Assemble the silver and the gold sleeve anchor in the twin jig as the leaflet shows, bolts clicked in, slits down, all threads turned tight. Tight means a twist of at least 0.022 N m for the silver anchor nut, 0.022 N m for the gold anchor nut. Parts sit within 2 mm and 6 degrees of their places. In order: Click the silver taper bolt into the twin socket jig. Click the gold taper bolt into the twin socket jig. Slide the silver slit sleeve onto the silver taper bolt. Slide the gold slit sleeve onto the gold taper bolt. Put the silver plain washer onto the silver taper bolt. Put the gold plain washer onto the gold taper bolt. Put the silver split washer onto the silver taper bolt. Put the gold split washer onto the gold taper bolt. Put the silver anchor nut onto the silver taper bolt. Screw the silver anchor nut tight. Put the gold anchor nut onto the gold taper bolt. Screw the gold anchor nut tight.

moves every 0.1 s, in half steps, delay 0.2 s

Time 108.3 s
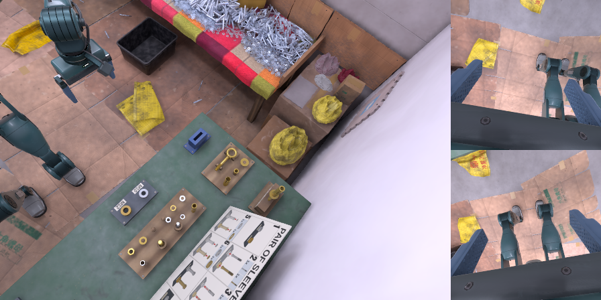C566 R370664269501600500431501427110e304621235 L437669357500600500431501428110e409619427

hold
B500501500
B502503500
B504507500
B506511501
B508514501
B509517501
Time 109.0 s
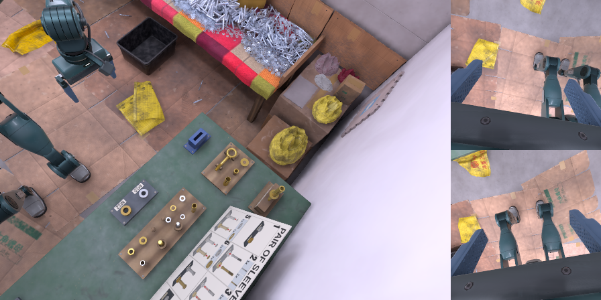C566 R371664269501600500431501427110e305621235 L438668358501600500431501428110e411619428

B511520501
B513523502
B514526502
B515528502
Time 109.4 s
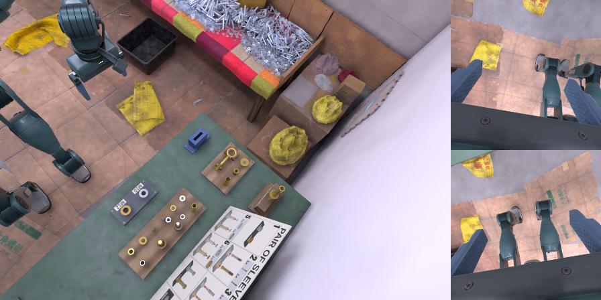C566 R379664272501600500432501427110e313621238 L445668361501600500431501427110e418619431

B517531502
B518533502
B519535503
B520536503
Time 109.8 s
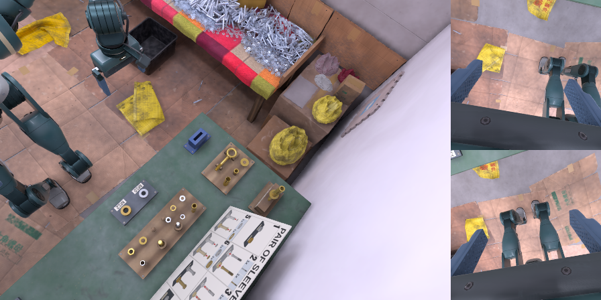C566 R392664276501600500432501427110e326621242 L458668366501600500432501427110e430619436

B521537503
B521539502
B522540502
B522540503
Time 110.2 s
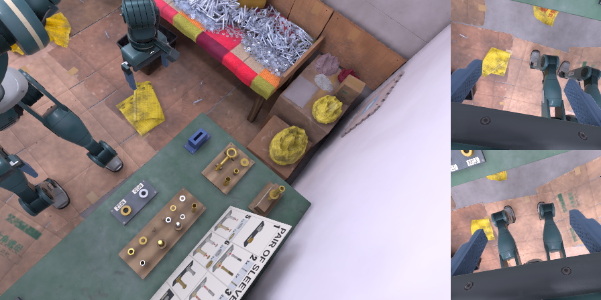C566 R409664282501600500433501426110e344621248 L475668372501600500432501426110e446619442

B522540503
B522540503
B522540503
B521539503
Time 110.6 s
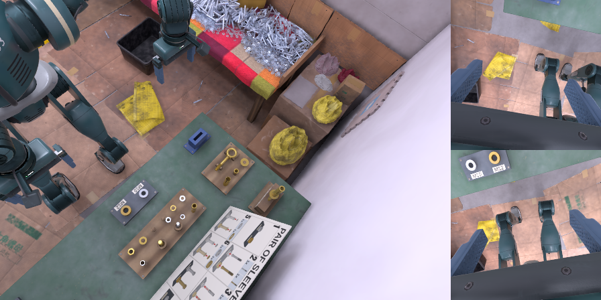C566 R428664289501600500433501426110e363621254 L493669380500600500433501426110e464619449

B521538502
B520536502
B519535502
B518533503
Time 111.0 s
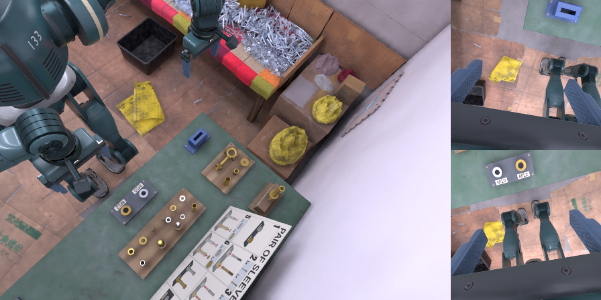C566 R449664297501600500434501425110e386621262 L513668388501600500434501425110e485619458

B517531502
B516528502
B514526502
B512523502
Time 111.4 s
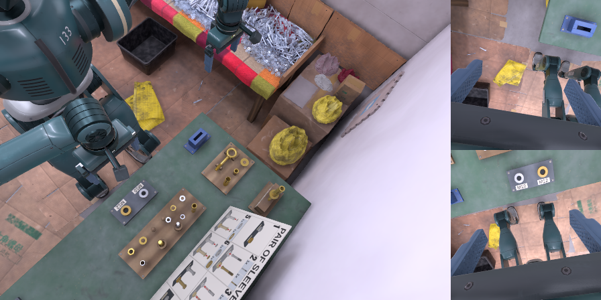C566 R463664302501600500434500425110e398621266 L526669394500600500434500425110e496619463

B511520501
B510517501
B508514501
B506510501
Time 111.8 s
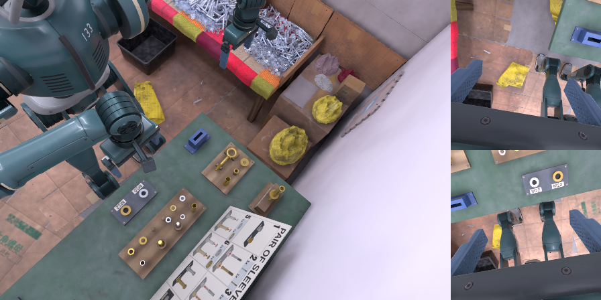C566 R474664307501600500435500424110e409621270 L537669398500600500434500425110e506619467

B504507500
hold
hold
hold
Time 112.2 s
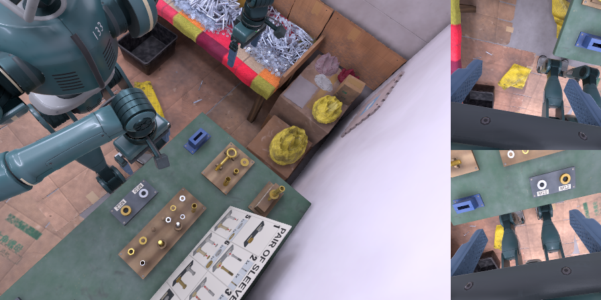C566 R479664309501600500435500424110e415621272 L542669400500600500435500424110e511619469

hold
hold
R501502498500500500460
R505508493500500500460
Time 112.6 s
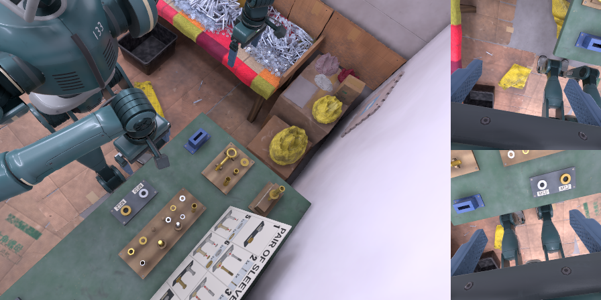C566 R479664309501600500435501424110e415621272 L542668400501600500434501424110e511619469

R509520482500500500460
R519538469500500500460
R526554457500500500460
R532564446500500500460
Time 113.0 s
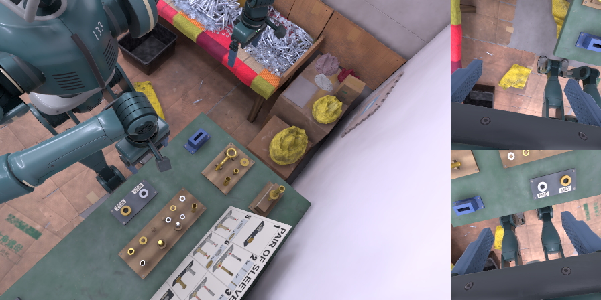C566 R480666307501600500435501424086e415623271 L542668400501600500434501424110e511619469

R535570441500500500460
R535572439500500500465
R535572439
R537572439
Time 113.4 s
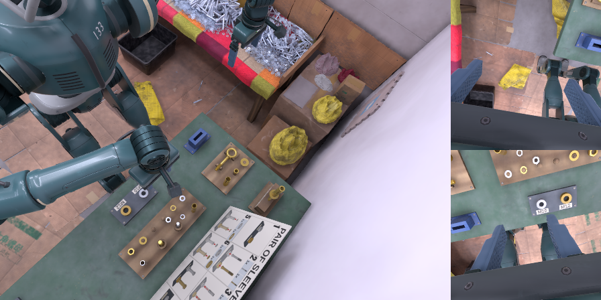C566 R486679296500600500435500424050e417630269 L542668400501600500434501424110e511619469

R537572439
R536568443
R532562448
R525556458
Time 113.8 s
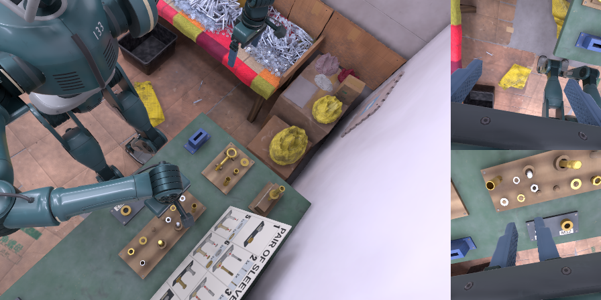C566 R494695283500600500435500424024e421639269 L542668400501600500434501424110e511619469

R519546469
R511534483e509510506
R506522491
hold
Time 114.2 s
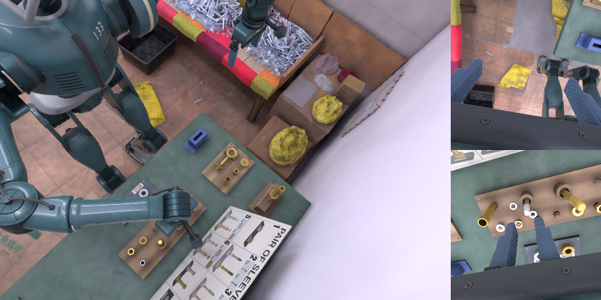C566 R499707274500600500435500424024e425646271 L542668400501600500434501424110e511619469

R500504500
hold
R500500500
R500502500
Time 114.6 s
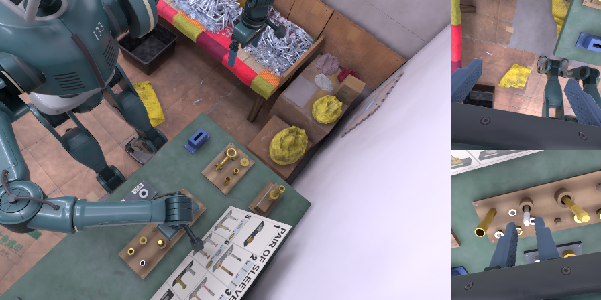C566 R500710273500600500435500424024e426647271 L542668400501600500434501424110e511619469

R499512502
R497526503498500499500
R497536501
R498538499
R498530499
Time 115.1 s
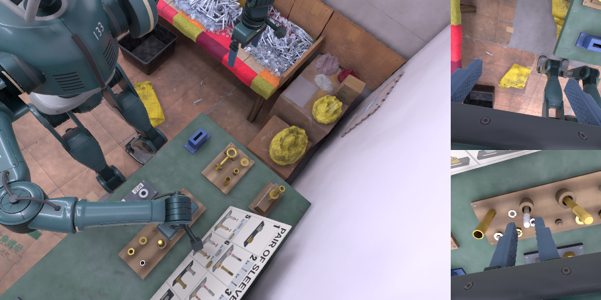C566 R500712273500600500435500424024e425648271 L542668400501600500434501424110e511619469

R499518502
R500508500
hold
hold
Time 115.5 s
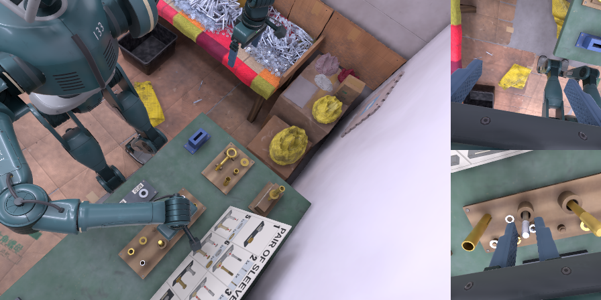C566 R499719273501600499435500424024e425651271 L542668400501600500434501424110e511619469

R500500500500500500476
hold
hold
hold
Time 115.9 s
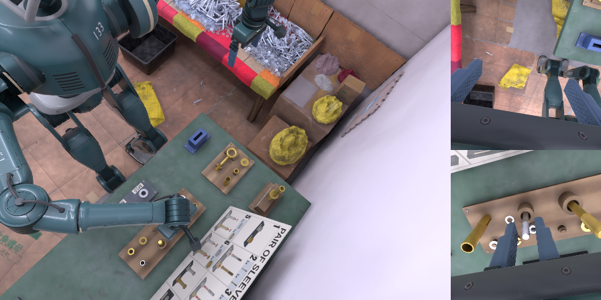C566 R499719273501600499435500424020e425651271 L542668400501600500434501424110e511619469

hold
hold
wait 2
R500484500
R500464500
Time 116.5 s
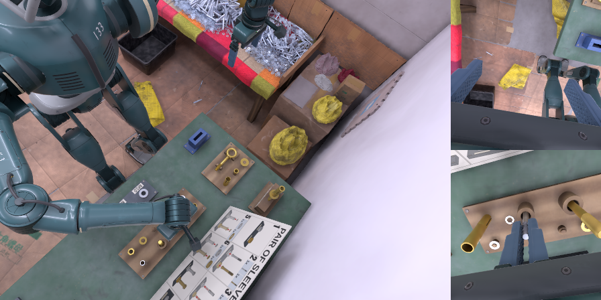C566 R499719273501600499435500424008e425651271 L542668400500600500434501424110e511619469

R500436500
R493420506
R470434527
R444464549
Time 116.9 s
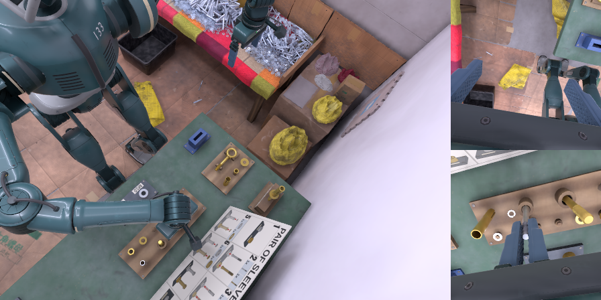C566 R499710273501600499435500424008e425648271 L542669400500600500434501424110e511619469

R425498563
R419520569
R419532569
R424532566e459502484
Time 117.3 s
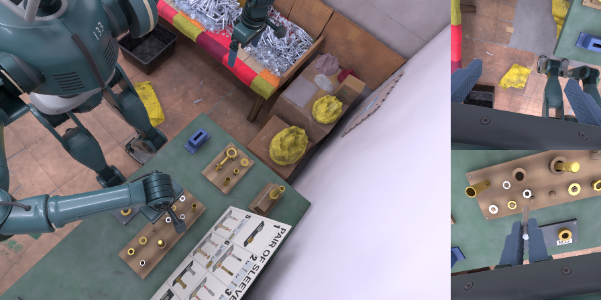C566 R487704284501600499435500424008e416642267 L542668400500600500434501424110e511619469

R435530556
R450528545502500501500
R470528527
R484524513
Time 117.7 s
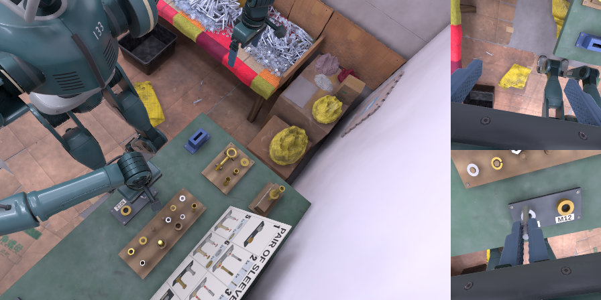C566 R473710296501600499435500424008e407643263 L542668400500600500434501424110e511619469

R493512506
hold
hold
hold
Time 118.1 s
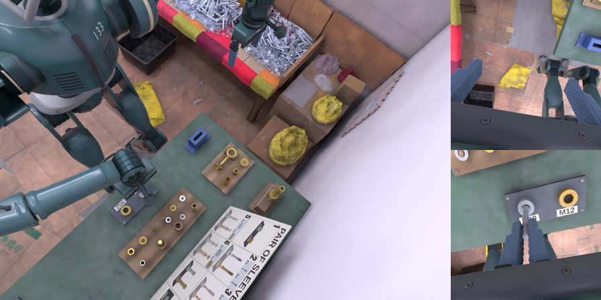C566 R470714299501600499435500424008e406645262 L542669400500600500434501424110e511619469

R501502498
hold
R500506500
R500508500
R500510500
R500508500
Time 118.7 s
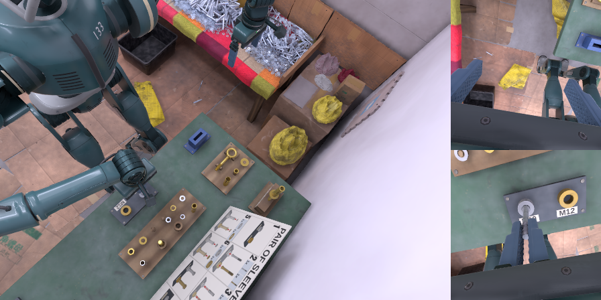C566 R470715299501600499435500424008e406646262 L542668400500600500434501424110e511619469

R500508500
R500508500
R500510500
R500510500
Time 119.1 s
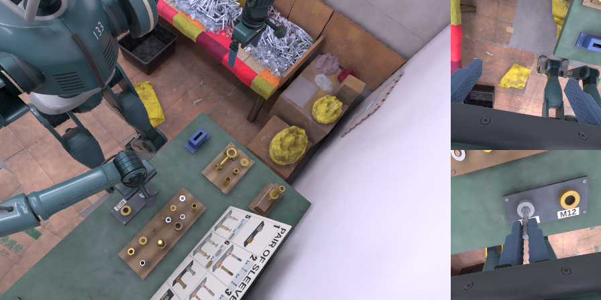C566 R470717299501600499435500424008e406647262 L542668400501600500434501424110e511619469

R500508500
hold
hold
hold
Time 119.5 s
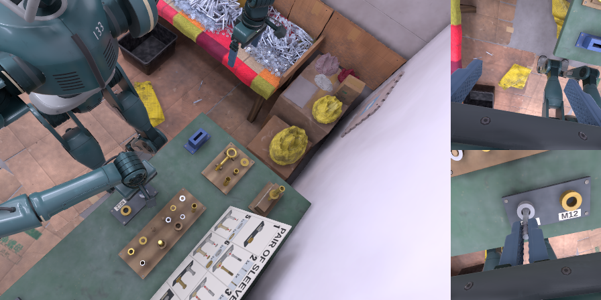C566 R470718299501600499435500424008e406648262 L542668400501600500434501424110e511619469

R500504500
R500508500
R498510499
R498514499
R497518501
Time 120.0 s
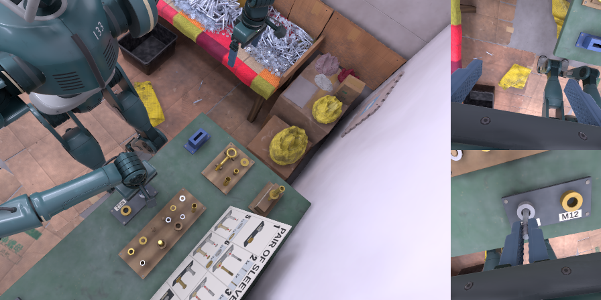C566 R470719299501600499435500424008e406648262 L542668400501600500434501424110e511619469

R497520501
hold
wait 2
R498508499
R501500498
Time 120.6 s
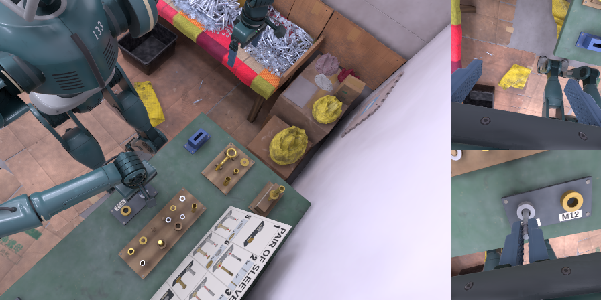C566 R470719299501600499435500424008e406648262 L542668401501600500434501424110e511619469

R501496498
hold
hold
hold
R500500500
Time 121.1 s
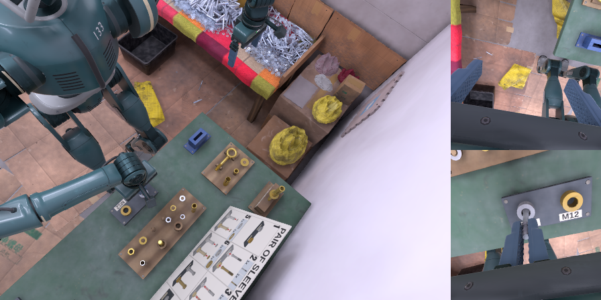C566 R470719299501600499435500424008e406648262 L542668400500600500434501424110e511619469

hold
hold
hold
R500500500500500500516
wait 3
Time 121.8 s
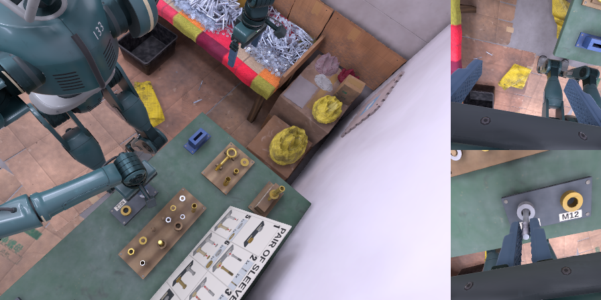C566 R470719299501600499435500424017e406648262 L542668400501600500434501424110e511619469

hold
R500486500
R501468498
R501440496
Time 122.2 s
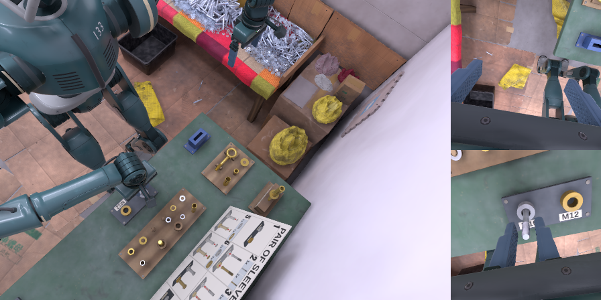C566 R470718299501600499435500424024e406648262 L542669400500600500434501424110e511619469

R504418491
R516426465
R532450431
R543476408
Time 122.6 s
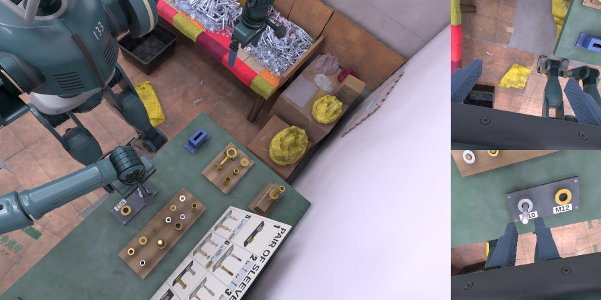C566 R470705297502600499435500424024e405643262 L542668400500600500434501424110e511619469

R546494400
R549504399
R548506401e529502509
R541508413
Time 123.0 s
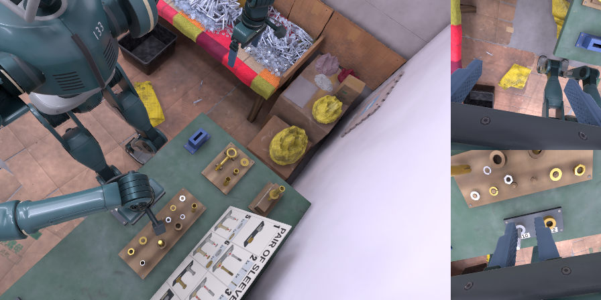C566 R479701278501600500435501424024e405642262 L542668400501600500434501424110e511619469

R533510429
R521516452
R512518475
R506514490
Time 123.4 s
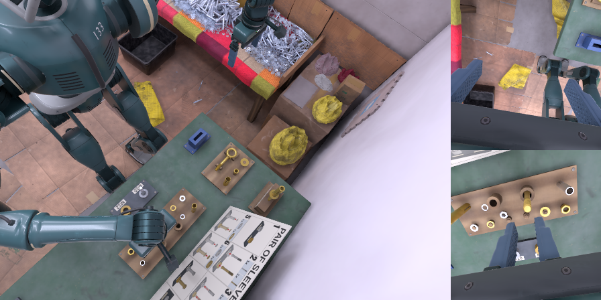C566 R487703260501600500435501424024e412644265 L542668400501600500434501424110e511619469

hold
hold
hold
R500514500
R499528502
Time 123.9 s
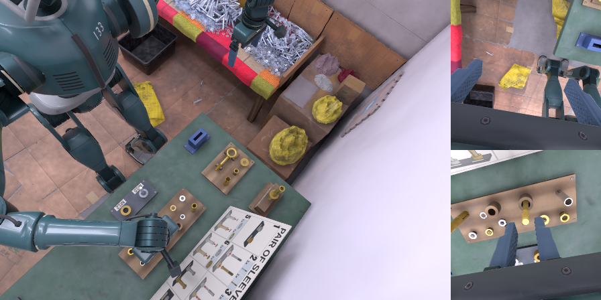C566 R488704259501600500435500424024e413645265 L542668400501600500434501424110e511619469

R499538502
R500538500
R500530500
R500520500
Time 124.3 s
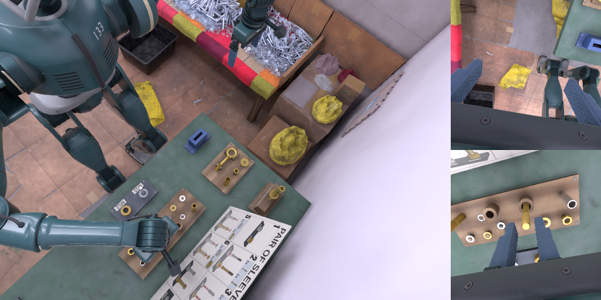C566 R488709259501600500435500424024e413647265 L542668400501600500434501424110e511619469

R500508500
hold
hold
R500500500500500500476
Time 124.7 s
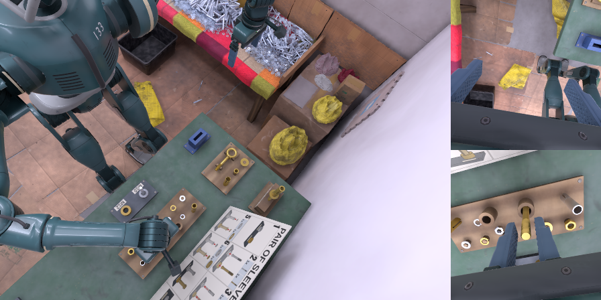C566 R488714259501600499435500424024e413649265 L542668400501600500434501424110e511619469

hold
hold
hold
hold
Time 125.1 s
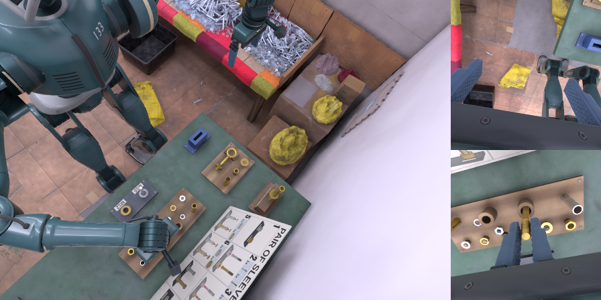C566 R488714259501600499435500424011e413649265 L542668400501600500434501424110e511619469

hold
R500484500
R500466500
R500436500
R493418506
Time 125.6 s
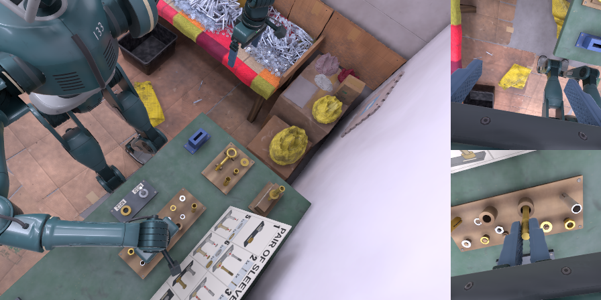C566 R488712259501600499435500424010e413649265 L542669400500600500434501424110e511619469

R468430526
R440464547
R424498560
R418520566e429498483
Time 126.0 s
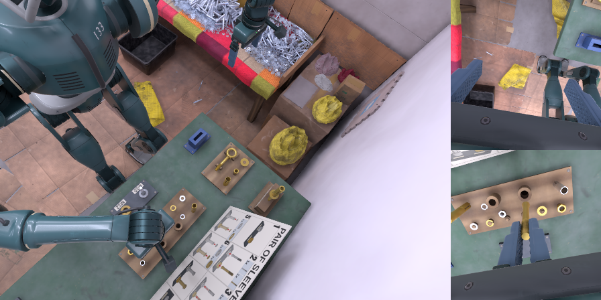C566 R483698263501600499435500424010e410642264 L542669400500600500434500424110e511619469

R417532568
R423532564
R435530554
R449528542
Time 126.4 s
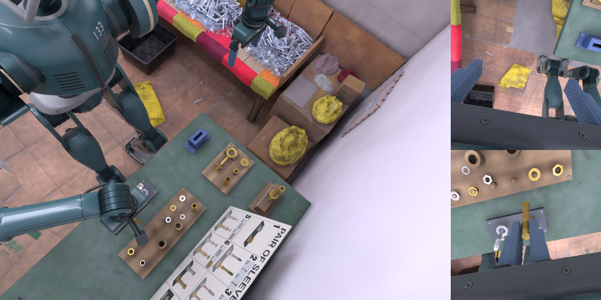C566 R465703278502600499435500424010e392642260 L542668400500600500434500424110e511619469

R468526526
R483522515
R493514506
hold
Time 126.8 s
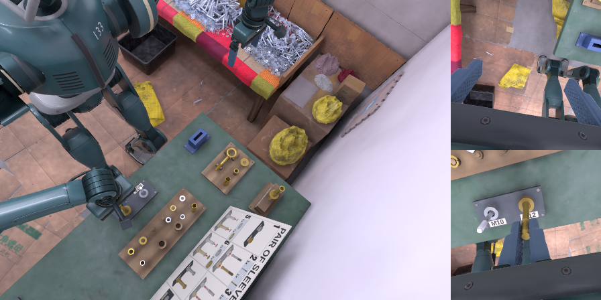C566 R458708284501600499435500424010e387644259 L542668400500600500434501424110e511619469

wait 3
R501502498
R501506498
R500508500
R499508502
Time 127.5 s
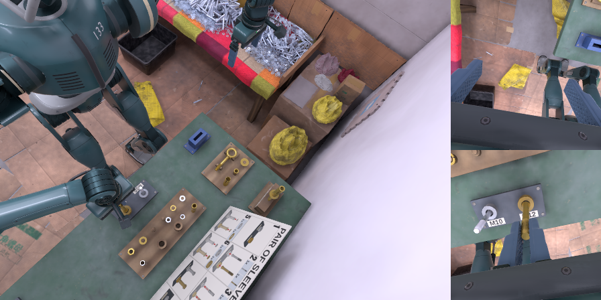C566 R457709285501600499435500424010e387645259 L542668400500600500434501424110e511619469

R500508500
R500508500
R500508500
R500508500
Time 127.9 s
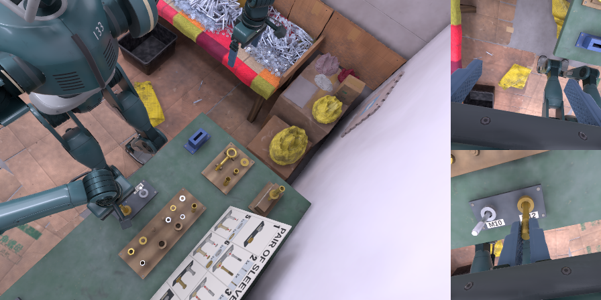C566 R457711285501600499435500424010e387646259 L542668400501600500434501424110e511619469

R500508500
R500508500
R500504500
hold
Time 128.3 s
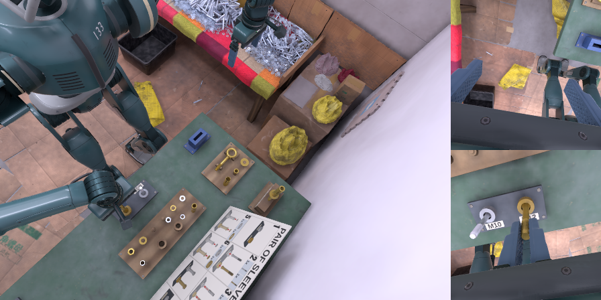C566 R457713285501600499435500424010e387647259 L542668400501600500434501424110e511619469

hold
R500504500
R500508500
R498510499
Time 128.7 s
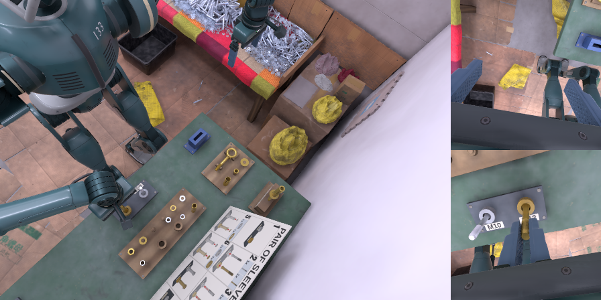C566 R457713285501600499435500424010e387647259 L542668400501600500434501424110e511619469

R497514501
R497518501
R497520501
hold
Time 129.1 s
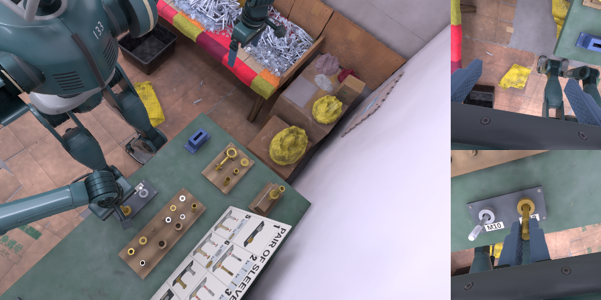C566 R457714285502600499435500424010e387647259 L542668401501600500434501424110e511619469

hold
hold
R498508499
R500498500
R500496500
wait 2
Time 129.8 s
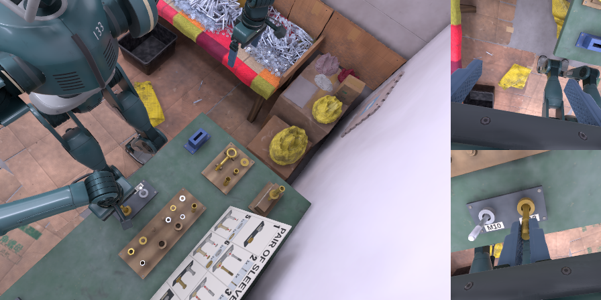C566 R457714285501600499435500424010e387647259 L542669400500600500435501424110e511619469

hold
R500500500500500500500
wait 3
R500500500500500500514
hold
hold
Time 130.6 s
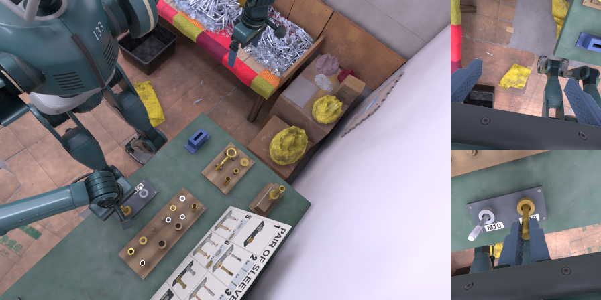C566 R457714285501600499435500424010e387647259 L542668400501600500434501424110e511619469

hold
hold
R500488500
R500474500
R501450498
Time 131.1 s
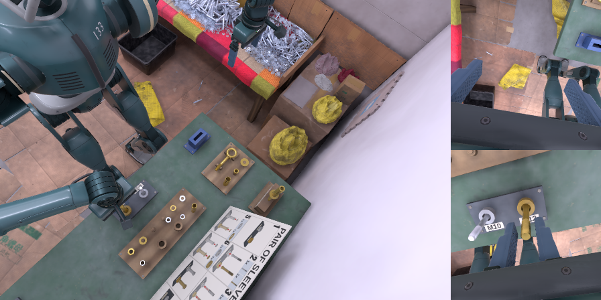C566 R457714285501600499435500424024e387647259 L542668400500600500434501424110e511619469

R501432496
R512436475
R527456448
R537490429501500503500
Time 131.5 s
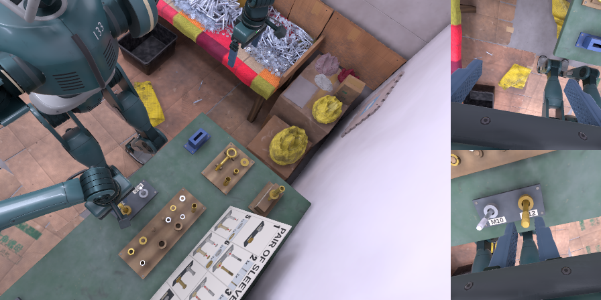C566 R457704284502600499435500424024e386644259 L542668400500600500434501424110e511619469

R541518419
R541536413
R541538413e535510503
R540536417
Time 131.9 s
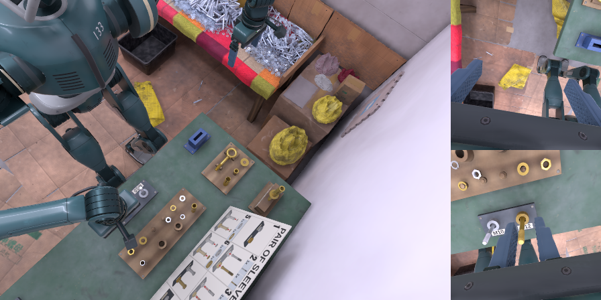C566 R464700271500600500435500424024e390643259 L542669400501600500434501424110e511619469

R537534422
R532534435
R526532450
R517526468
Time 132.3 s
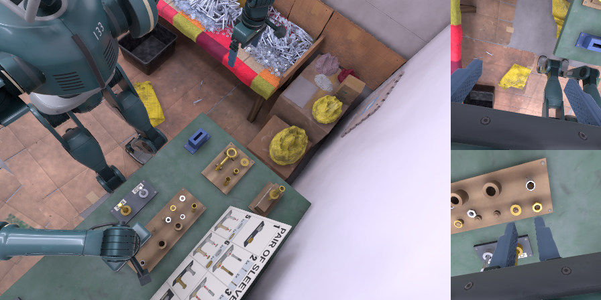C566 R472708253500600500435500424024e398646260 L542668400501600500434501424110e511619469

R509522484
R503514493
R501506498498500499500
hold
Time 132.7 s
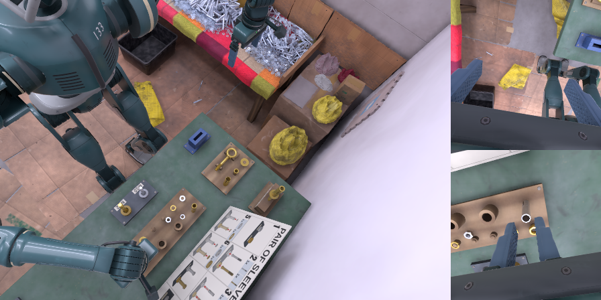C566 R476714246500600500435500424024e403650261 L542668400501600500434501424110e511619469

hold
R500514500
R500528500
R500538500
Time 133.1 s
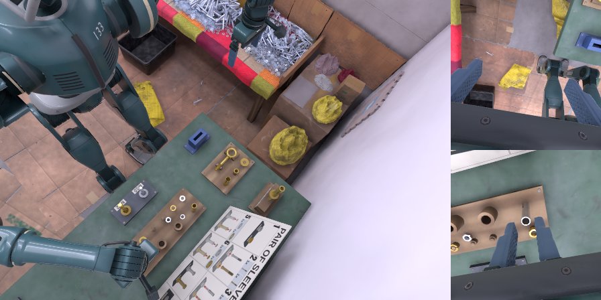C566 R476714245500600499435500424024e403650261 L542668400501600500434501424110e511619469

R500538500
R500530500
R500518500
R500508500
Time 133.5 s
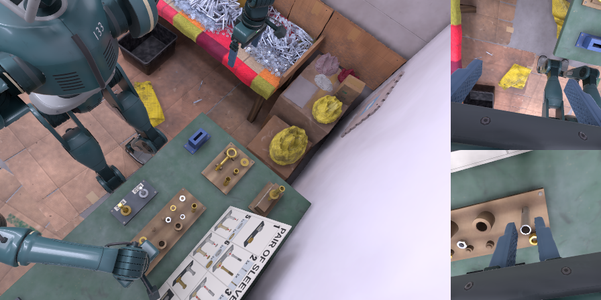C566 R476721245500600499435500424024e404653261 L542668400501600500434501424110e511619469

R500504500
hold
R500500500500500500476
hold
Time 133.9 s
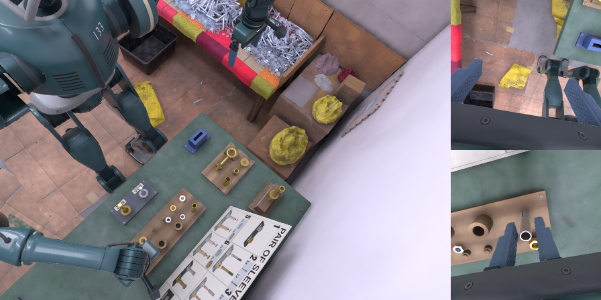C566 R476724245500600499435500424024e404654262 L542668400501600500434501424110e511619469

hold
hold
hold
hold
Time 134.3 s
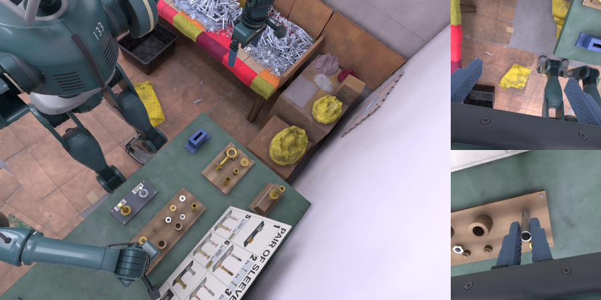C566 R476724245500600499435500424013e404654262 L542668400501600500434501424110e511619469

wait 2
R500488500
R500470500
R500444500
R499424502
R498414516
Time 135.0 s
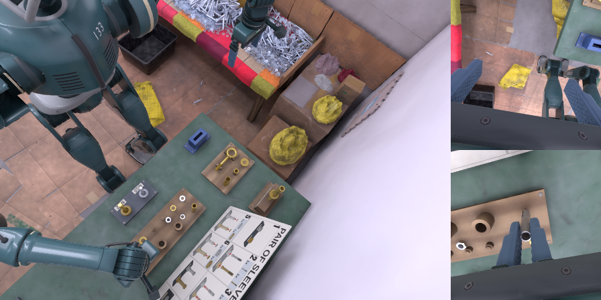C566 R476719245500600499435500424013e404653261 L542668400500600500434501424110e511619469

R493418538
R490444567
R488472590e486476499
R486490600
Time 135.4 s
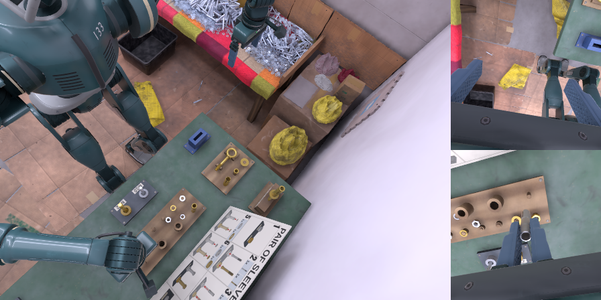C566 R475701253501600499435500424013e400645261 L542668400500600500434501424110e511619469

R487492603
R487494603
R487494603
R487494598
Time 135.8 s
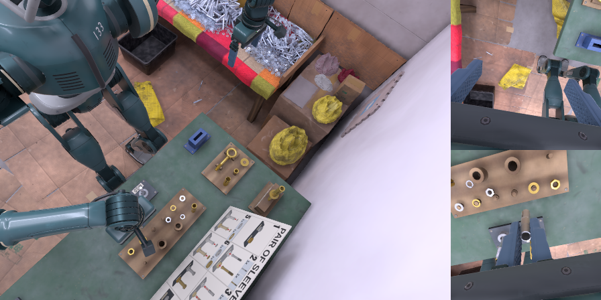C566 R473700272501600499435499424013e398642261 L542668400500600500434501424110e511619469

R488494590
R489498575
R493504560
R496510537
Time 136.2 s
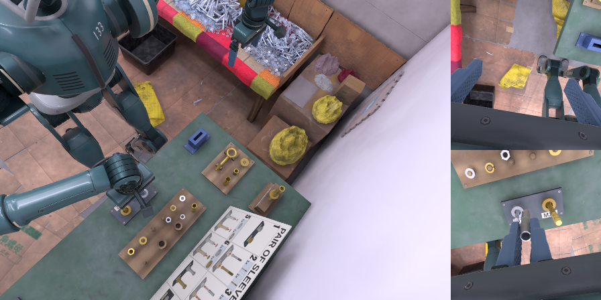C566 R470698292501600499435500424013e401641262 L542668400500600500434501424110e511619469

R498514521
R499510508
hold
hold
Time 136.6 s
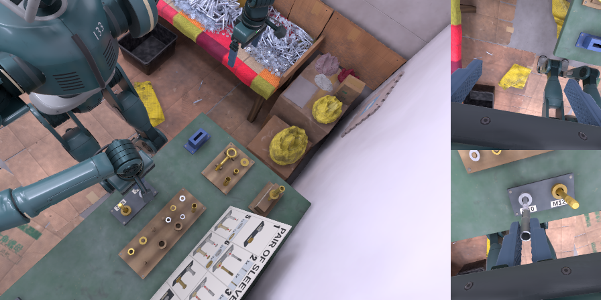C566 R469701299501600499435500424013e404641262 L542668400500600500434501424110e511619469

hold
R500502500
R500506500
R500508500
R500508500
R500508500
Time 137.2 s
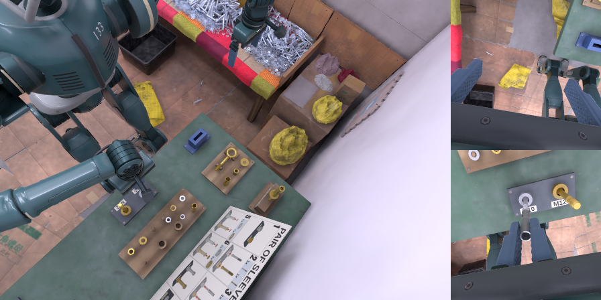C566 R469701299501600499435500424013e404642262 L542668400501600500434501424110e511619469

R500508500
R500506500
hold
hold
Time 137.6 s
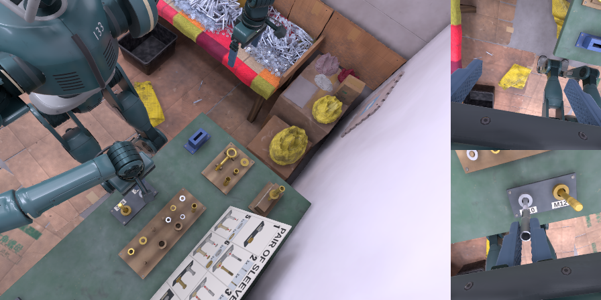C566 R469703299501600499435500424013e405642262 L542668400501600500434501424110e511619469

hold
R501508498
R500518500e500500500
R500534500
R500546500501500498500
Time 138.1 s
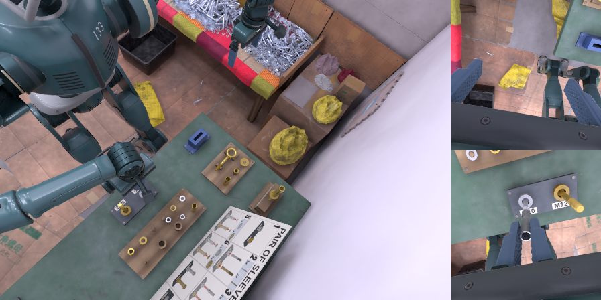C566 R469705299501600499435500424013e405643262 L542669400500600500434501424110e511619469

R500554500
R500554500
R500546500
R500538500
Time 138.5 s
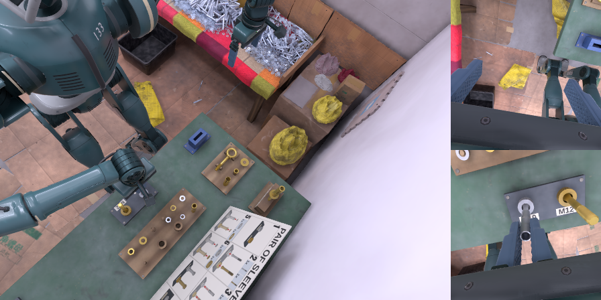C566 R469714299501600500435501424013e405646262 L542668400501600500434501424110e511619469

R500528500
R500516500
R500508500
hold
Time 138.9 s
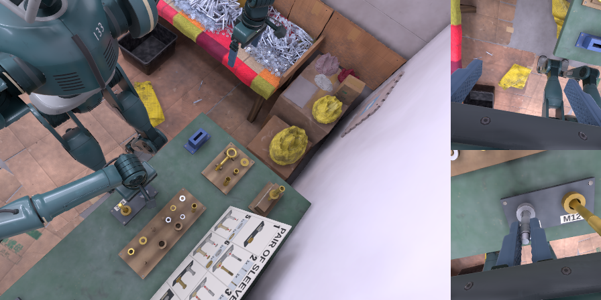C566 R469722299501600500435501424013e406651262 L542668400501600500434501424110e511619469

hold
R500502500500500500511
hold
hold
hold
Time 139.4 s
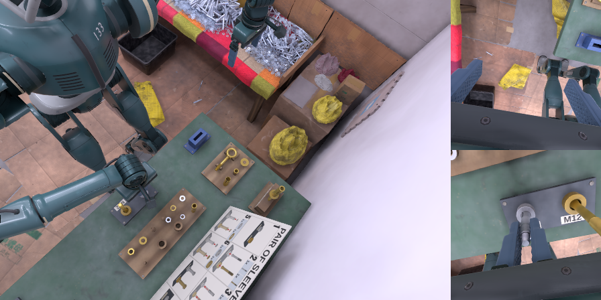C566 R469722299501600500435501424021e406651262 L542669400501600500434501424110e511619469

R500490500
R500476500
R503450499
R505424498
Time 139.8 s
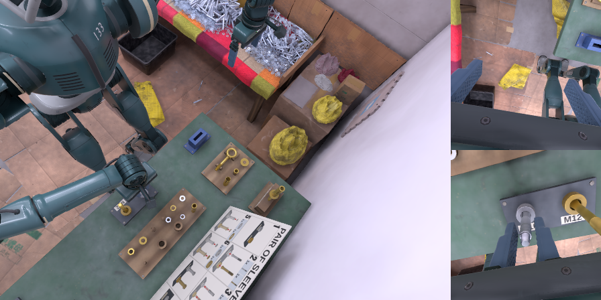C566 R469721299501600499435501424024e406650262 L542669400500600500434501424110e511619469

R527422491500500500503
R561444481
R592474474e565484526
R607494470
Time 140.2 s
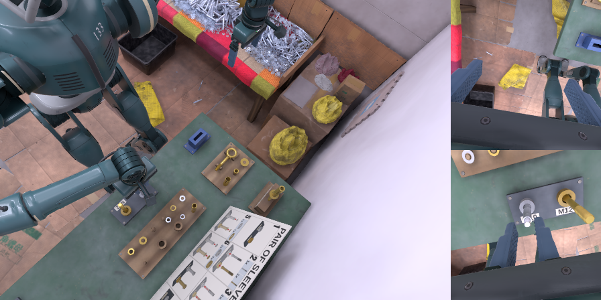C566 R473707298502600500435501424027e409644263 L542668400501600500434501424110e511619469

R608506468
R605510469500500500500
R595512473
R580514478
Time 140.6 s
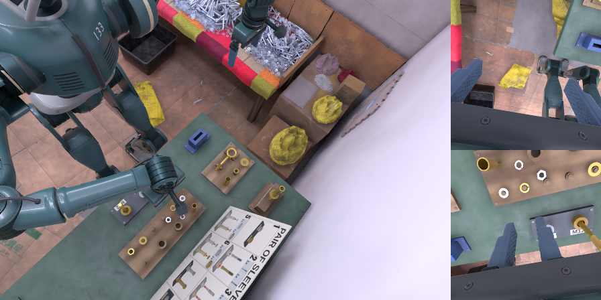C566 R495706291501600500435501424027e425645271 L542668400501600500434501424110e511619469

R557516482
R532520489
R515518495
hold
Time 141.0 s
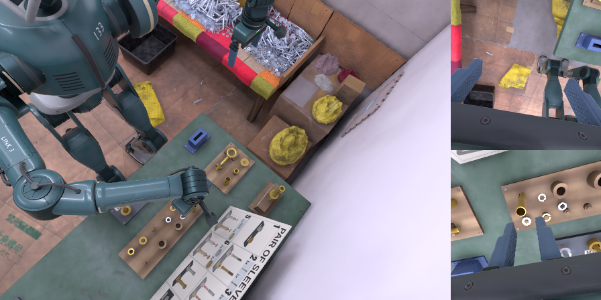C566 R510708287500600501435501424027e436648279 L542669400501600500434501424110e511619469

hold
hold
R501514498
R501528498
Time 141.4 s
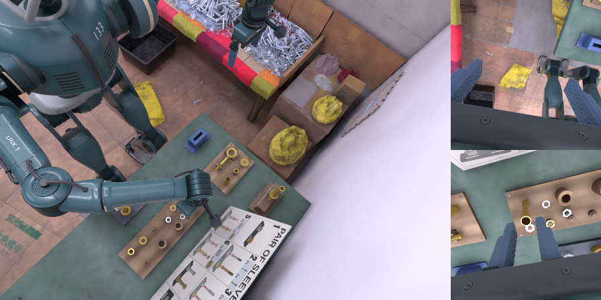C566 R511710287501600500435501424027e436649280 L542668400501600500434501424110e511619469

R500538500
R500538500
R500530500
R500520500
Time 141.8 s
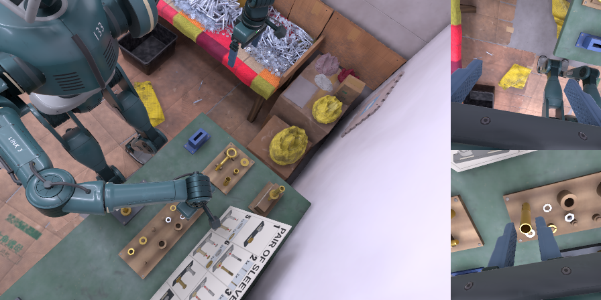C566 R511716286501600500435501424027e437651280 L542668400500600500434501424110e511619469

R500508500
hold
hold
R500500500500500500473
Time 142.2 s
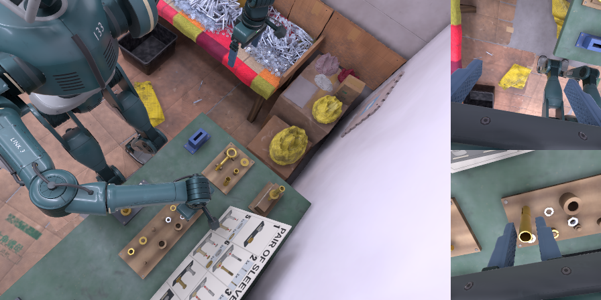C566 R511719286501600500435501424027e437654280 L542668400501600500434501424110e511619469

hold
hold
hold
hold
hold
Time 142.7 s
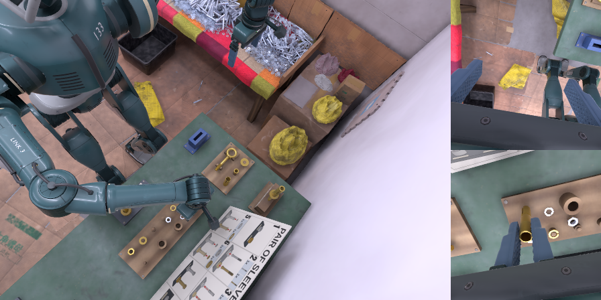C566 R511719286501600500435501424015e437654280 L542668400500600500434501424110e511619469

R500486500
R500470500
R500444500
R496424499
R482412497
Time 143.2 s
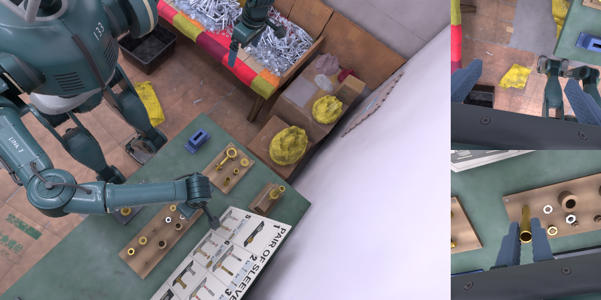C566 R511715286501600500435501424015e437652280 L542669400500600500434501424110e511619469

R462416498
R434440497
R411464497
R398480496e410476449
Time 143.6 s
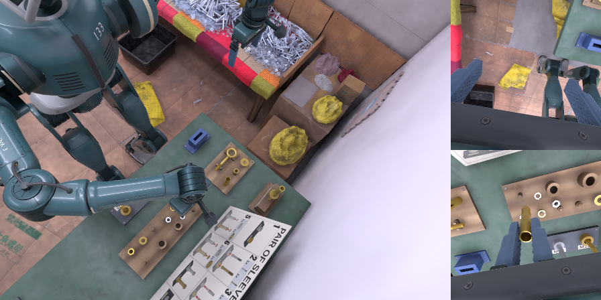C566 R506698286502600500435501424015e432643277 L542669400500600500434501424110e511619469

R398482496e414482457
R397484498e412490463
R398484496e411496469
R401486495e413496476
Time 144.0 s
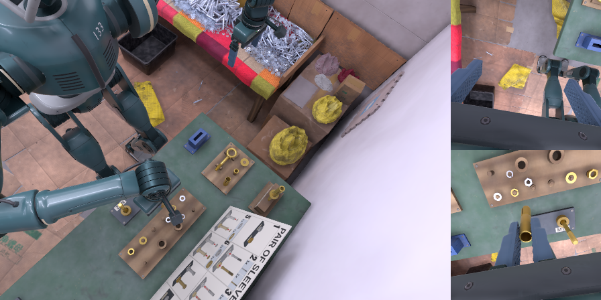C566 R485693285502600499435501424015e414639266 L542668400500600500434500424110e511619469

R407486495e414494483
R422492497e431500490
R438500499e443506492
R461508500
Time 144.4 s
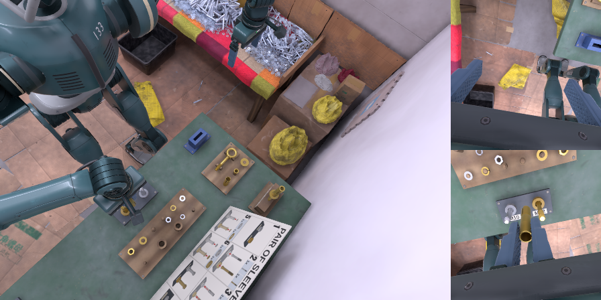C566 R464690285502600499435501424015e395637261 L542669400500600500434500424110e511619469

R479512498
R492510499
hold
hold
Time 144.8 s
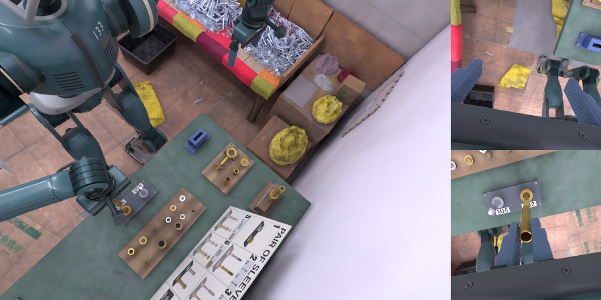C566 R457691285501600500435501424015e386639260 L542668400501600500434501424110e511619469

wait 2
R500504500
R500506500
R500508500
R500508500
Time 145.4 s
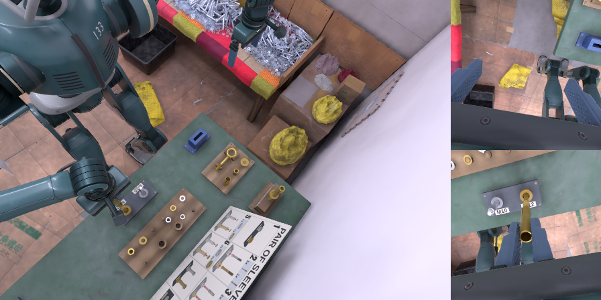C566 R457692285501600500435501424015e386639260 L542669400500600500434501424110e511619469

R500510500
hold
hold
R500500500
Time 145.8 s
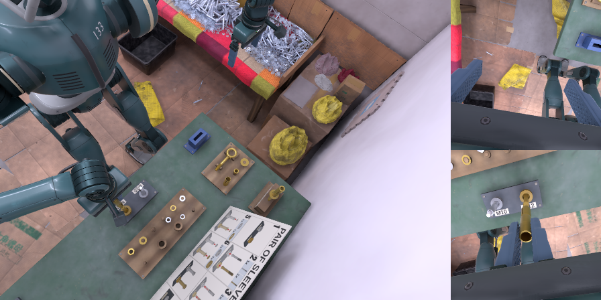C566 R457694284501600500435501424015e386640260 L542668400500600500434501424110e511619469

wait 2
R500508500
R500518500
R500534500
R500544500
R499552502
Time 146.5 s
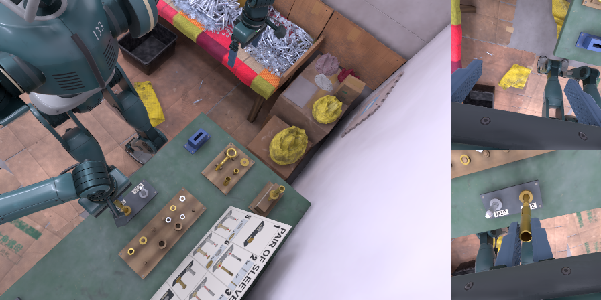C566 R457696284501600500435501424015e386641259 L542668400501600500434501424110e511619469

R499554502
R500552500
R500550500
R500544500e506512500
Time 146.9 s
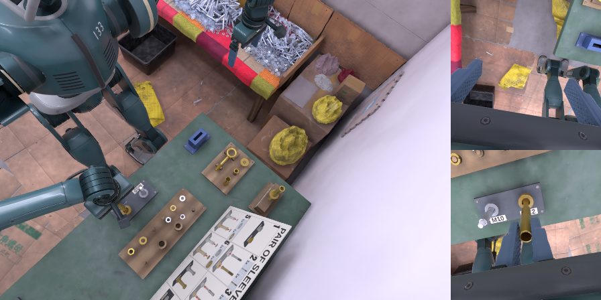C566 R457706285501600500435500424015e387645259 L542668400501600500434501424110e511619469

R500536500
R500524500
R500516500
R500508500
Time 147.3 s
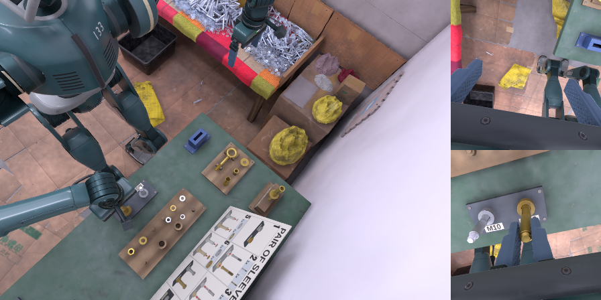C566 R457716284501600500435500424015e388649259 L542669400500600500434501424110e511619469

hold
hold
R500502500500500500511
hold
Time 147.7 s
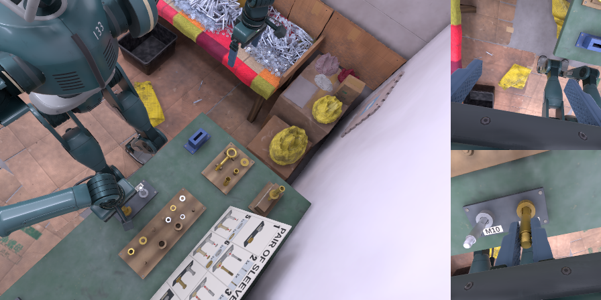C566 R457718285501600499435500424015e388649259 L542668400501600500434501424110e511619469

hold
hold
R500492500
R500478500
R501454498
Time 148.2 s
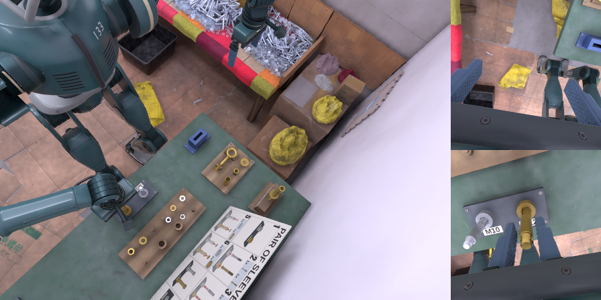C566 R457718285501600499435500424026e388650259 L542668400500600500434501424110e511619469

R503428499
R521432506
R556464516499500502500
R582504522499500502504
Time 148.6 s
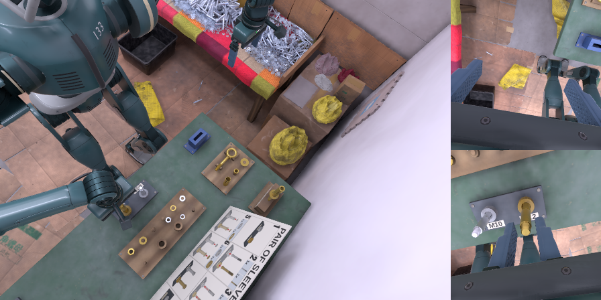C566 R458706284502600499435501424026e388645259 L542668400501600500434501424110e511619469

R591534526e596508519
R591550526e594518524
R592554524e591526530
R592554524e588528537
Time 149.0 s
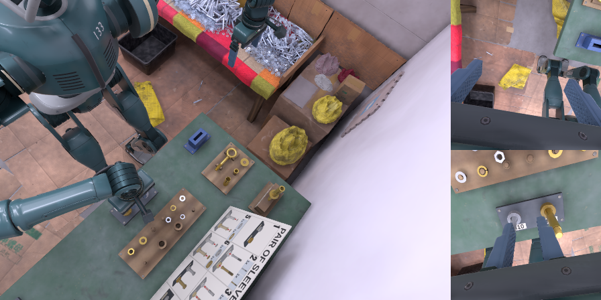C566 R472707288500600499435500424030e403645261 L542669400501600500434501424110e511619469

R588552522
R578548520
R562540516
R541538510
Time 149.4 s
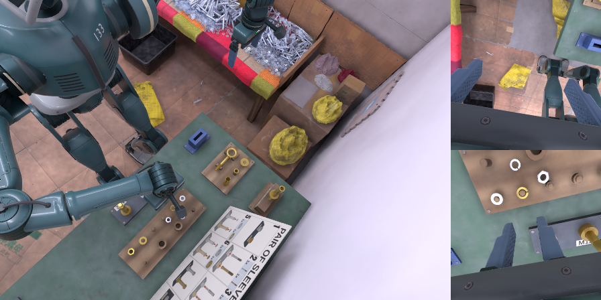C566 R491718293500600500435500424030e422651269 L542669400500600500435501424110e511620469

R524530505
R510518502
R502508501
hold
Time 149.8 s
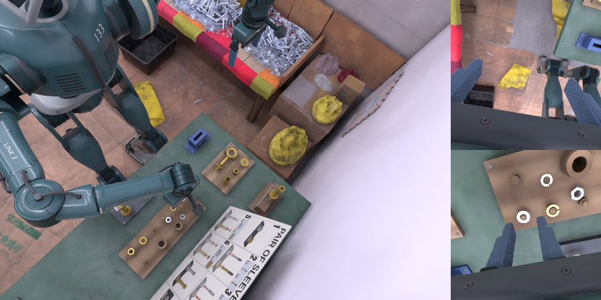C566 R501726296500600500435500424030e431656275 L542668400501600500434501424110e511620469

hold
R501500498
R501504498
R500512500
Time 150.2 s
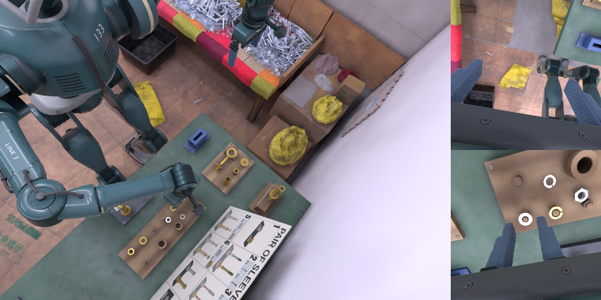C566 R501727296501600499435500424030e431656275 L542669400501600500434501424110e511620469

R500520500
R502524501
R502522501
R500516500
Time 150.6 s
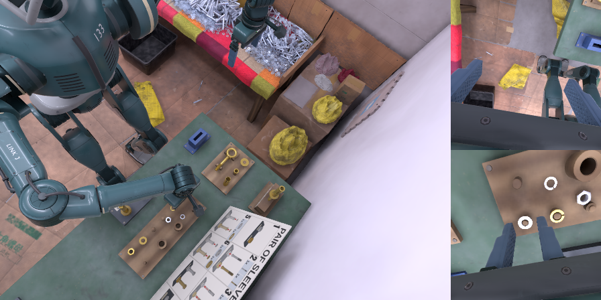C566 R502730296501600499435500424030e431658276 L542668400500600500434501424110e511620469

R500508500
hold
hold
R500500500500500500470
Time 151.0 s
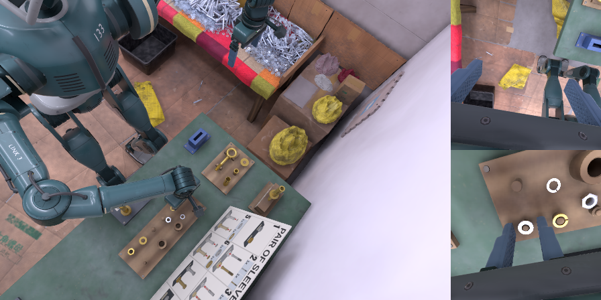C566 R502733296501600499435500424030e432659276 L542668400501600500434501424110e511620469

hold
hold
hold
hold
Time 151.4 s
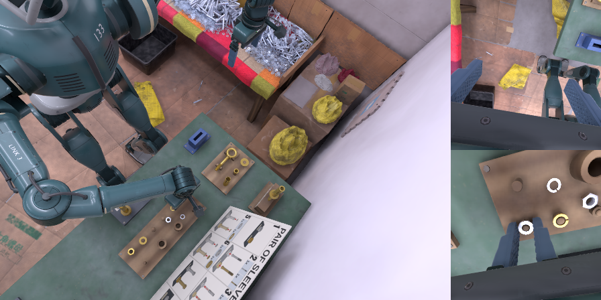C566 R502733296501600499435500424019e432659276 L542668400501600500434501424110e511620469

hold
R498486499
R492470499
R474448500
R453436505
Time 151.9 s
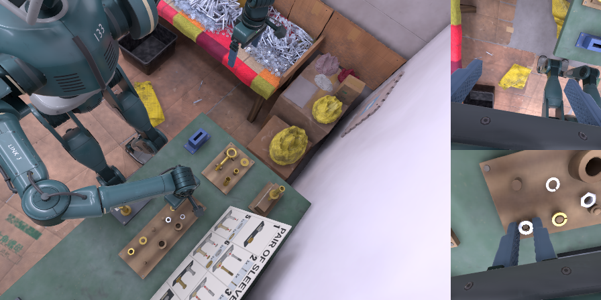C566 R501731296501600499435500424019e432659276 L542669400500600500434501424110e511620469

R431434507
R413442508
R408448509
R413454508
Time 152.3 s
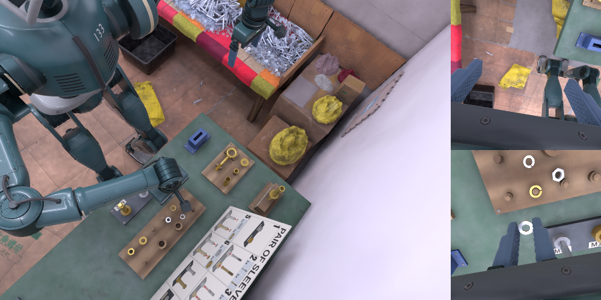C566 R490718297501600499435500424019e423652270 L542669400500600500434500424110e511620469

R424470506
R439490506
R464508505
R484516502
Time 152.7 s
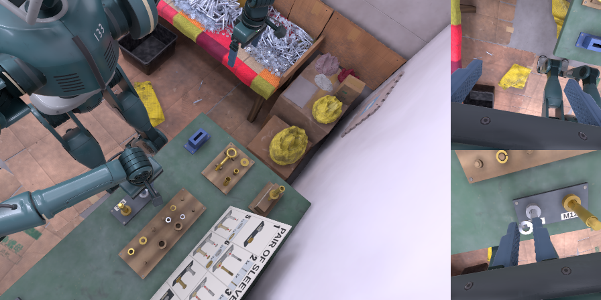C566 R472710299502600499435500424019e406646262 L542668400500600500434500424110e511620469

R496514500
hold
hold
hold
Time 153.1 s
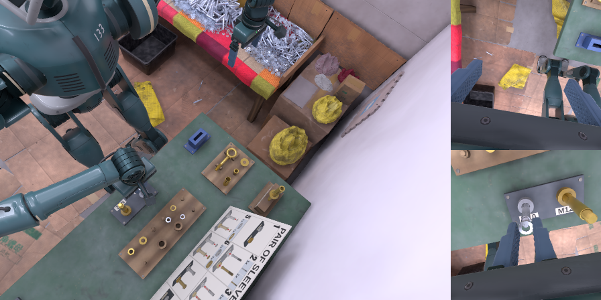C566 R469712299501600499435500424019e405647262 L542669400500600500434501424110e511620469

hold
R500504500
R500506500
R500508500
R500508500
R500510500
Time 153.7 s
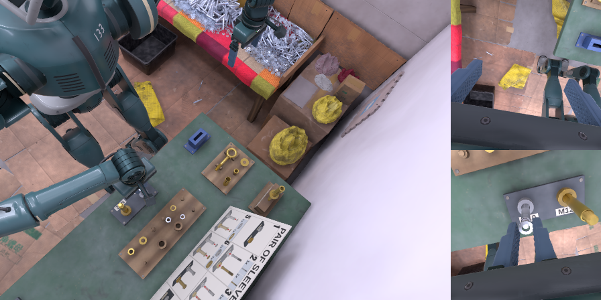C566 R469713299501600499435500424019e405648262 L542668400501600500434501424110e511620469

R500510500
R500510500
R500508500
R500508500
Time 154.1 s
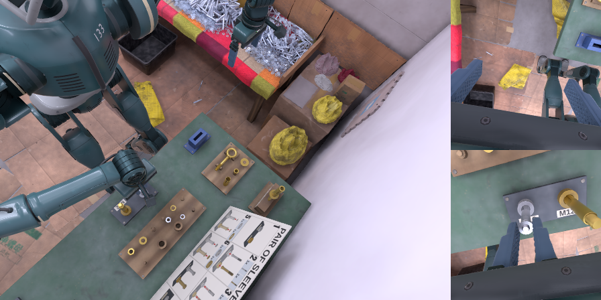C566 R470715299501600499435500424019e405649262 L542668400501600500434501424110e511620469

R500508500
hold
hold
R500500500500500500511
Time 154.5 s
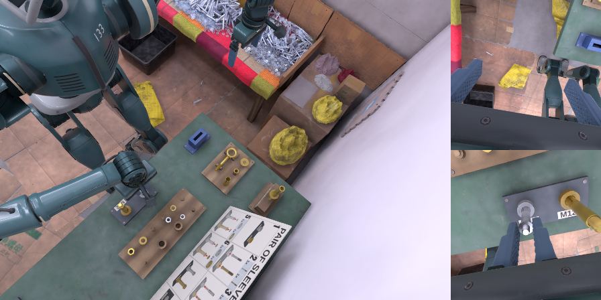C566 R470717299501600499435500424019e406650262 L542668400501600500434501424110e511620469

hold
hold
hold
R500498500
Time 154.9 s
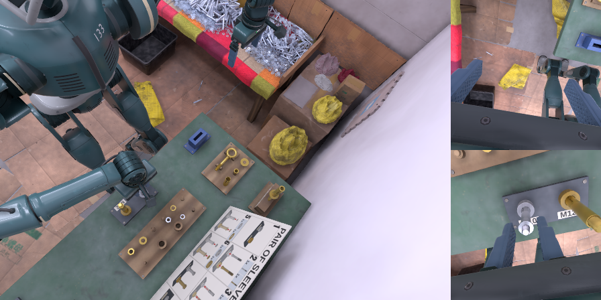C566 R470717299501600499435500424030e406650262 L542668400500600500434501424110e511620469

R500488500
R501472498e497480501
R501454486e488474497
R502448468500500500504e482474497
R507480440
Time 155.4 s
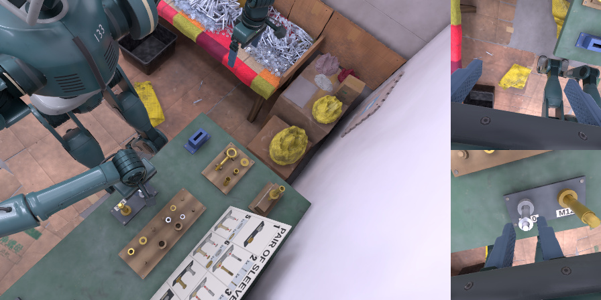C566 R470713299501600499435500424030e405648262 L542669400501600500434501424110e511620469

R509522419
R509544409
R509548409
R509548413
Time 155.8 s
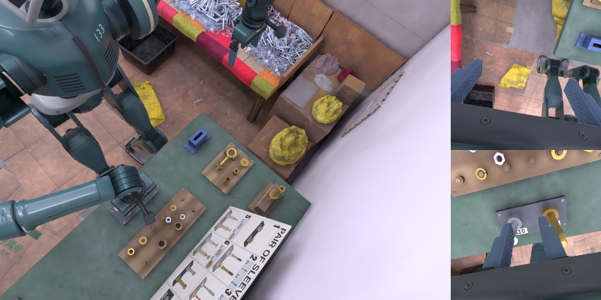C566 R471711285501600500435500424034e401646261 L542669400500600500434501424110e511620469

R508544421
R505542433
R505536450
R503528471
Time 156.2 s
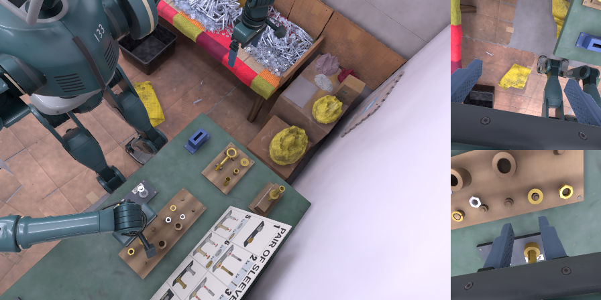C566 R472721267501600500435500424034e399652260 L542668400501600500434501424110e511620469

R503520488
R501512496
hold
hold
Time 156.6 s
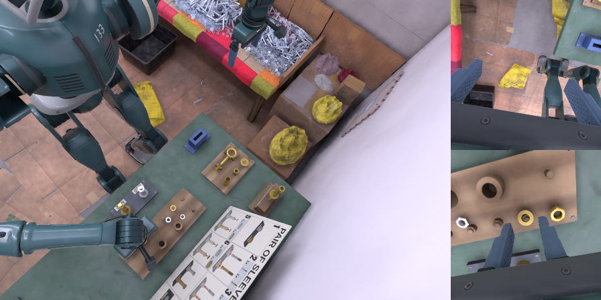C566 R473726262501600499435500424034e399655260 L542668400501600500434501424110e511620469

hold
R500508500
R500516500
R500522500
R500524500
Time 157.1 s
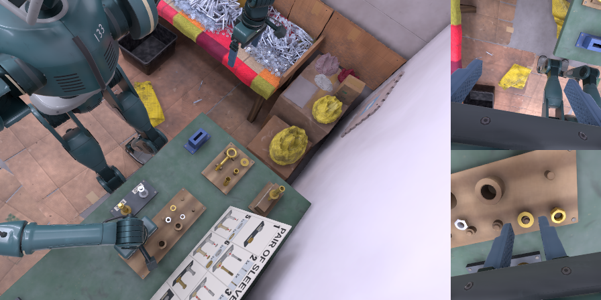C566 R473728262501600499435500424034e400655260 L542668400501600500434501424110e511620469

R500520500
R500512500
hold
R500502500
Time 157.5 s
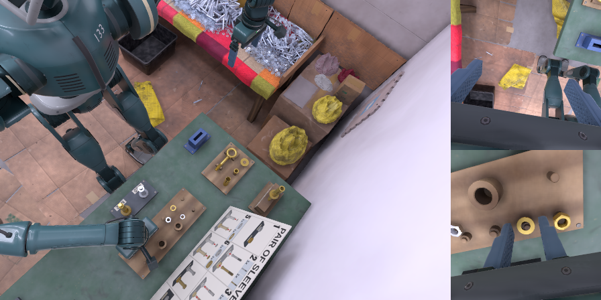C566 R473732262501600499435500424034e400657261 L542668400501600500434501424110e511620469

R500500500500500500466
hold
hold
R500500500
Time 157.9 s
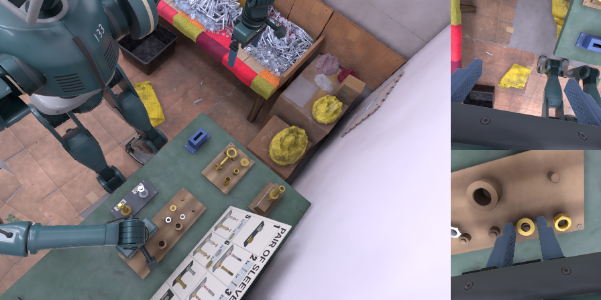C566 R473733262501600499435500424025e400658261 L542668400501600500434501424110e511620469

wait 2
R500486500
R499468502
R491442512e487466495
R481424525
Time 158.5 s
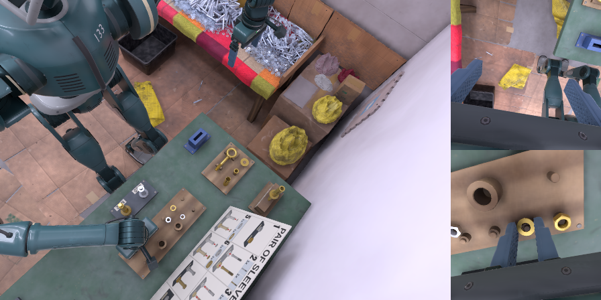C566 R473732262501600499435500424023e400657261 L542669400500600500434501424110e511620469

R469422546
R456428562
R452436567
R454440566502502501500
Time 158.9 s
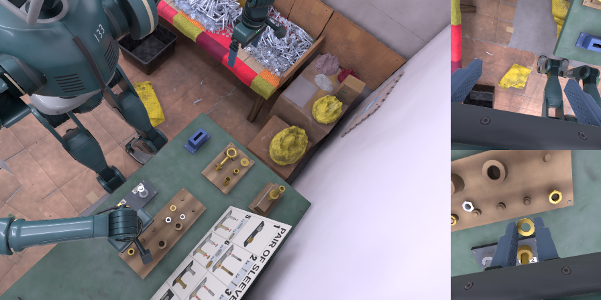C566 R469717267501600499435500424023e395650260 L542669400500600500434501424110e511620469

R459460559
R465480549
R479502530
R492514514
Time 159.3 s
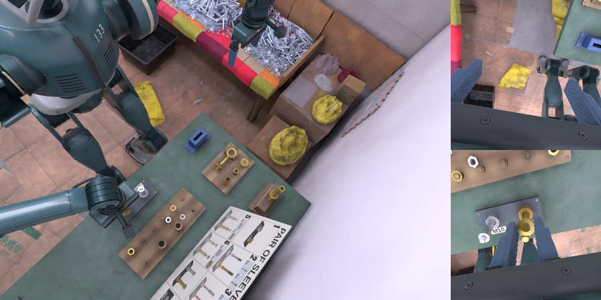C566 R460705281502600499434500425023e388645259 L542668400500600500434501424110e511620469

R499514504
R500506500
hold
hold
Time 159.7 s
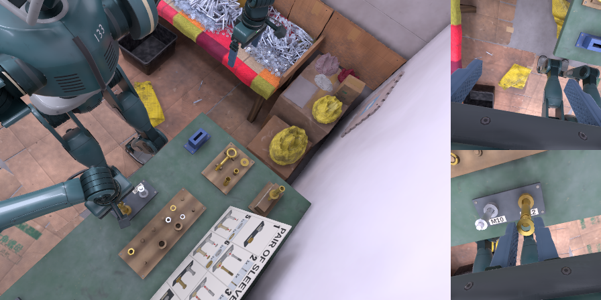C566 R457707285501600499434500425023e387646259 L542669400500600500434501424110e511620469

R500502500
R500504500
R500506500
R500508500
R500510500
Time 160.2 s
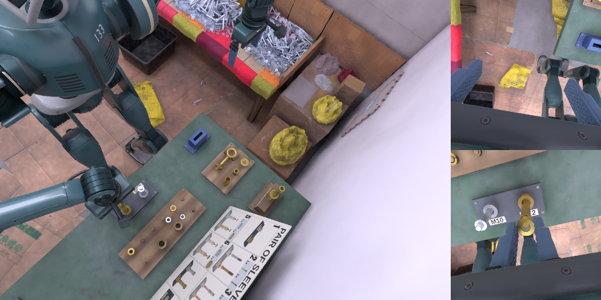C566 R457707285501600499434500425023e387646259 L542668400501600500434501424110e511620469

R500512500
R500512500
R500510500
R500510500
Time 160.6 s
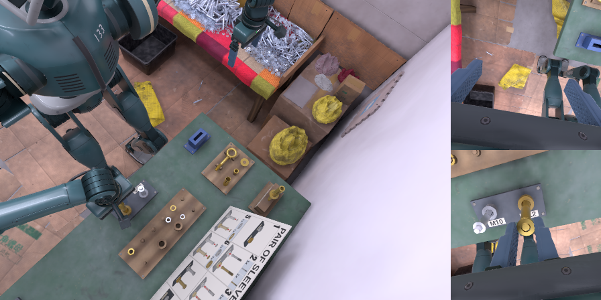C566 R457709285501600499434500425023e387647259 L542668400501600500434501424110e511620469

R500510500
R500508500
hold
hold
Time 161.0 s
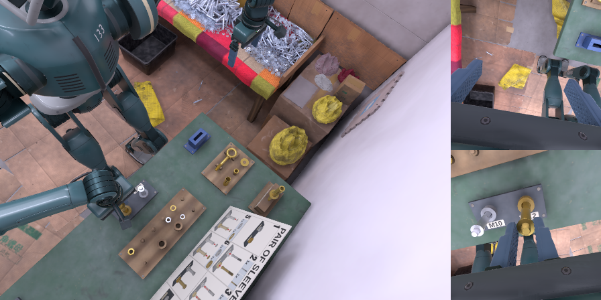C566 R457712285501600499434500425023e387648259 L542668400501600500434501424110e511620469

R498504499500500500511
hold
hold
hold
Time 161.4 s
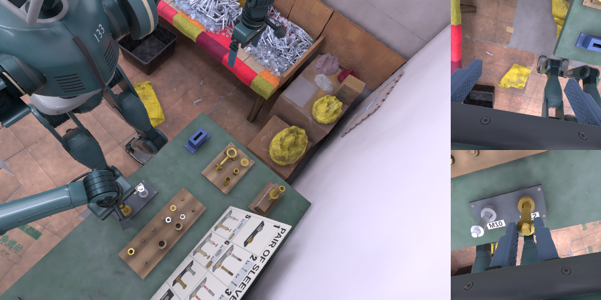C566 R457712285502600499434501425024e387648259 L542669400501600500434501424110e511620469

R500492500
R500480500e504486501
R509464499500504500500e507474503
R522448498500508500500e522476504
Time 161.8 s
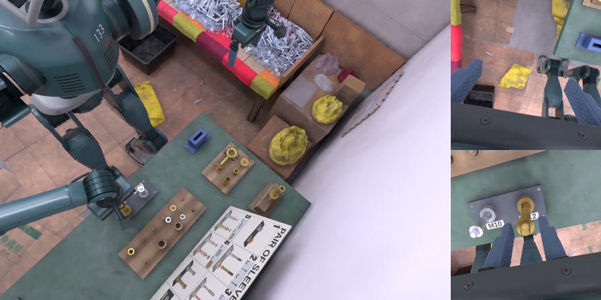C566 R457711285501600499434500425034e387647259 L542668400501600500434501424110e511619469

R545464496499512502500e539484505
R569502493500518500500
R587540494500524500492
R590552495500526500500
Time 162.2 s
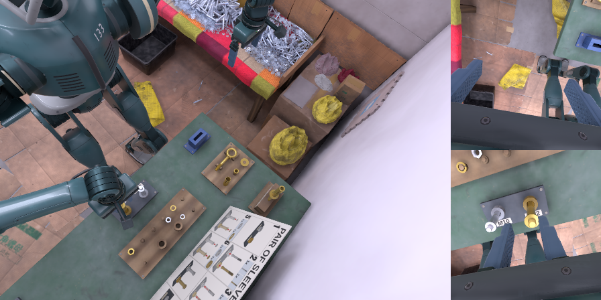C566 R462703284501600499430500428034e391643260 L542668400501600500434501424110e511619469

R588554494500526500500
R587554494501526498500
R587554494499526497500
R582552494498526499500
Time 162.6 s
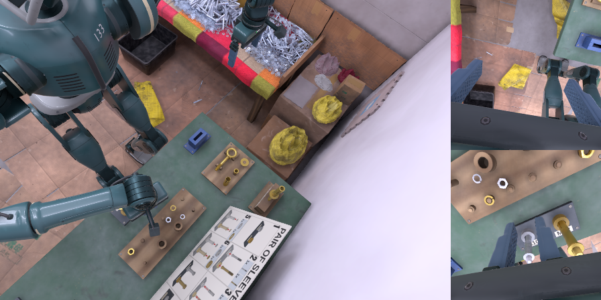C566 R482714283500600500417500444026e413649265 L542668400501600500434501424110e511620469

R571548494498526499500
R556542494499524497500
R538534496499522497500
R520528497501520498500
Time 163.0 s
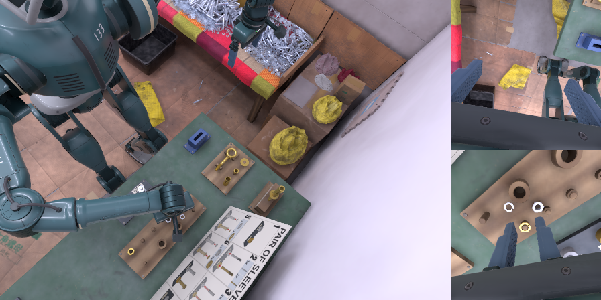C566 R497723282500600500409500459026e424654271 L542669400501600500434501424110e511620469

R509518499500514500500
hold
hold
hold
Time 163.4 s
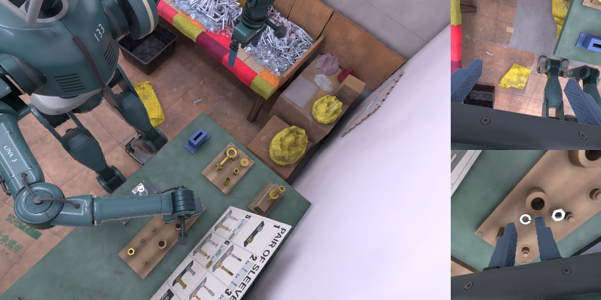C566 R502729281500600500404500472026e430658274 L542668400501600500434501424110e511620469

R500508500
R500516500
R499524502
R500524500
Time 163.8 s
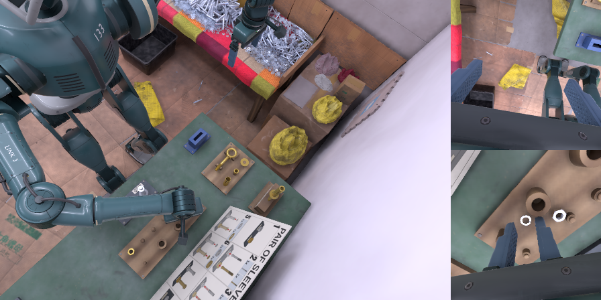C566 R502730281500600500404500472026e430659274 L542668400501600500434501424110e511620469

R500518500
R500512500
hold
hold
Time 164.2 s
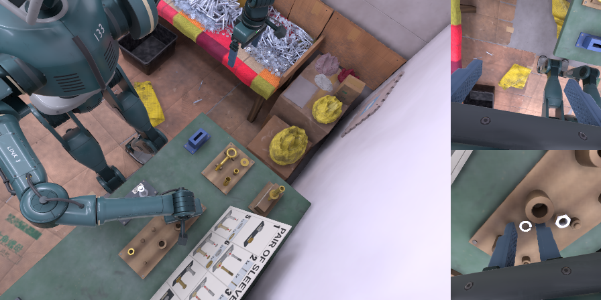C566 R502734281500600500404500472026e430661275 L542668400500600500434501424110e511620469

R500500500501500498475
hold
hold
hold
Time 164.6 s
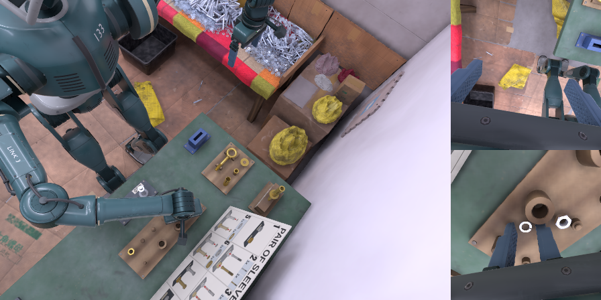C566 R502735281501600500404501472026e430661275 L542669400501600500434501424110e511620469

hold
hold
hold
hold
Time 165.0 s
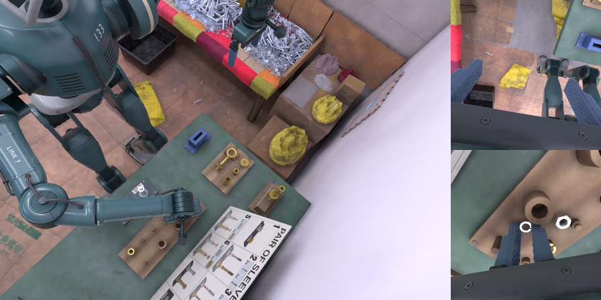C566 R502735281501600500404501472015e430661275 L542668400501600500434501424110e511620469

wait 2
R500488500
R497474501
R488452504500494500500
R474440511499486502500
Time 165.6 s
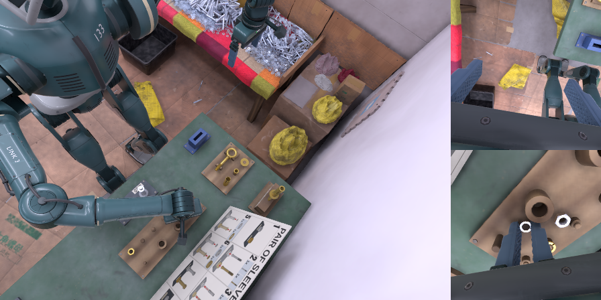C566 R502733281501600500404501472014e430661275 L542669400500600500434501424110e511620469

R454438525499478502500
R433448538500472500500e448460468 Le500500500
R421458542502470501500
R416462542501470503500
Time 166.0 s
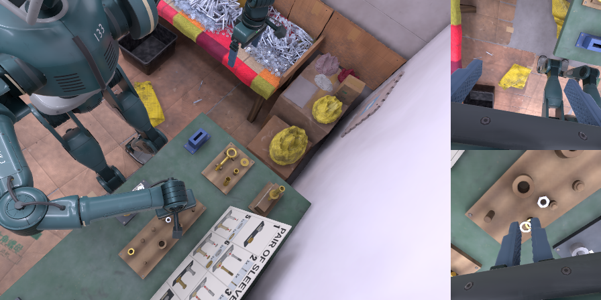C566 R493720286502600499409501458014e421652268 L542669400500600500434500424110e511620469

R421466542501470503500
R429468538501470503500
R439478534501470503500
R450488527500470500500
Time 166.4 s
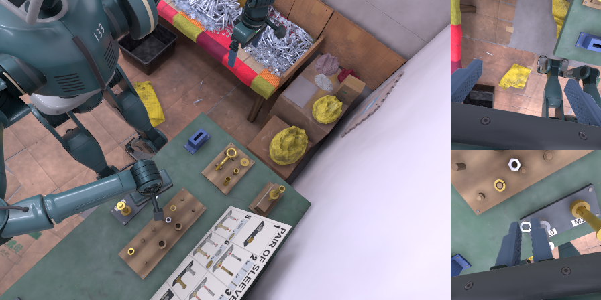C566 R479713294502600499419501442014e412648264 L542669400500600500434500424110e511620469

R469500518500474500500
R484506509500480500500
R494508504501488503500
hold
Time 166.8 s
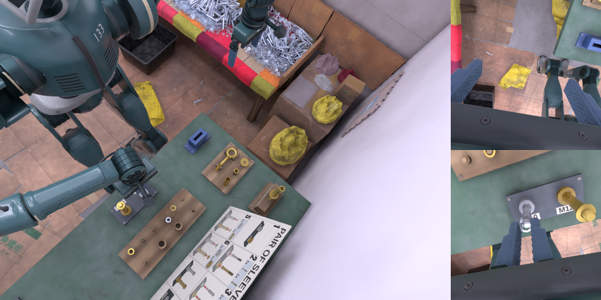C566 R470711299502600499432501427014e405646262 L542668400500600500434501424110e511620469

R500502500500500500500
hold
hold
hold
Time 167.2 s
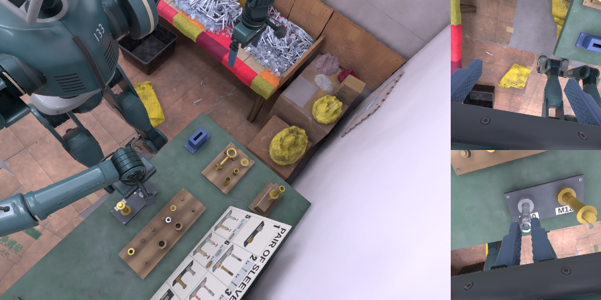C566 R469712299501600499435500424014e405647262 L542668400501600500434501424110e511620469

R500502500
R500506500
R500508500
R500508500
R500510500
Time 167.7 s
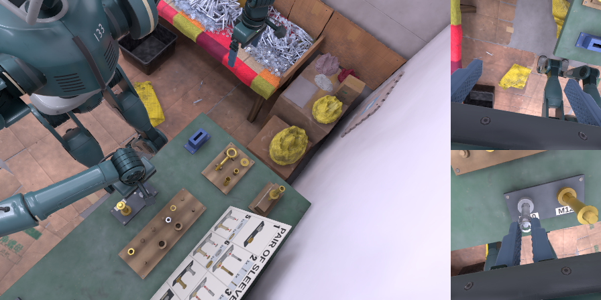C566 R469713299501600500435500424014e405647262 L542668400501600500434501424110e511620469

R500510500
R500510500
R500508500
R500506500
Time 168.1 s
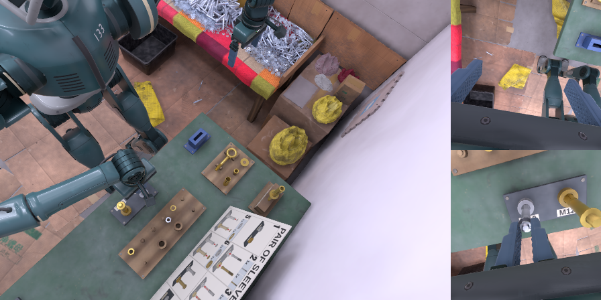C566 R469715299501600500435500424014e405648262 L542668400501600500434501424110e511620469

hold
hold
hold
R500500500500500500511
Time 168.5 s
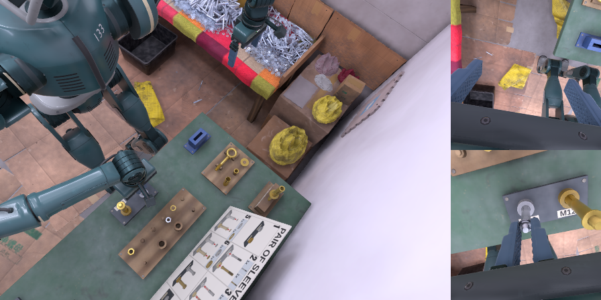C566 R469716299501600499435500424014e405649262 L542668400501600500434501424110e511620469

hold
hold
hold
R500492500
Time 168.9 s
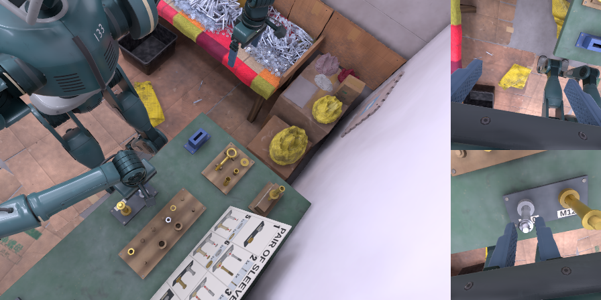C566 R469716299501600499435500424025e405649262 L542668400501600500434501424110e511620469

R500480500
R510468496500498500500
R527458487500494500500e511476504
R548478478500490500504e530482512
R566520470500488500500
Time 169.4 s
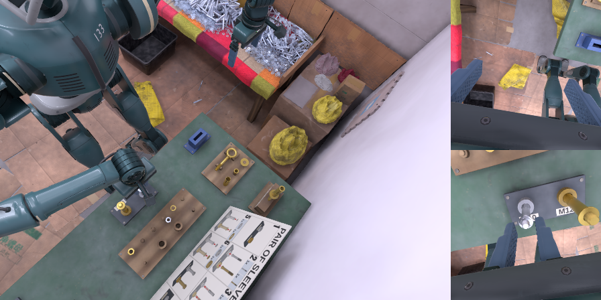C566 R470712299501600500435500424025e405647262 L542668400501600500434501424110e511620469

R574552467500486500500
R574558467500486500500
R563556471500488500500
R549550479498488499500
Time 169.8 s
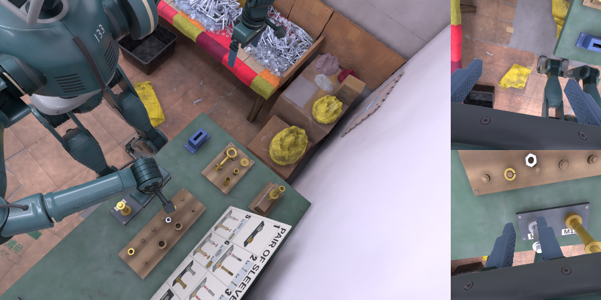C566 R484715292501600500443500418029e417650266 L542668400501600500434501424110e511620469

R534540486499488497500
R518528492499488497500
R508518497
R503508499500496500500
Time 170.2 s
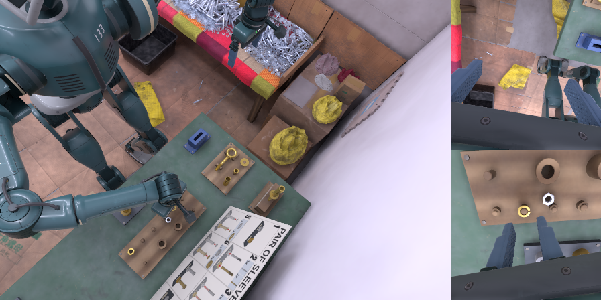C566 R493724288500600500449500414029e422654269 L542668400501600500434501424110e511620469

hold
R500500500500500500500
hold
R500504500
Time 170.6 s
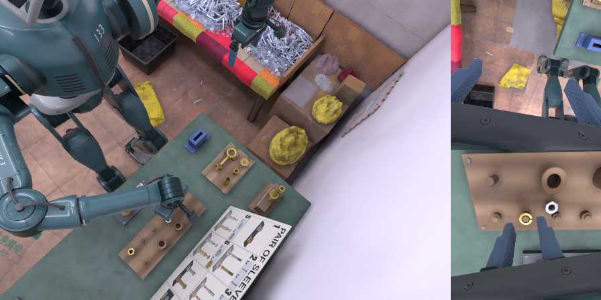C566 R494727288501600500452500412029e423656270 L542668400501600500434501424110e511620469

R500512500
R500520500
R500524500
R500520500
R500514500
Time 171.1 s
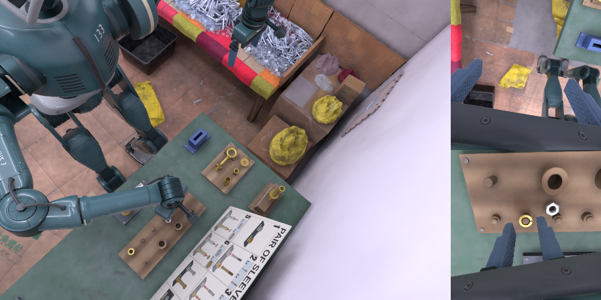C566 R494729288501600500452500412029e423657270 L542668400500600500434501424110e511620469

R500508500
R500504500
hold
R500500500500500500471
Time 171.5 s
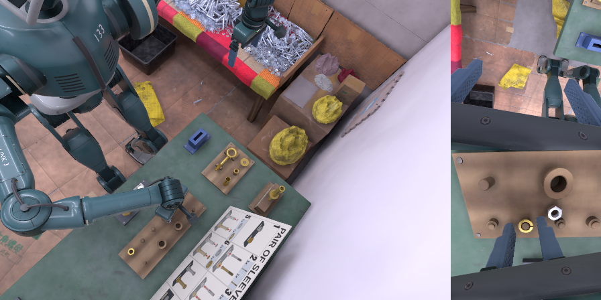C566 R494732288501600500452500412029e424659270 L542668400501600500434501424110e511620469

hold
hold
hold
hold
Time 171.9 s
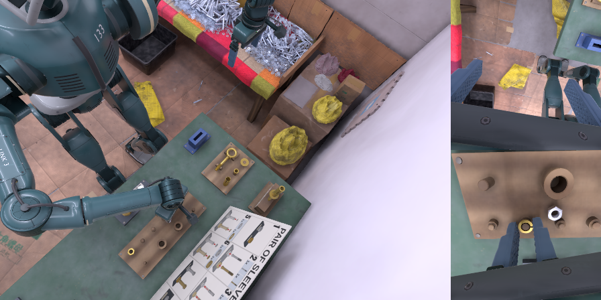C566 R494732288501600500452500412018e424659270 L542668400501600500434501424110e511620469

hold
R500486500
R498470499
R486448499500502500500
R469432496500506500500
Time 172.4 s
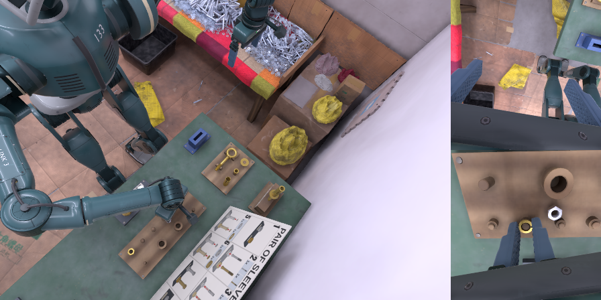C566 R494731288501600500452500412017e424658270 L542669400500600500434501424110e511620469

R444430495500510500500
R423440493500510500500
R412446493502510501500
R410448492501512503500
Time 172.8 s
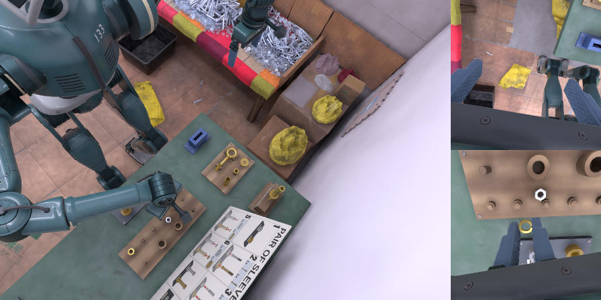C566 R488718287501600499449500414017e416651266 L542669400500600500434501424110e511620469

R412452493501512503500e419472481
R417458493499512502500e422478486
R427476494500512500500e430486491
R443496497502510501500
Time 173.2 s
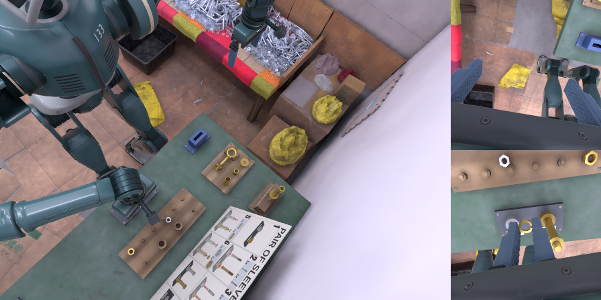C566 R469707286501600499442500418017e399645261 L542668400500600500434500424110e511620469

R467512497501510503500
R487518499499508502500
R498512499
R500504500
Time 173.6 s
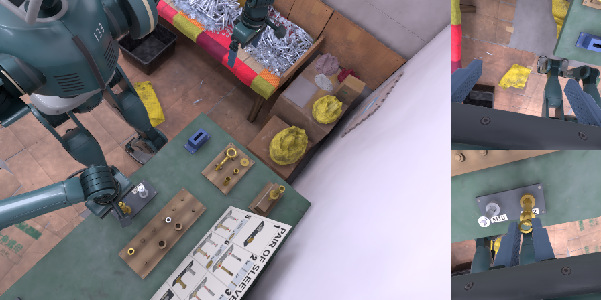C566 R457705285501600500436500423017e387644259 L542668400500600500434501424110e511619469

hold
hold
R500502500
R500504500
R500508500
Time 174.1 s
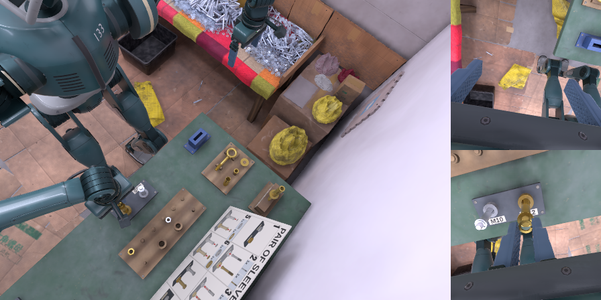C566 R457707285501600499435500424017e387645259 L542668400501600500434501424110e511619469

R500510500
R501510498
R501510498
R500512500
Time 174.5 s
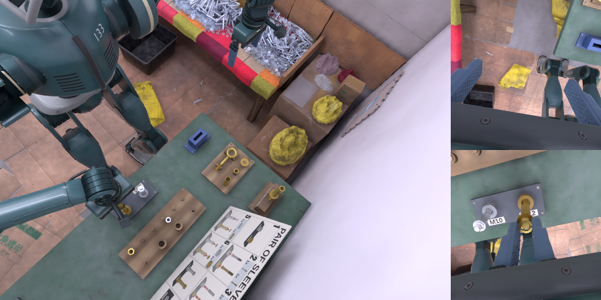C566 R457708285501600499435500424017e387645259 L542668400501600500434501424110e511619469

R500512500
R500510500
hold
hold
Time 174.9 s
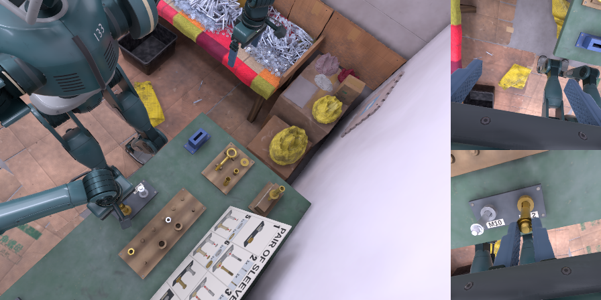C566 R457711285501600499435500424017e387647259 L542668400501600500434501424110e511619469

R500500500500500500511
hold
hold
hold
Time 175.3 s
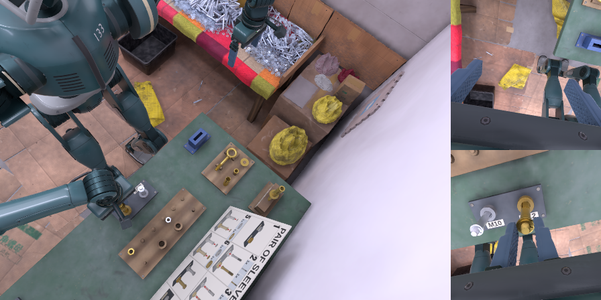C566 R457711285501600499435500424027e387647259 L542668400501600500434501424110e511619469

R500498500
R500490500
R500478500500504500500
R504460500500518500500
R516452498500540500500
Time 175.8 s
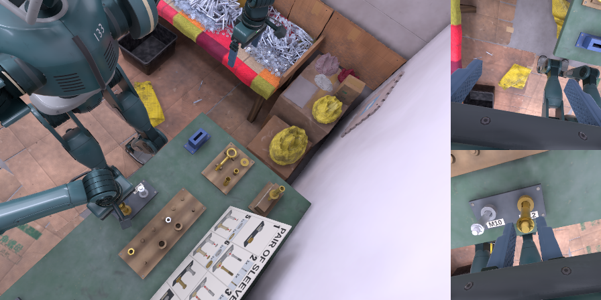C566 R457710285501600499435500424028e387646259 L542668400500600500434501424110e511619469

R542478493500570500500
R565516489502596501500e560500507
R574542487502610501500e565506509
R572552488500612500500
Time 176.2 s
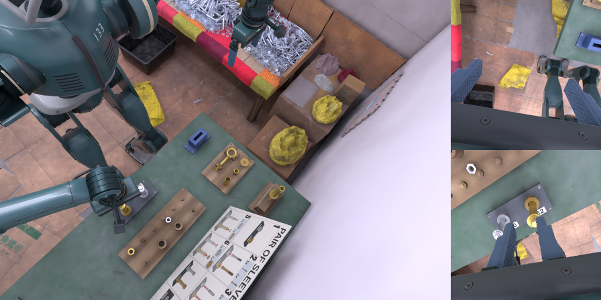C566 R465705283501600500407500463028e394644260 L542668400501600500434501424110e511619469

R571554490498612499500
R572554488499614497500
R565550489499612497500
R556546490501612498500
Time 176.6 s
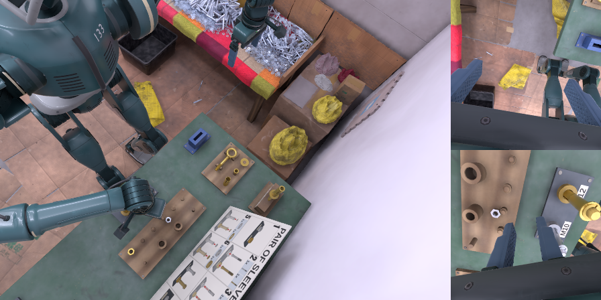C566 R478714281500600500406500534028e405647262 L542668400501600500434501424110e511620469

R542540493500612500500e541518516
R530534495500608500500e532510513
R519526497498594499500
R510518497498572499500
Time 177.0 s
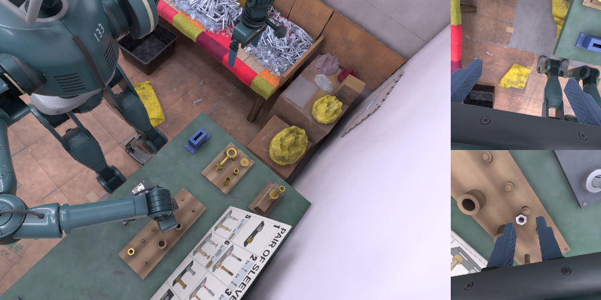C566 R489723279500600500461500592028e416652266 L542668400501600500434501424110e511619469

R503508499500542500500
hold
hold
hold
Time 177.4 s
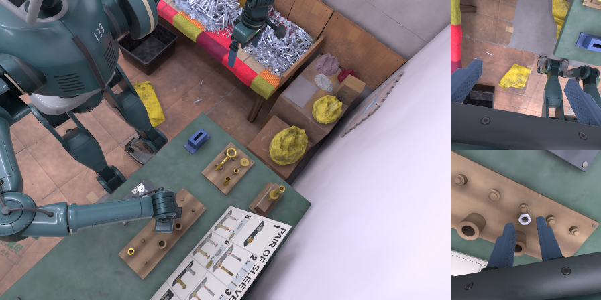C566 R491727279500600500505500600028e419653267 L542668400501600500434501424110e511619469

R500502500498516499500
R503506499498532499500
R503510497500538500500
R504512495500538500500
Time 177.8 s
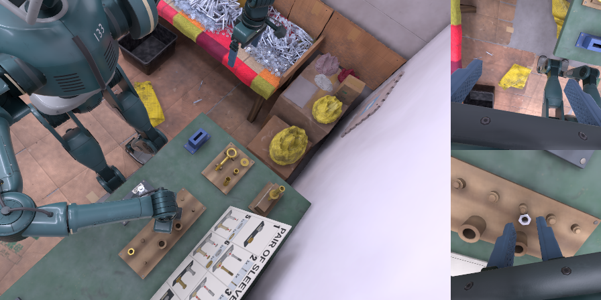C566 R491727279501600499512500599028e419653267 L542668400501600500434501424110e511619469

R504514495501540498500
R505516498501540498500
R503518497500540500500
R503516499500536500500
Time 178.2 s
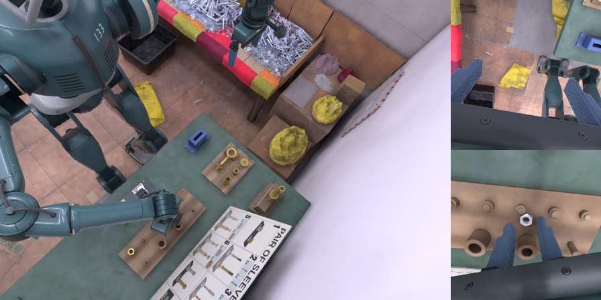C566 R491730278501600500540500592028e419655268 L542668400501600500434501424110e511619469

R501514498500530500500
R500510500500524500500
R500508500500514500500
R500508500
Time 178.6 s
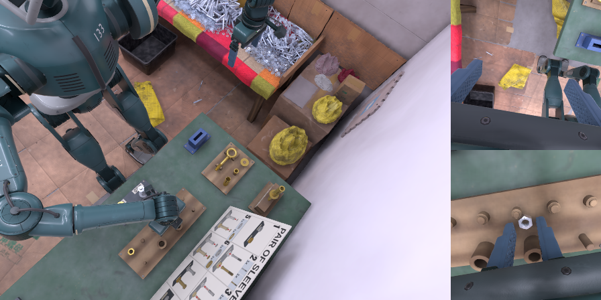C566 R492733277501600500562500579028e420657268 L542668400501600500434501424110e511619469

R501506498
hold
hold
R499500502500500500472
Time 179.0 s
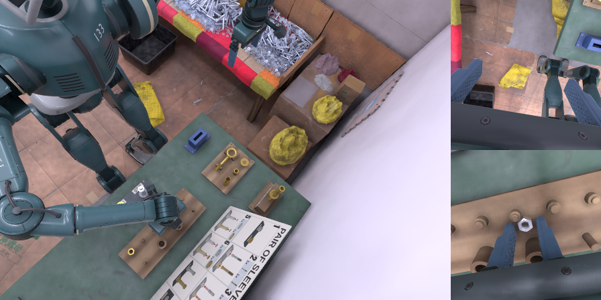C566 R492734277501600500565500576028e420658268 L542668400501600500434501424110e511619469

hold
R500500500
hold
hold
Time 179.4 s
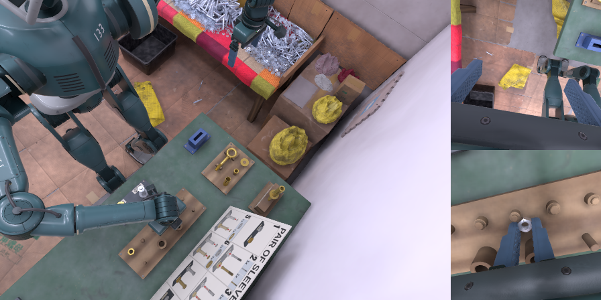C566 R492734278501600500565500576017e420658268 L542668400501600500434501424110e511619469

hold
R500488500
R497470501
R489446511
R476430523
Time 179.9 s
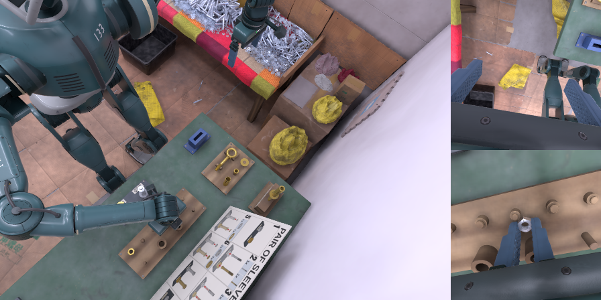C566 R492733277501600500565500576016e420657268 L542669400500600500434501424110e511619469

R458432541
R440444553
R435452560e458462486
R438456559
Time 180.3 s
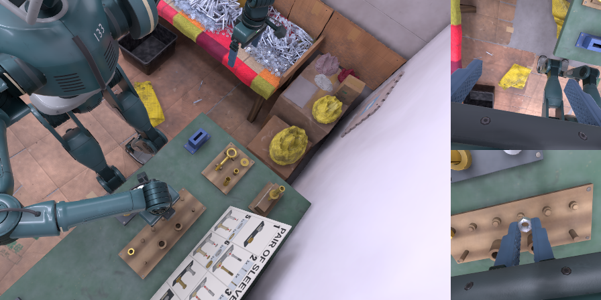C566 R484718285502600499565499576016e413649265 L542669400500600500434501424110e511619469

R444468553
R455480542
R470494527
R483504515
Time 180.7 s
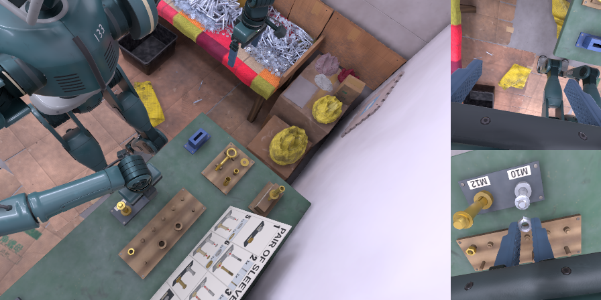C566 R473711296502600499565499576016e407644263 L542668400500600500434501424110e511620469

R493508508
hold
hold
hold
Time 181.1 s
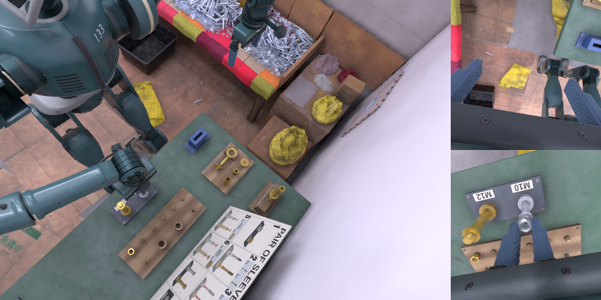C566 R470712299501600500565499576016e405643262 L542668400501600500434501424110e511620469

R502502501
R502506501
R500506500
R500504500
R500504500
R500504500
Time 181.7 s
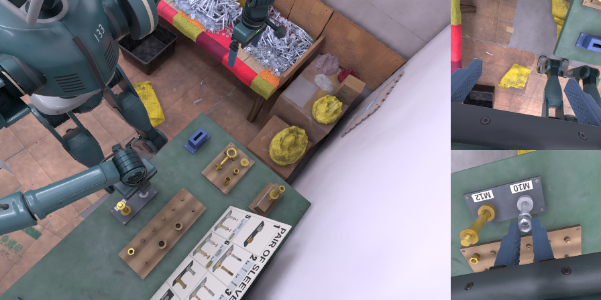C566 R470712299501600500565499576016e406644263 L542669400501600500434501424110e511620469

hold
hold
R500504500500500500511
hold
R500502500
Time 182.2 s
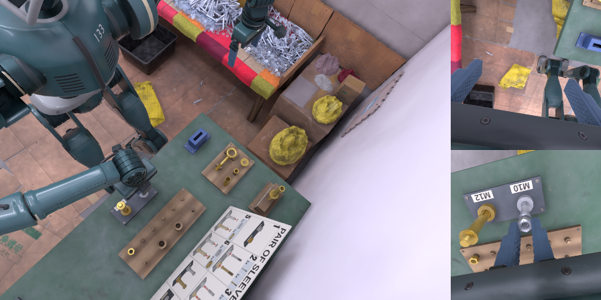C566 R470713299501600500565499576016e406644262 L542668400501600500434501424110e511620469

hold
R497498501
R497498503
R496498505500474500500
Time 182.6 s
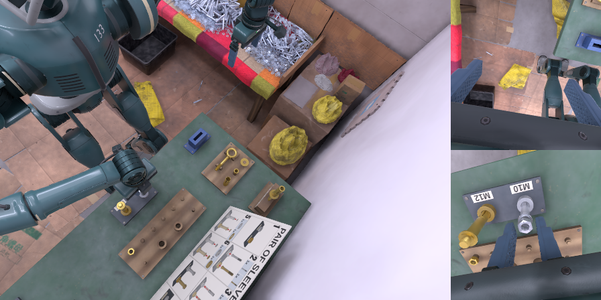C566 R470713299501600500565499576027e406644262 L542669400500600500434501424110e511620469

R497498503500428500500
R498500499500394500500
R501500498500380500500e500498500
R500500500498380499500
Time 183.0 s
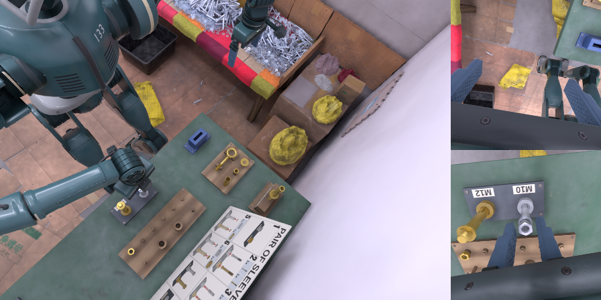C566 R469713299501600500545500589027e405645262 L542668400500600500434501424110e511620469

R500500500498380499500
R500500500500378500500
R500500500500378500500
R500500500500378500500e500500500
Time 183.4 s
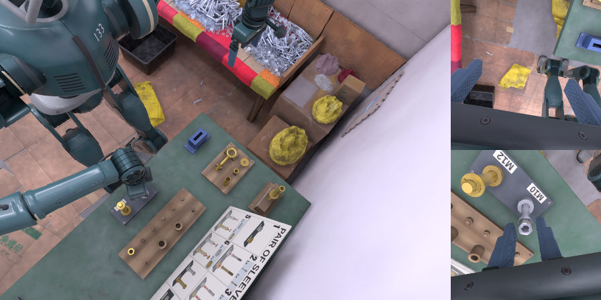C566 R469713299502600499460501592027e405645262 L542669400500600500434501424110e511619469

R500500500499380502500
R500500500500380500500
R500502500500378500500e498500499
R500500500498384499500
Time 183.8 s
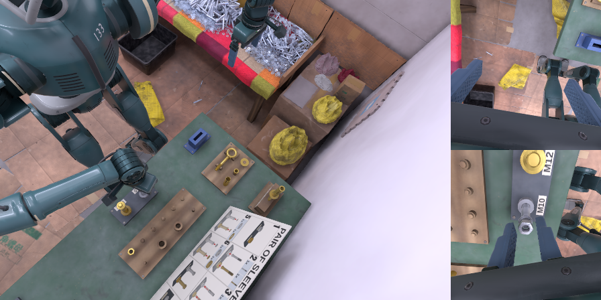C566 R469713299501600500404501527027e405645262 L542668400501600500434501424110e511619469

R502498501498394499500
R499500502500414500500
R500500500500440500500
R500500500500466500473
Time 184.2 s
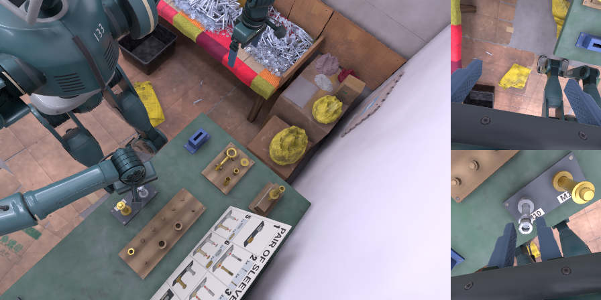C566 R469713299502600499415501447027e405646262 L542669400500600500434501424110e511620469

R500500500500486500500
hold
R500500500500500500500
hold
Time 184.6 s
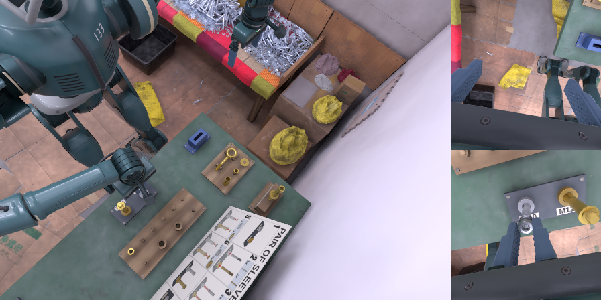C566 R469713299502600500435501424017e405646262 L542668400501600500434501424110e511619469

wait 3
R500504500500548500500
R500506500500594500500e502496501
R500506500500614500500
R500506500502616501500
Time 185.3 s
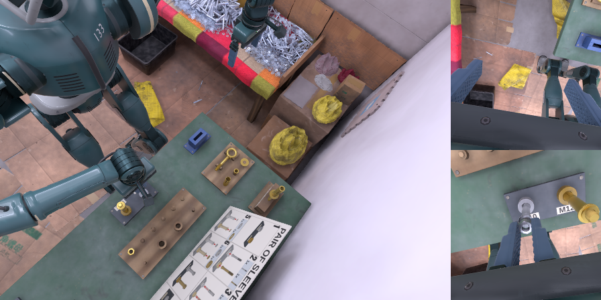C566 R469713299502600500426501433016e405647262 L542668400501600500434501424110e511619469

R498506499502618501500
R498506499502618501500e498500499
R498506499500618500500
R498506499500616500500
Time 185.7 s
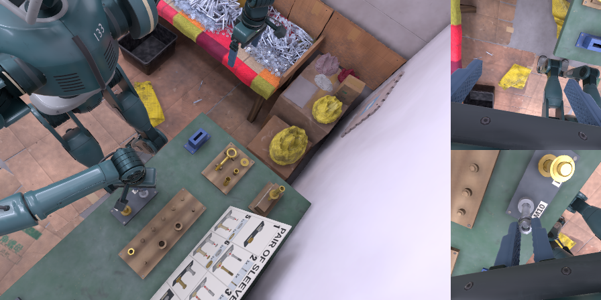C566 R469713299501600500400502510016e405646262 L542669400501600500434501424110e511619469

R498506499502616501500e500500500
R498506499502618501500
R498506499502618501500
R499506502502616501500e500500500
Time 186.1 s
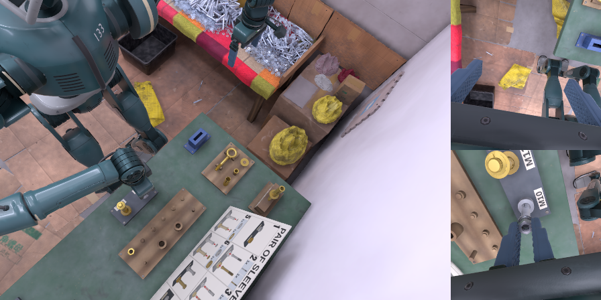C566 R469713299502600499441501581016e405646262 L542668400501600500434501424110e511619469

R499506502502616501500
R499506502502618501500
R497506501502618501500e500500500
R497506501502618501500
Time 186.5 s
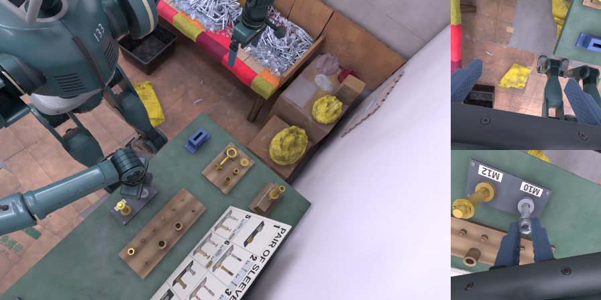C566 R469713299502600499522500598016e405645262 L542669400500600500434501424110e511620469

R499506502502616501500
R499506502502616501500e500498500
R499506502502618501500
R499506502502614501500
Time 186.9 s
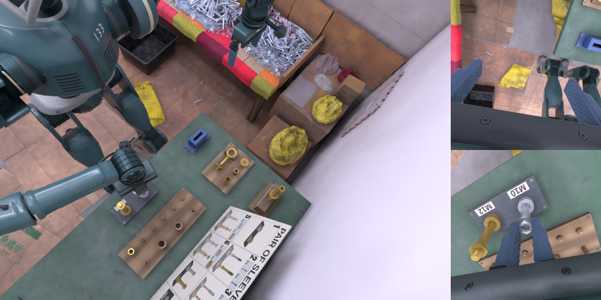C566 R469713299502600499588499548016e405645262 L542668400501600500434501424110e511619469

R499506502502606501500
R499506502500596500500
R499504502500572500500e502496501
R500504500502546501511
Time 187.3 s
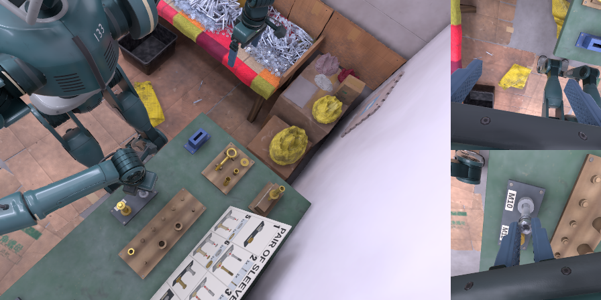C566 R469713299501600499592499460016e406645262 L542668400501600500434501424110e511620469

R500504500502522501500
R500502500500508500500
hold
R500498500501492498500
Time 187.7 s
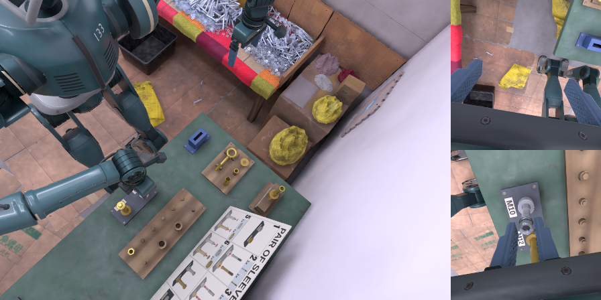C566 R469714299501600500576499435027e406644262 L542669400501600500434501424110e511619469

R500498500500452500500
R500498500500408500500
R502500501500386500500
R500500500500382500500e498500499
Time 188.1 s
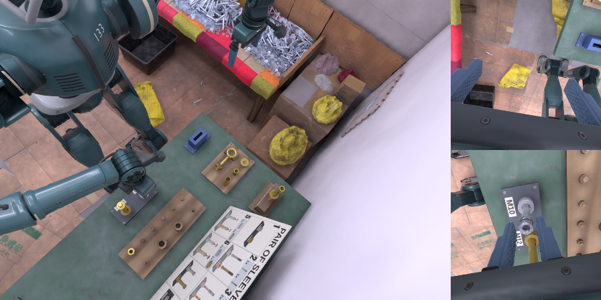C566 R469713299501600500584499446027e405644262 L542668400501600500434501424110e511619469

R500500500500382500500
R500500500498382499500
R500500500498382499500e500498500
R500500500500382500500
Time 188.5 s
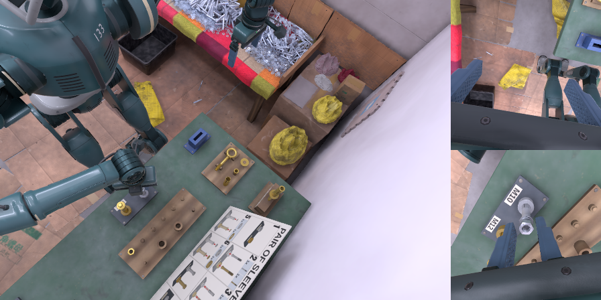C566 R469713299501600500596499528027e405645262 L542669400500600500434501424110e511620469

R500500500500382500500
R500500500500382500500
R500500500500382500500e498498499
R500500500500382500500
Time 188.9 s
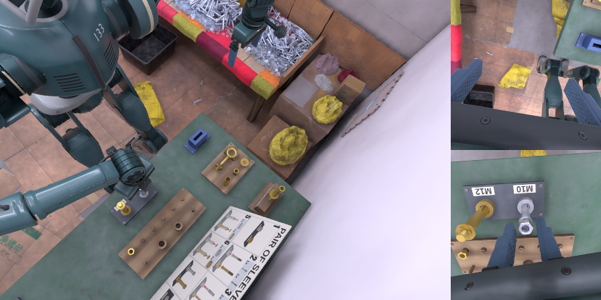C566 R469713299501600500541500591027e405645262 L542668400501600500434501424110e511619469

R500500500498382499500
R500500500498382499500
R500500500500382500500
R500500500500382500500e498500499
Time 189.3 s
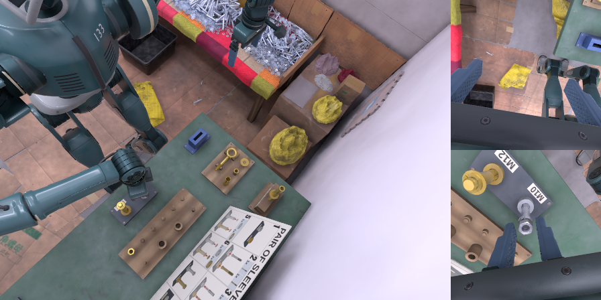C566 R469713299501600500457501590027e405646262 L542669400500600500434501424110e511620469

R500500500500382500500
R500500500500382500500
R500500500500382500500e500498500
R500500500498382499500
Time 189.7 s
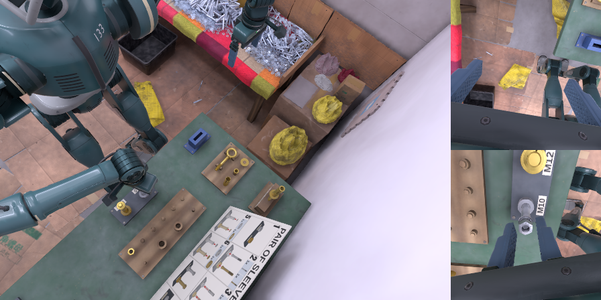C566 R469713299502600500404502527027e405646262 L542668400500600500434501424110e511620469

R500500500498382499500
R500500500499382502500
R500500500499390502500
R500500500500404500500e498498499
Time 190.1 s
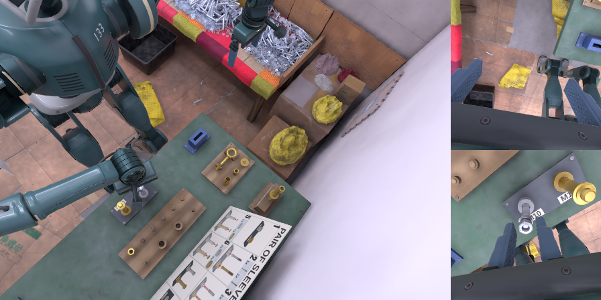C566 R469713299502600500417501444027e405646262 L542668400501600500434501424110e511619469

R500500500500430500500
R500500500500454500473
R500500500500476500500
hold
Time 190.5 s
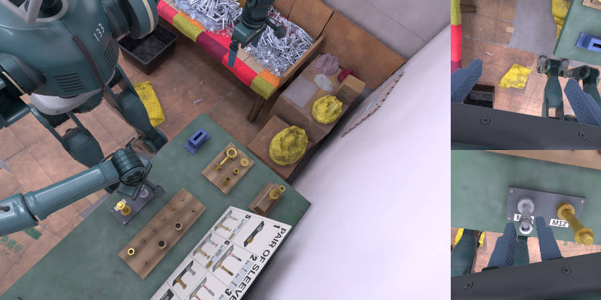C566 R469713299501600500472500404027e405646262 L542669400500600500434501424110e511619469

hold
hold
hold
R500504500500548500500
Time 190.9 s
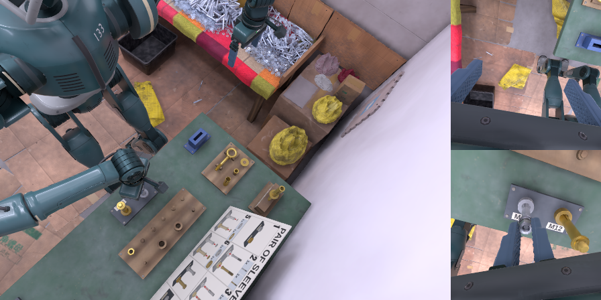C566 R469713299501600500482500402016e405647262 L542668400500600500434501424110e511619469

R500506500500596500500
R500506500500618500500e500496500
R500506500500620500500
R500506500500620500500
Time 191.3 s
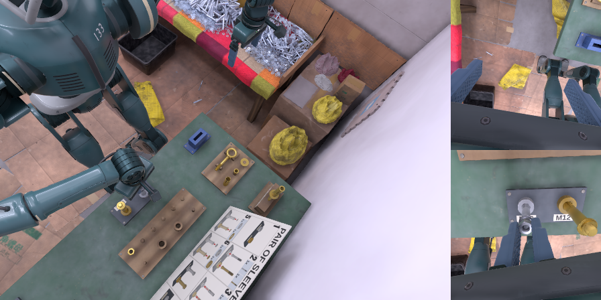C566 R469713299501600499433500426016e405646262 L542668400501600500434501424110e511619469

R500506500500620500500
R498506499501618498500
R498506499501620498500e496500499
R500506500502620501500
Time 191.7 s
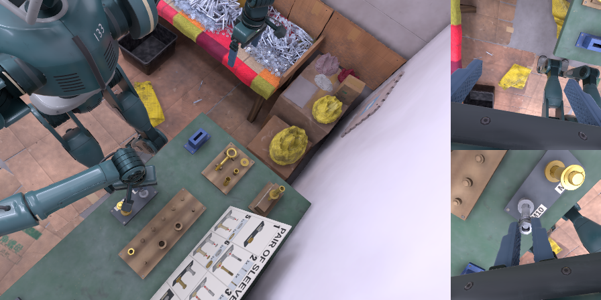C566 R469713299501600499400501492016e405646262 L542668400501600500434501424110e511620469

R500506500502620501500
R500506500500620500500e500498500
R499506502500620500500
R500506500500618500500
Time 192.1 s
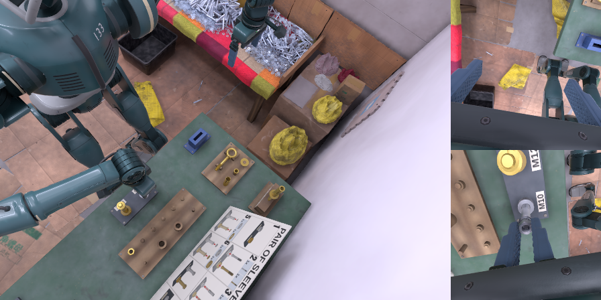C566 R469713299501600499438501578016e405646262 L542669400500600500434501424110e511619469

R500506500503618499500
R500506500503620499500e496500499
R500506500500620500500
R499506502500620500500
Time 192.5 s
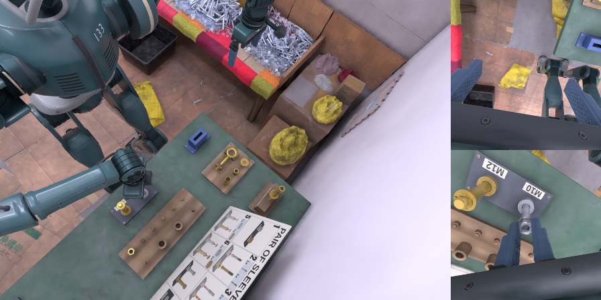C566 R469713299501600500508500600016e405646262 L542668400501600500434501424110e511620469

R500506500500620500500e500498500
R498506499502620501500
R500506500502620501500
R499506502500620500500
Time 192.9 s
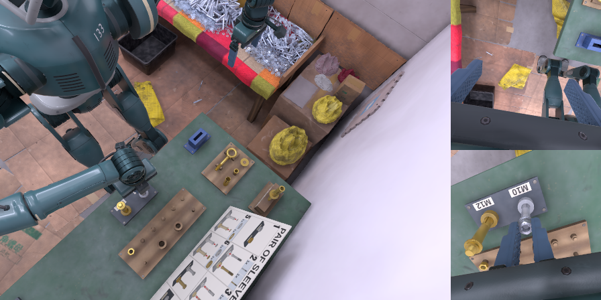C566 R469713299501600499581499558016e405646262 L542669400500600500434501424110e511620469

R499506502500618500500e502496501
R500506500500610500500
R500506500502598501500
R500504500502574501500
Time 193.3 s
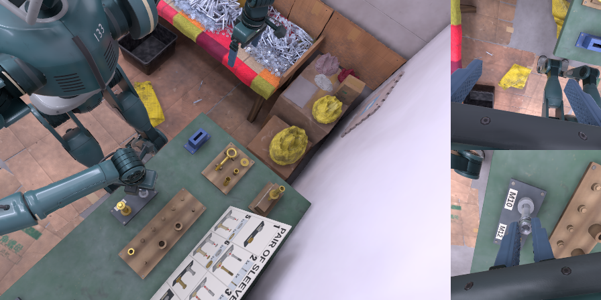C566 R469713299501600499597498477016e405645262 L542668400501600500434501424110e511620469

R500504500500548500511
R500502500500524500500
hold
hold
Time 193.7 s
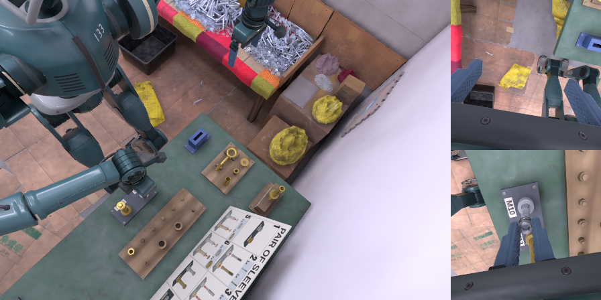C566 R469714299501600499576499435021e406645262 L542668400501600500434501424110e511620469

R499500502500492500500
R500500500500452500500
R500498500500408500500e498498499
R500498500500386500500
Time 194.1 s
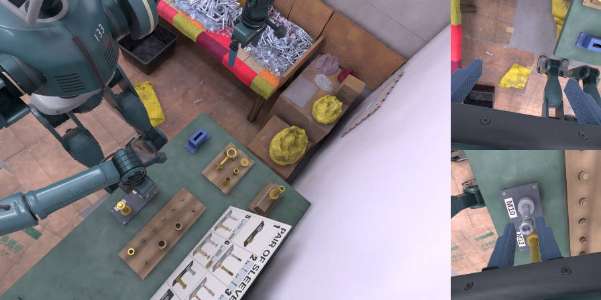C566 R469714299501600500584499445027e406645262 L542668400501600500434501424110e511620469

R500500500500382500500
R500502500500380500500e500500500
R500500500500382500500
R500498500498382499500
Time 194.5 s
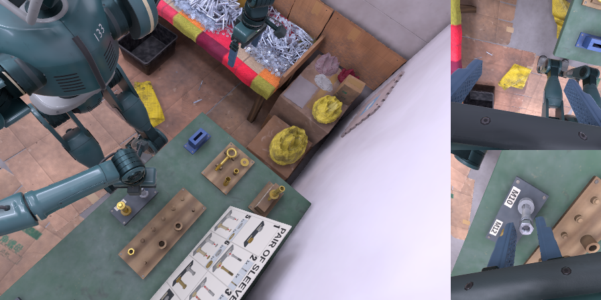C566 R469714299501600500599499516027e405646262 L542668400501600500434501424110e511620469

R500500500500382500500
R500502500500382500500e500500500
R500500500500382500500
R500498500500382500500
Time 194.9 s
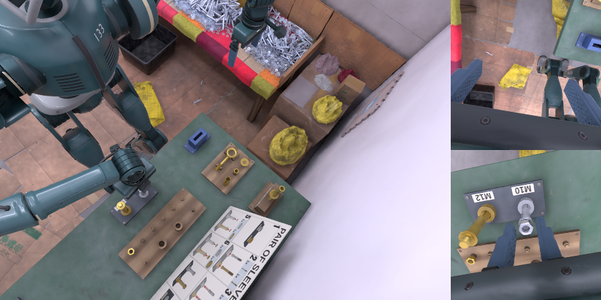C566 R469714299501600500552500585027e405646262 L542668400501600500434501424110e511620469

R500500500500382500500
R500502500500382500500e500498500
R500500500500380500500
R500500500500380500500
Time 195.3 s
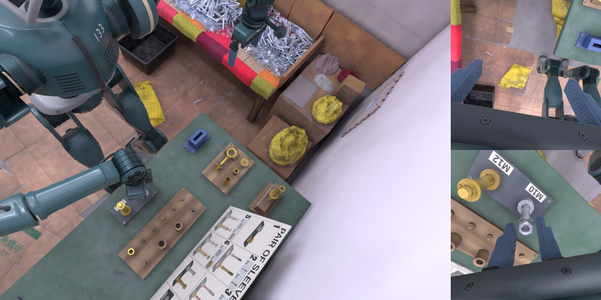C566 R469714299501600500469501595027e405646262 L542669400500600500434501424110e511619469

R500500500500382500500
R500500500500384500500
R500500500500382500500e498498499
R500500500500382500500
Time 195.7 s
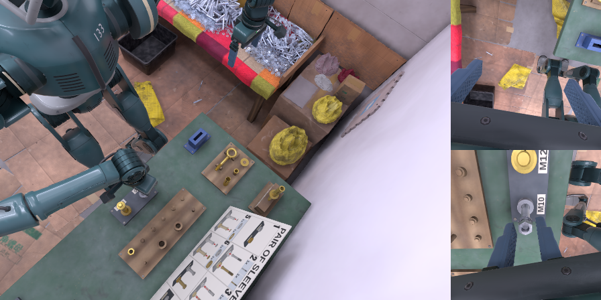C566 R469713299501600500407501537027e405647262 L542669400500600500434501424110e511619469

R500500500500382500500
R500500500500382500500e498496499
R500500500500382500500
R500500500500392500500
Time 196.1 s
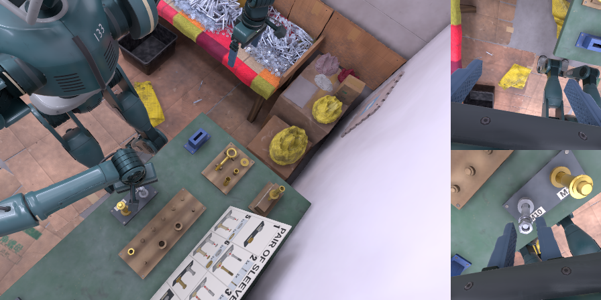C566 R469714299501600500411501454027e405647262 L542669400500600500434501424110e511620469

R500500500500404500500
R501500498498428499500
R500500500498454499473
R500500500500478500500
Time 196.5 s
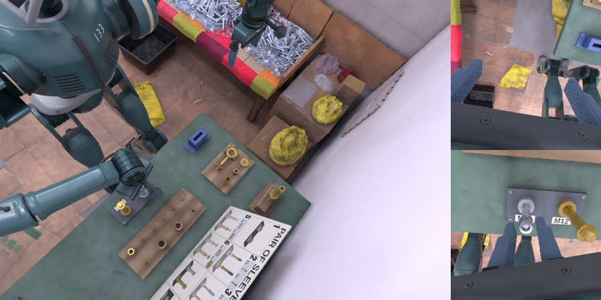C566 R469713299501600500467500406027e405647262 L542668400501600500434501424110e511620469

hold
hold
hold
hold
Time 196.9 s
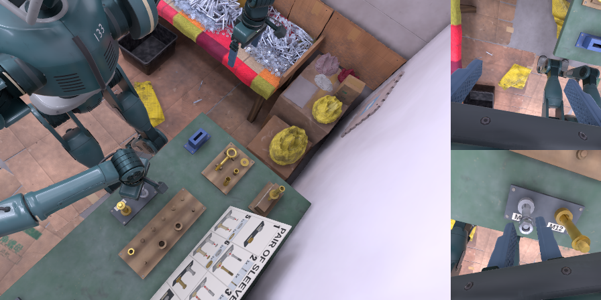C566 R469713299501600500481500402025e405647262 L542668400501600500434501424110e511620469

hold
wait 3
R500504500500548500500
R500506500500596500500e502496501
R500506500500616500500
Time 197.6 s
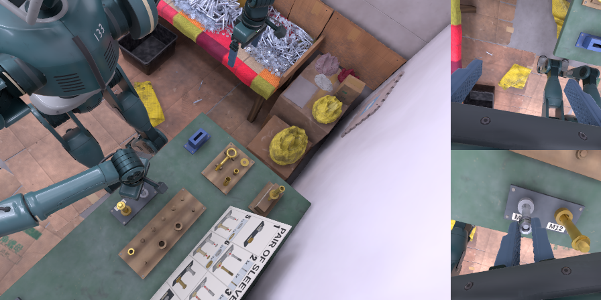C566 R469713299501600500481500402016e405647262 L542668400501600500434501424110e511620469

R500506500502618501500
R500506500502618501500
R497506501500618500500
R499506502500620500500e502498501
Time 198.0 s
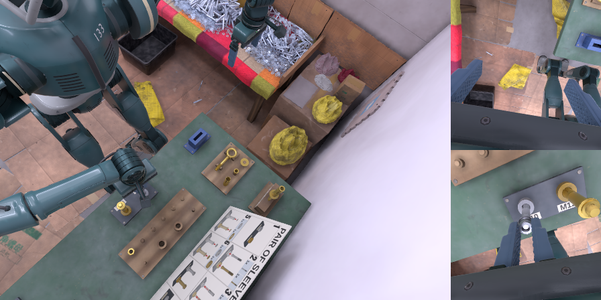C566 R469713299501600499418501442016e405647262 L542668400501600500434501424110e511620469

R500506500502620501500
R500506500503620499500
R498506499501620498500
R499506502500618500500e502500501
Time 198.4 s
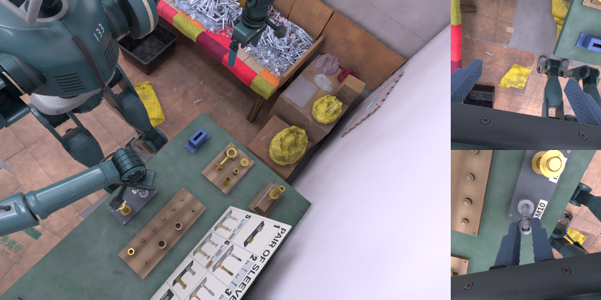C566 R469714299501600499403501524016e405647262 L542668400501600500434501424110e511619469

R500506500502618501500
R500506500502620501500
R498506499500620500500e500498500
R499506502500618500500
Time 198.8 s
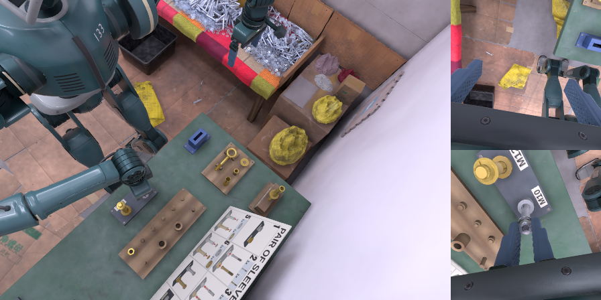C566 R469714299501600500465501594016e405647262 L542669400500600500434500424110e511620469

R499506502500618500500
R500506500502618501500
R500506500502620501500e502498501
R500506500502620501500
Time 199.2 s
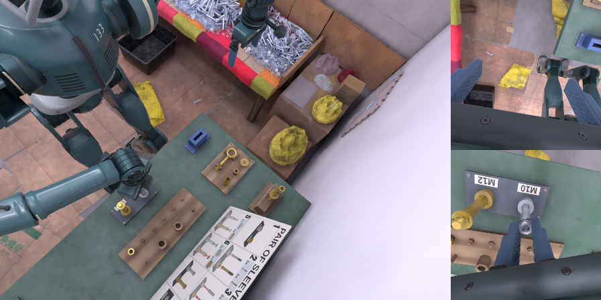C566 R469714299501600499549500587016e405647262 L542668400501600500434501424110e511620469

R499506502500620500500
R497506501500620500500
R499506502500616500500
R500506500502608501500e500498500
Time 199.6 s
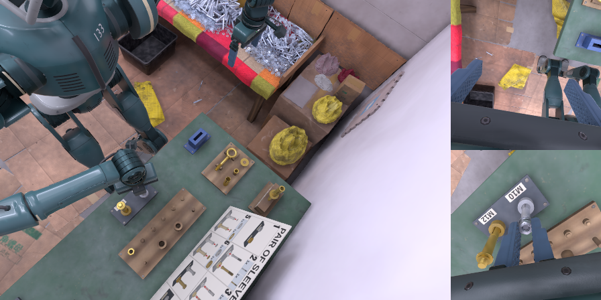C566 R469714299501600499598499519016e405646262 L542668400501600500434501424110e511619469

R500506500502598501500
R500504500500572500500
R499502502500546500511
R500502500500524500500
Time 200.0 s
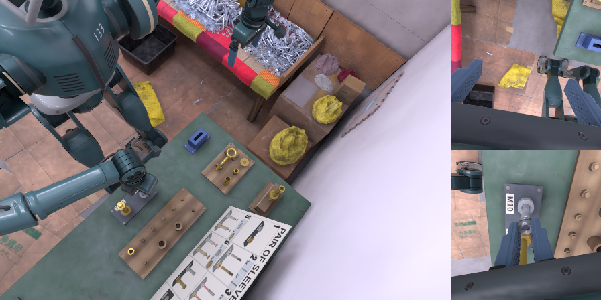C566 R469714299501600500588499453016e405646262 L542669400501600500434501424110e511620469

hold
R500500500
R500500500500492500500
R500500500500452500500
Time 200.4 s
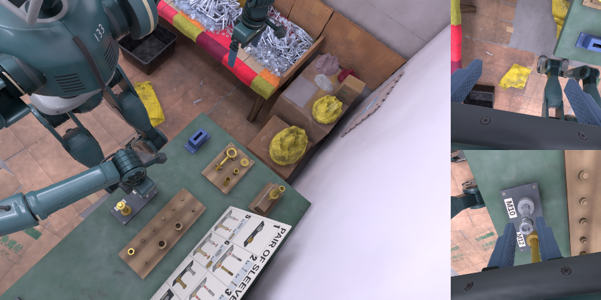C566 R469714299501600499576499435027e406646262 L542668400500600500434501424110e511620469

R500498500500408500500
R500498500500386500500e498498499
R500500500500382500500
R500500500500382500500
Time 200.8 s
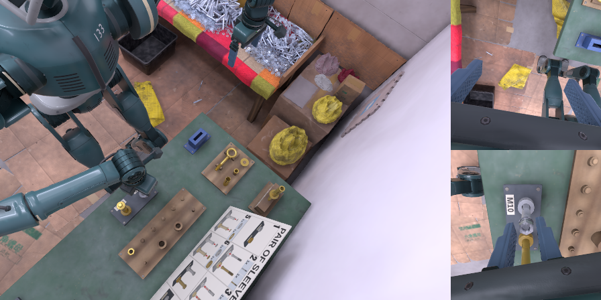C566 R469714299501600499593499464027e405646262 L542668400501600500434501424110e511620469

R500500500500382500500e498498499
R500500500500382500500
R502500501500382500500
R500500500500382500500
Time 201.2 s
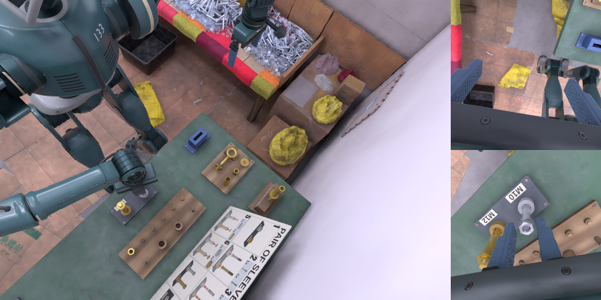C566 R469714299501600500588499547027e405646262 L542668400501600500434501424110e511620469

R500500500500382500500e500498500
R500500500500382500500
R500500500500382500500
R500500500500382500500
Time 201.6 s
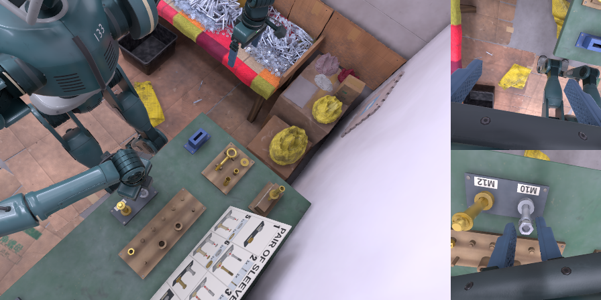C566 R469714299501600500521500598027e405647262 L542668400500600500434501424110e511620469

R500500500500382500500e498498499
R500500500500382500500
R500500500500380500500
R500500500500380500500
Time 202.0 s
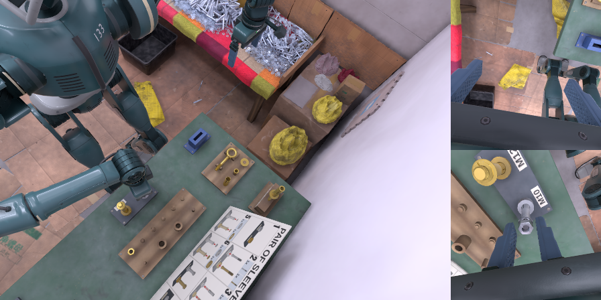C566 R469714299501600500439501580027e405647262 L542669400500600500434501424110e511620469

R500500500500382500500e500498500
R500500500500382500500
R500500500500382500500
R500502500500382500500
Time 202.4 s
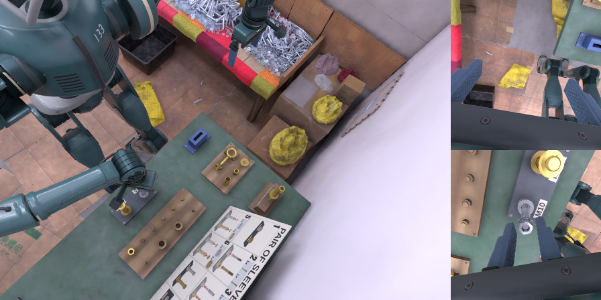C566 R469714299501600500400501505027e405647262 L542668400501600500434501424110e511620469

R500502500500384500500e498496499
R500500500500392500500
R500498500500404500500
R500500500500428500500
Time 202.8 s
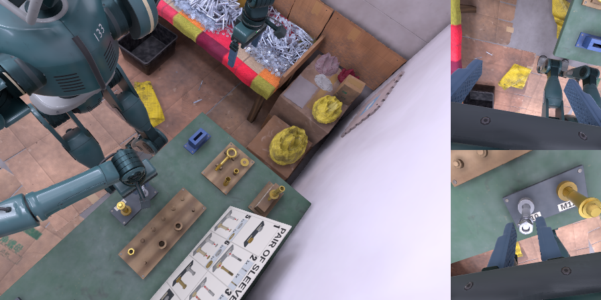C566 R469714299501600500431501427027e405647262 L542669400500600500434501424110e511620469

R500500500500454500473
R500500500500478500500
hold
hold
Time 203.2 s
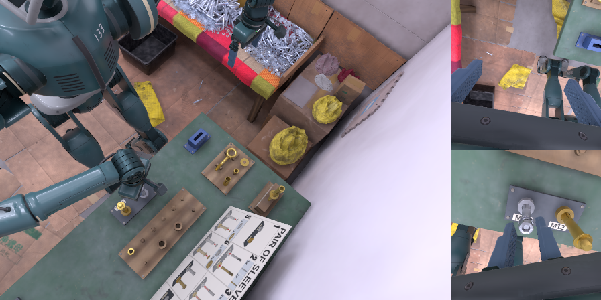C566 R469714299501600500479500402023e405648262 L542668400500600500434501424110e511620469

hold
hold
R500504500500548500500
R500506500500596500500e502498501
R498506499500616500500
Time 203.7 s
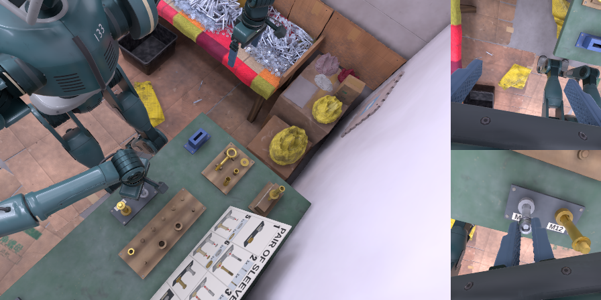C566 R469714299501600500482500402016e405648262 L542668400501600500434501424110e511620469

R498506499500618500500
R500506500500620500500
R500506500502620501500e502498501
R500506500502620501500
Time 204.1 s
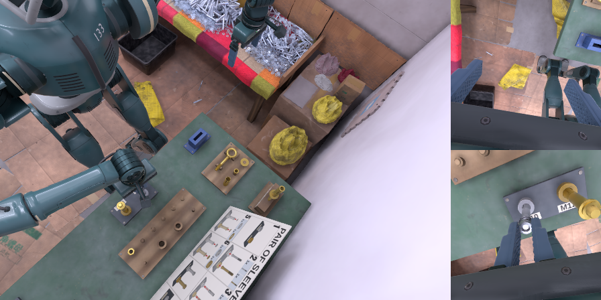C566 R469714299502600500419501441016e405647262 L542669400501600500434501424110e511619469

R500506500502620501500
R500506500500618500500
R499506502500620500500
R499506502502620501500e500498500
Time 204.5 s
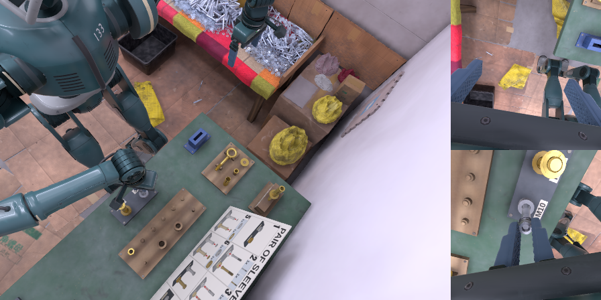C566 R469714299501600499403502524016e405647262 L542668400501600500434501424110e511619469

R500506500502620501500
R500506500502620501500
R499506502500618500500
R497506501500620500500
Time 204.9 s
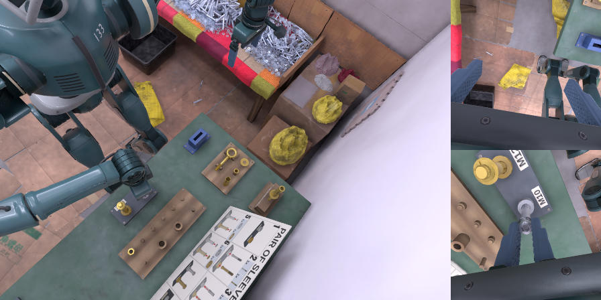C566 R469714299501600500465501594016e405647262 L542669400500600500434501424110e511620469

R500506500500620500500e502498501
R500506500502620501500
R500506500502620501500
R499506502501620498500
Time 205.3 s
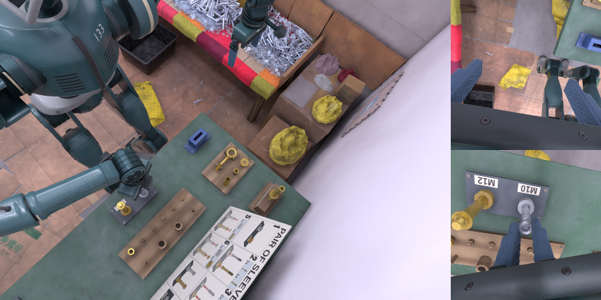C566 R469714299501600499549500587016e405647262 L542668400501600500434501424110e511619469

R499506502500620500500
R500506500500620500500e502498501
R500506500502616501500
R500506500501608498500
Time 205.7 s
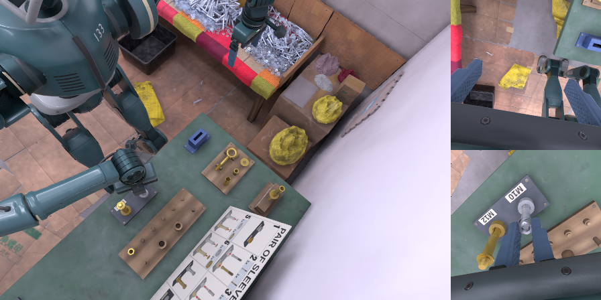C566 R469714299501600499598499519016e405647262 L542668400501600500434501424110e511620469

R500506500500596500500
R500504500500574500500
R500502500500548500511
R500502500500524500500e498494499
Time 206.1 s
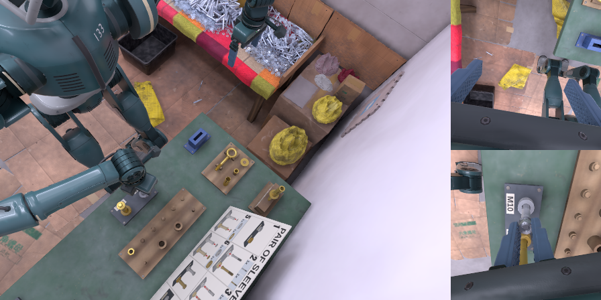C566 R469714299501600499588499453016e405647262 L542668400501600500434501424110e511620469

hold
hold
R502500501500492500500
R502500501500452500500
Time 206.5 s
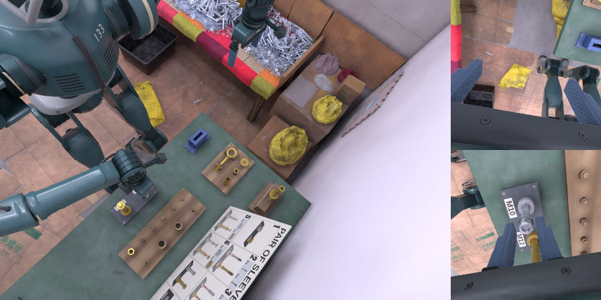C566 R469714299501600499576499435027e405647262 L542669400500600500434501424110e511620469

R500498500500408500500
R500498500500388500500
R500500500500382500500e500500500
R500502500500380500500
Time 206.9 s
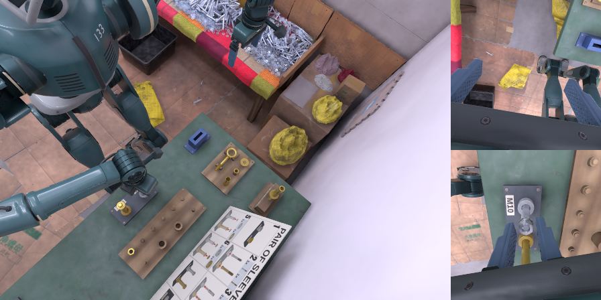C566 R469714299501600499593499464027e405647262 L542668400501600500434501424110e511620469

R500500500500382500500
R500500500500382500500e498496499
R500500500500382500500
R500500500500382500500
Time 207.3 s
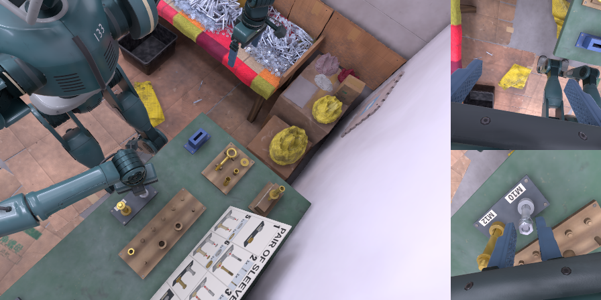C566 R469714299501600500588499547027e405647262 L542668400501600500434501424110e511619469

R500500500500382500500
R500500500500382500500
R500500500500382500500e500496500
R500500500500382500500
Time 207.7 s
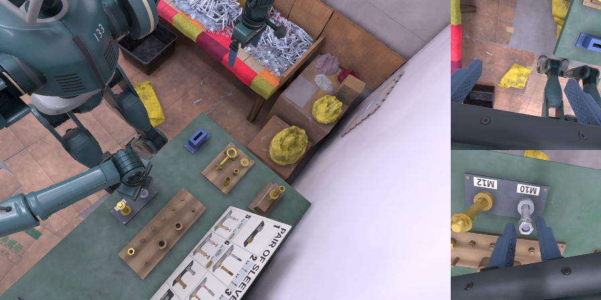C566 R469714299501600500522500598027e405647262 L542668400500600500434501424110e511620469

R500500500500382500500
R500500500500382500500
R500500500500382500500e498498499
R500500500500382500500
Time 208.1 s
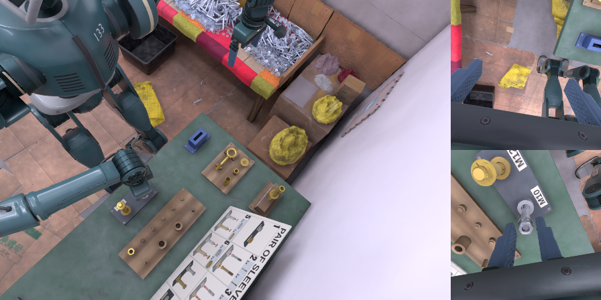C566 R469714299501600500432501573027e405648262 L542668400501600500434501424110e511619469

R500500500500380500500
R500500500500380500500
R500500500500382500500e498496499
R500500500500382500500
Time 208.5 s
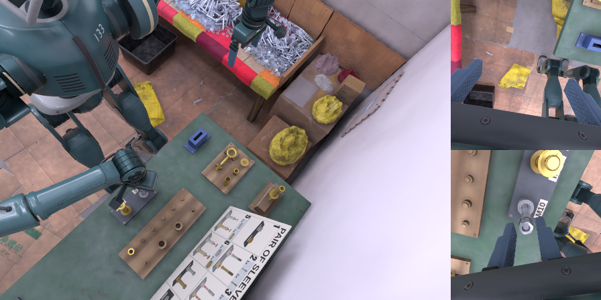C566 R469714299501600500400501506027e405648262 L542669400500600500434501424110e511620469

R500500500500384500500
R500500500500392500500
R500500500500404500500
R500500500500428500500e500496500
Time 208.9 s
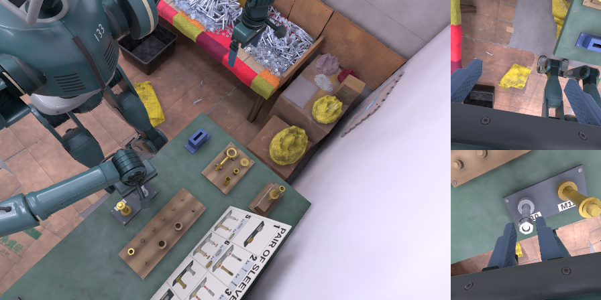C566 R469714299501600500431501428027e405648262 L542668400501600500434501424110e511620469

R500500500500454500473
R500500500498478499500
hold
R500500500500498500500
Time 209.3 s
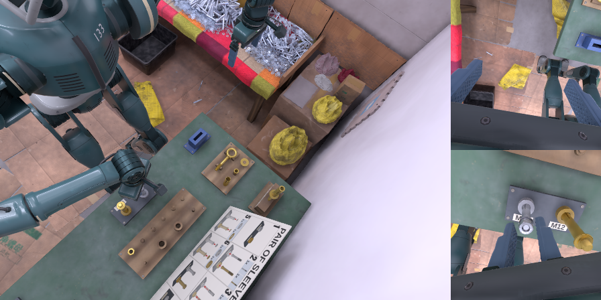C566 R469714299501600500478500402022e405647262 L542668400501600500434501424110e511619469

hold
hold
hold
R500504500500550500500
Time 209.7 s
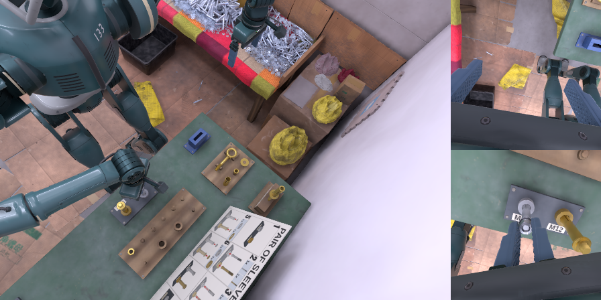C566 R469714299501600500482500402016e405647262 L542669400500600500434501424110e511619469

R498506499500598500500
R498506499500618500500
R498506499502618501500e498500499
R498506499502620501500
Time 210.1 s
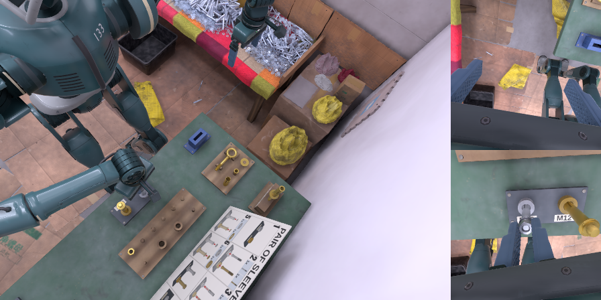C566 R469714299502600499441500419016e405648262 L542668400501600500434501424110e511619469

R500506500502618501500
R499506502500620500500
R499506502500620500500e502496501
R497506501502618501500
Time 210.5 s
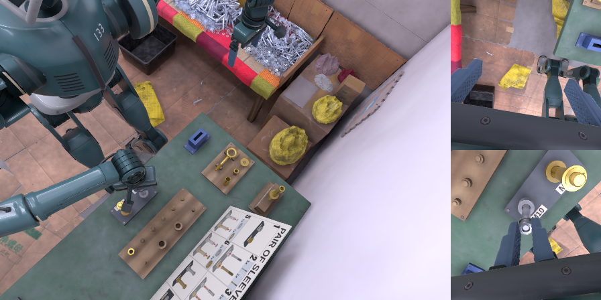C566 R469714299501600500400501492016e405648262 L542668400501600500434501424110e511619469

R498506499502620501500
R499506502502620501500
R499506502502618501500
R499506502500618500500e502500501
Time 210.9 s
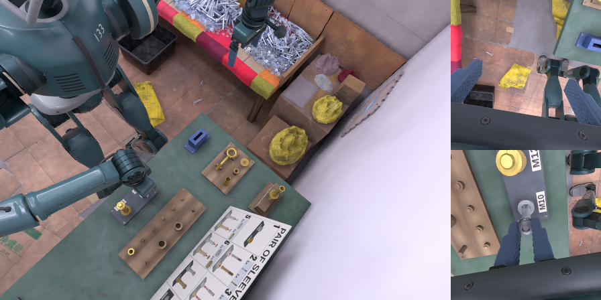C566 R469714299501600499430501571016e405648262 L542668400501600500434501424110e511620469

R500506500500620500500
R500506500502620501500
R500506500503620499500e498500499
R499506502501620498500
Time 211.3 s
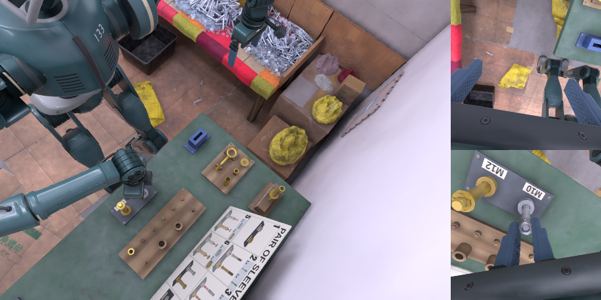C566 R469714299501600499508501600016e405648262 L542668400501600500434501424110e511620469

R499506502500620500500
R500506500502620501500
R500506500502620501500e500500500
R500506500500620500500
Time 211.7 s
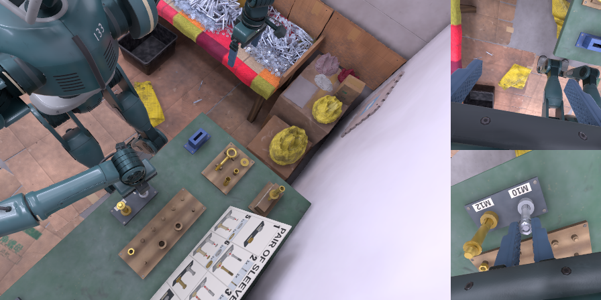C566 R469714299501600499581500558016e405648262 L542668400501600500434501424110e511619469

R500506500500618500500
R500506500501610498500
R500506500501596498500
R500504500500572500500e502498501
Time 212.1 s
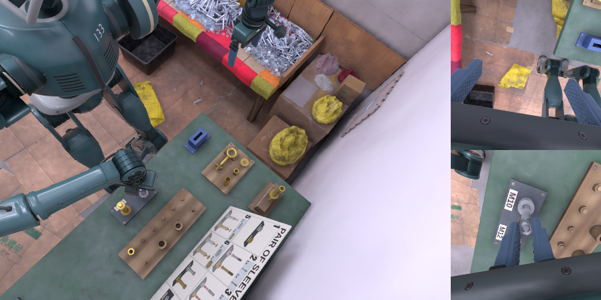C566 R469714299501600499597499477016e405647262 L542668400501600500434501424110e511620469

R500502500502548501511
R500502500500524500500
R500502500500508500500
hold
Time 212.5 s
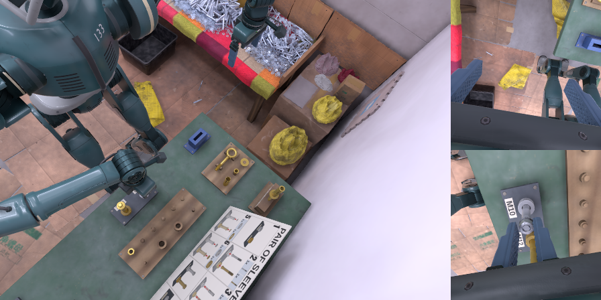C566 R469715299501600500577499436025e405647262 L542669400501600500434501424110e511620469

R500500500500492500500
R500498500500452500500
R500498500500408500500
R500500500500388500500e498494499
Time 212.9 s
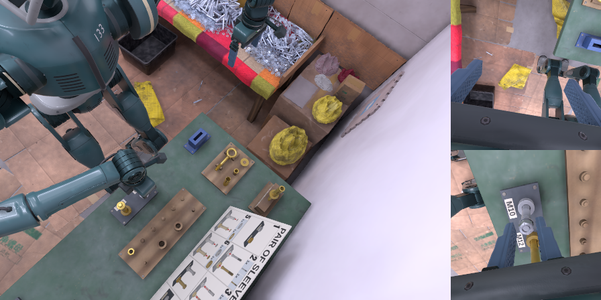C566 R469715299501600499580499440027e405648262 L542668400501600500434501424110e511620469

R500500500500382500500
R500498500500382500500
R500500500500382500500
R500500500498382499500
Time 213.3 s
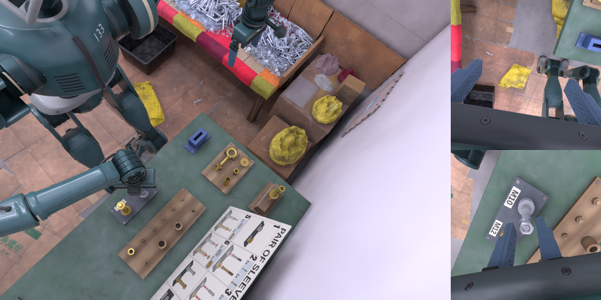C566 R469714299501600500599499517027e405647262 L542668400501600500434501424110e511619469

R500500500498382499500
R500500500500382500500e498498499
R500502500500382500500
R501500498500380500500
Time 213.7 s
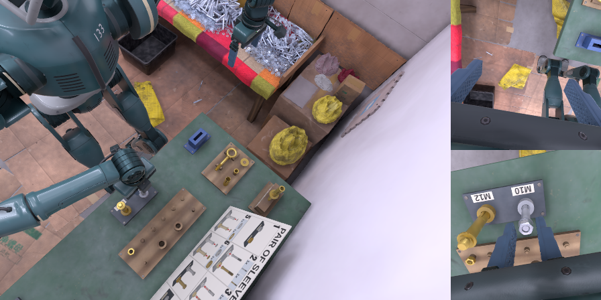C566 R469714299501600499552500586027e405648262 L542668400500600500434501424110e511620469

R500500500500380500500e498500499
R500500500500382500500
R500500500500382500500
R500500500500382500500e500494500
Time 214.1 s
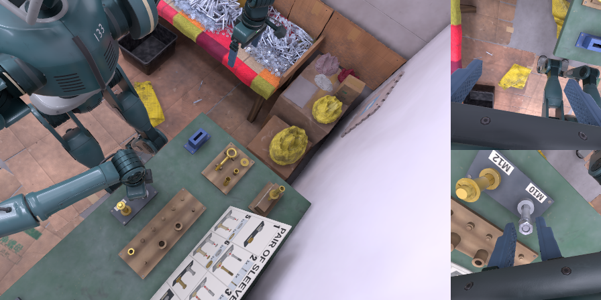C566 R469714299501600500468501595027e405648262 L542669400500600500434501424110e511620469

R500500500500382500500
R500500500498382499500
R500500500500382500500
R500500500500382500500
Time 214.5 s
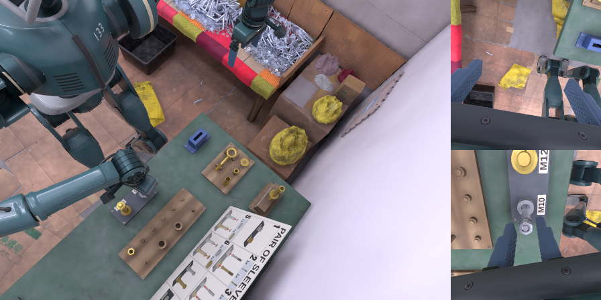C566 R469714299501600500407501537027e405647262 L542668400501600500434501424110e511619469

R500500500500382500500
R500500500498382499500e500496500
R500500500498382499500
R500500500499390502500
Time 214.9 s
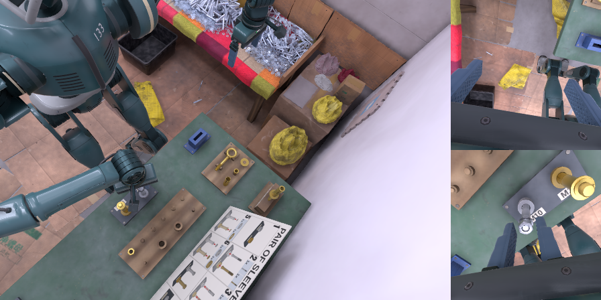C566 R469714299501600500411501454027e405648262 L542668400500600500434501424110e511619469

R500500500499404502500
R500500500500430500500
R500500500500454500473
R500500500500476500500
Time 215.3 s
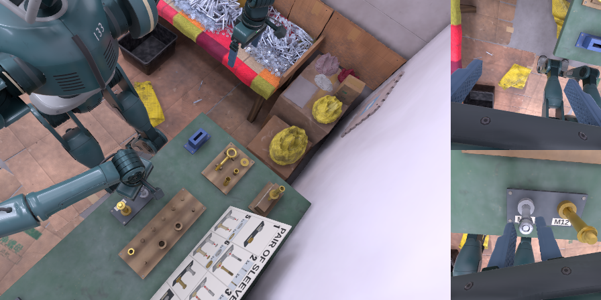C566 R469714299501600500471500404027e405648262 L542669400500600500434501424110e511619469

hold
hold
hold
hold
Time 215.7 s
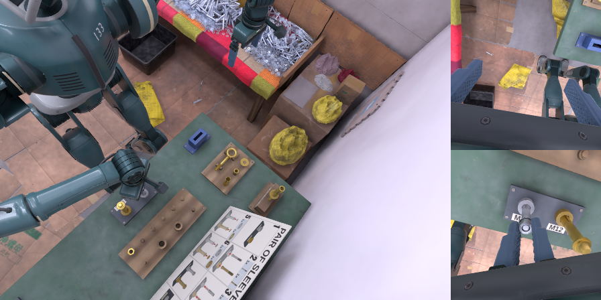C566 R469714299501600500482500402016e405648262 L542669400500600500434501424110e511619469

R500504500500548500500e498498499
R500506500500596500500
R500506500500618500500
R500506500500618500500e502498501
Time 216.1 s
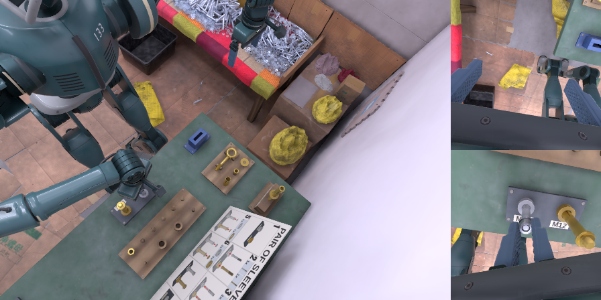C566 R469714299501600499460500408016e405648262 L542669400501600500434501424110e511619469

R498506499500620500500
R498506499500620500500
R498506499503620499500
R500506500502620501500
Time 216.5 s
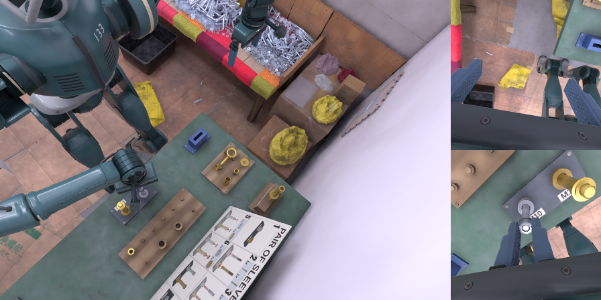C566 R469714299501600499404501471016e405648262 L542668400501600500434501424110e511620469

R500506500500620500500e504498501
R500506500500618500500
R498506499500620500500
R500506500502620501500
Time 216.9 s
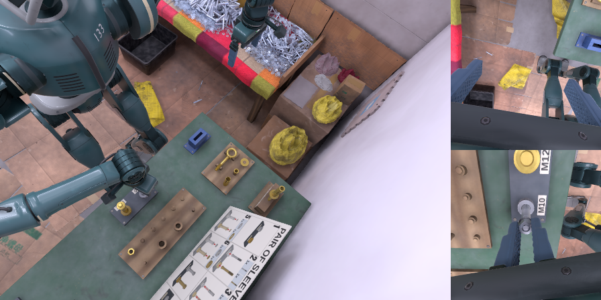C566 R469714299501600499416501554016e405648262 L542668400501600500434501424110e511620469

R500506500500620500500e502500501
R500506500500618500500
R498506499501618498500
R498506499501620498500
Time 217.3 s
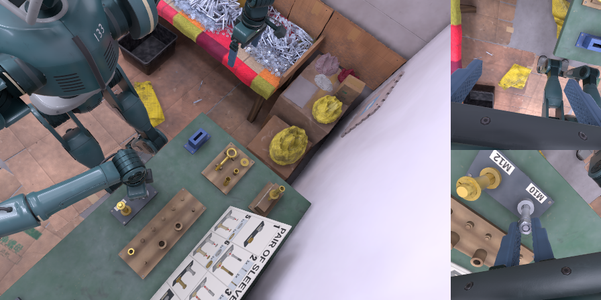C566 R469714299501600499487501599016e405648262 L542668400501600500434501424110e511620469

R500506500500620500500e502500501
R500506500502620501500
R500506500502620501500
R500506500500618500500
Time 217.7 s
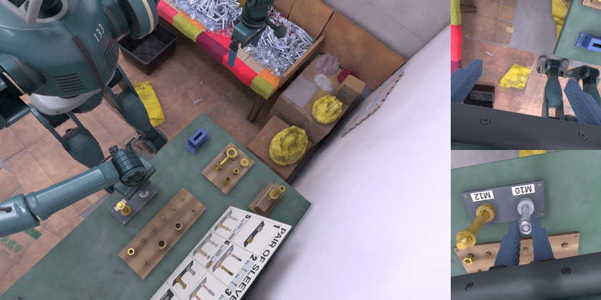C566 R469714299501600499567500574016e405648262 L542668400501600500434501424110e511620469

R500506500500620500500e502498501
R500506500500618500500
R500506500500610500500
R500506500500596500500
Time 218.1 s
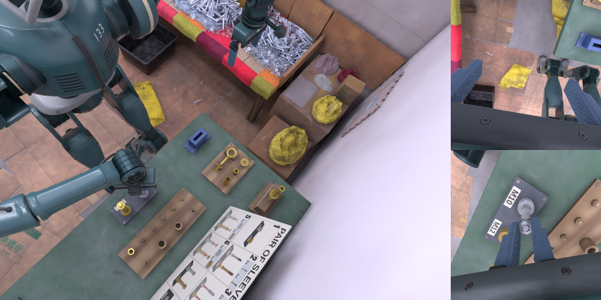C566 R469715299501600499600499497016e405648262 L542668400501600500434501424110e511620469

R500504500500574500500
R500502500500548500511
R500502500500524500500
hold
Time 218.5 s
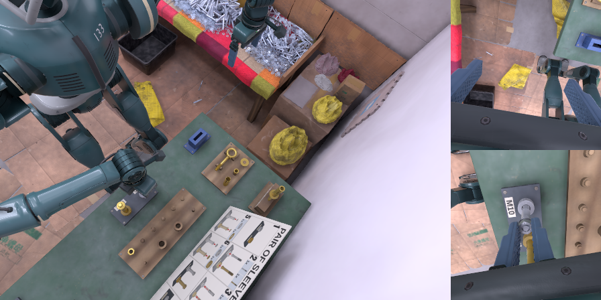C566 R469715299501600499580499440016e405649262 L542669400501600500434501424110e511619469

R500500500501502498500
R500500500501494498500
R500500500500454500500e498494499
R500500500499412502500
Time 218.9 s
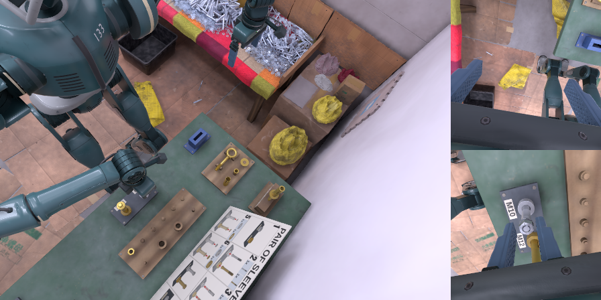C566 R469715299502600500577498436027e405649262 L542668400500600500434501424110e511619469

R500498500499392502500
R500500500500388500500
R500500500500388500500e498496499
R500500500500388500500
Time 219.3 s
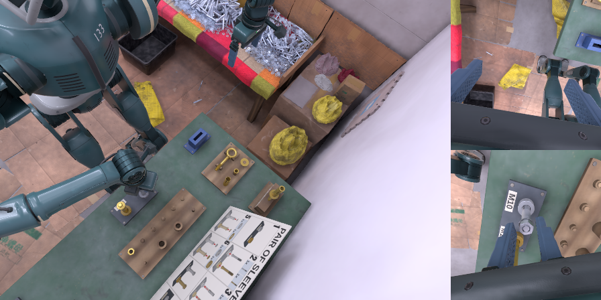C566 R469715299501600500600499492027e405648262 L542668400500600500434501424110e511620469

R500500500500388500500
R500500500500390500500
R501500498500398500500
R500500500500410500500e500494500
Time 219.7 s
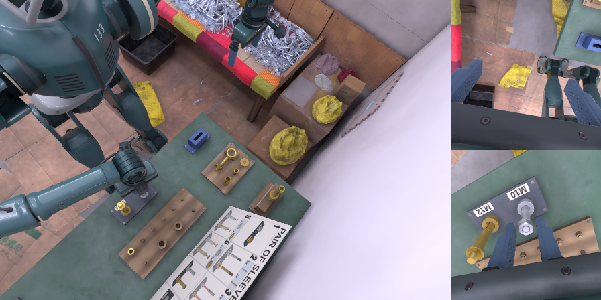C566 R469715299501600500567500574027e405649262 L542668400501600500434501424110e511620469

R500500500500432500500
R500500500500456500473
R500500500500478500500
R500500500
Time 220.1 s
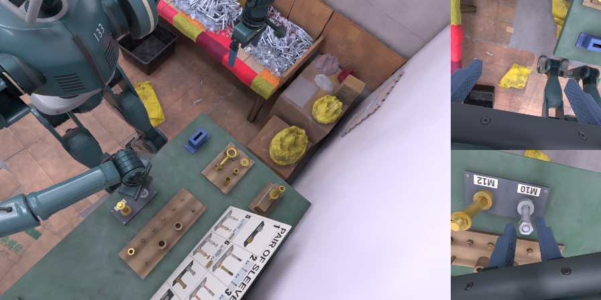C566 R469715299501600500525500597027e405648262 L542668400501600500434501424110e511619469

hold
hold
hold
R500502500500534500500
R500506500501568498500
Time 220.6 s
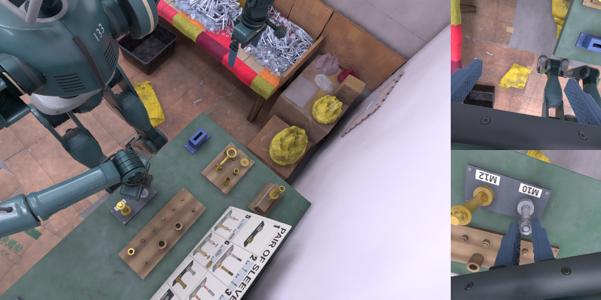C566 R469715299501600500519500598016e405648262 L542668400500600500434501424110e511619469

R500506500501576498500
R500506500500568500500
R500508500500552500500
R498510499500534500500
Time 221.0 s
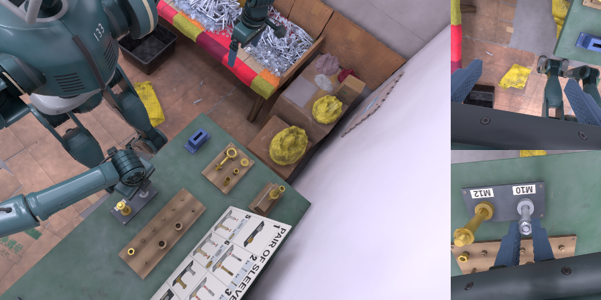C566 R469715299502600500558499581016e405649262 L542668400501600500434501424110e511619469

R497514501500516500500
R497518501
hold
hold
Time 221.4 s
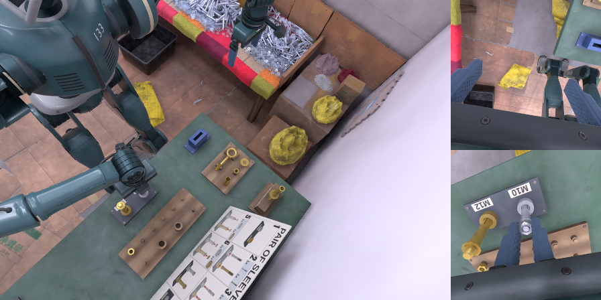C566 R469715299502600499574499567016e405649262 L542668400501600500434501424110e511619469

hold
R497518501502534501500e500504500
R497518501502564501500e502502501
R497518501501550503500
R497518501501520503500
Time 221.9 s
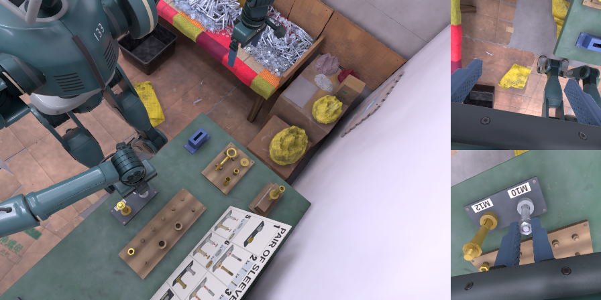C566 R469715299502600499580499560016e405649262 L542668401501600500434501424110e511619469

hold
hold
R497514501
R497510501
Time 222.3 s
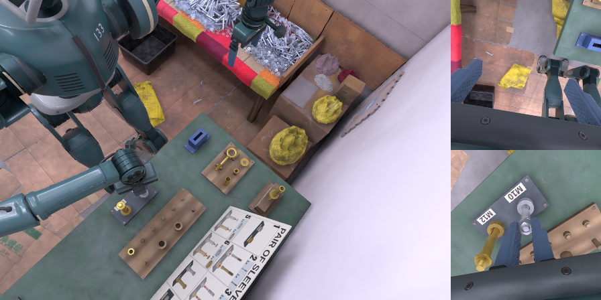C566 R469715299502600499591499541016e405648262 L542668401501600500434501424110e511620469

R497506501
R500502500
hold
hold
R499502502502500501512
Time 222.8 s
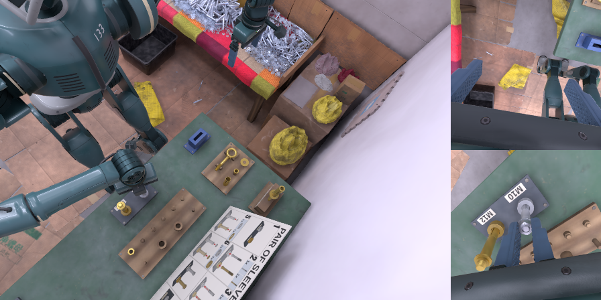C566 R469715299502600499591499541016e405648262 L542668400501600500434501424110e511620469

hold
hold
hold
hold
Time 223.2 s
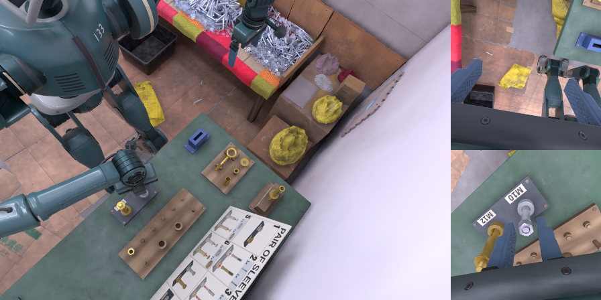C566 R469715299501600500591499541028e405648262 L542668400501600500434501424110e511620469

hold
R501488498
R500474496500502500500
R499456482498512499500
R497450464500526500500
R496472436500546500500
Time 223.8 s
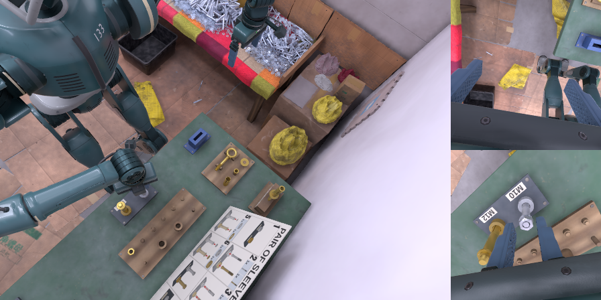C566 R469711299501600500592499540028e405647262 L542668400501600500434501424110e511619469

R492504413500564500500
R492524402500574500500
R492528402500574500500
R491528404500574500500
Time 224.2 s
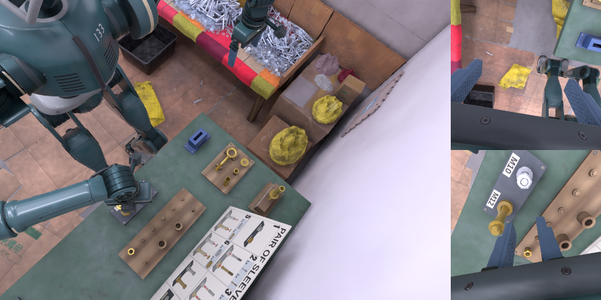C566 R468707284501600499600499503028e398645260 L542668400500600500434501424110e511620469

R493526405500574500500e482508497
R493532411500574500500e490510498
R494538424500572500500e496514499
R495544448500572500500e498518499
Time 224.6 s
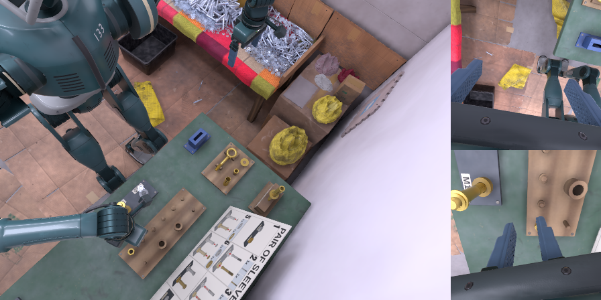C566 R466713263501600500587499450028e392648259 L542668400501600500434501424110e511619469

R499546470498570499500e506514500
R501538487498562499500e504514500
R501524496500548500500
R500512500500528500500
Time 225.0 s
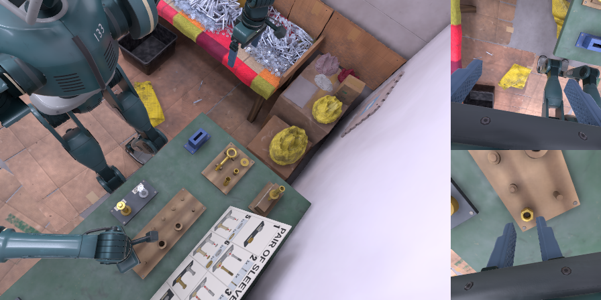C566 R465723253501600500550499413028e392651259 L542669400500600500434501424110e511620469

hold
hold
hold
R500510500
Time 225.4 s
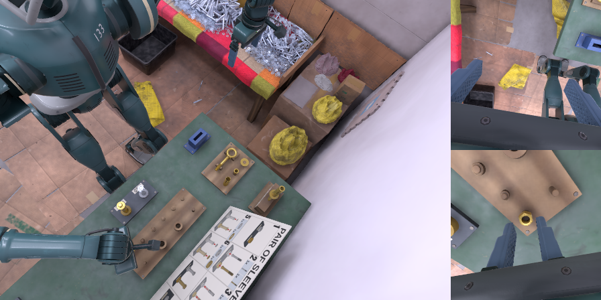C566 R465725253501600499534499406028e392653259 L542668400501600500434501424110e511620469

R500520500
R500528500
R498528499
R500522500
R500514500
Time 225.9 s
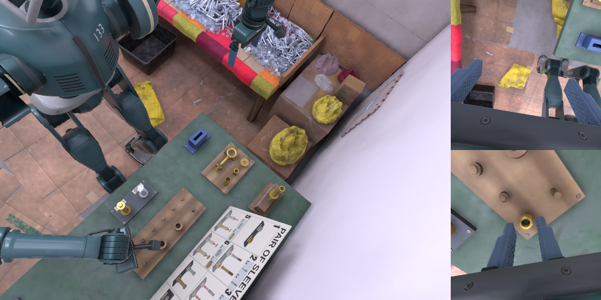C566 R465728253501600499534499406028e393655259 L542668400501600500434501424110e511620469

hold
hold
R500500500500500500472
hold
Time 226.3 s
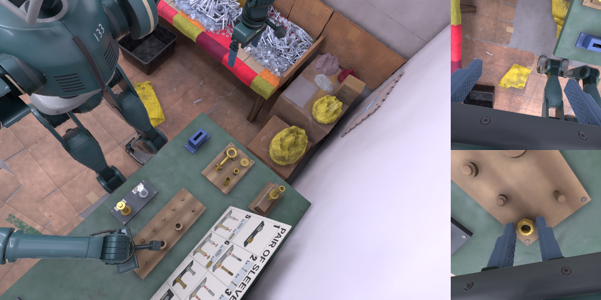C566 R465732253501600499535499406028e393656259 L542668400501600500434501424110e511620469

hold
hold
hold
hold
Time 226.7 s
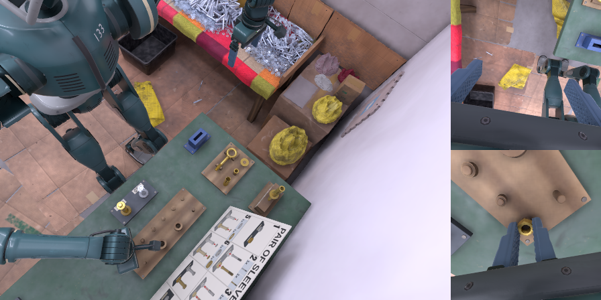C566 R465732253501600499535499406018e393656259 L542668400501600500434501424110e511620469

R500490500
R499480502
R498462506500494500500
R497448514500486500500
R493438529500474500500
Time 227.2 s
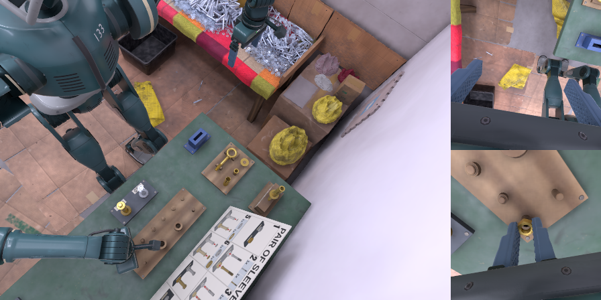C566 R465729254501600499535499406018e393655259 L542668400500600500434501424110e511620469

R488438547500466500500
R483444560499462502500
R481450568499460502500
R481454570502460501500
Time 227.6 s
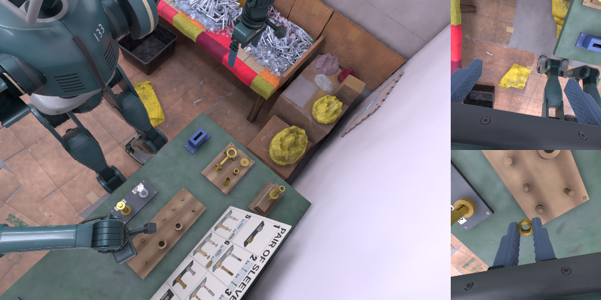C566 R463716261501600499553498415018e389650259 L542668400500600500434501424110e511620469

R481456568502460501500e493478501
R484460562502460501500e495476502
R486470557500460500500
R488488547500462500500
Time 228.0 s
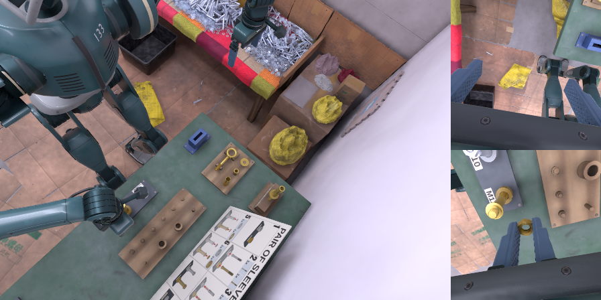C566 R459706276501600499576498434018e386646259 L542668400501600500434501424110e511619469

R490506535502462501500
R494514519502468501500
R499514508500474500500
R500508500500486500500
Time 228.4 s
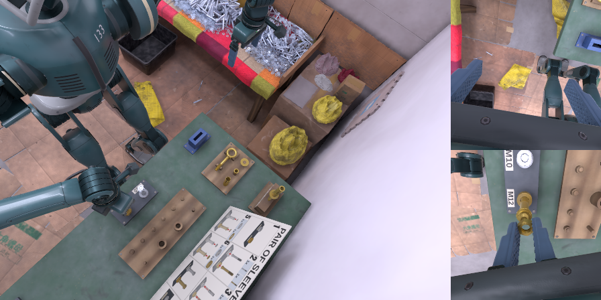C566 R457705285501600500591499458018e386644259 L542668400501600500434501424110e511620469

R500504500
hold
hold
R501502498
R501506498
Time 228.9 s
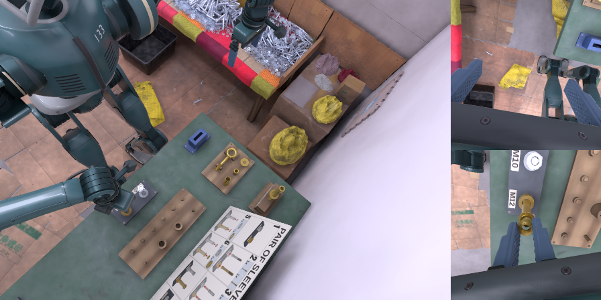C566 R457706285501600500594499466018e386645259 L542668400501600500434501424110e511620469

R500506500
R500506500
R500506500
hold
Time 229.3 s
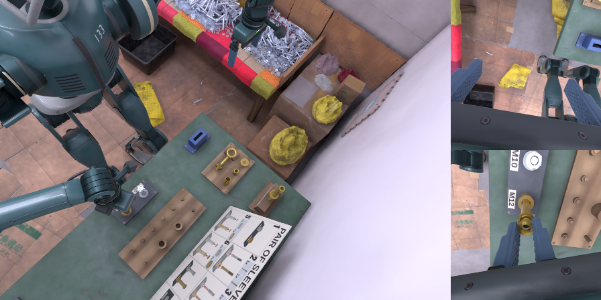C566 R457707285501600500594499466018e387646259 L542668400501600500434501424110e511620469

hold
R498504499500528500500
R498506499500556500500
R498506499500564500500
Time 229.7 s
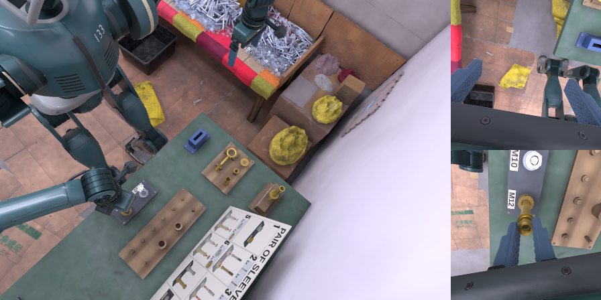C566 R457708285501600500593499464018e387646259 L542668400501600500434501424110e511620469

R500506500500558500500
R500504500500544500500
R500502500500528500511e500492500
R500502500500514500500
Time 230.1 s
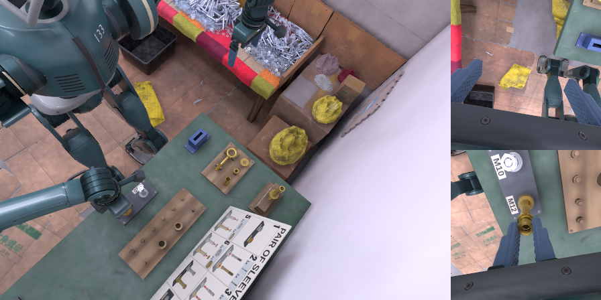C566 R457708285502600499570498429018e386646259 L542668400501600500434501424110e511620469

hold
hold
R500500500500492500500
R500498500500452500500
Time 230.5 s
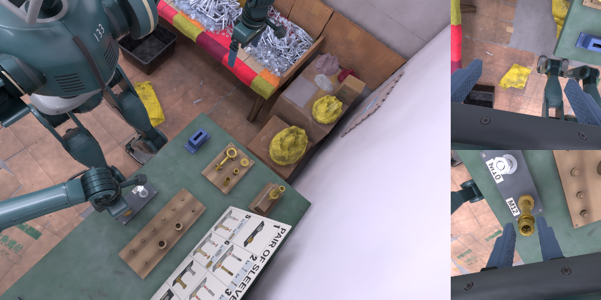C566 R457708285501600499563499423029e387645259 L542669400500600500434501424110e511620469

R500498500499408502500
R501500498499388502500
R501500498500384500500
R500500500500382500500e500500500
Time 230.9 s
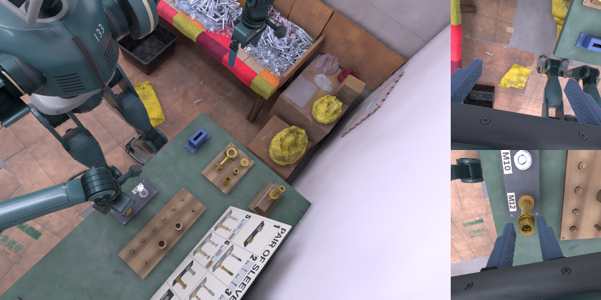C566 R457708285501600499591499457029e387646259 L542668400500600500434501424110e511620469

R499500502500380500500
R500500500500382500500
R498500499500382500500e497496501
R498500499500382500500
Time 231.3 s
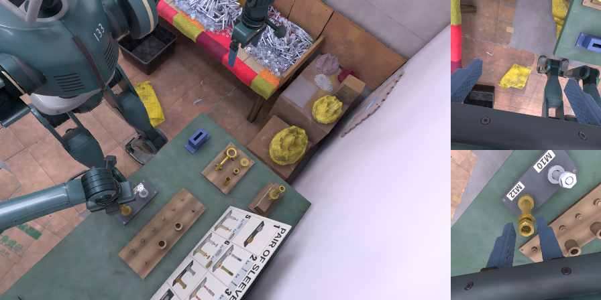C566 R457708285501600499591499541029e387646259 L542668400501600500434501424110e511619469

R500498500500382500500
R500500500500382500500
R500500500500382500500
R500500500500382500500e498496499
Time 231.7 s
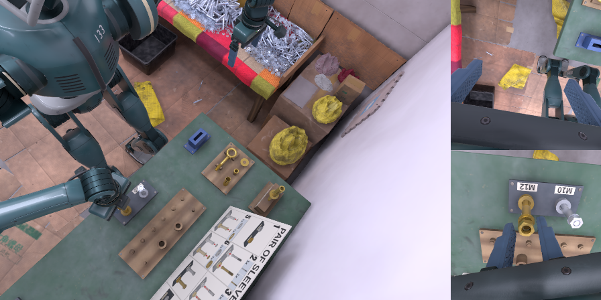C566 R457708285501600499517500598029e387647259 L542668400501600500434501424110e511620469

R500500500500382500500
R502500501500382500500
R500502500500382500500
R500500500500380500500e500500500
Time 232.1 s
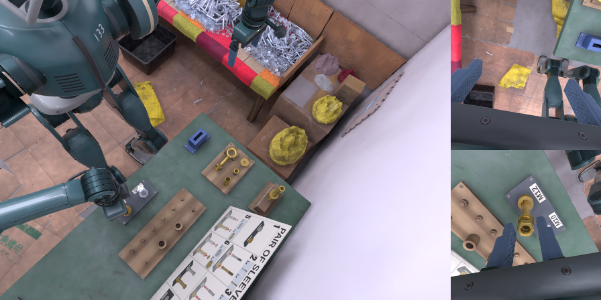C566 R457708285501600499445501584029e387646259 L542668400501600500434501424110e511620469

R500500500500382500500
R502500501500382500500
R500500500500382500500
R500500500500382500500e502498501
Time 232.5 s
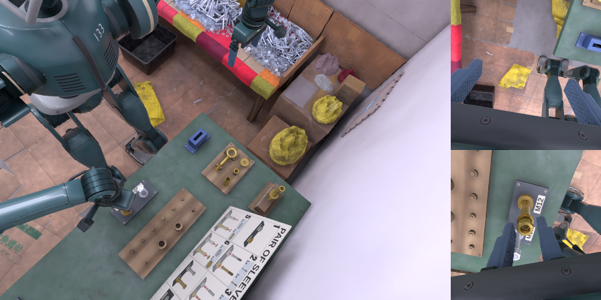C566 R457708285501600499401501513029e387647259 L542668400501600500434501424110e511619469

R500500500500382500500
R500500500500392500500
R500500500500404500500
R500500500500428500500
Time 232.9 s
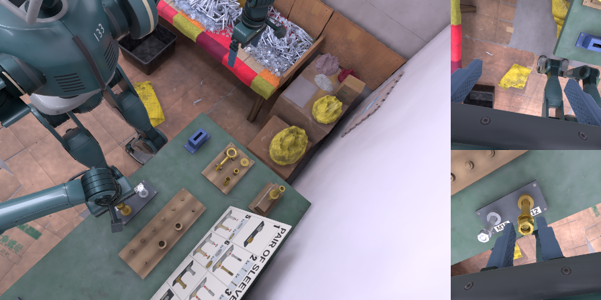C566 R457708285501600500426500433029e387647259 L542669400500600500434501424110e511620469

R500500500500454500471
R500500500500478500500e502494501
hold
hold
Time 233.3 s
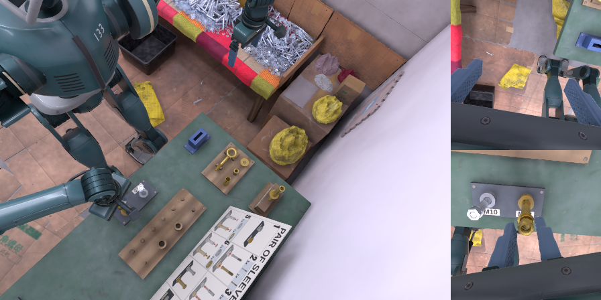C566 R457708285501600500463500407022e387648259 L542668400500600500434501424110e511619469

hold
hold
R500502500500548500500
R498504499500596500500
R498506499500616500500
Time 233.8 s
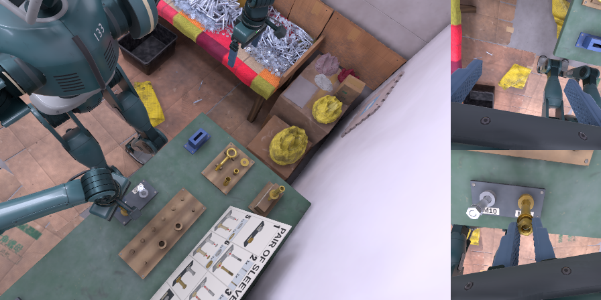C566 R457708285501600500464500407018e387647259 L542669400500600500434501424110e511619469

R498506499500618500500e502498501
R498506499500618500500
R498506499500618500500
R498506499500618500500
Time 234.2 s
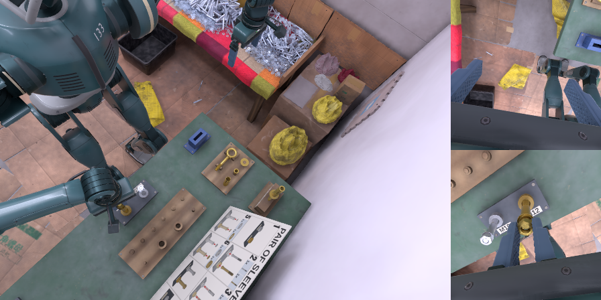C566 R457708285501600499410501457018e387648259 L542668400501600500434501424110e511619469

R498506499500620500500e502498501
R498506499500620500500
R498506499502618501500
R498506499502618501500e502500501
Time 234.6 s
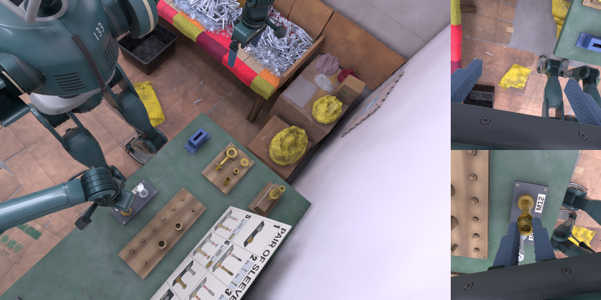C566 R457708285501600499409502541018e387647259 L542669400500600500434501424110e511619469

R498506499500618500500
R498506499500618500500
R498506499502618501500e502500501
R498506499502618501500
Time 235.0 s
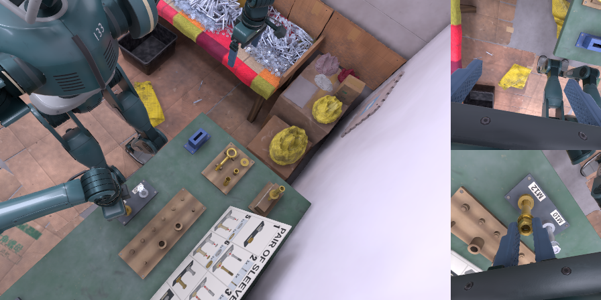C566 R457708285502600499472501596018e387647259 L542669400501600500434501424110e511619469

R498506499500620500500
R498506499500620500500e504500501
R500506500502618501500
R500506500502618501500
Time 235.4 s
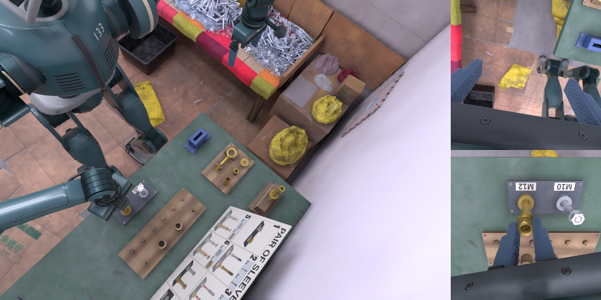C566 R457708285502600499555500583018e386647259 L542668400501600500434501424110e511619469

R498506499500618500500e502498501
R498506499500618500500
R500506500500618500500
R500506500500610500500
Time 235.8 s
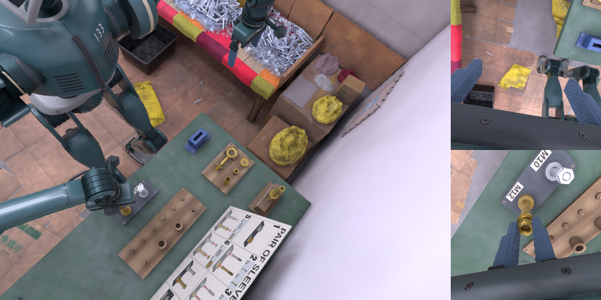C566 R457708285501600499599499512018e387647259 L542668400501600500434501424110e511619469

R500506500500596500500e500496500
R498504499500572500500
R500502500500548500511
R500502500500524500500
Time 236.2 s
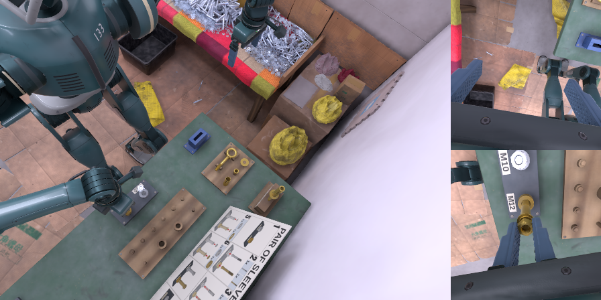C566 R457708285501600499574499433018e387646259 L542669400501600500434501424110e511620469

hold
hold
R500500500500490500500
R501500498500450500500
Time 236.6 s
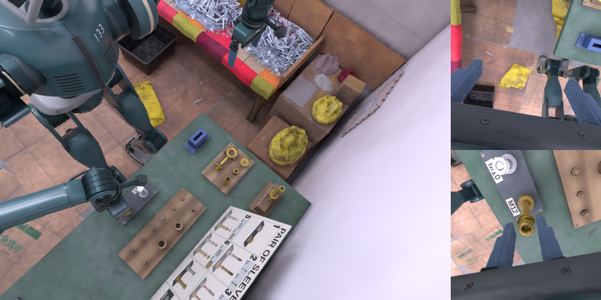C566 R457708285501600499563499422029e387646259 L542668400501600500434501424110e511620469

R501498498500408500500
R500498500500386500500
R498500499500384500500e502498501
R498500499500382500500
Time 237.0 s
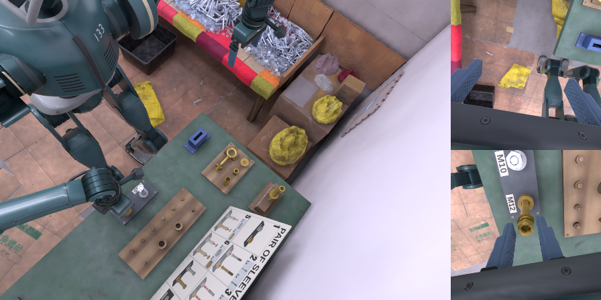C566 R457708285501600499586499448029e387647259 L542668400501600500434501424110e511620469

R500500500500382500500
R500502500500380500500
R500500500500382500500e504500501
R500500500498382499500
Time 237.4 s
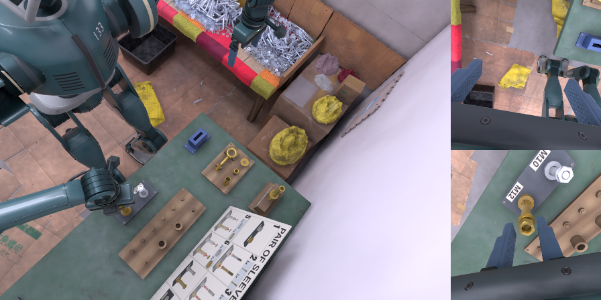C566 R457708285501600500595499531029e386647259 L542669400500600500434501424110e511619469

R500498500498382499500
R500500500500382500500
R500500500500382500500e504498501
R500500500500380500500
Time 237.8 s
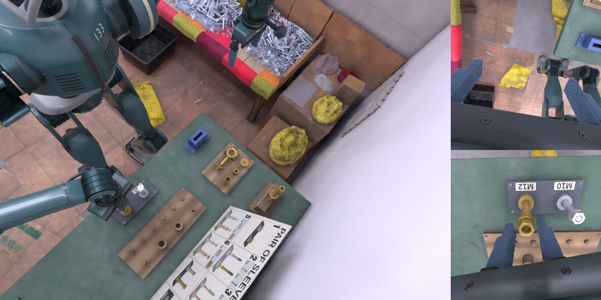C566 R457708285501600499538500592029e386647259 L542668400500600500434501424110e511619469

R500500500500382500500
R500500500500382500500
R500500500500382500500e504498501
R500500500500382500500
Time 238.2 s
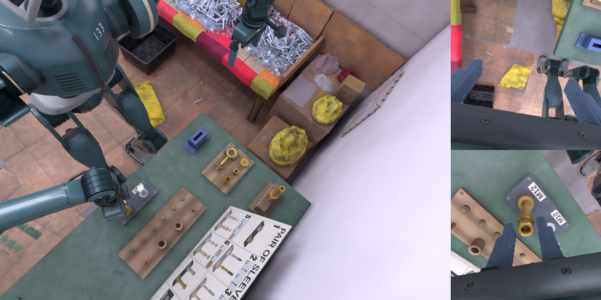C566 R457708285501600499454501589029e386647259 L542668400501600500434501424110e511619469

R500500500500382500500
R500500500500382500500
R500500500498382499500e504498501
R500500500498382499500
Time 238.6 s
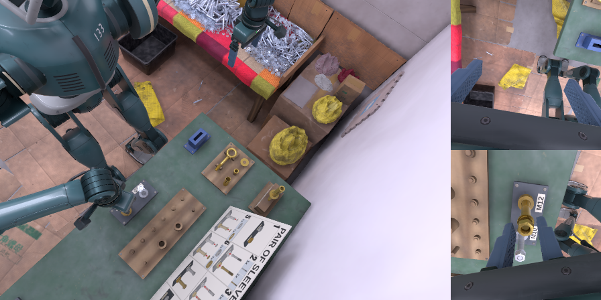C566 R457708285501600500403501523029e386648259 L542669400500600500434501424110e511619469

R500500500500382500500
R500500500499392502500
R500502500499404502500e500494500
R500500500500428500500
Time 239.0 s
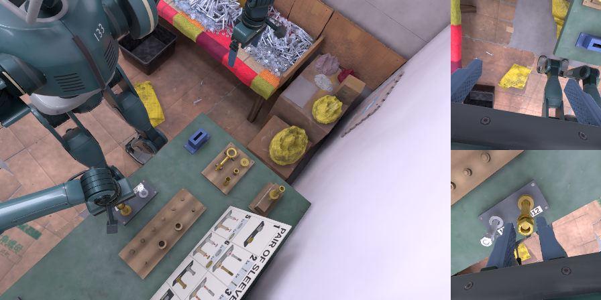C566 R457708285502600499419501441029e386648259 L542668400501600500434501424110e511619469

R500500500500454500471
R500500500500478500500
hold
R500500500
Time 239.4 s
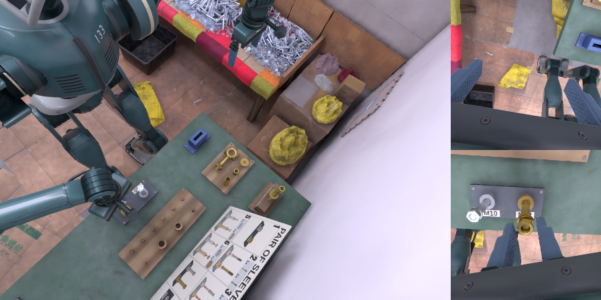C566 R457708285501600499461500408024e386648259 L542668400501600500434501424110e511620469

hold
hold
R500502500500548500500
R500506500500596500500
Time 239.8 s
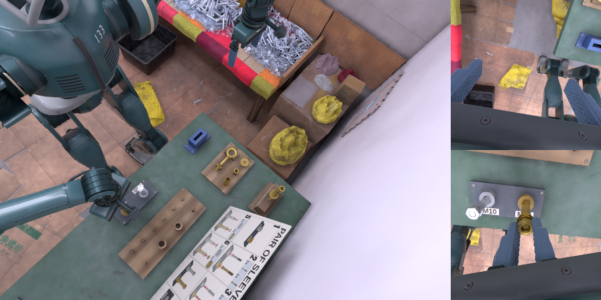C566 R457708285501600499464500407018e386648259 L542668400501600500434501424110e511620469

R500506500500616500500
R498506499500618500500
R498506499500618500500e498494499
R498506499500620500500
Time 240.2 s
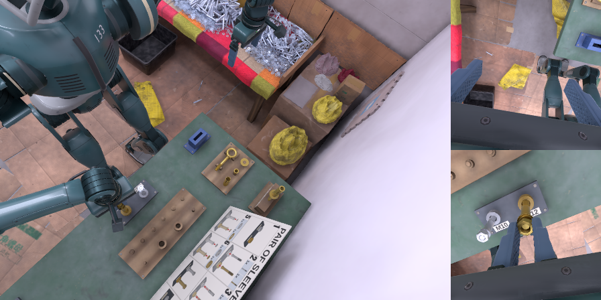C566 R457708285501600499415501448018e387648259 L542668400501600500434501424110e511620469

R500506500500620500500
R500506500502618501500
R498506499502618501500
R498506499500620500500e502498501
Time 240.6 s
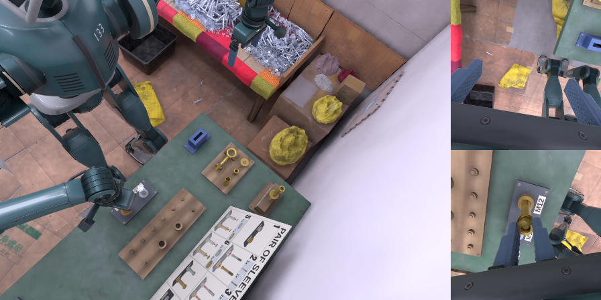C566 R457708285501600499405502531018e387647259 L542669401500600500435501424110e511620469

R498506499500618500500
R498506499500618500500
R498506499500620500500
R500506500500618500500e500496500
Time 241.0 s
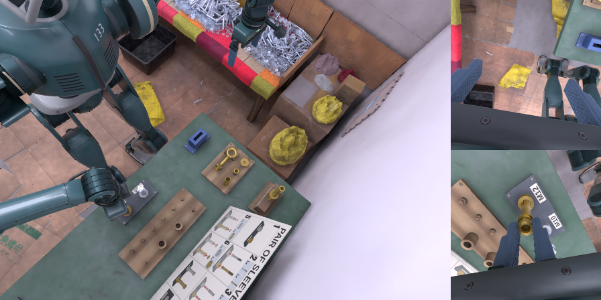C566 R457708285501600499462501592018e387647259 L542669401500600500434501424110e511620469

R500506500500618500500
R498506499502618501500
R498506499502620501500
R498506499500620500500
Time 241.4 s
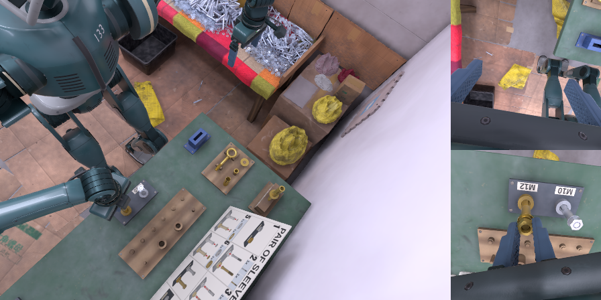C566 R457708285501600499546500589018e387647259 L542669400501600500434501424110e511620469

R500506500500618500500e502494501
R500506500500618500500
R500506500502618501500
R498506499502618501500
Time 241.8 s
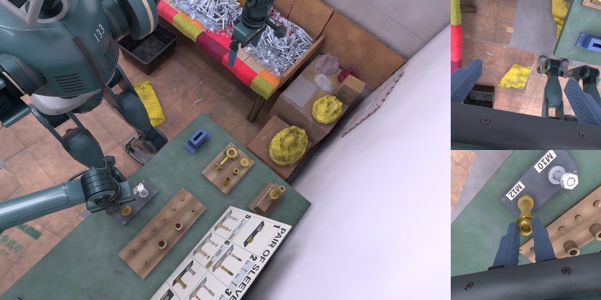C566 R457708285502600499597499523018e386647259 L542668400501600500434501424110e511620469

R498506499500610500500
R500506500500596500500
R500504500500572500500e500494500
R500502500500546500511
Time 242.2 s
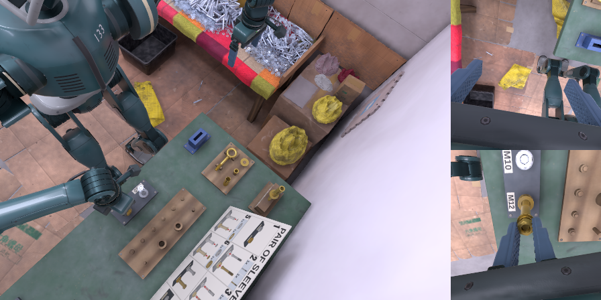C566 R457709285502600499578498438018e386647259 L542668400501600500434501424110e511620469

R500502500500522500500
R500502500500508500500
hold
R500500500500492500500
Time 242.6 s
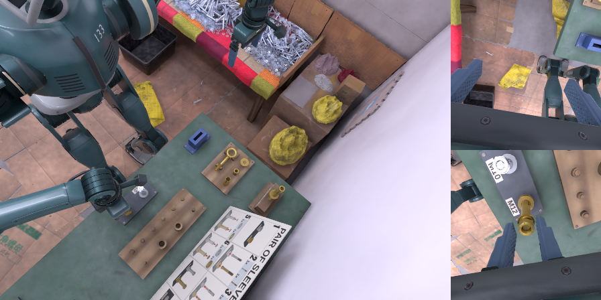C566 R457709285501600499563499423029e387646259 L542669400501600500434501424110e511620469

R500498500500452500500
R500498500500408500500
R500498500500386500500
R500500500499382502500e504498500
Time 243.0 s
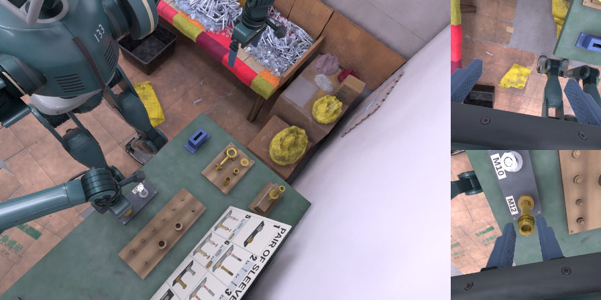C566 R457709285501600499579498439029e386647259 L542668400500600500434501424110e511620469

R500500500499382502500
R500500500500382500500
R500502500500382500500
R500500500498382499500e496496500
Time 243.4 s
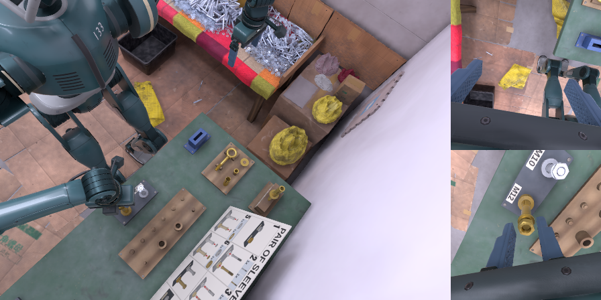C566 R457708285501600500598500521029e387647259 L542668400500600500434500424110e511619469

R500500500500382500500
R500498500500382500500
R501498498500382500500
R500502500500382500500e498498499
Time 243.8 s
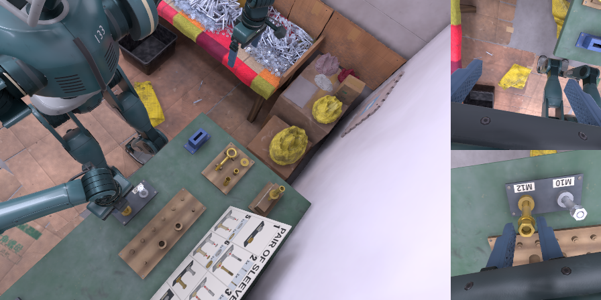C566 R457708285501600499548500588029e387647259 L542668400501600500434501424110e511620469

R500502500500382500500
R500500500500382500500
R500500500500382500500
R500500500500382500500e500498500
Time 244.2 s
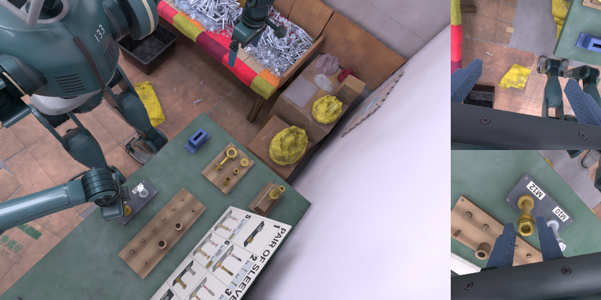C566 R457709285501600499464501593029e387647259 L542668400501600500434501424110e511620469

R500500500500382500500
R500500500500382500500
R500500500500382500500
R500500500500382500500e502496501
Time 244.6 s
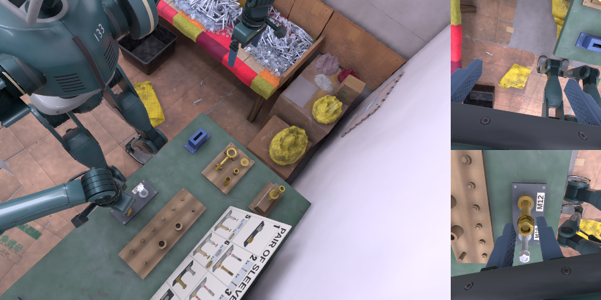C566 R457709285501600499406501534029e387648259 L542668400500600500434501424110e511620469

R500500500500380500500
R500500500500384500500
R500500500498392499500
R500500500498404499500
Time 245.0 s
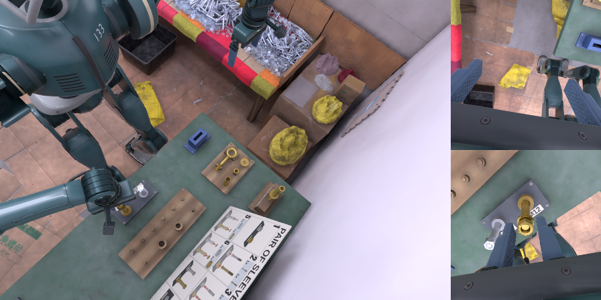C566 R457708285501600500414501450029e386648259 L542668400501600500434501424110e511620469

R500500500499428502500
R500500500499454502471
R500500500500476500500
hold
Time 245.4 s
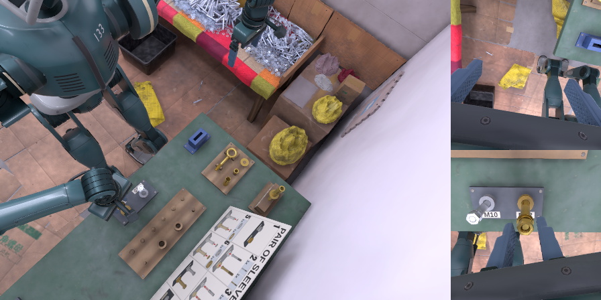C566 R457708285501600499459500409029e386649259 L542668400501600500434501424110e511620469

hold
hold
hold
R500502500500548500500e500494500
R500504500500596500500
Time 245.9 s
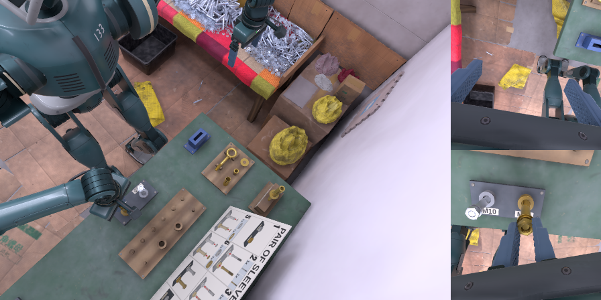C566 R457709285501600499465500406018e386649259 L542669400500600500434501424110e511620469

R500506500500618500500
R498506499500618500500
R498506499500618500500e500500500
R498506499500618500500
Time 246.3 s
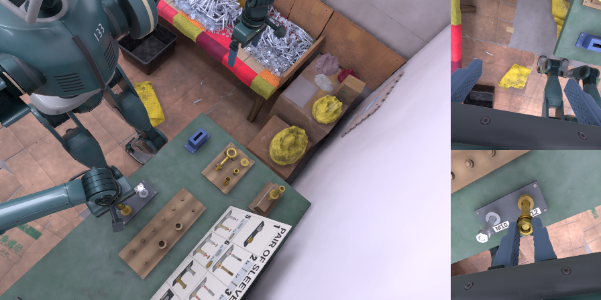C566 R457709285501600499410500457018e387649259 L542668400501600500434501424110e511619469

R498506499500618500500
R498506499500620500500e502500501
R498506499500620500500
R498506499500618500500
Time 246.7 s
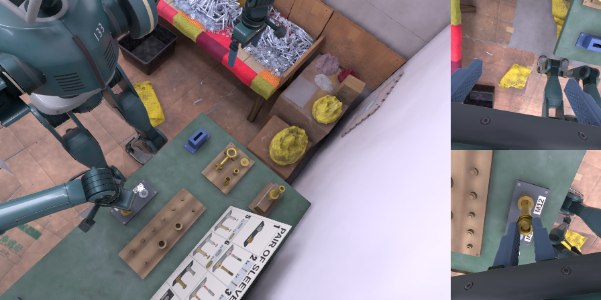C566 R457709285501600499405501531018e387649259 L542669400500600500434501424110e511619469

R498506499500618500500e502500501
R498506499500618500500
R498506499500618500500
R498506499500620500500e502498501
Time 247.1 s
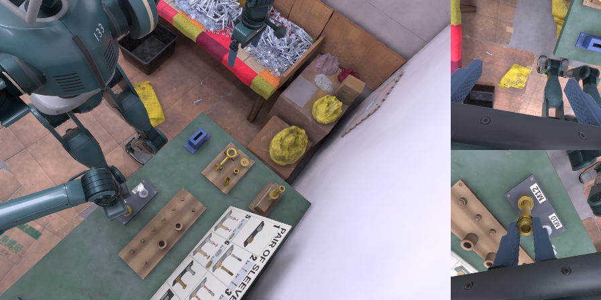C566 R457709285501600499462501592018e386648259 L542669400500600500434501424110e511619469

R498506499502618501500
R500506500502618501500
R498506499500618500500
R498506499500618500500e502496501
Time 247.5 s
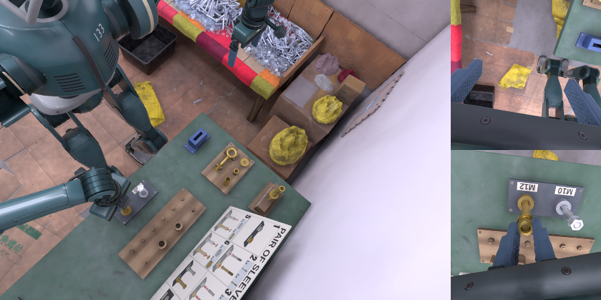C566 R457709285502600499546500589018e386648259 L542669400501600500434501424110e511620469

R498506499502618501500
R500506500502620501500
R500506500500618500500
R500506500500616500500
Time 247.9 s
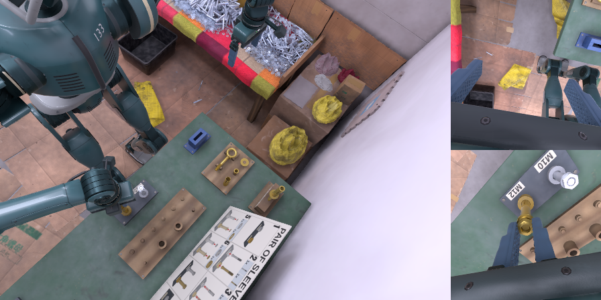C566 R457709285502600499599498511018e386648259 L542668400501600500434501424110e511619469

R498506499502608501500e504498501
R498506499502596501500
R500504500500572500500
R499502502500546500511
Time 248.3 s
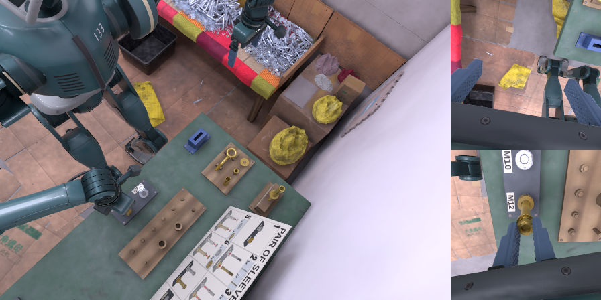C566 R457709285501600499583499444018e386648259 L542668400501600500434501424110e511619469

R500502500500522500500
R500502500500508500500
hold
R500500500500492500500
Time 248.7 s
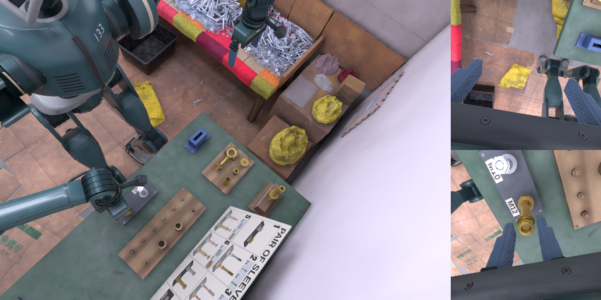C566 R457709285501600499563499422029e387648259 L542669400500600500434501424110e511620469

R500498500500452500500
R500498500500408500500
R500500500500386500500e504496501
R500500500500382500500
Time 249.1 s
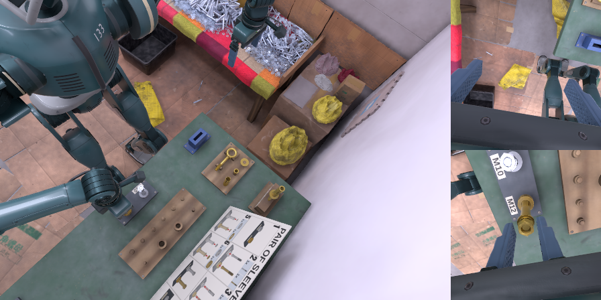C566 R457709285501600499579499439029e386648259 L542668400501600500434501424110e511619469

R500500500500380500500
R500500500498382499500
R500500500498382499500
R500500500500382500500e502496501
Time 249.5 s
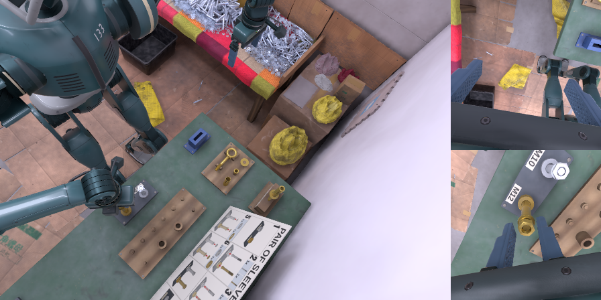C566 R457709285501600500598499520029e386648259 L542668400501600500434501424110e511620469

R500500500499382502500
R500500500500382500500
R500500500500382500500
R500500500500382500500e502498501
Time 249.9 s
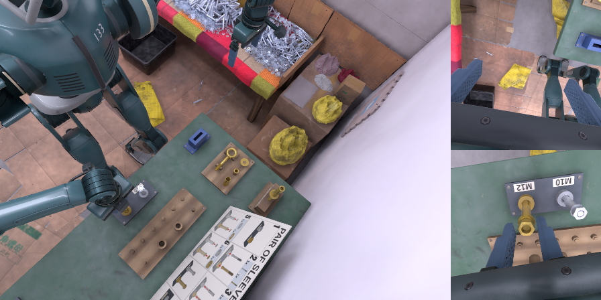C566 R457709285501600499539500592029e387648259 L542668400501600500434501424110e511619469

R500500500500382500500
R500500500500380500500
R500500500500382500500
R500500500500382500500e502496501
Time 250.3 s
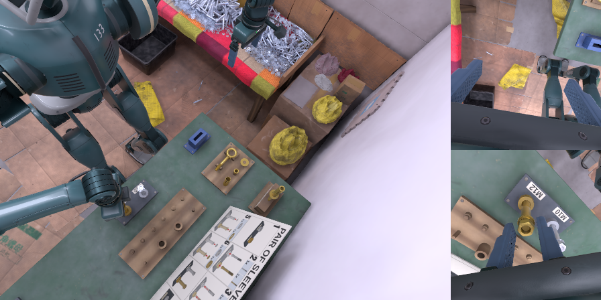C566 R457709285501600499465501594029e387648259 L542669400500600500434501424110e511620469

R500500500500382500500
R500500500500380500500
R500500500500382500500
R500500500500382500500
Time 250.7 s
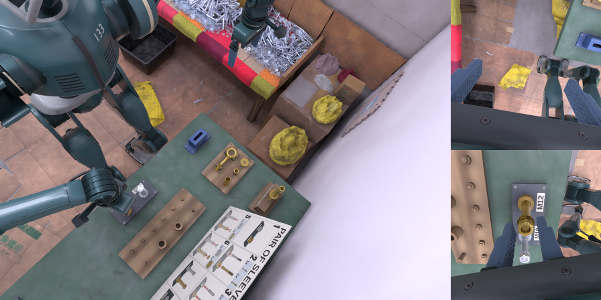C566 R457709285501600499406501534029e387648259 L542668400501600500434501424110e511619469

R500500500500382500500e502498501
R500500500500384500500
R500500500500390500500
R500500500500404500500
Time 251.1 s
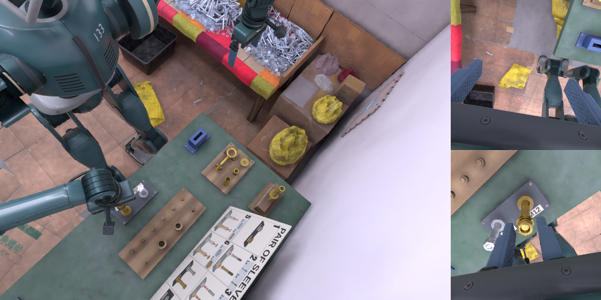C566 R457709285501600499413501450029e387649259 L542668400501600500434501424110e511619469

R500500500498430499500e502498501
R500500500498454499471
R500500500500476500500
hold
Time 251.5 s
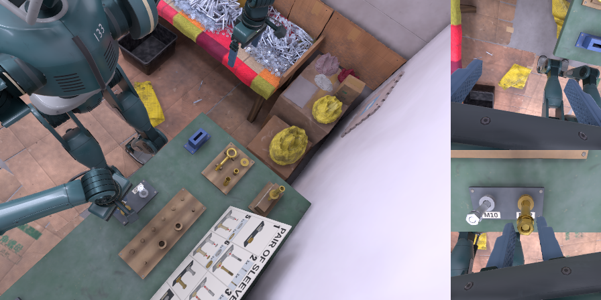C566 R457709285501600499458500409029e386649259 L542668400501600500434501424110e511619469

hold
hold
hold
R500502500500548500500
R500504500500596500500
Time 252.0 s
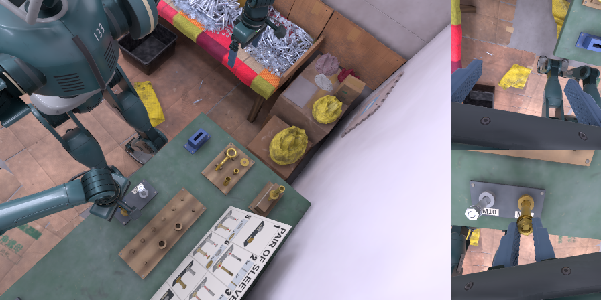C566 R457709285501600499464500407018e386649259 L542669400500600500434501424110e511619469

R500506500500616500500e498496499
R498506499500618500500
R498506499500620500500
R498506499500620500500
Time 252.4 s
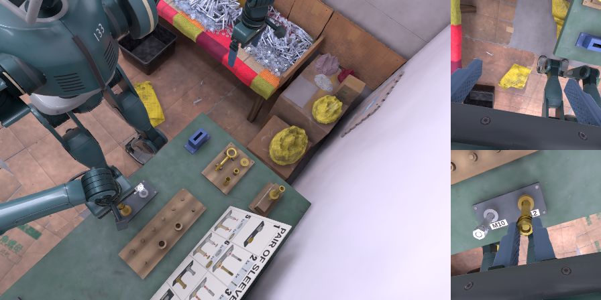C566 R457709285501600499421501439018e387649259 L542668400501600500434501424110e511619469

R498506499500620500500e500498500
R500506500500618500500
R500506500502618501500
R498506499502618501500
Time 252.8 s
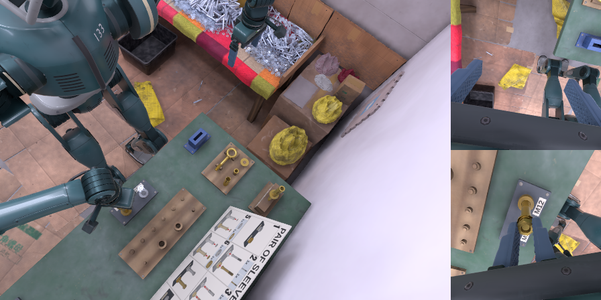C566 R457709285501600499402502521018e386648259 L542668400501600500434501424110e511620469

R498506499500620500500e502498501
R498506499500618500500
R498506499500618500500
R498506499500618500500
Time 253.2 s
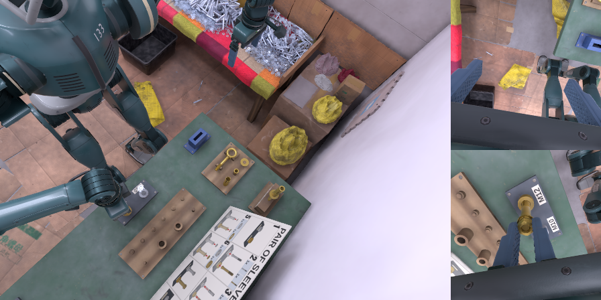C566 R457709285501600499462501593018e387648259 L542668400501600500434501424110e511619469

R500506500500618500500e500496500
R500506500500618500500
R500506500502620501500
R498506499502620501500
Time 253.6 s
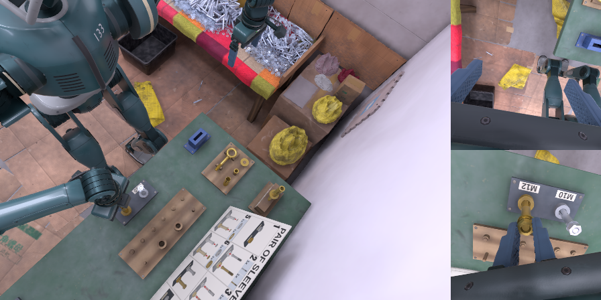C566 R457709285502600499536500593018e386648259 L542669400501600500434501424110e511620469

R498506499500618500500
R497506501500618500500
R500506500500618500500e502496501
R500506500502618501500
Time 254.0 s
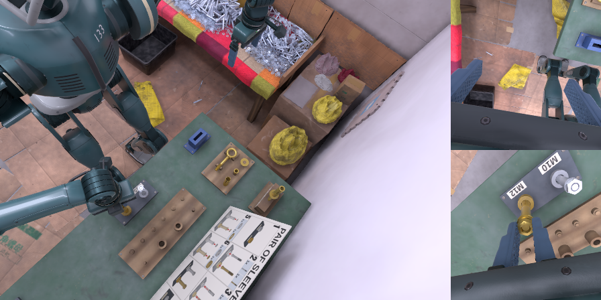C566 R457709285501600499594499533018e386648259 L542668400501600500434501424110e511620469

R500506500502610501500
R500506500500596500500
R499504502500572500500
R500502500500548500511
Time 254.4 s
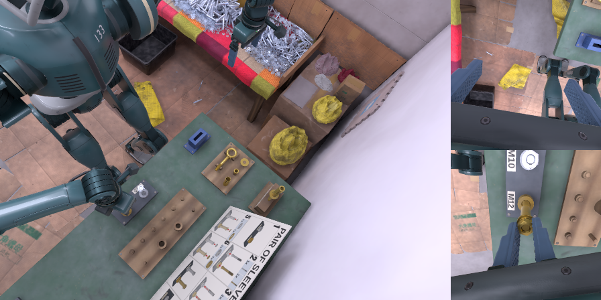C566 R457709285501600499588499452018e387648259 L542668400501600500434501424110e511620469

R500502500500524500500
hold
hold
R500500500500492500500
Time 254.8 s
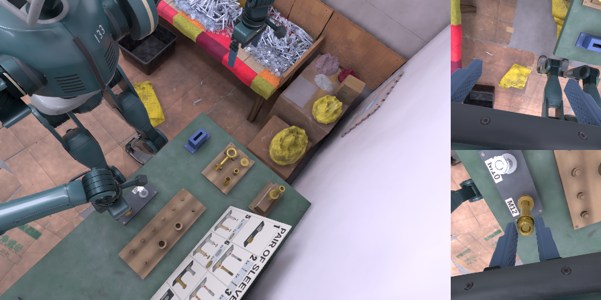C566 R457709285501600499563499422029e387648259 L542668400501600500434501424110e511620469

R500500500500452500500
R500498500500408500500e500494500
R500498500500386500500
R500500500500382500500
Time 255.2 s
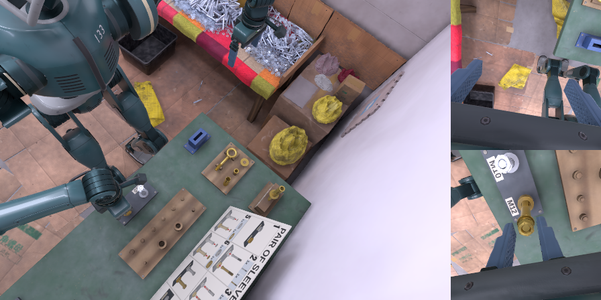C566 R457709285501600499579499439029e387648259 L542668400501600500434501424110e511620469

R500502500500382500500
R500500500500382500500e502498501
R500500500498382499500
R500500500498382499500
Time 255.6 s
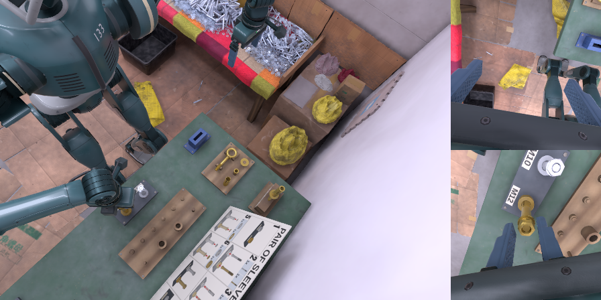C566 R457709285501600500600499510029e387649259 L542669400500600500434501424110e511620469

R500500500500382500500
R500500500500382500500e502500501
R500500500500382500500
R500500500500382500500
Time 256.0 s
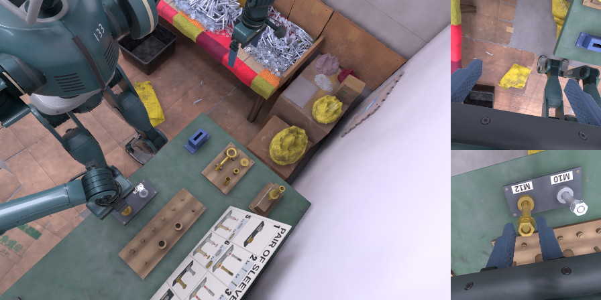C566 R457709285501600499557500582029e387649259 L542668400500600500434501424110e511620469

R500500500500382500500e502500501
R500500500498380499500
R500500500498380499500
R498500499500382500500e502498501
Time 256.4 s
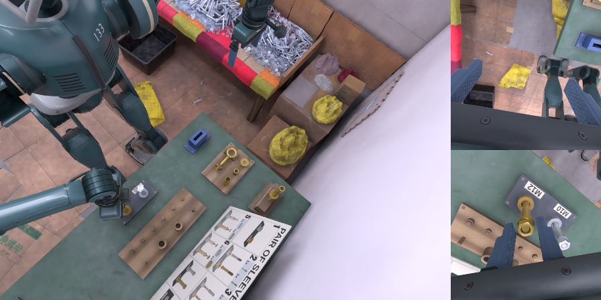C566 R457709285501600500475501597029e387649259 L542669400500600500434501424110e511619469

R500500500499382502500
R500500500500382500500
R500502500500382500500
R500500500500382500500
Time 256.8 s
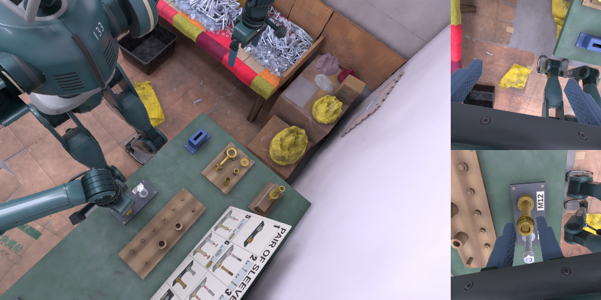C566 R457709285501600499410502543029e387648259 L542668400501600500434501424110e511619469

R500500500499382502500e500494500
R500500500499384502500
R500498500500392500500
R500498500500404500500
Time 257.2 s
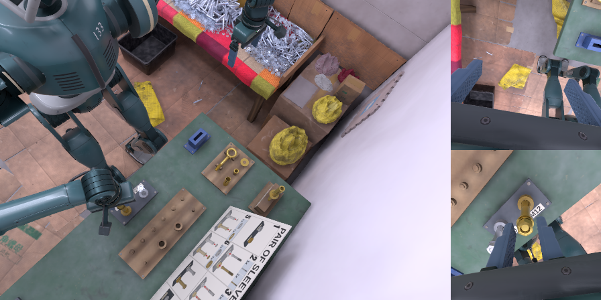C566 R457709285501600499409501459029e387649259 L542669400501600500435501424110e511619469

R500502500500430500500
R502500501500454500471
R500500500500476500500
hold
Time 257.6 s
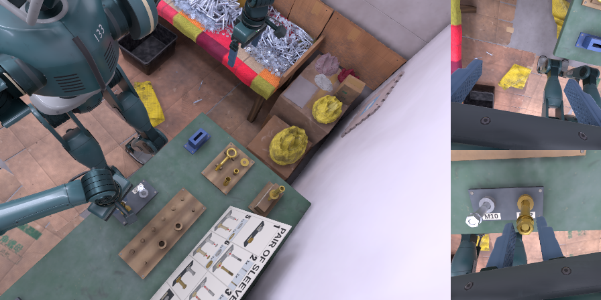C566 R457709285501600499455500411029e387649259 L542668400501600500434501424110e511620469

hold
hold
hold
R500504500500548500500e500492500
R500504500500596500500
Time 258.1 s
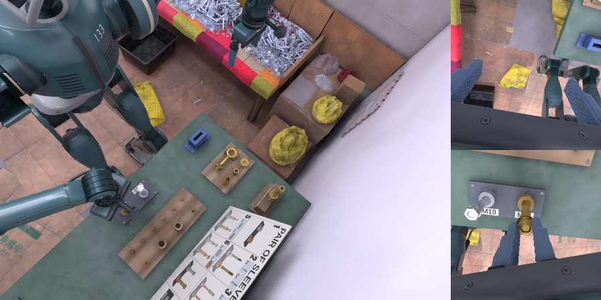C566 R457709285501600499465500406018e386649259 L542668400501600500434501424110e511620469

R500506500500618500500
R498506499500620500500
R498506499500620500500
R500506500500618500500e498496499
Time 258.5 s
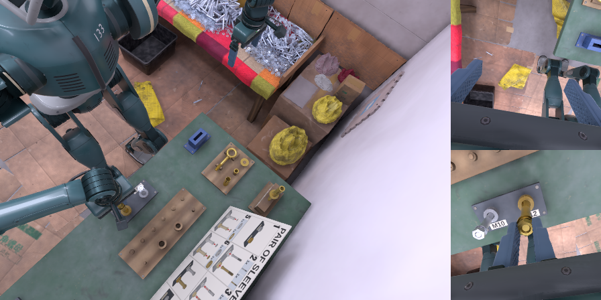C566 R457709285501600499421500439018e387649259 L542668400501600500434501424110e511620469

R500506500502618501500
R500506500502620501500
R498506499500620500500
R498506499500620500500
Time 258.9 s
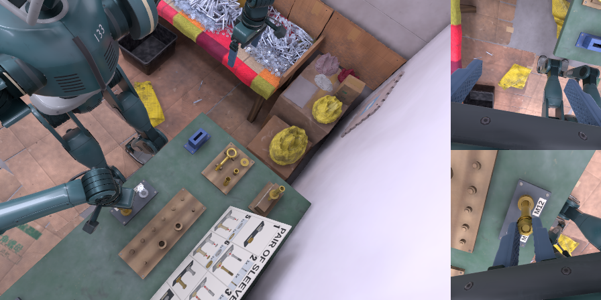C566 R457709285501600499402501520018e387648259 L542669400500600500434500424110e511620469

R498506499500620500500
R500506500500620500500e498494499
R500506500500620500500
R500506500500620500500
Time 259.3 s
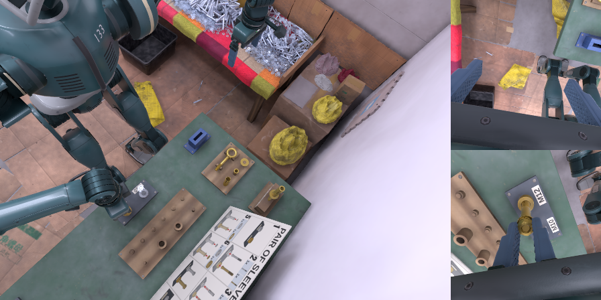C566 R457709285501600499452501588018e386649259 L542668400501600500434501424110e511620469

R500506500500620500500
R498506499500620500500
R498506499500620500500
R500506500500620500500e498496499
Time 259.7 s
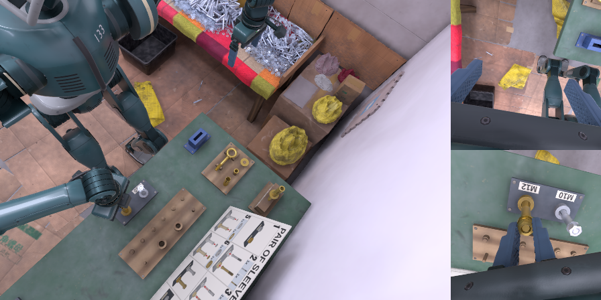C566 R457709285501600499536500593018e387649259 L542668400501600500434501424110e511620469

R500506500500620500500
R500506500500620500500
R498506499500618500500
R498506499500618500500
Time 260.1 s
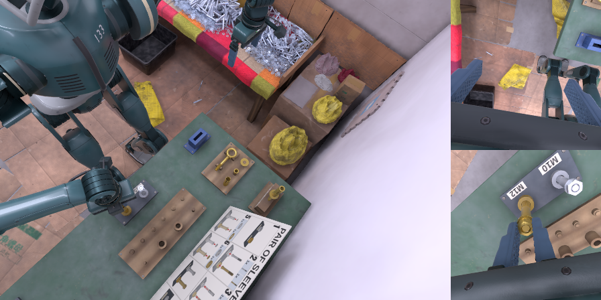C566 R457709285501600499594499533018e387648259 L542669400501600500434501424110e511620469

R500506500500610500500e498496499
R500506500500598500500
R501504498500572500500
R501502498502548501511
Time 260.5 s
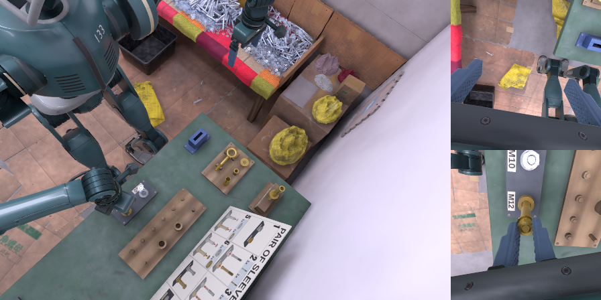C566 R457710285501600499588498452018e386648259 L542669400501600500434501424110e511620469

R501502498500524500500
R500502500
R499500502500502500500
R500500500500494500500
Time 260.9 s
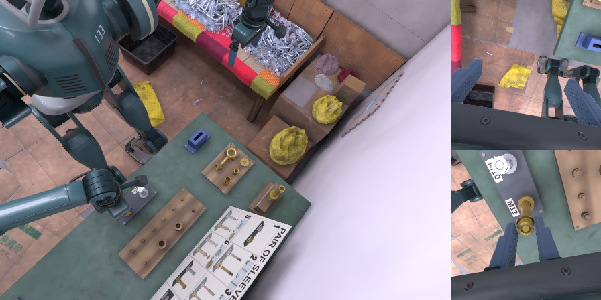C566 R457710285501600500564499423029e387648259 L542668400501600500434501424110e511620469

R500500500500452500500
R500498500500408500500
R500498500500386500500e498494499
R500500500500382500500
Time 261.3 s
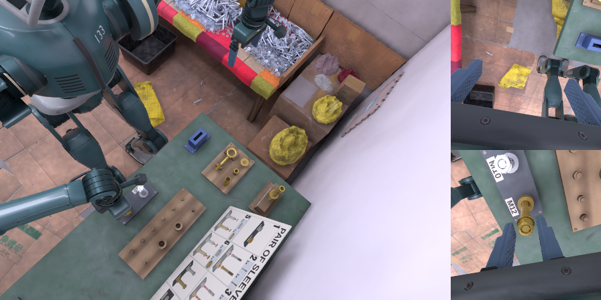C566 R457710285501600499573499432029e387649259 L542668400501600500434501424110e511620469

R500500500500382500500
R500502500500382500500
R501500498498382499500
R500500500498382499500e502496501
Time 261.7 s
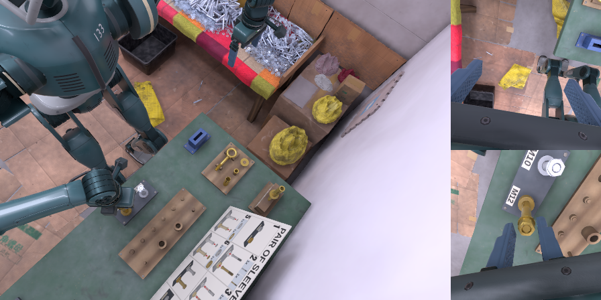C566 R457710285501600500600499509029e387648259 L542669400500600500435501424110e511620469

R500500500500382500500
R500500500500380500500
R500500500500382500500
R500500500500382500500
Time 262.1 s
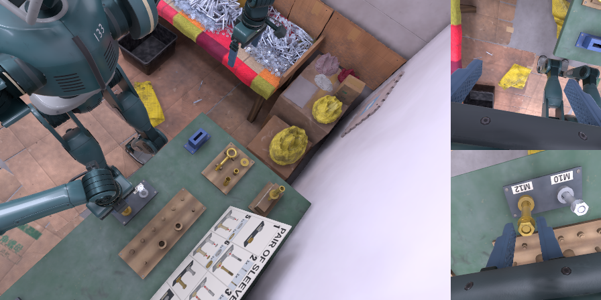C566 R457710285501600499557500582029e387648259 L542668400501600500434501424110e511619469

R500500500500382500500e502498501
R500500500500382500500
R500500500500382500500
R500500500500382500500e502496501
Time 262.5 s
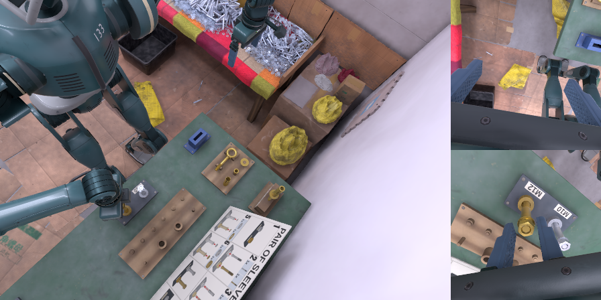C566 R457710285501600500475501597029e387649259 L542668400501600500434501424110e511619469

R500500500500382500500
R500500500498382499500
R500500500500382500500
R500500500500382500500
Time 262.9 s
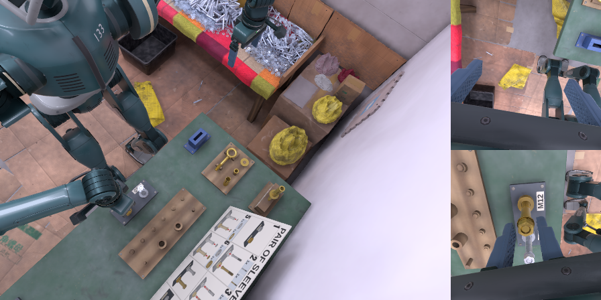C566 R457710285501600500410501543029e387649259 L542669400500600500434501424110e511620469

R500500500500382500500e502498501
R500500500500384500500
R500500500500390500500
R500502500500404500500
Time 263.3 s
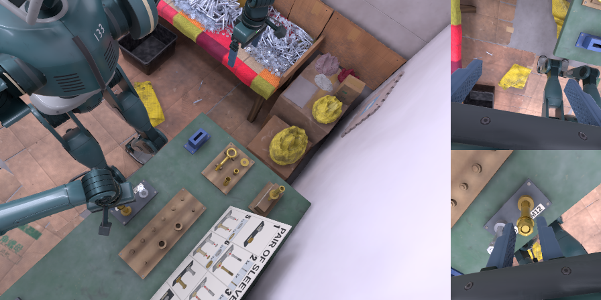C566 R457710285501600499408501460029e386649259 L542668400501600500434501424110e511619469

R500500500500430500500
R500500500498454499471e504494501
R500500500498476499500
R500500500500492500500
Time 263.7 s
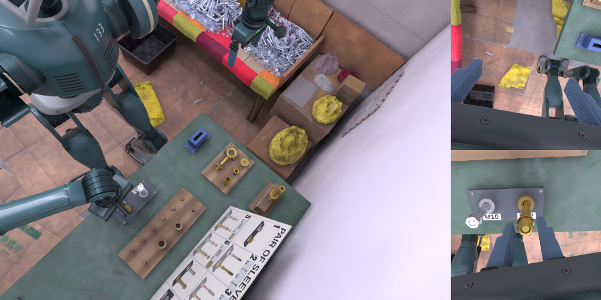C566 R457710285501600500455500411029e386650259 L542669400500600500434501424110e511619469

hold
hold
hold
R500502500500550500500
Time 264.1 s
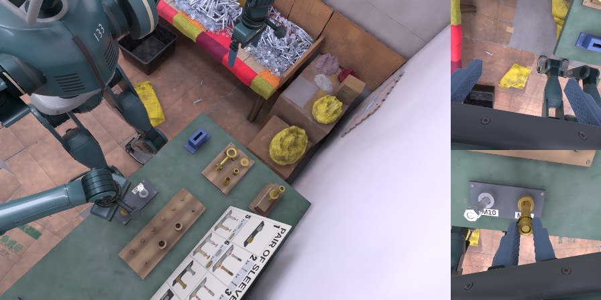C566 R457710285502600499465500406018e386649259 L542668400500600500434501424110e511620469

R500504500500598500500
R500506500500618500500
R500506500502620501500e500496500
R500506500502620501500
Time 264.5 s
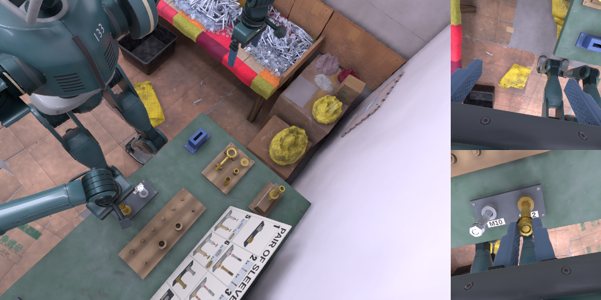C566 R457710285501600499427500431018e386649259 L542668400501600500434501424110e511619469

R500506500500620500500
R499506502500620500500
R498506499501620498500
R498506499501620498500e496500500
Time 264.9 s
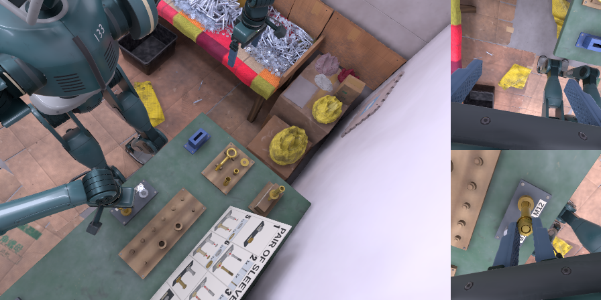C566 R457710285501600499403501523018e387649259 L542668400501600500434501424110e511620469

R500506500500622500500
R500506500500620500500
R500506500500620500500
R500506500501620498500e500498500
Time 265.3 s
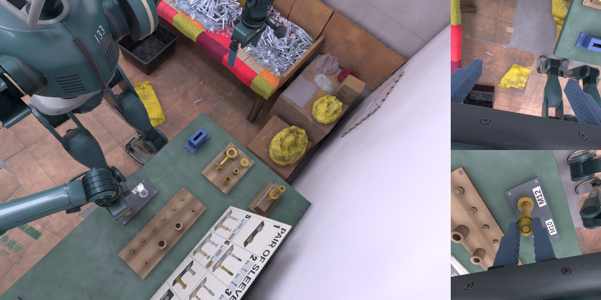C566 R457710285501600499446501584018e387649259 L542668400501600500434500424110e511620469

R500506500500620500500
R500506500500622500500
R500506500500622500500
R501506498500620500500
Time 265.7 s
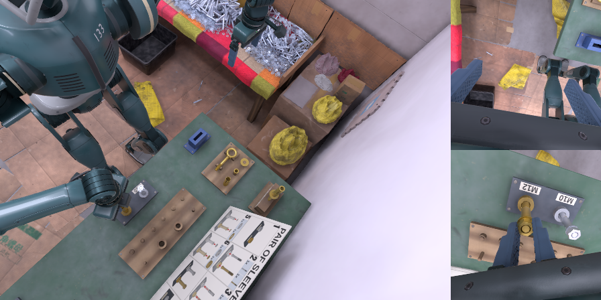C566 R457710285501600499540500591018e387649259 L542669401501600500434501424110e511620469

R499506497500620500500e502498501
R498506499500620500500
R498506499500620500500
R500506500500610500500
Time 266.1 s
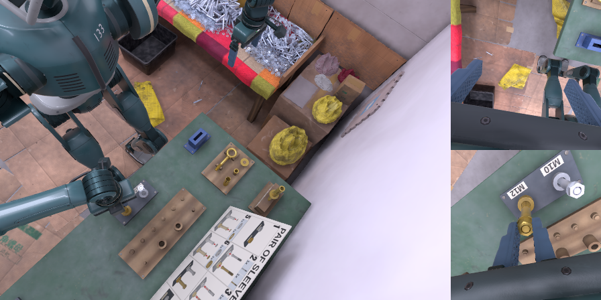C566 R457710285501600500593499538018e387649259 L542668400501600500434501424110e511620469

R500506500500598500500
R500504500500574500500e500494500
R500502500500548500511
R500502500500524500500
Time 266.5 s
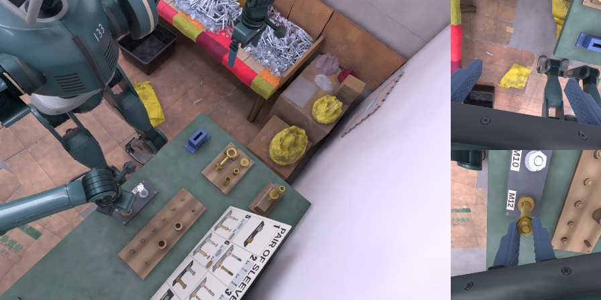C566 R457710285501600499591498459018e386649259 L542668400501600500434501424110e511620469

hold
hold
R500500500500494500500
R501498498500462500500
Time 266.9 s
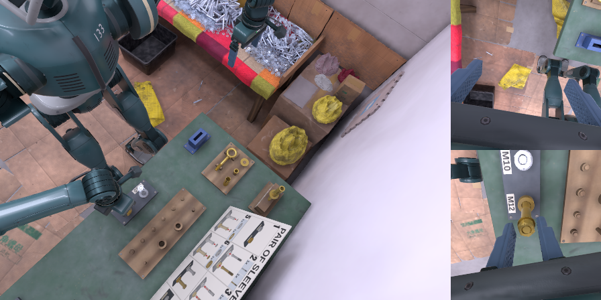C566 R457710285501600499586498449029e387649259 L542668400500600500434501424110e511620469

R501498498500428500500
R500498500499412502500
R500500500499410502500
R500500500500414500500
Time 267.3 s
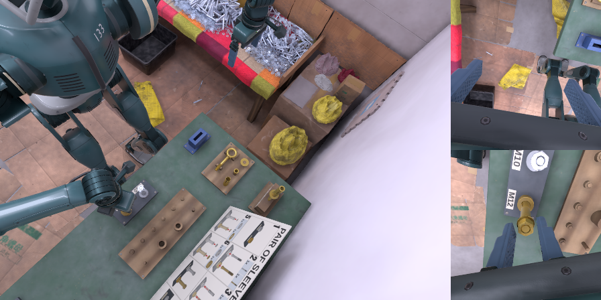C566 R457710285501600500598499482029e386649259 L542668400501600500434501424110e511620469

R500500500500424500500
R499500502500444500500e502492501
R500500500500464500471
R500500500501482498500
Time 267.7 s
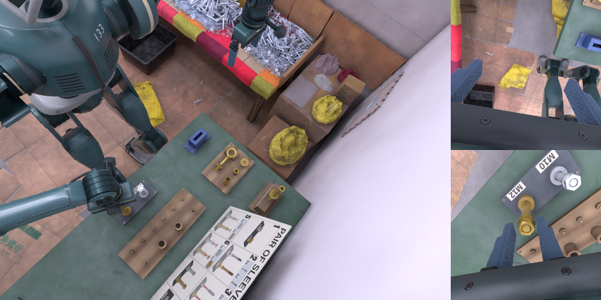C566 R457710285501600499590500543029e387649259 L542668400501600500434501424110e511619469

hold
hold
hold
hold
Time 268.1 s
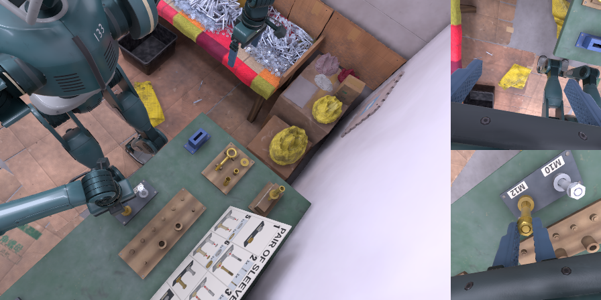C566 R457710285501600500587499550018e386649259 L542668400501600500434501424110e511619469

R500504500
R500510500
R497514501
R497516501
R497518501
hold
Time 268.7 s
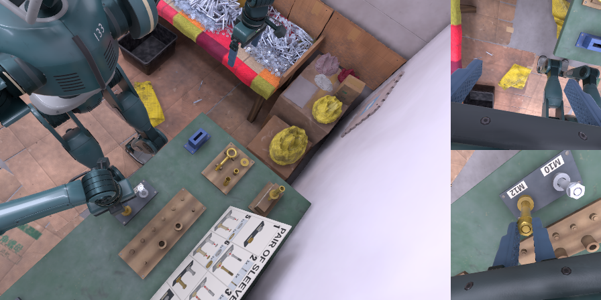C566 R457710285502600499587499550018e386649259 L542668401501600500434501424110e511619469

hold
R496518500501534503500
R496518500501564503500
R497518501502550501500
R497518501502520501500
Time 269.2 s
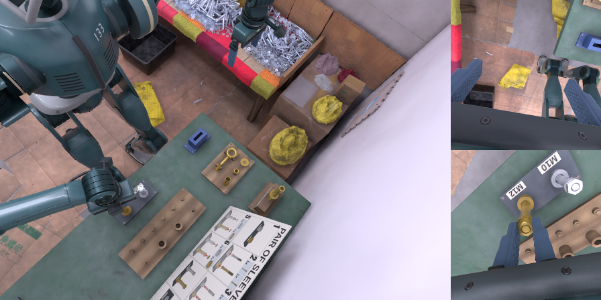C566 R457710285502600499594499535018e386649259 L542669401501600500434500424110e511620469

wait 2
R497514501
R497510501
R497506501
R498502499
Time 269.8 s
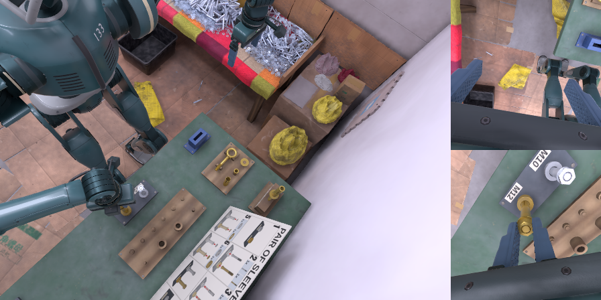C566 R457710285502600499598498521018e386649259 L542668401501600500434501424110e511620469

hold
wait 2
R498502499499502502512
hold
hold
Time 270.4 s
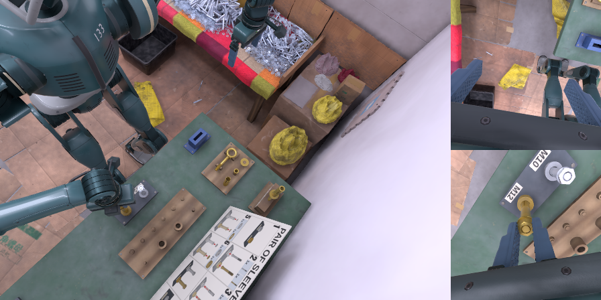C566 R457710285502600499598498521018e386649259 L542668400501600500434501424110e511619469

hold
hold
hold
R502488501
R502474501
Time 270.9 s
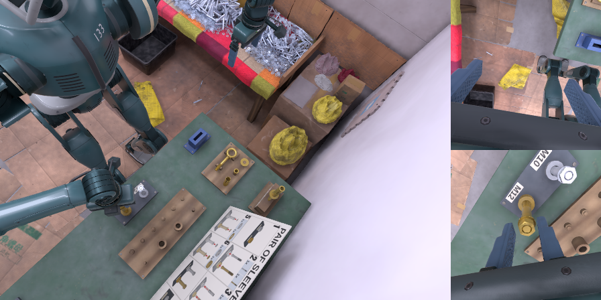C566 R457710284501600499598499520030e387649259 L542668400501600500434501424110e511619469

R500454500
R500440500
R500440500
R500448500
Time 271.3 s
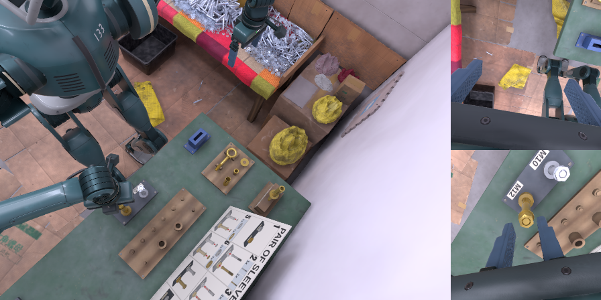C566 R457703285501600499598499520030e386647259 L542668400500600500434501424110e511619469

R500464500
R500478500
R500490500
hold
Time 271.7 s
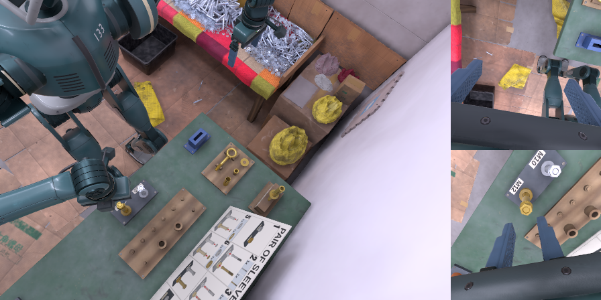C566 R457693285501600499598499520030e386643259 L542668400500600500434501424110e511619469

hold
hold
hold
hold
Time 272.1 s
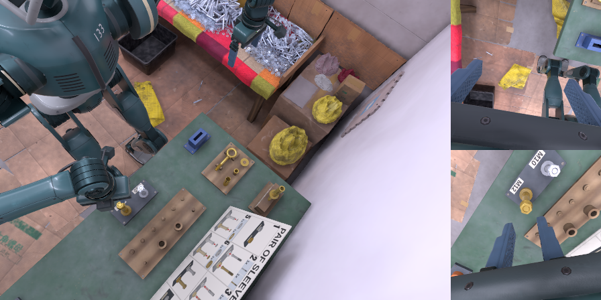C566 R457693285501600499598499520030e386643259 L542668400500600500434501424110e511619469

hold
hold
hold
hold
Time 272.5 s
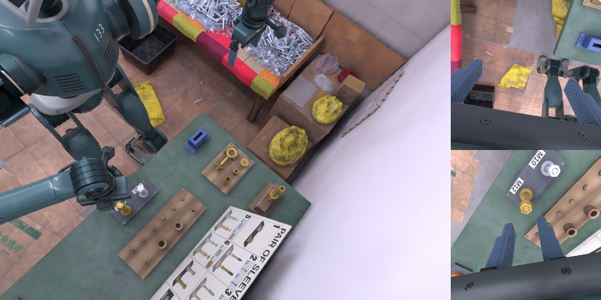C566 R457693285501600499598499520030e386643259 L542668400501600500434501424110e511619469

done
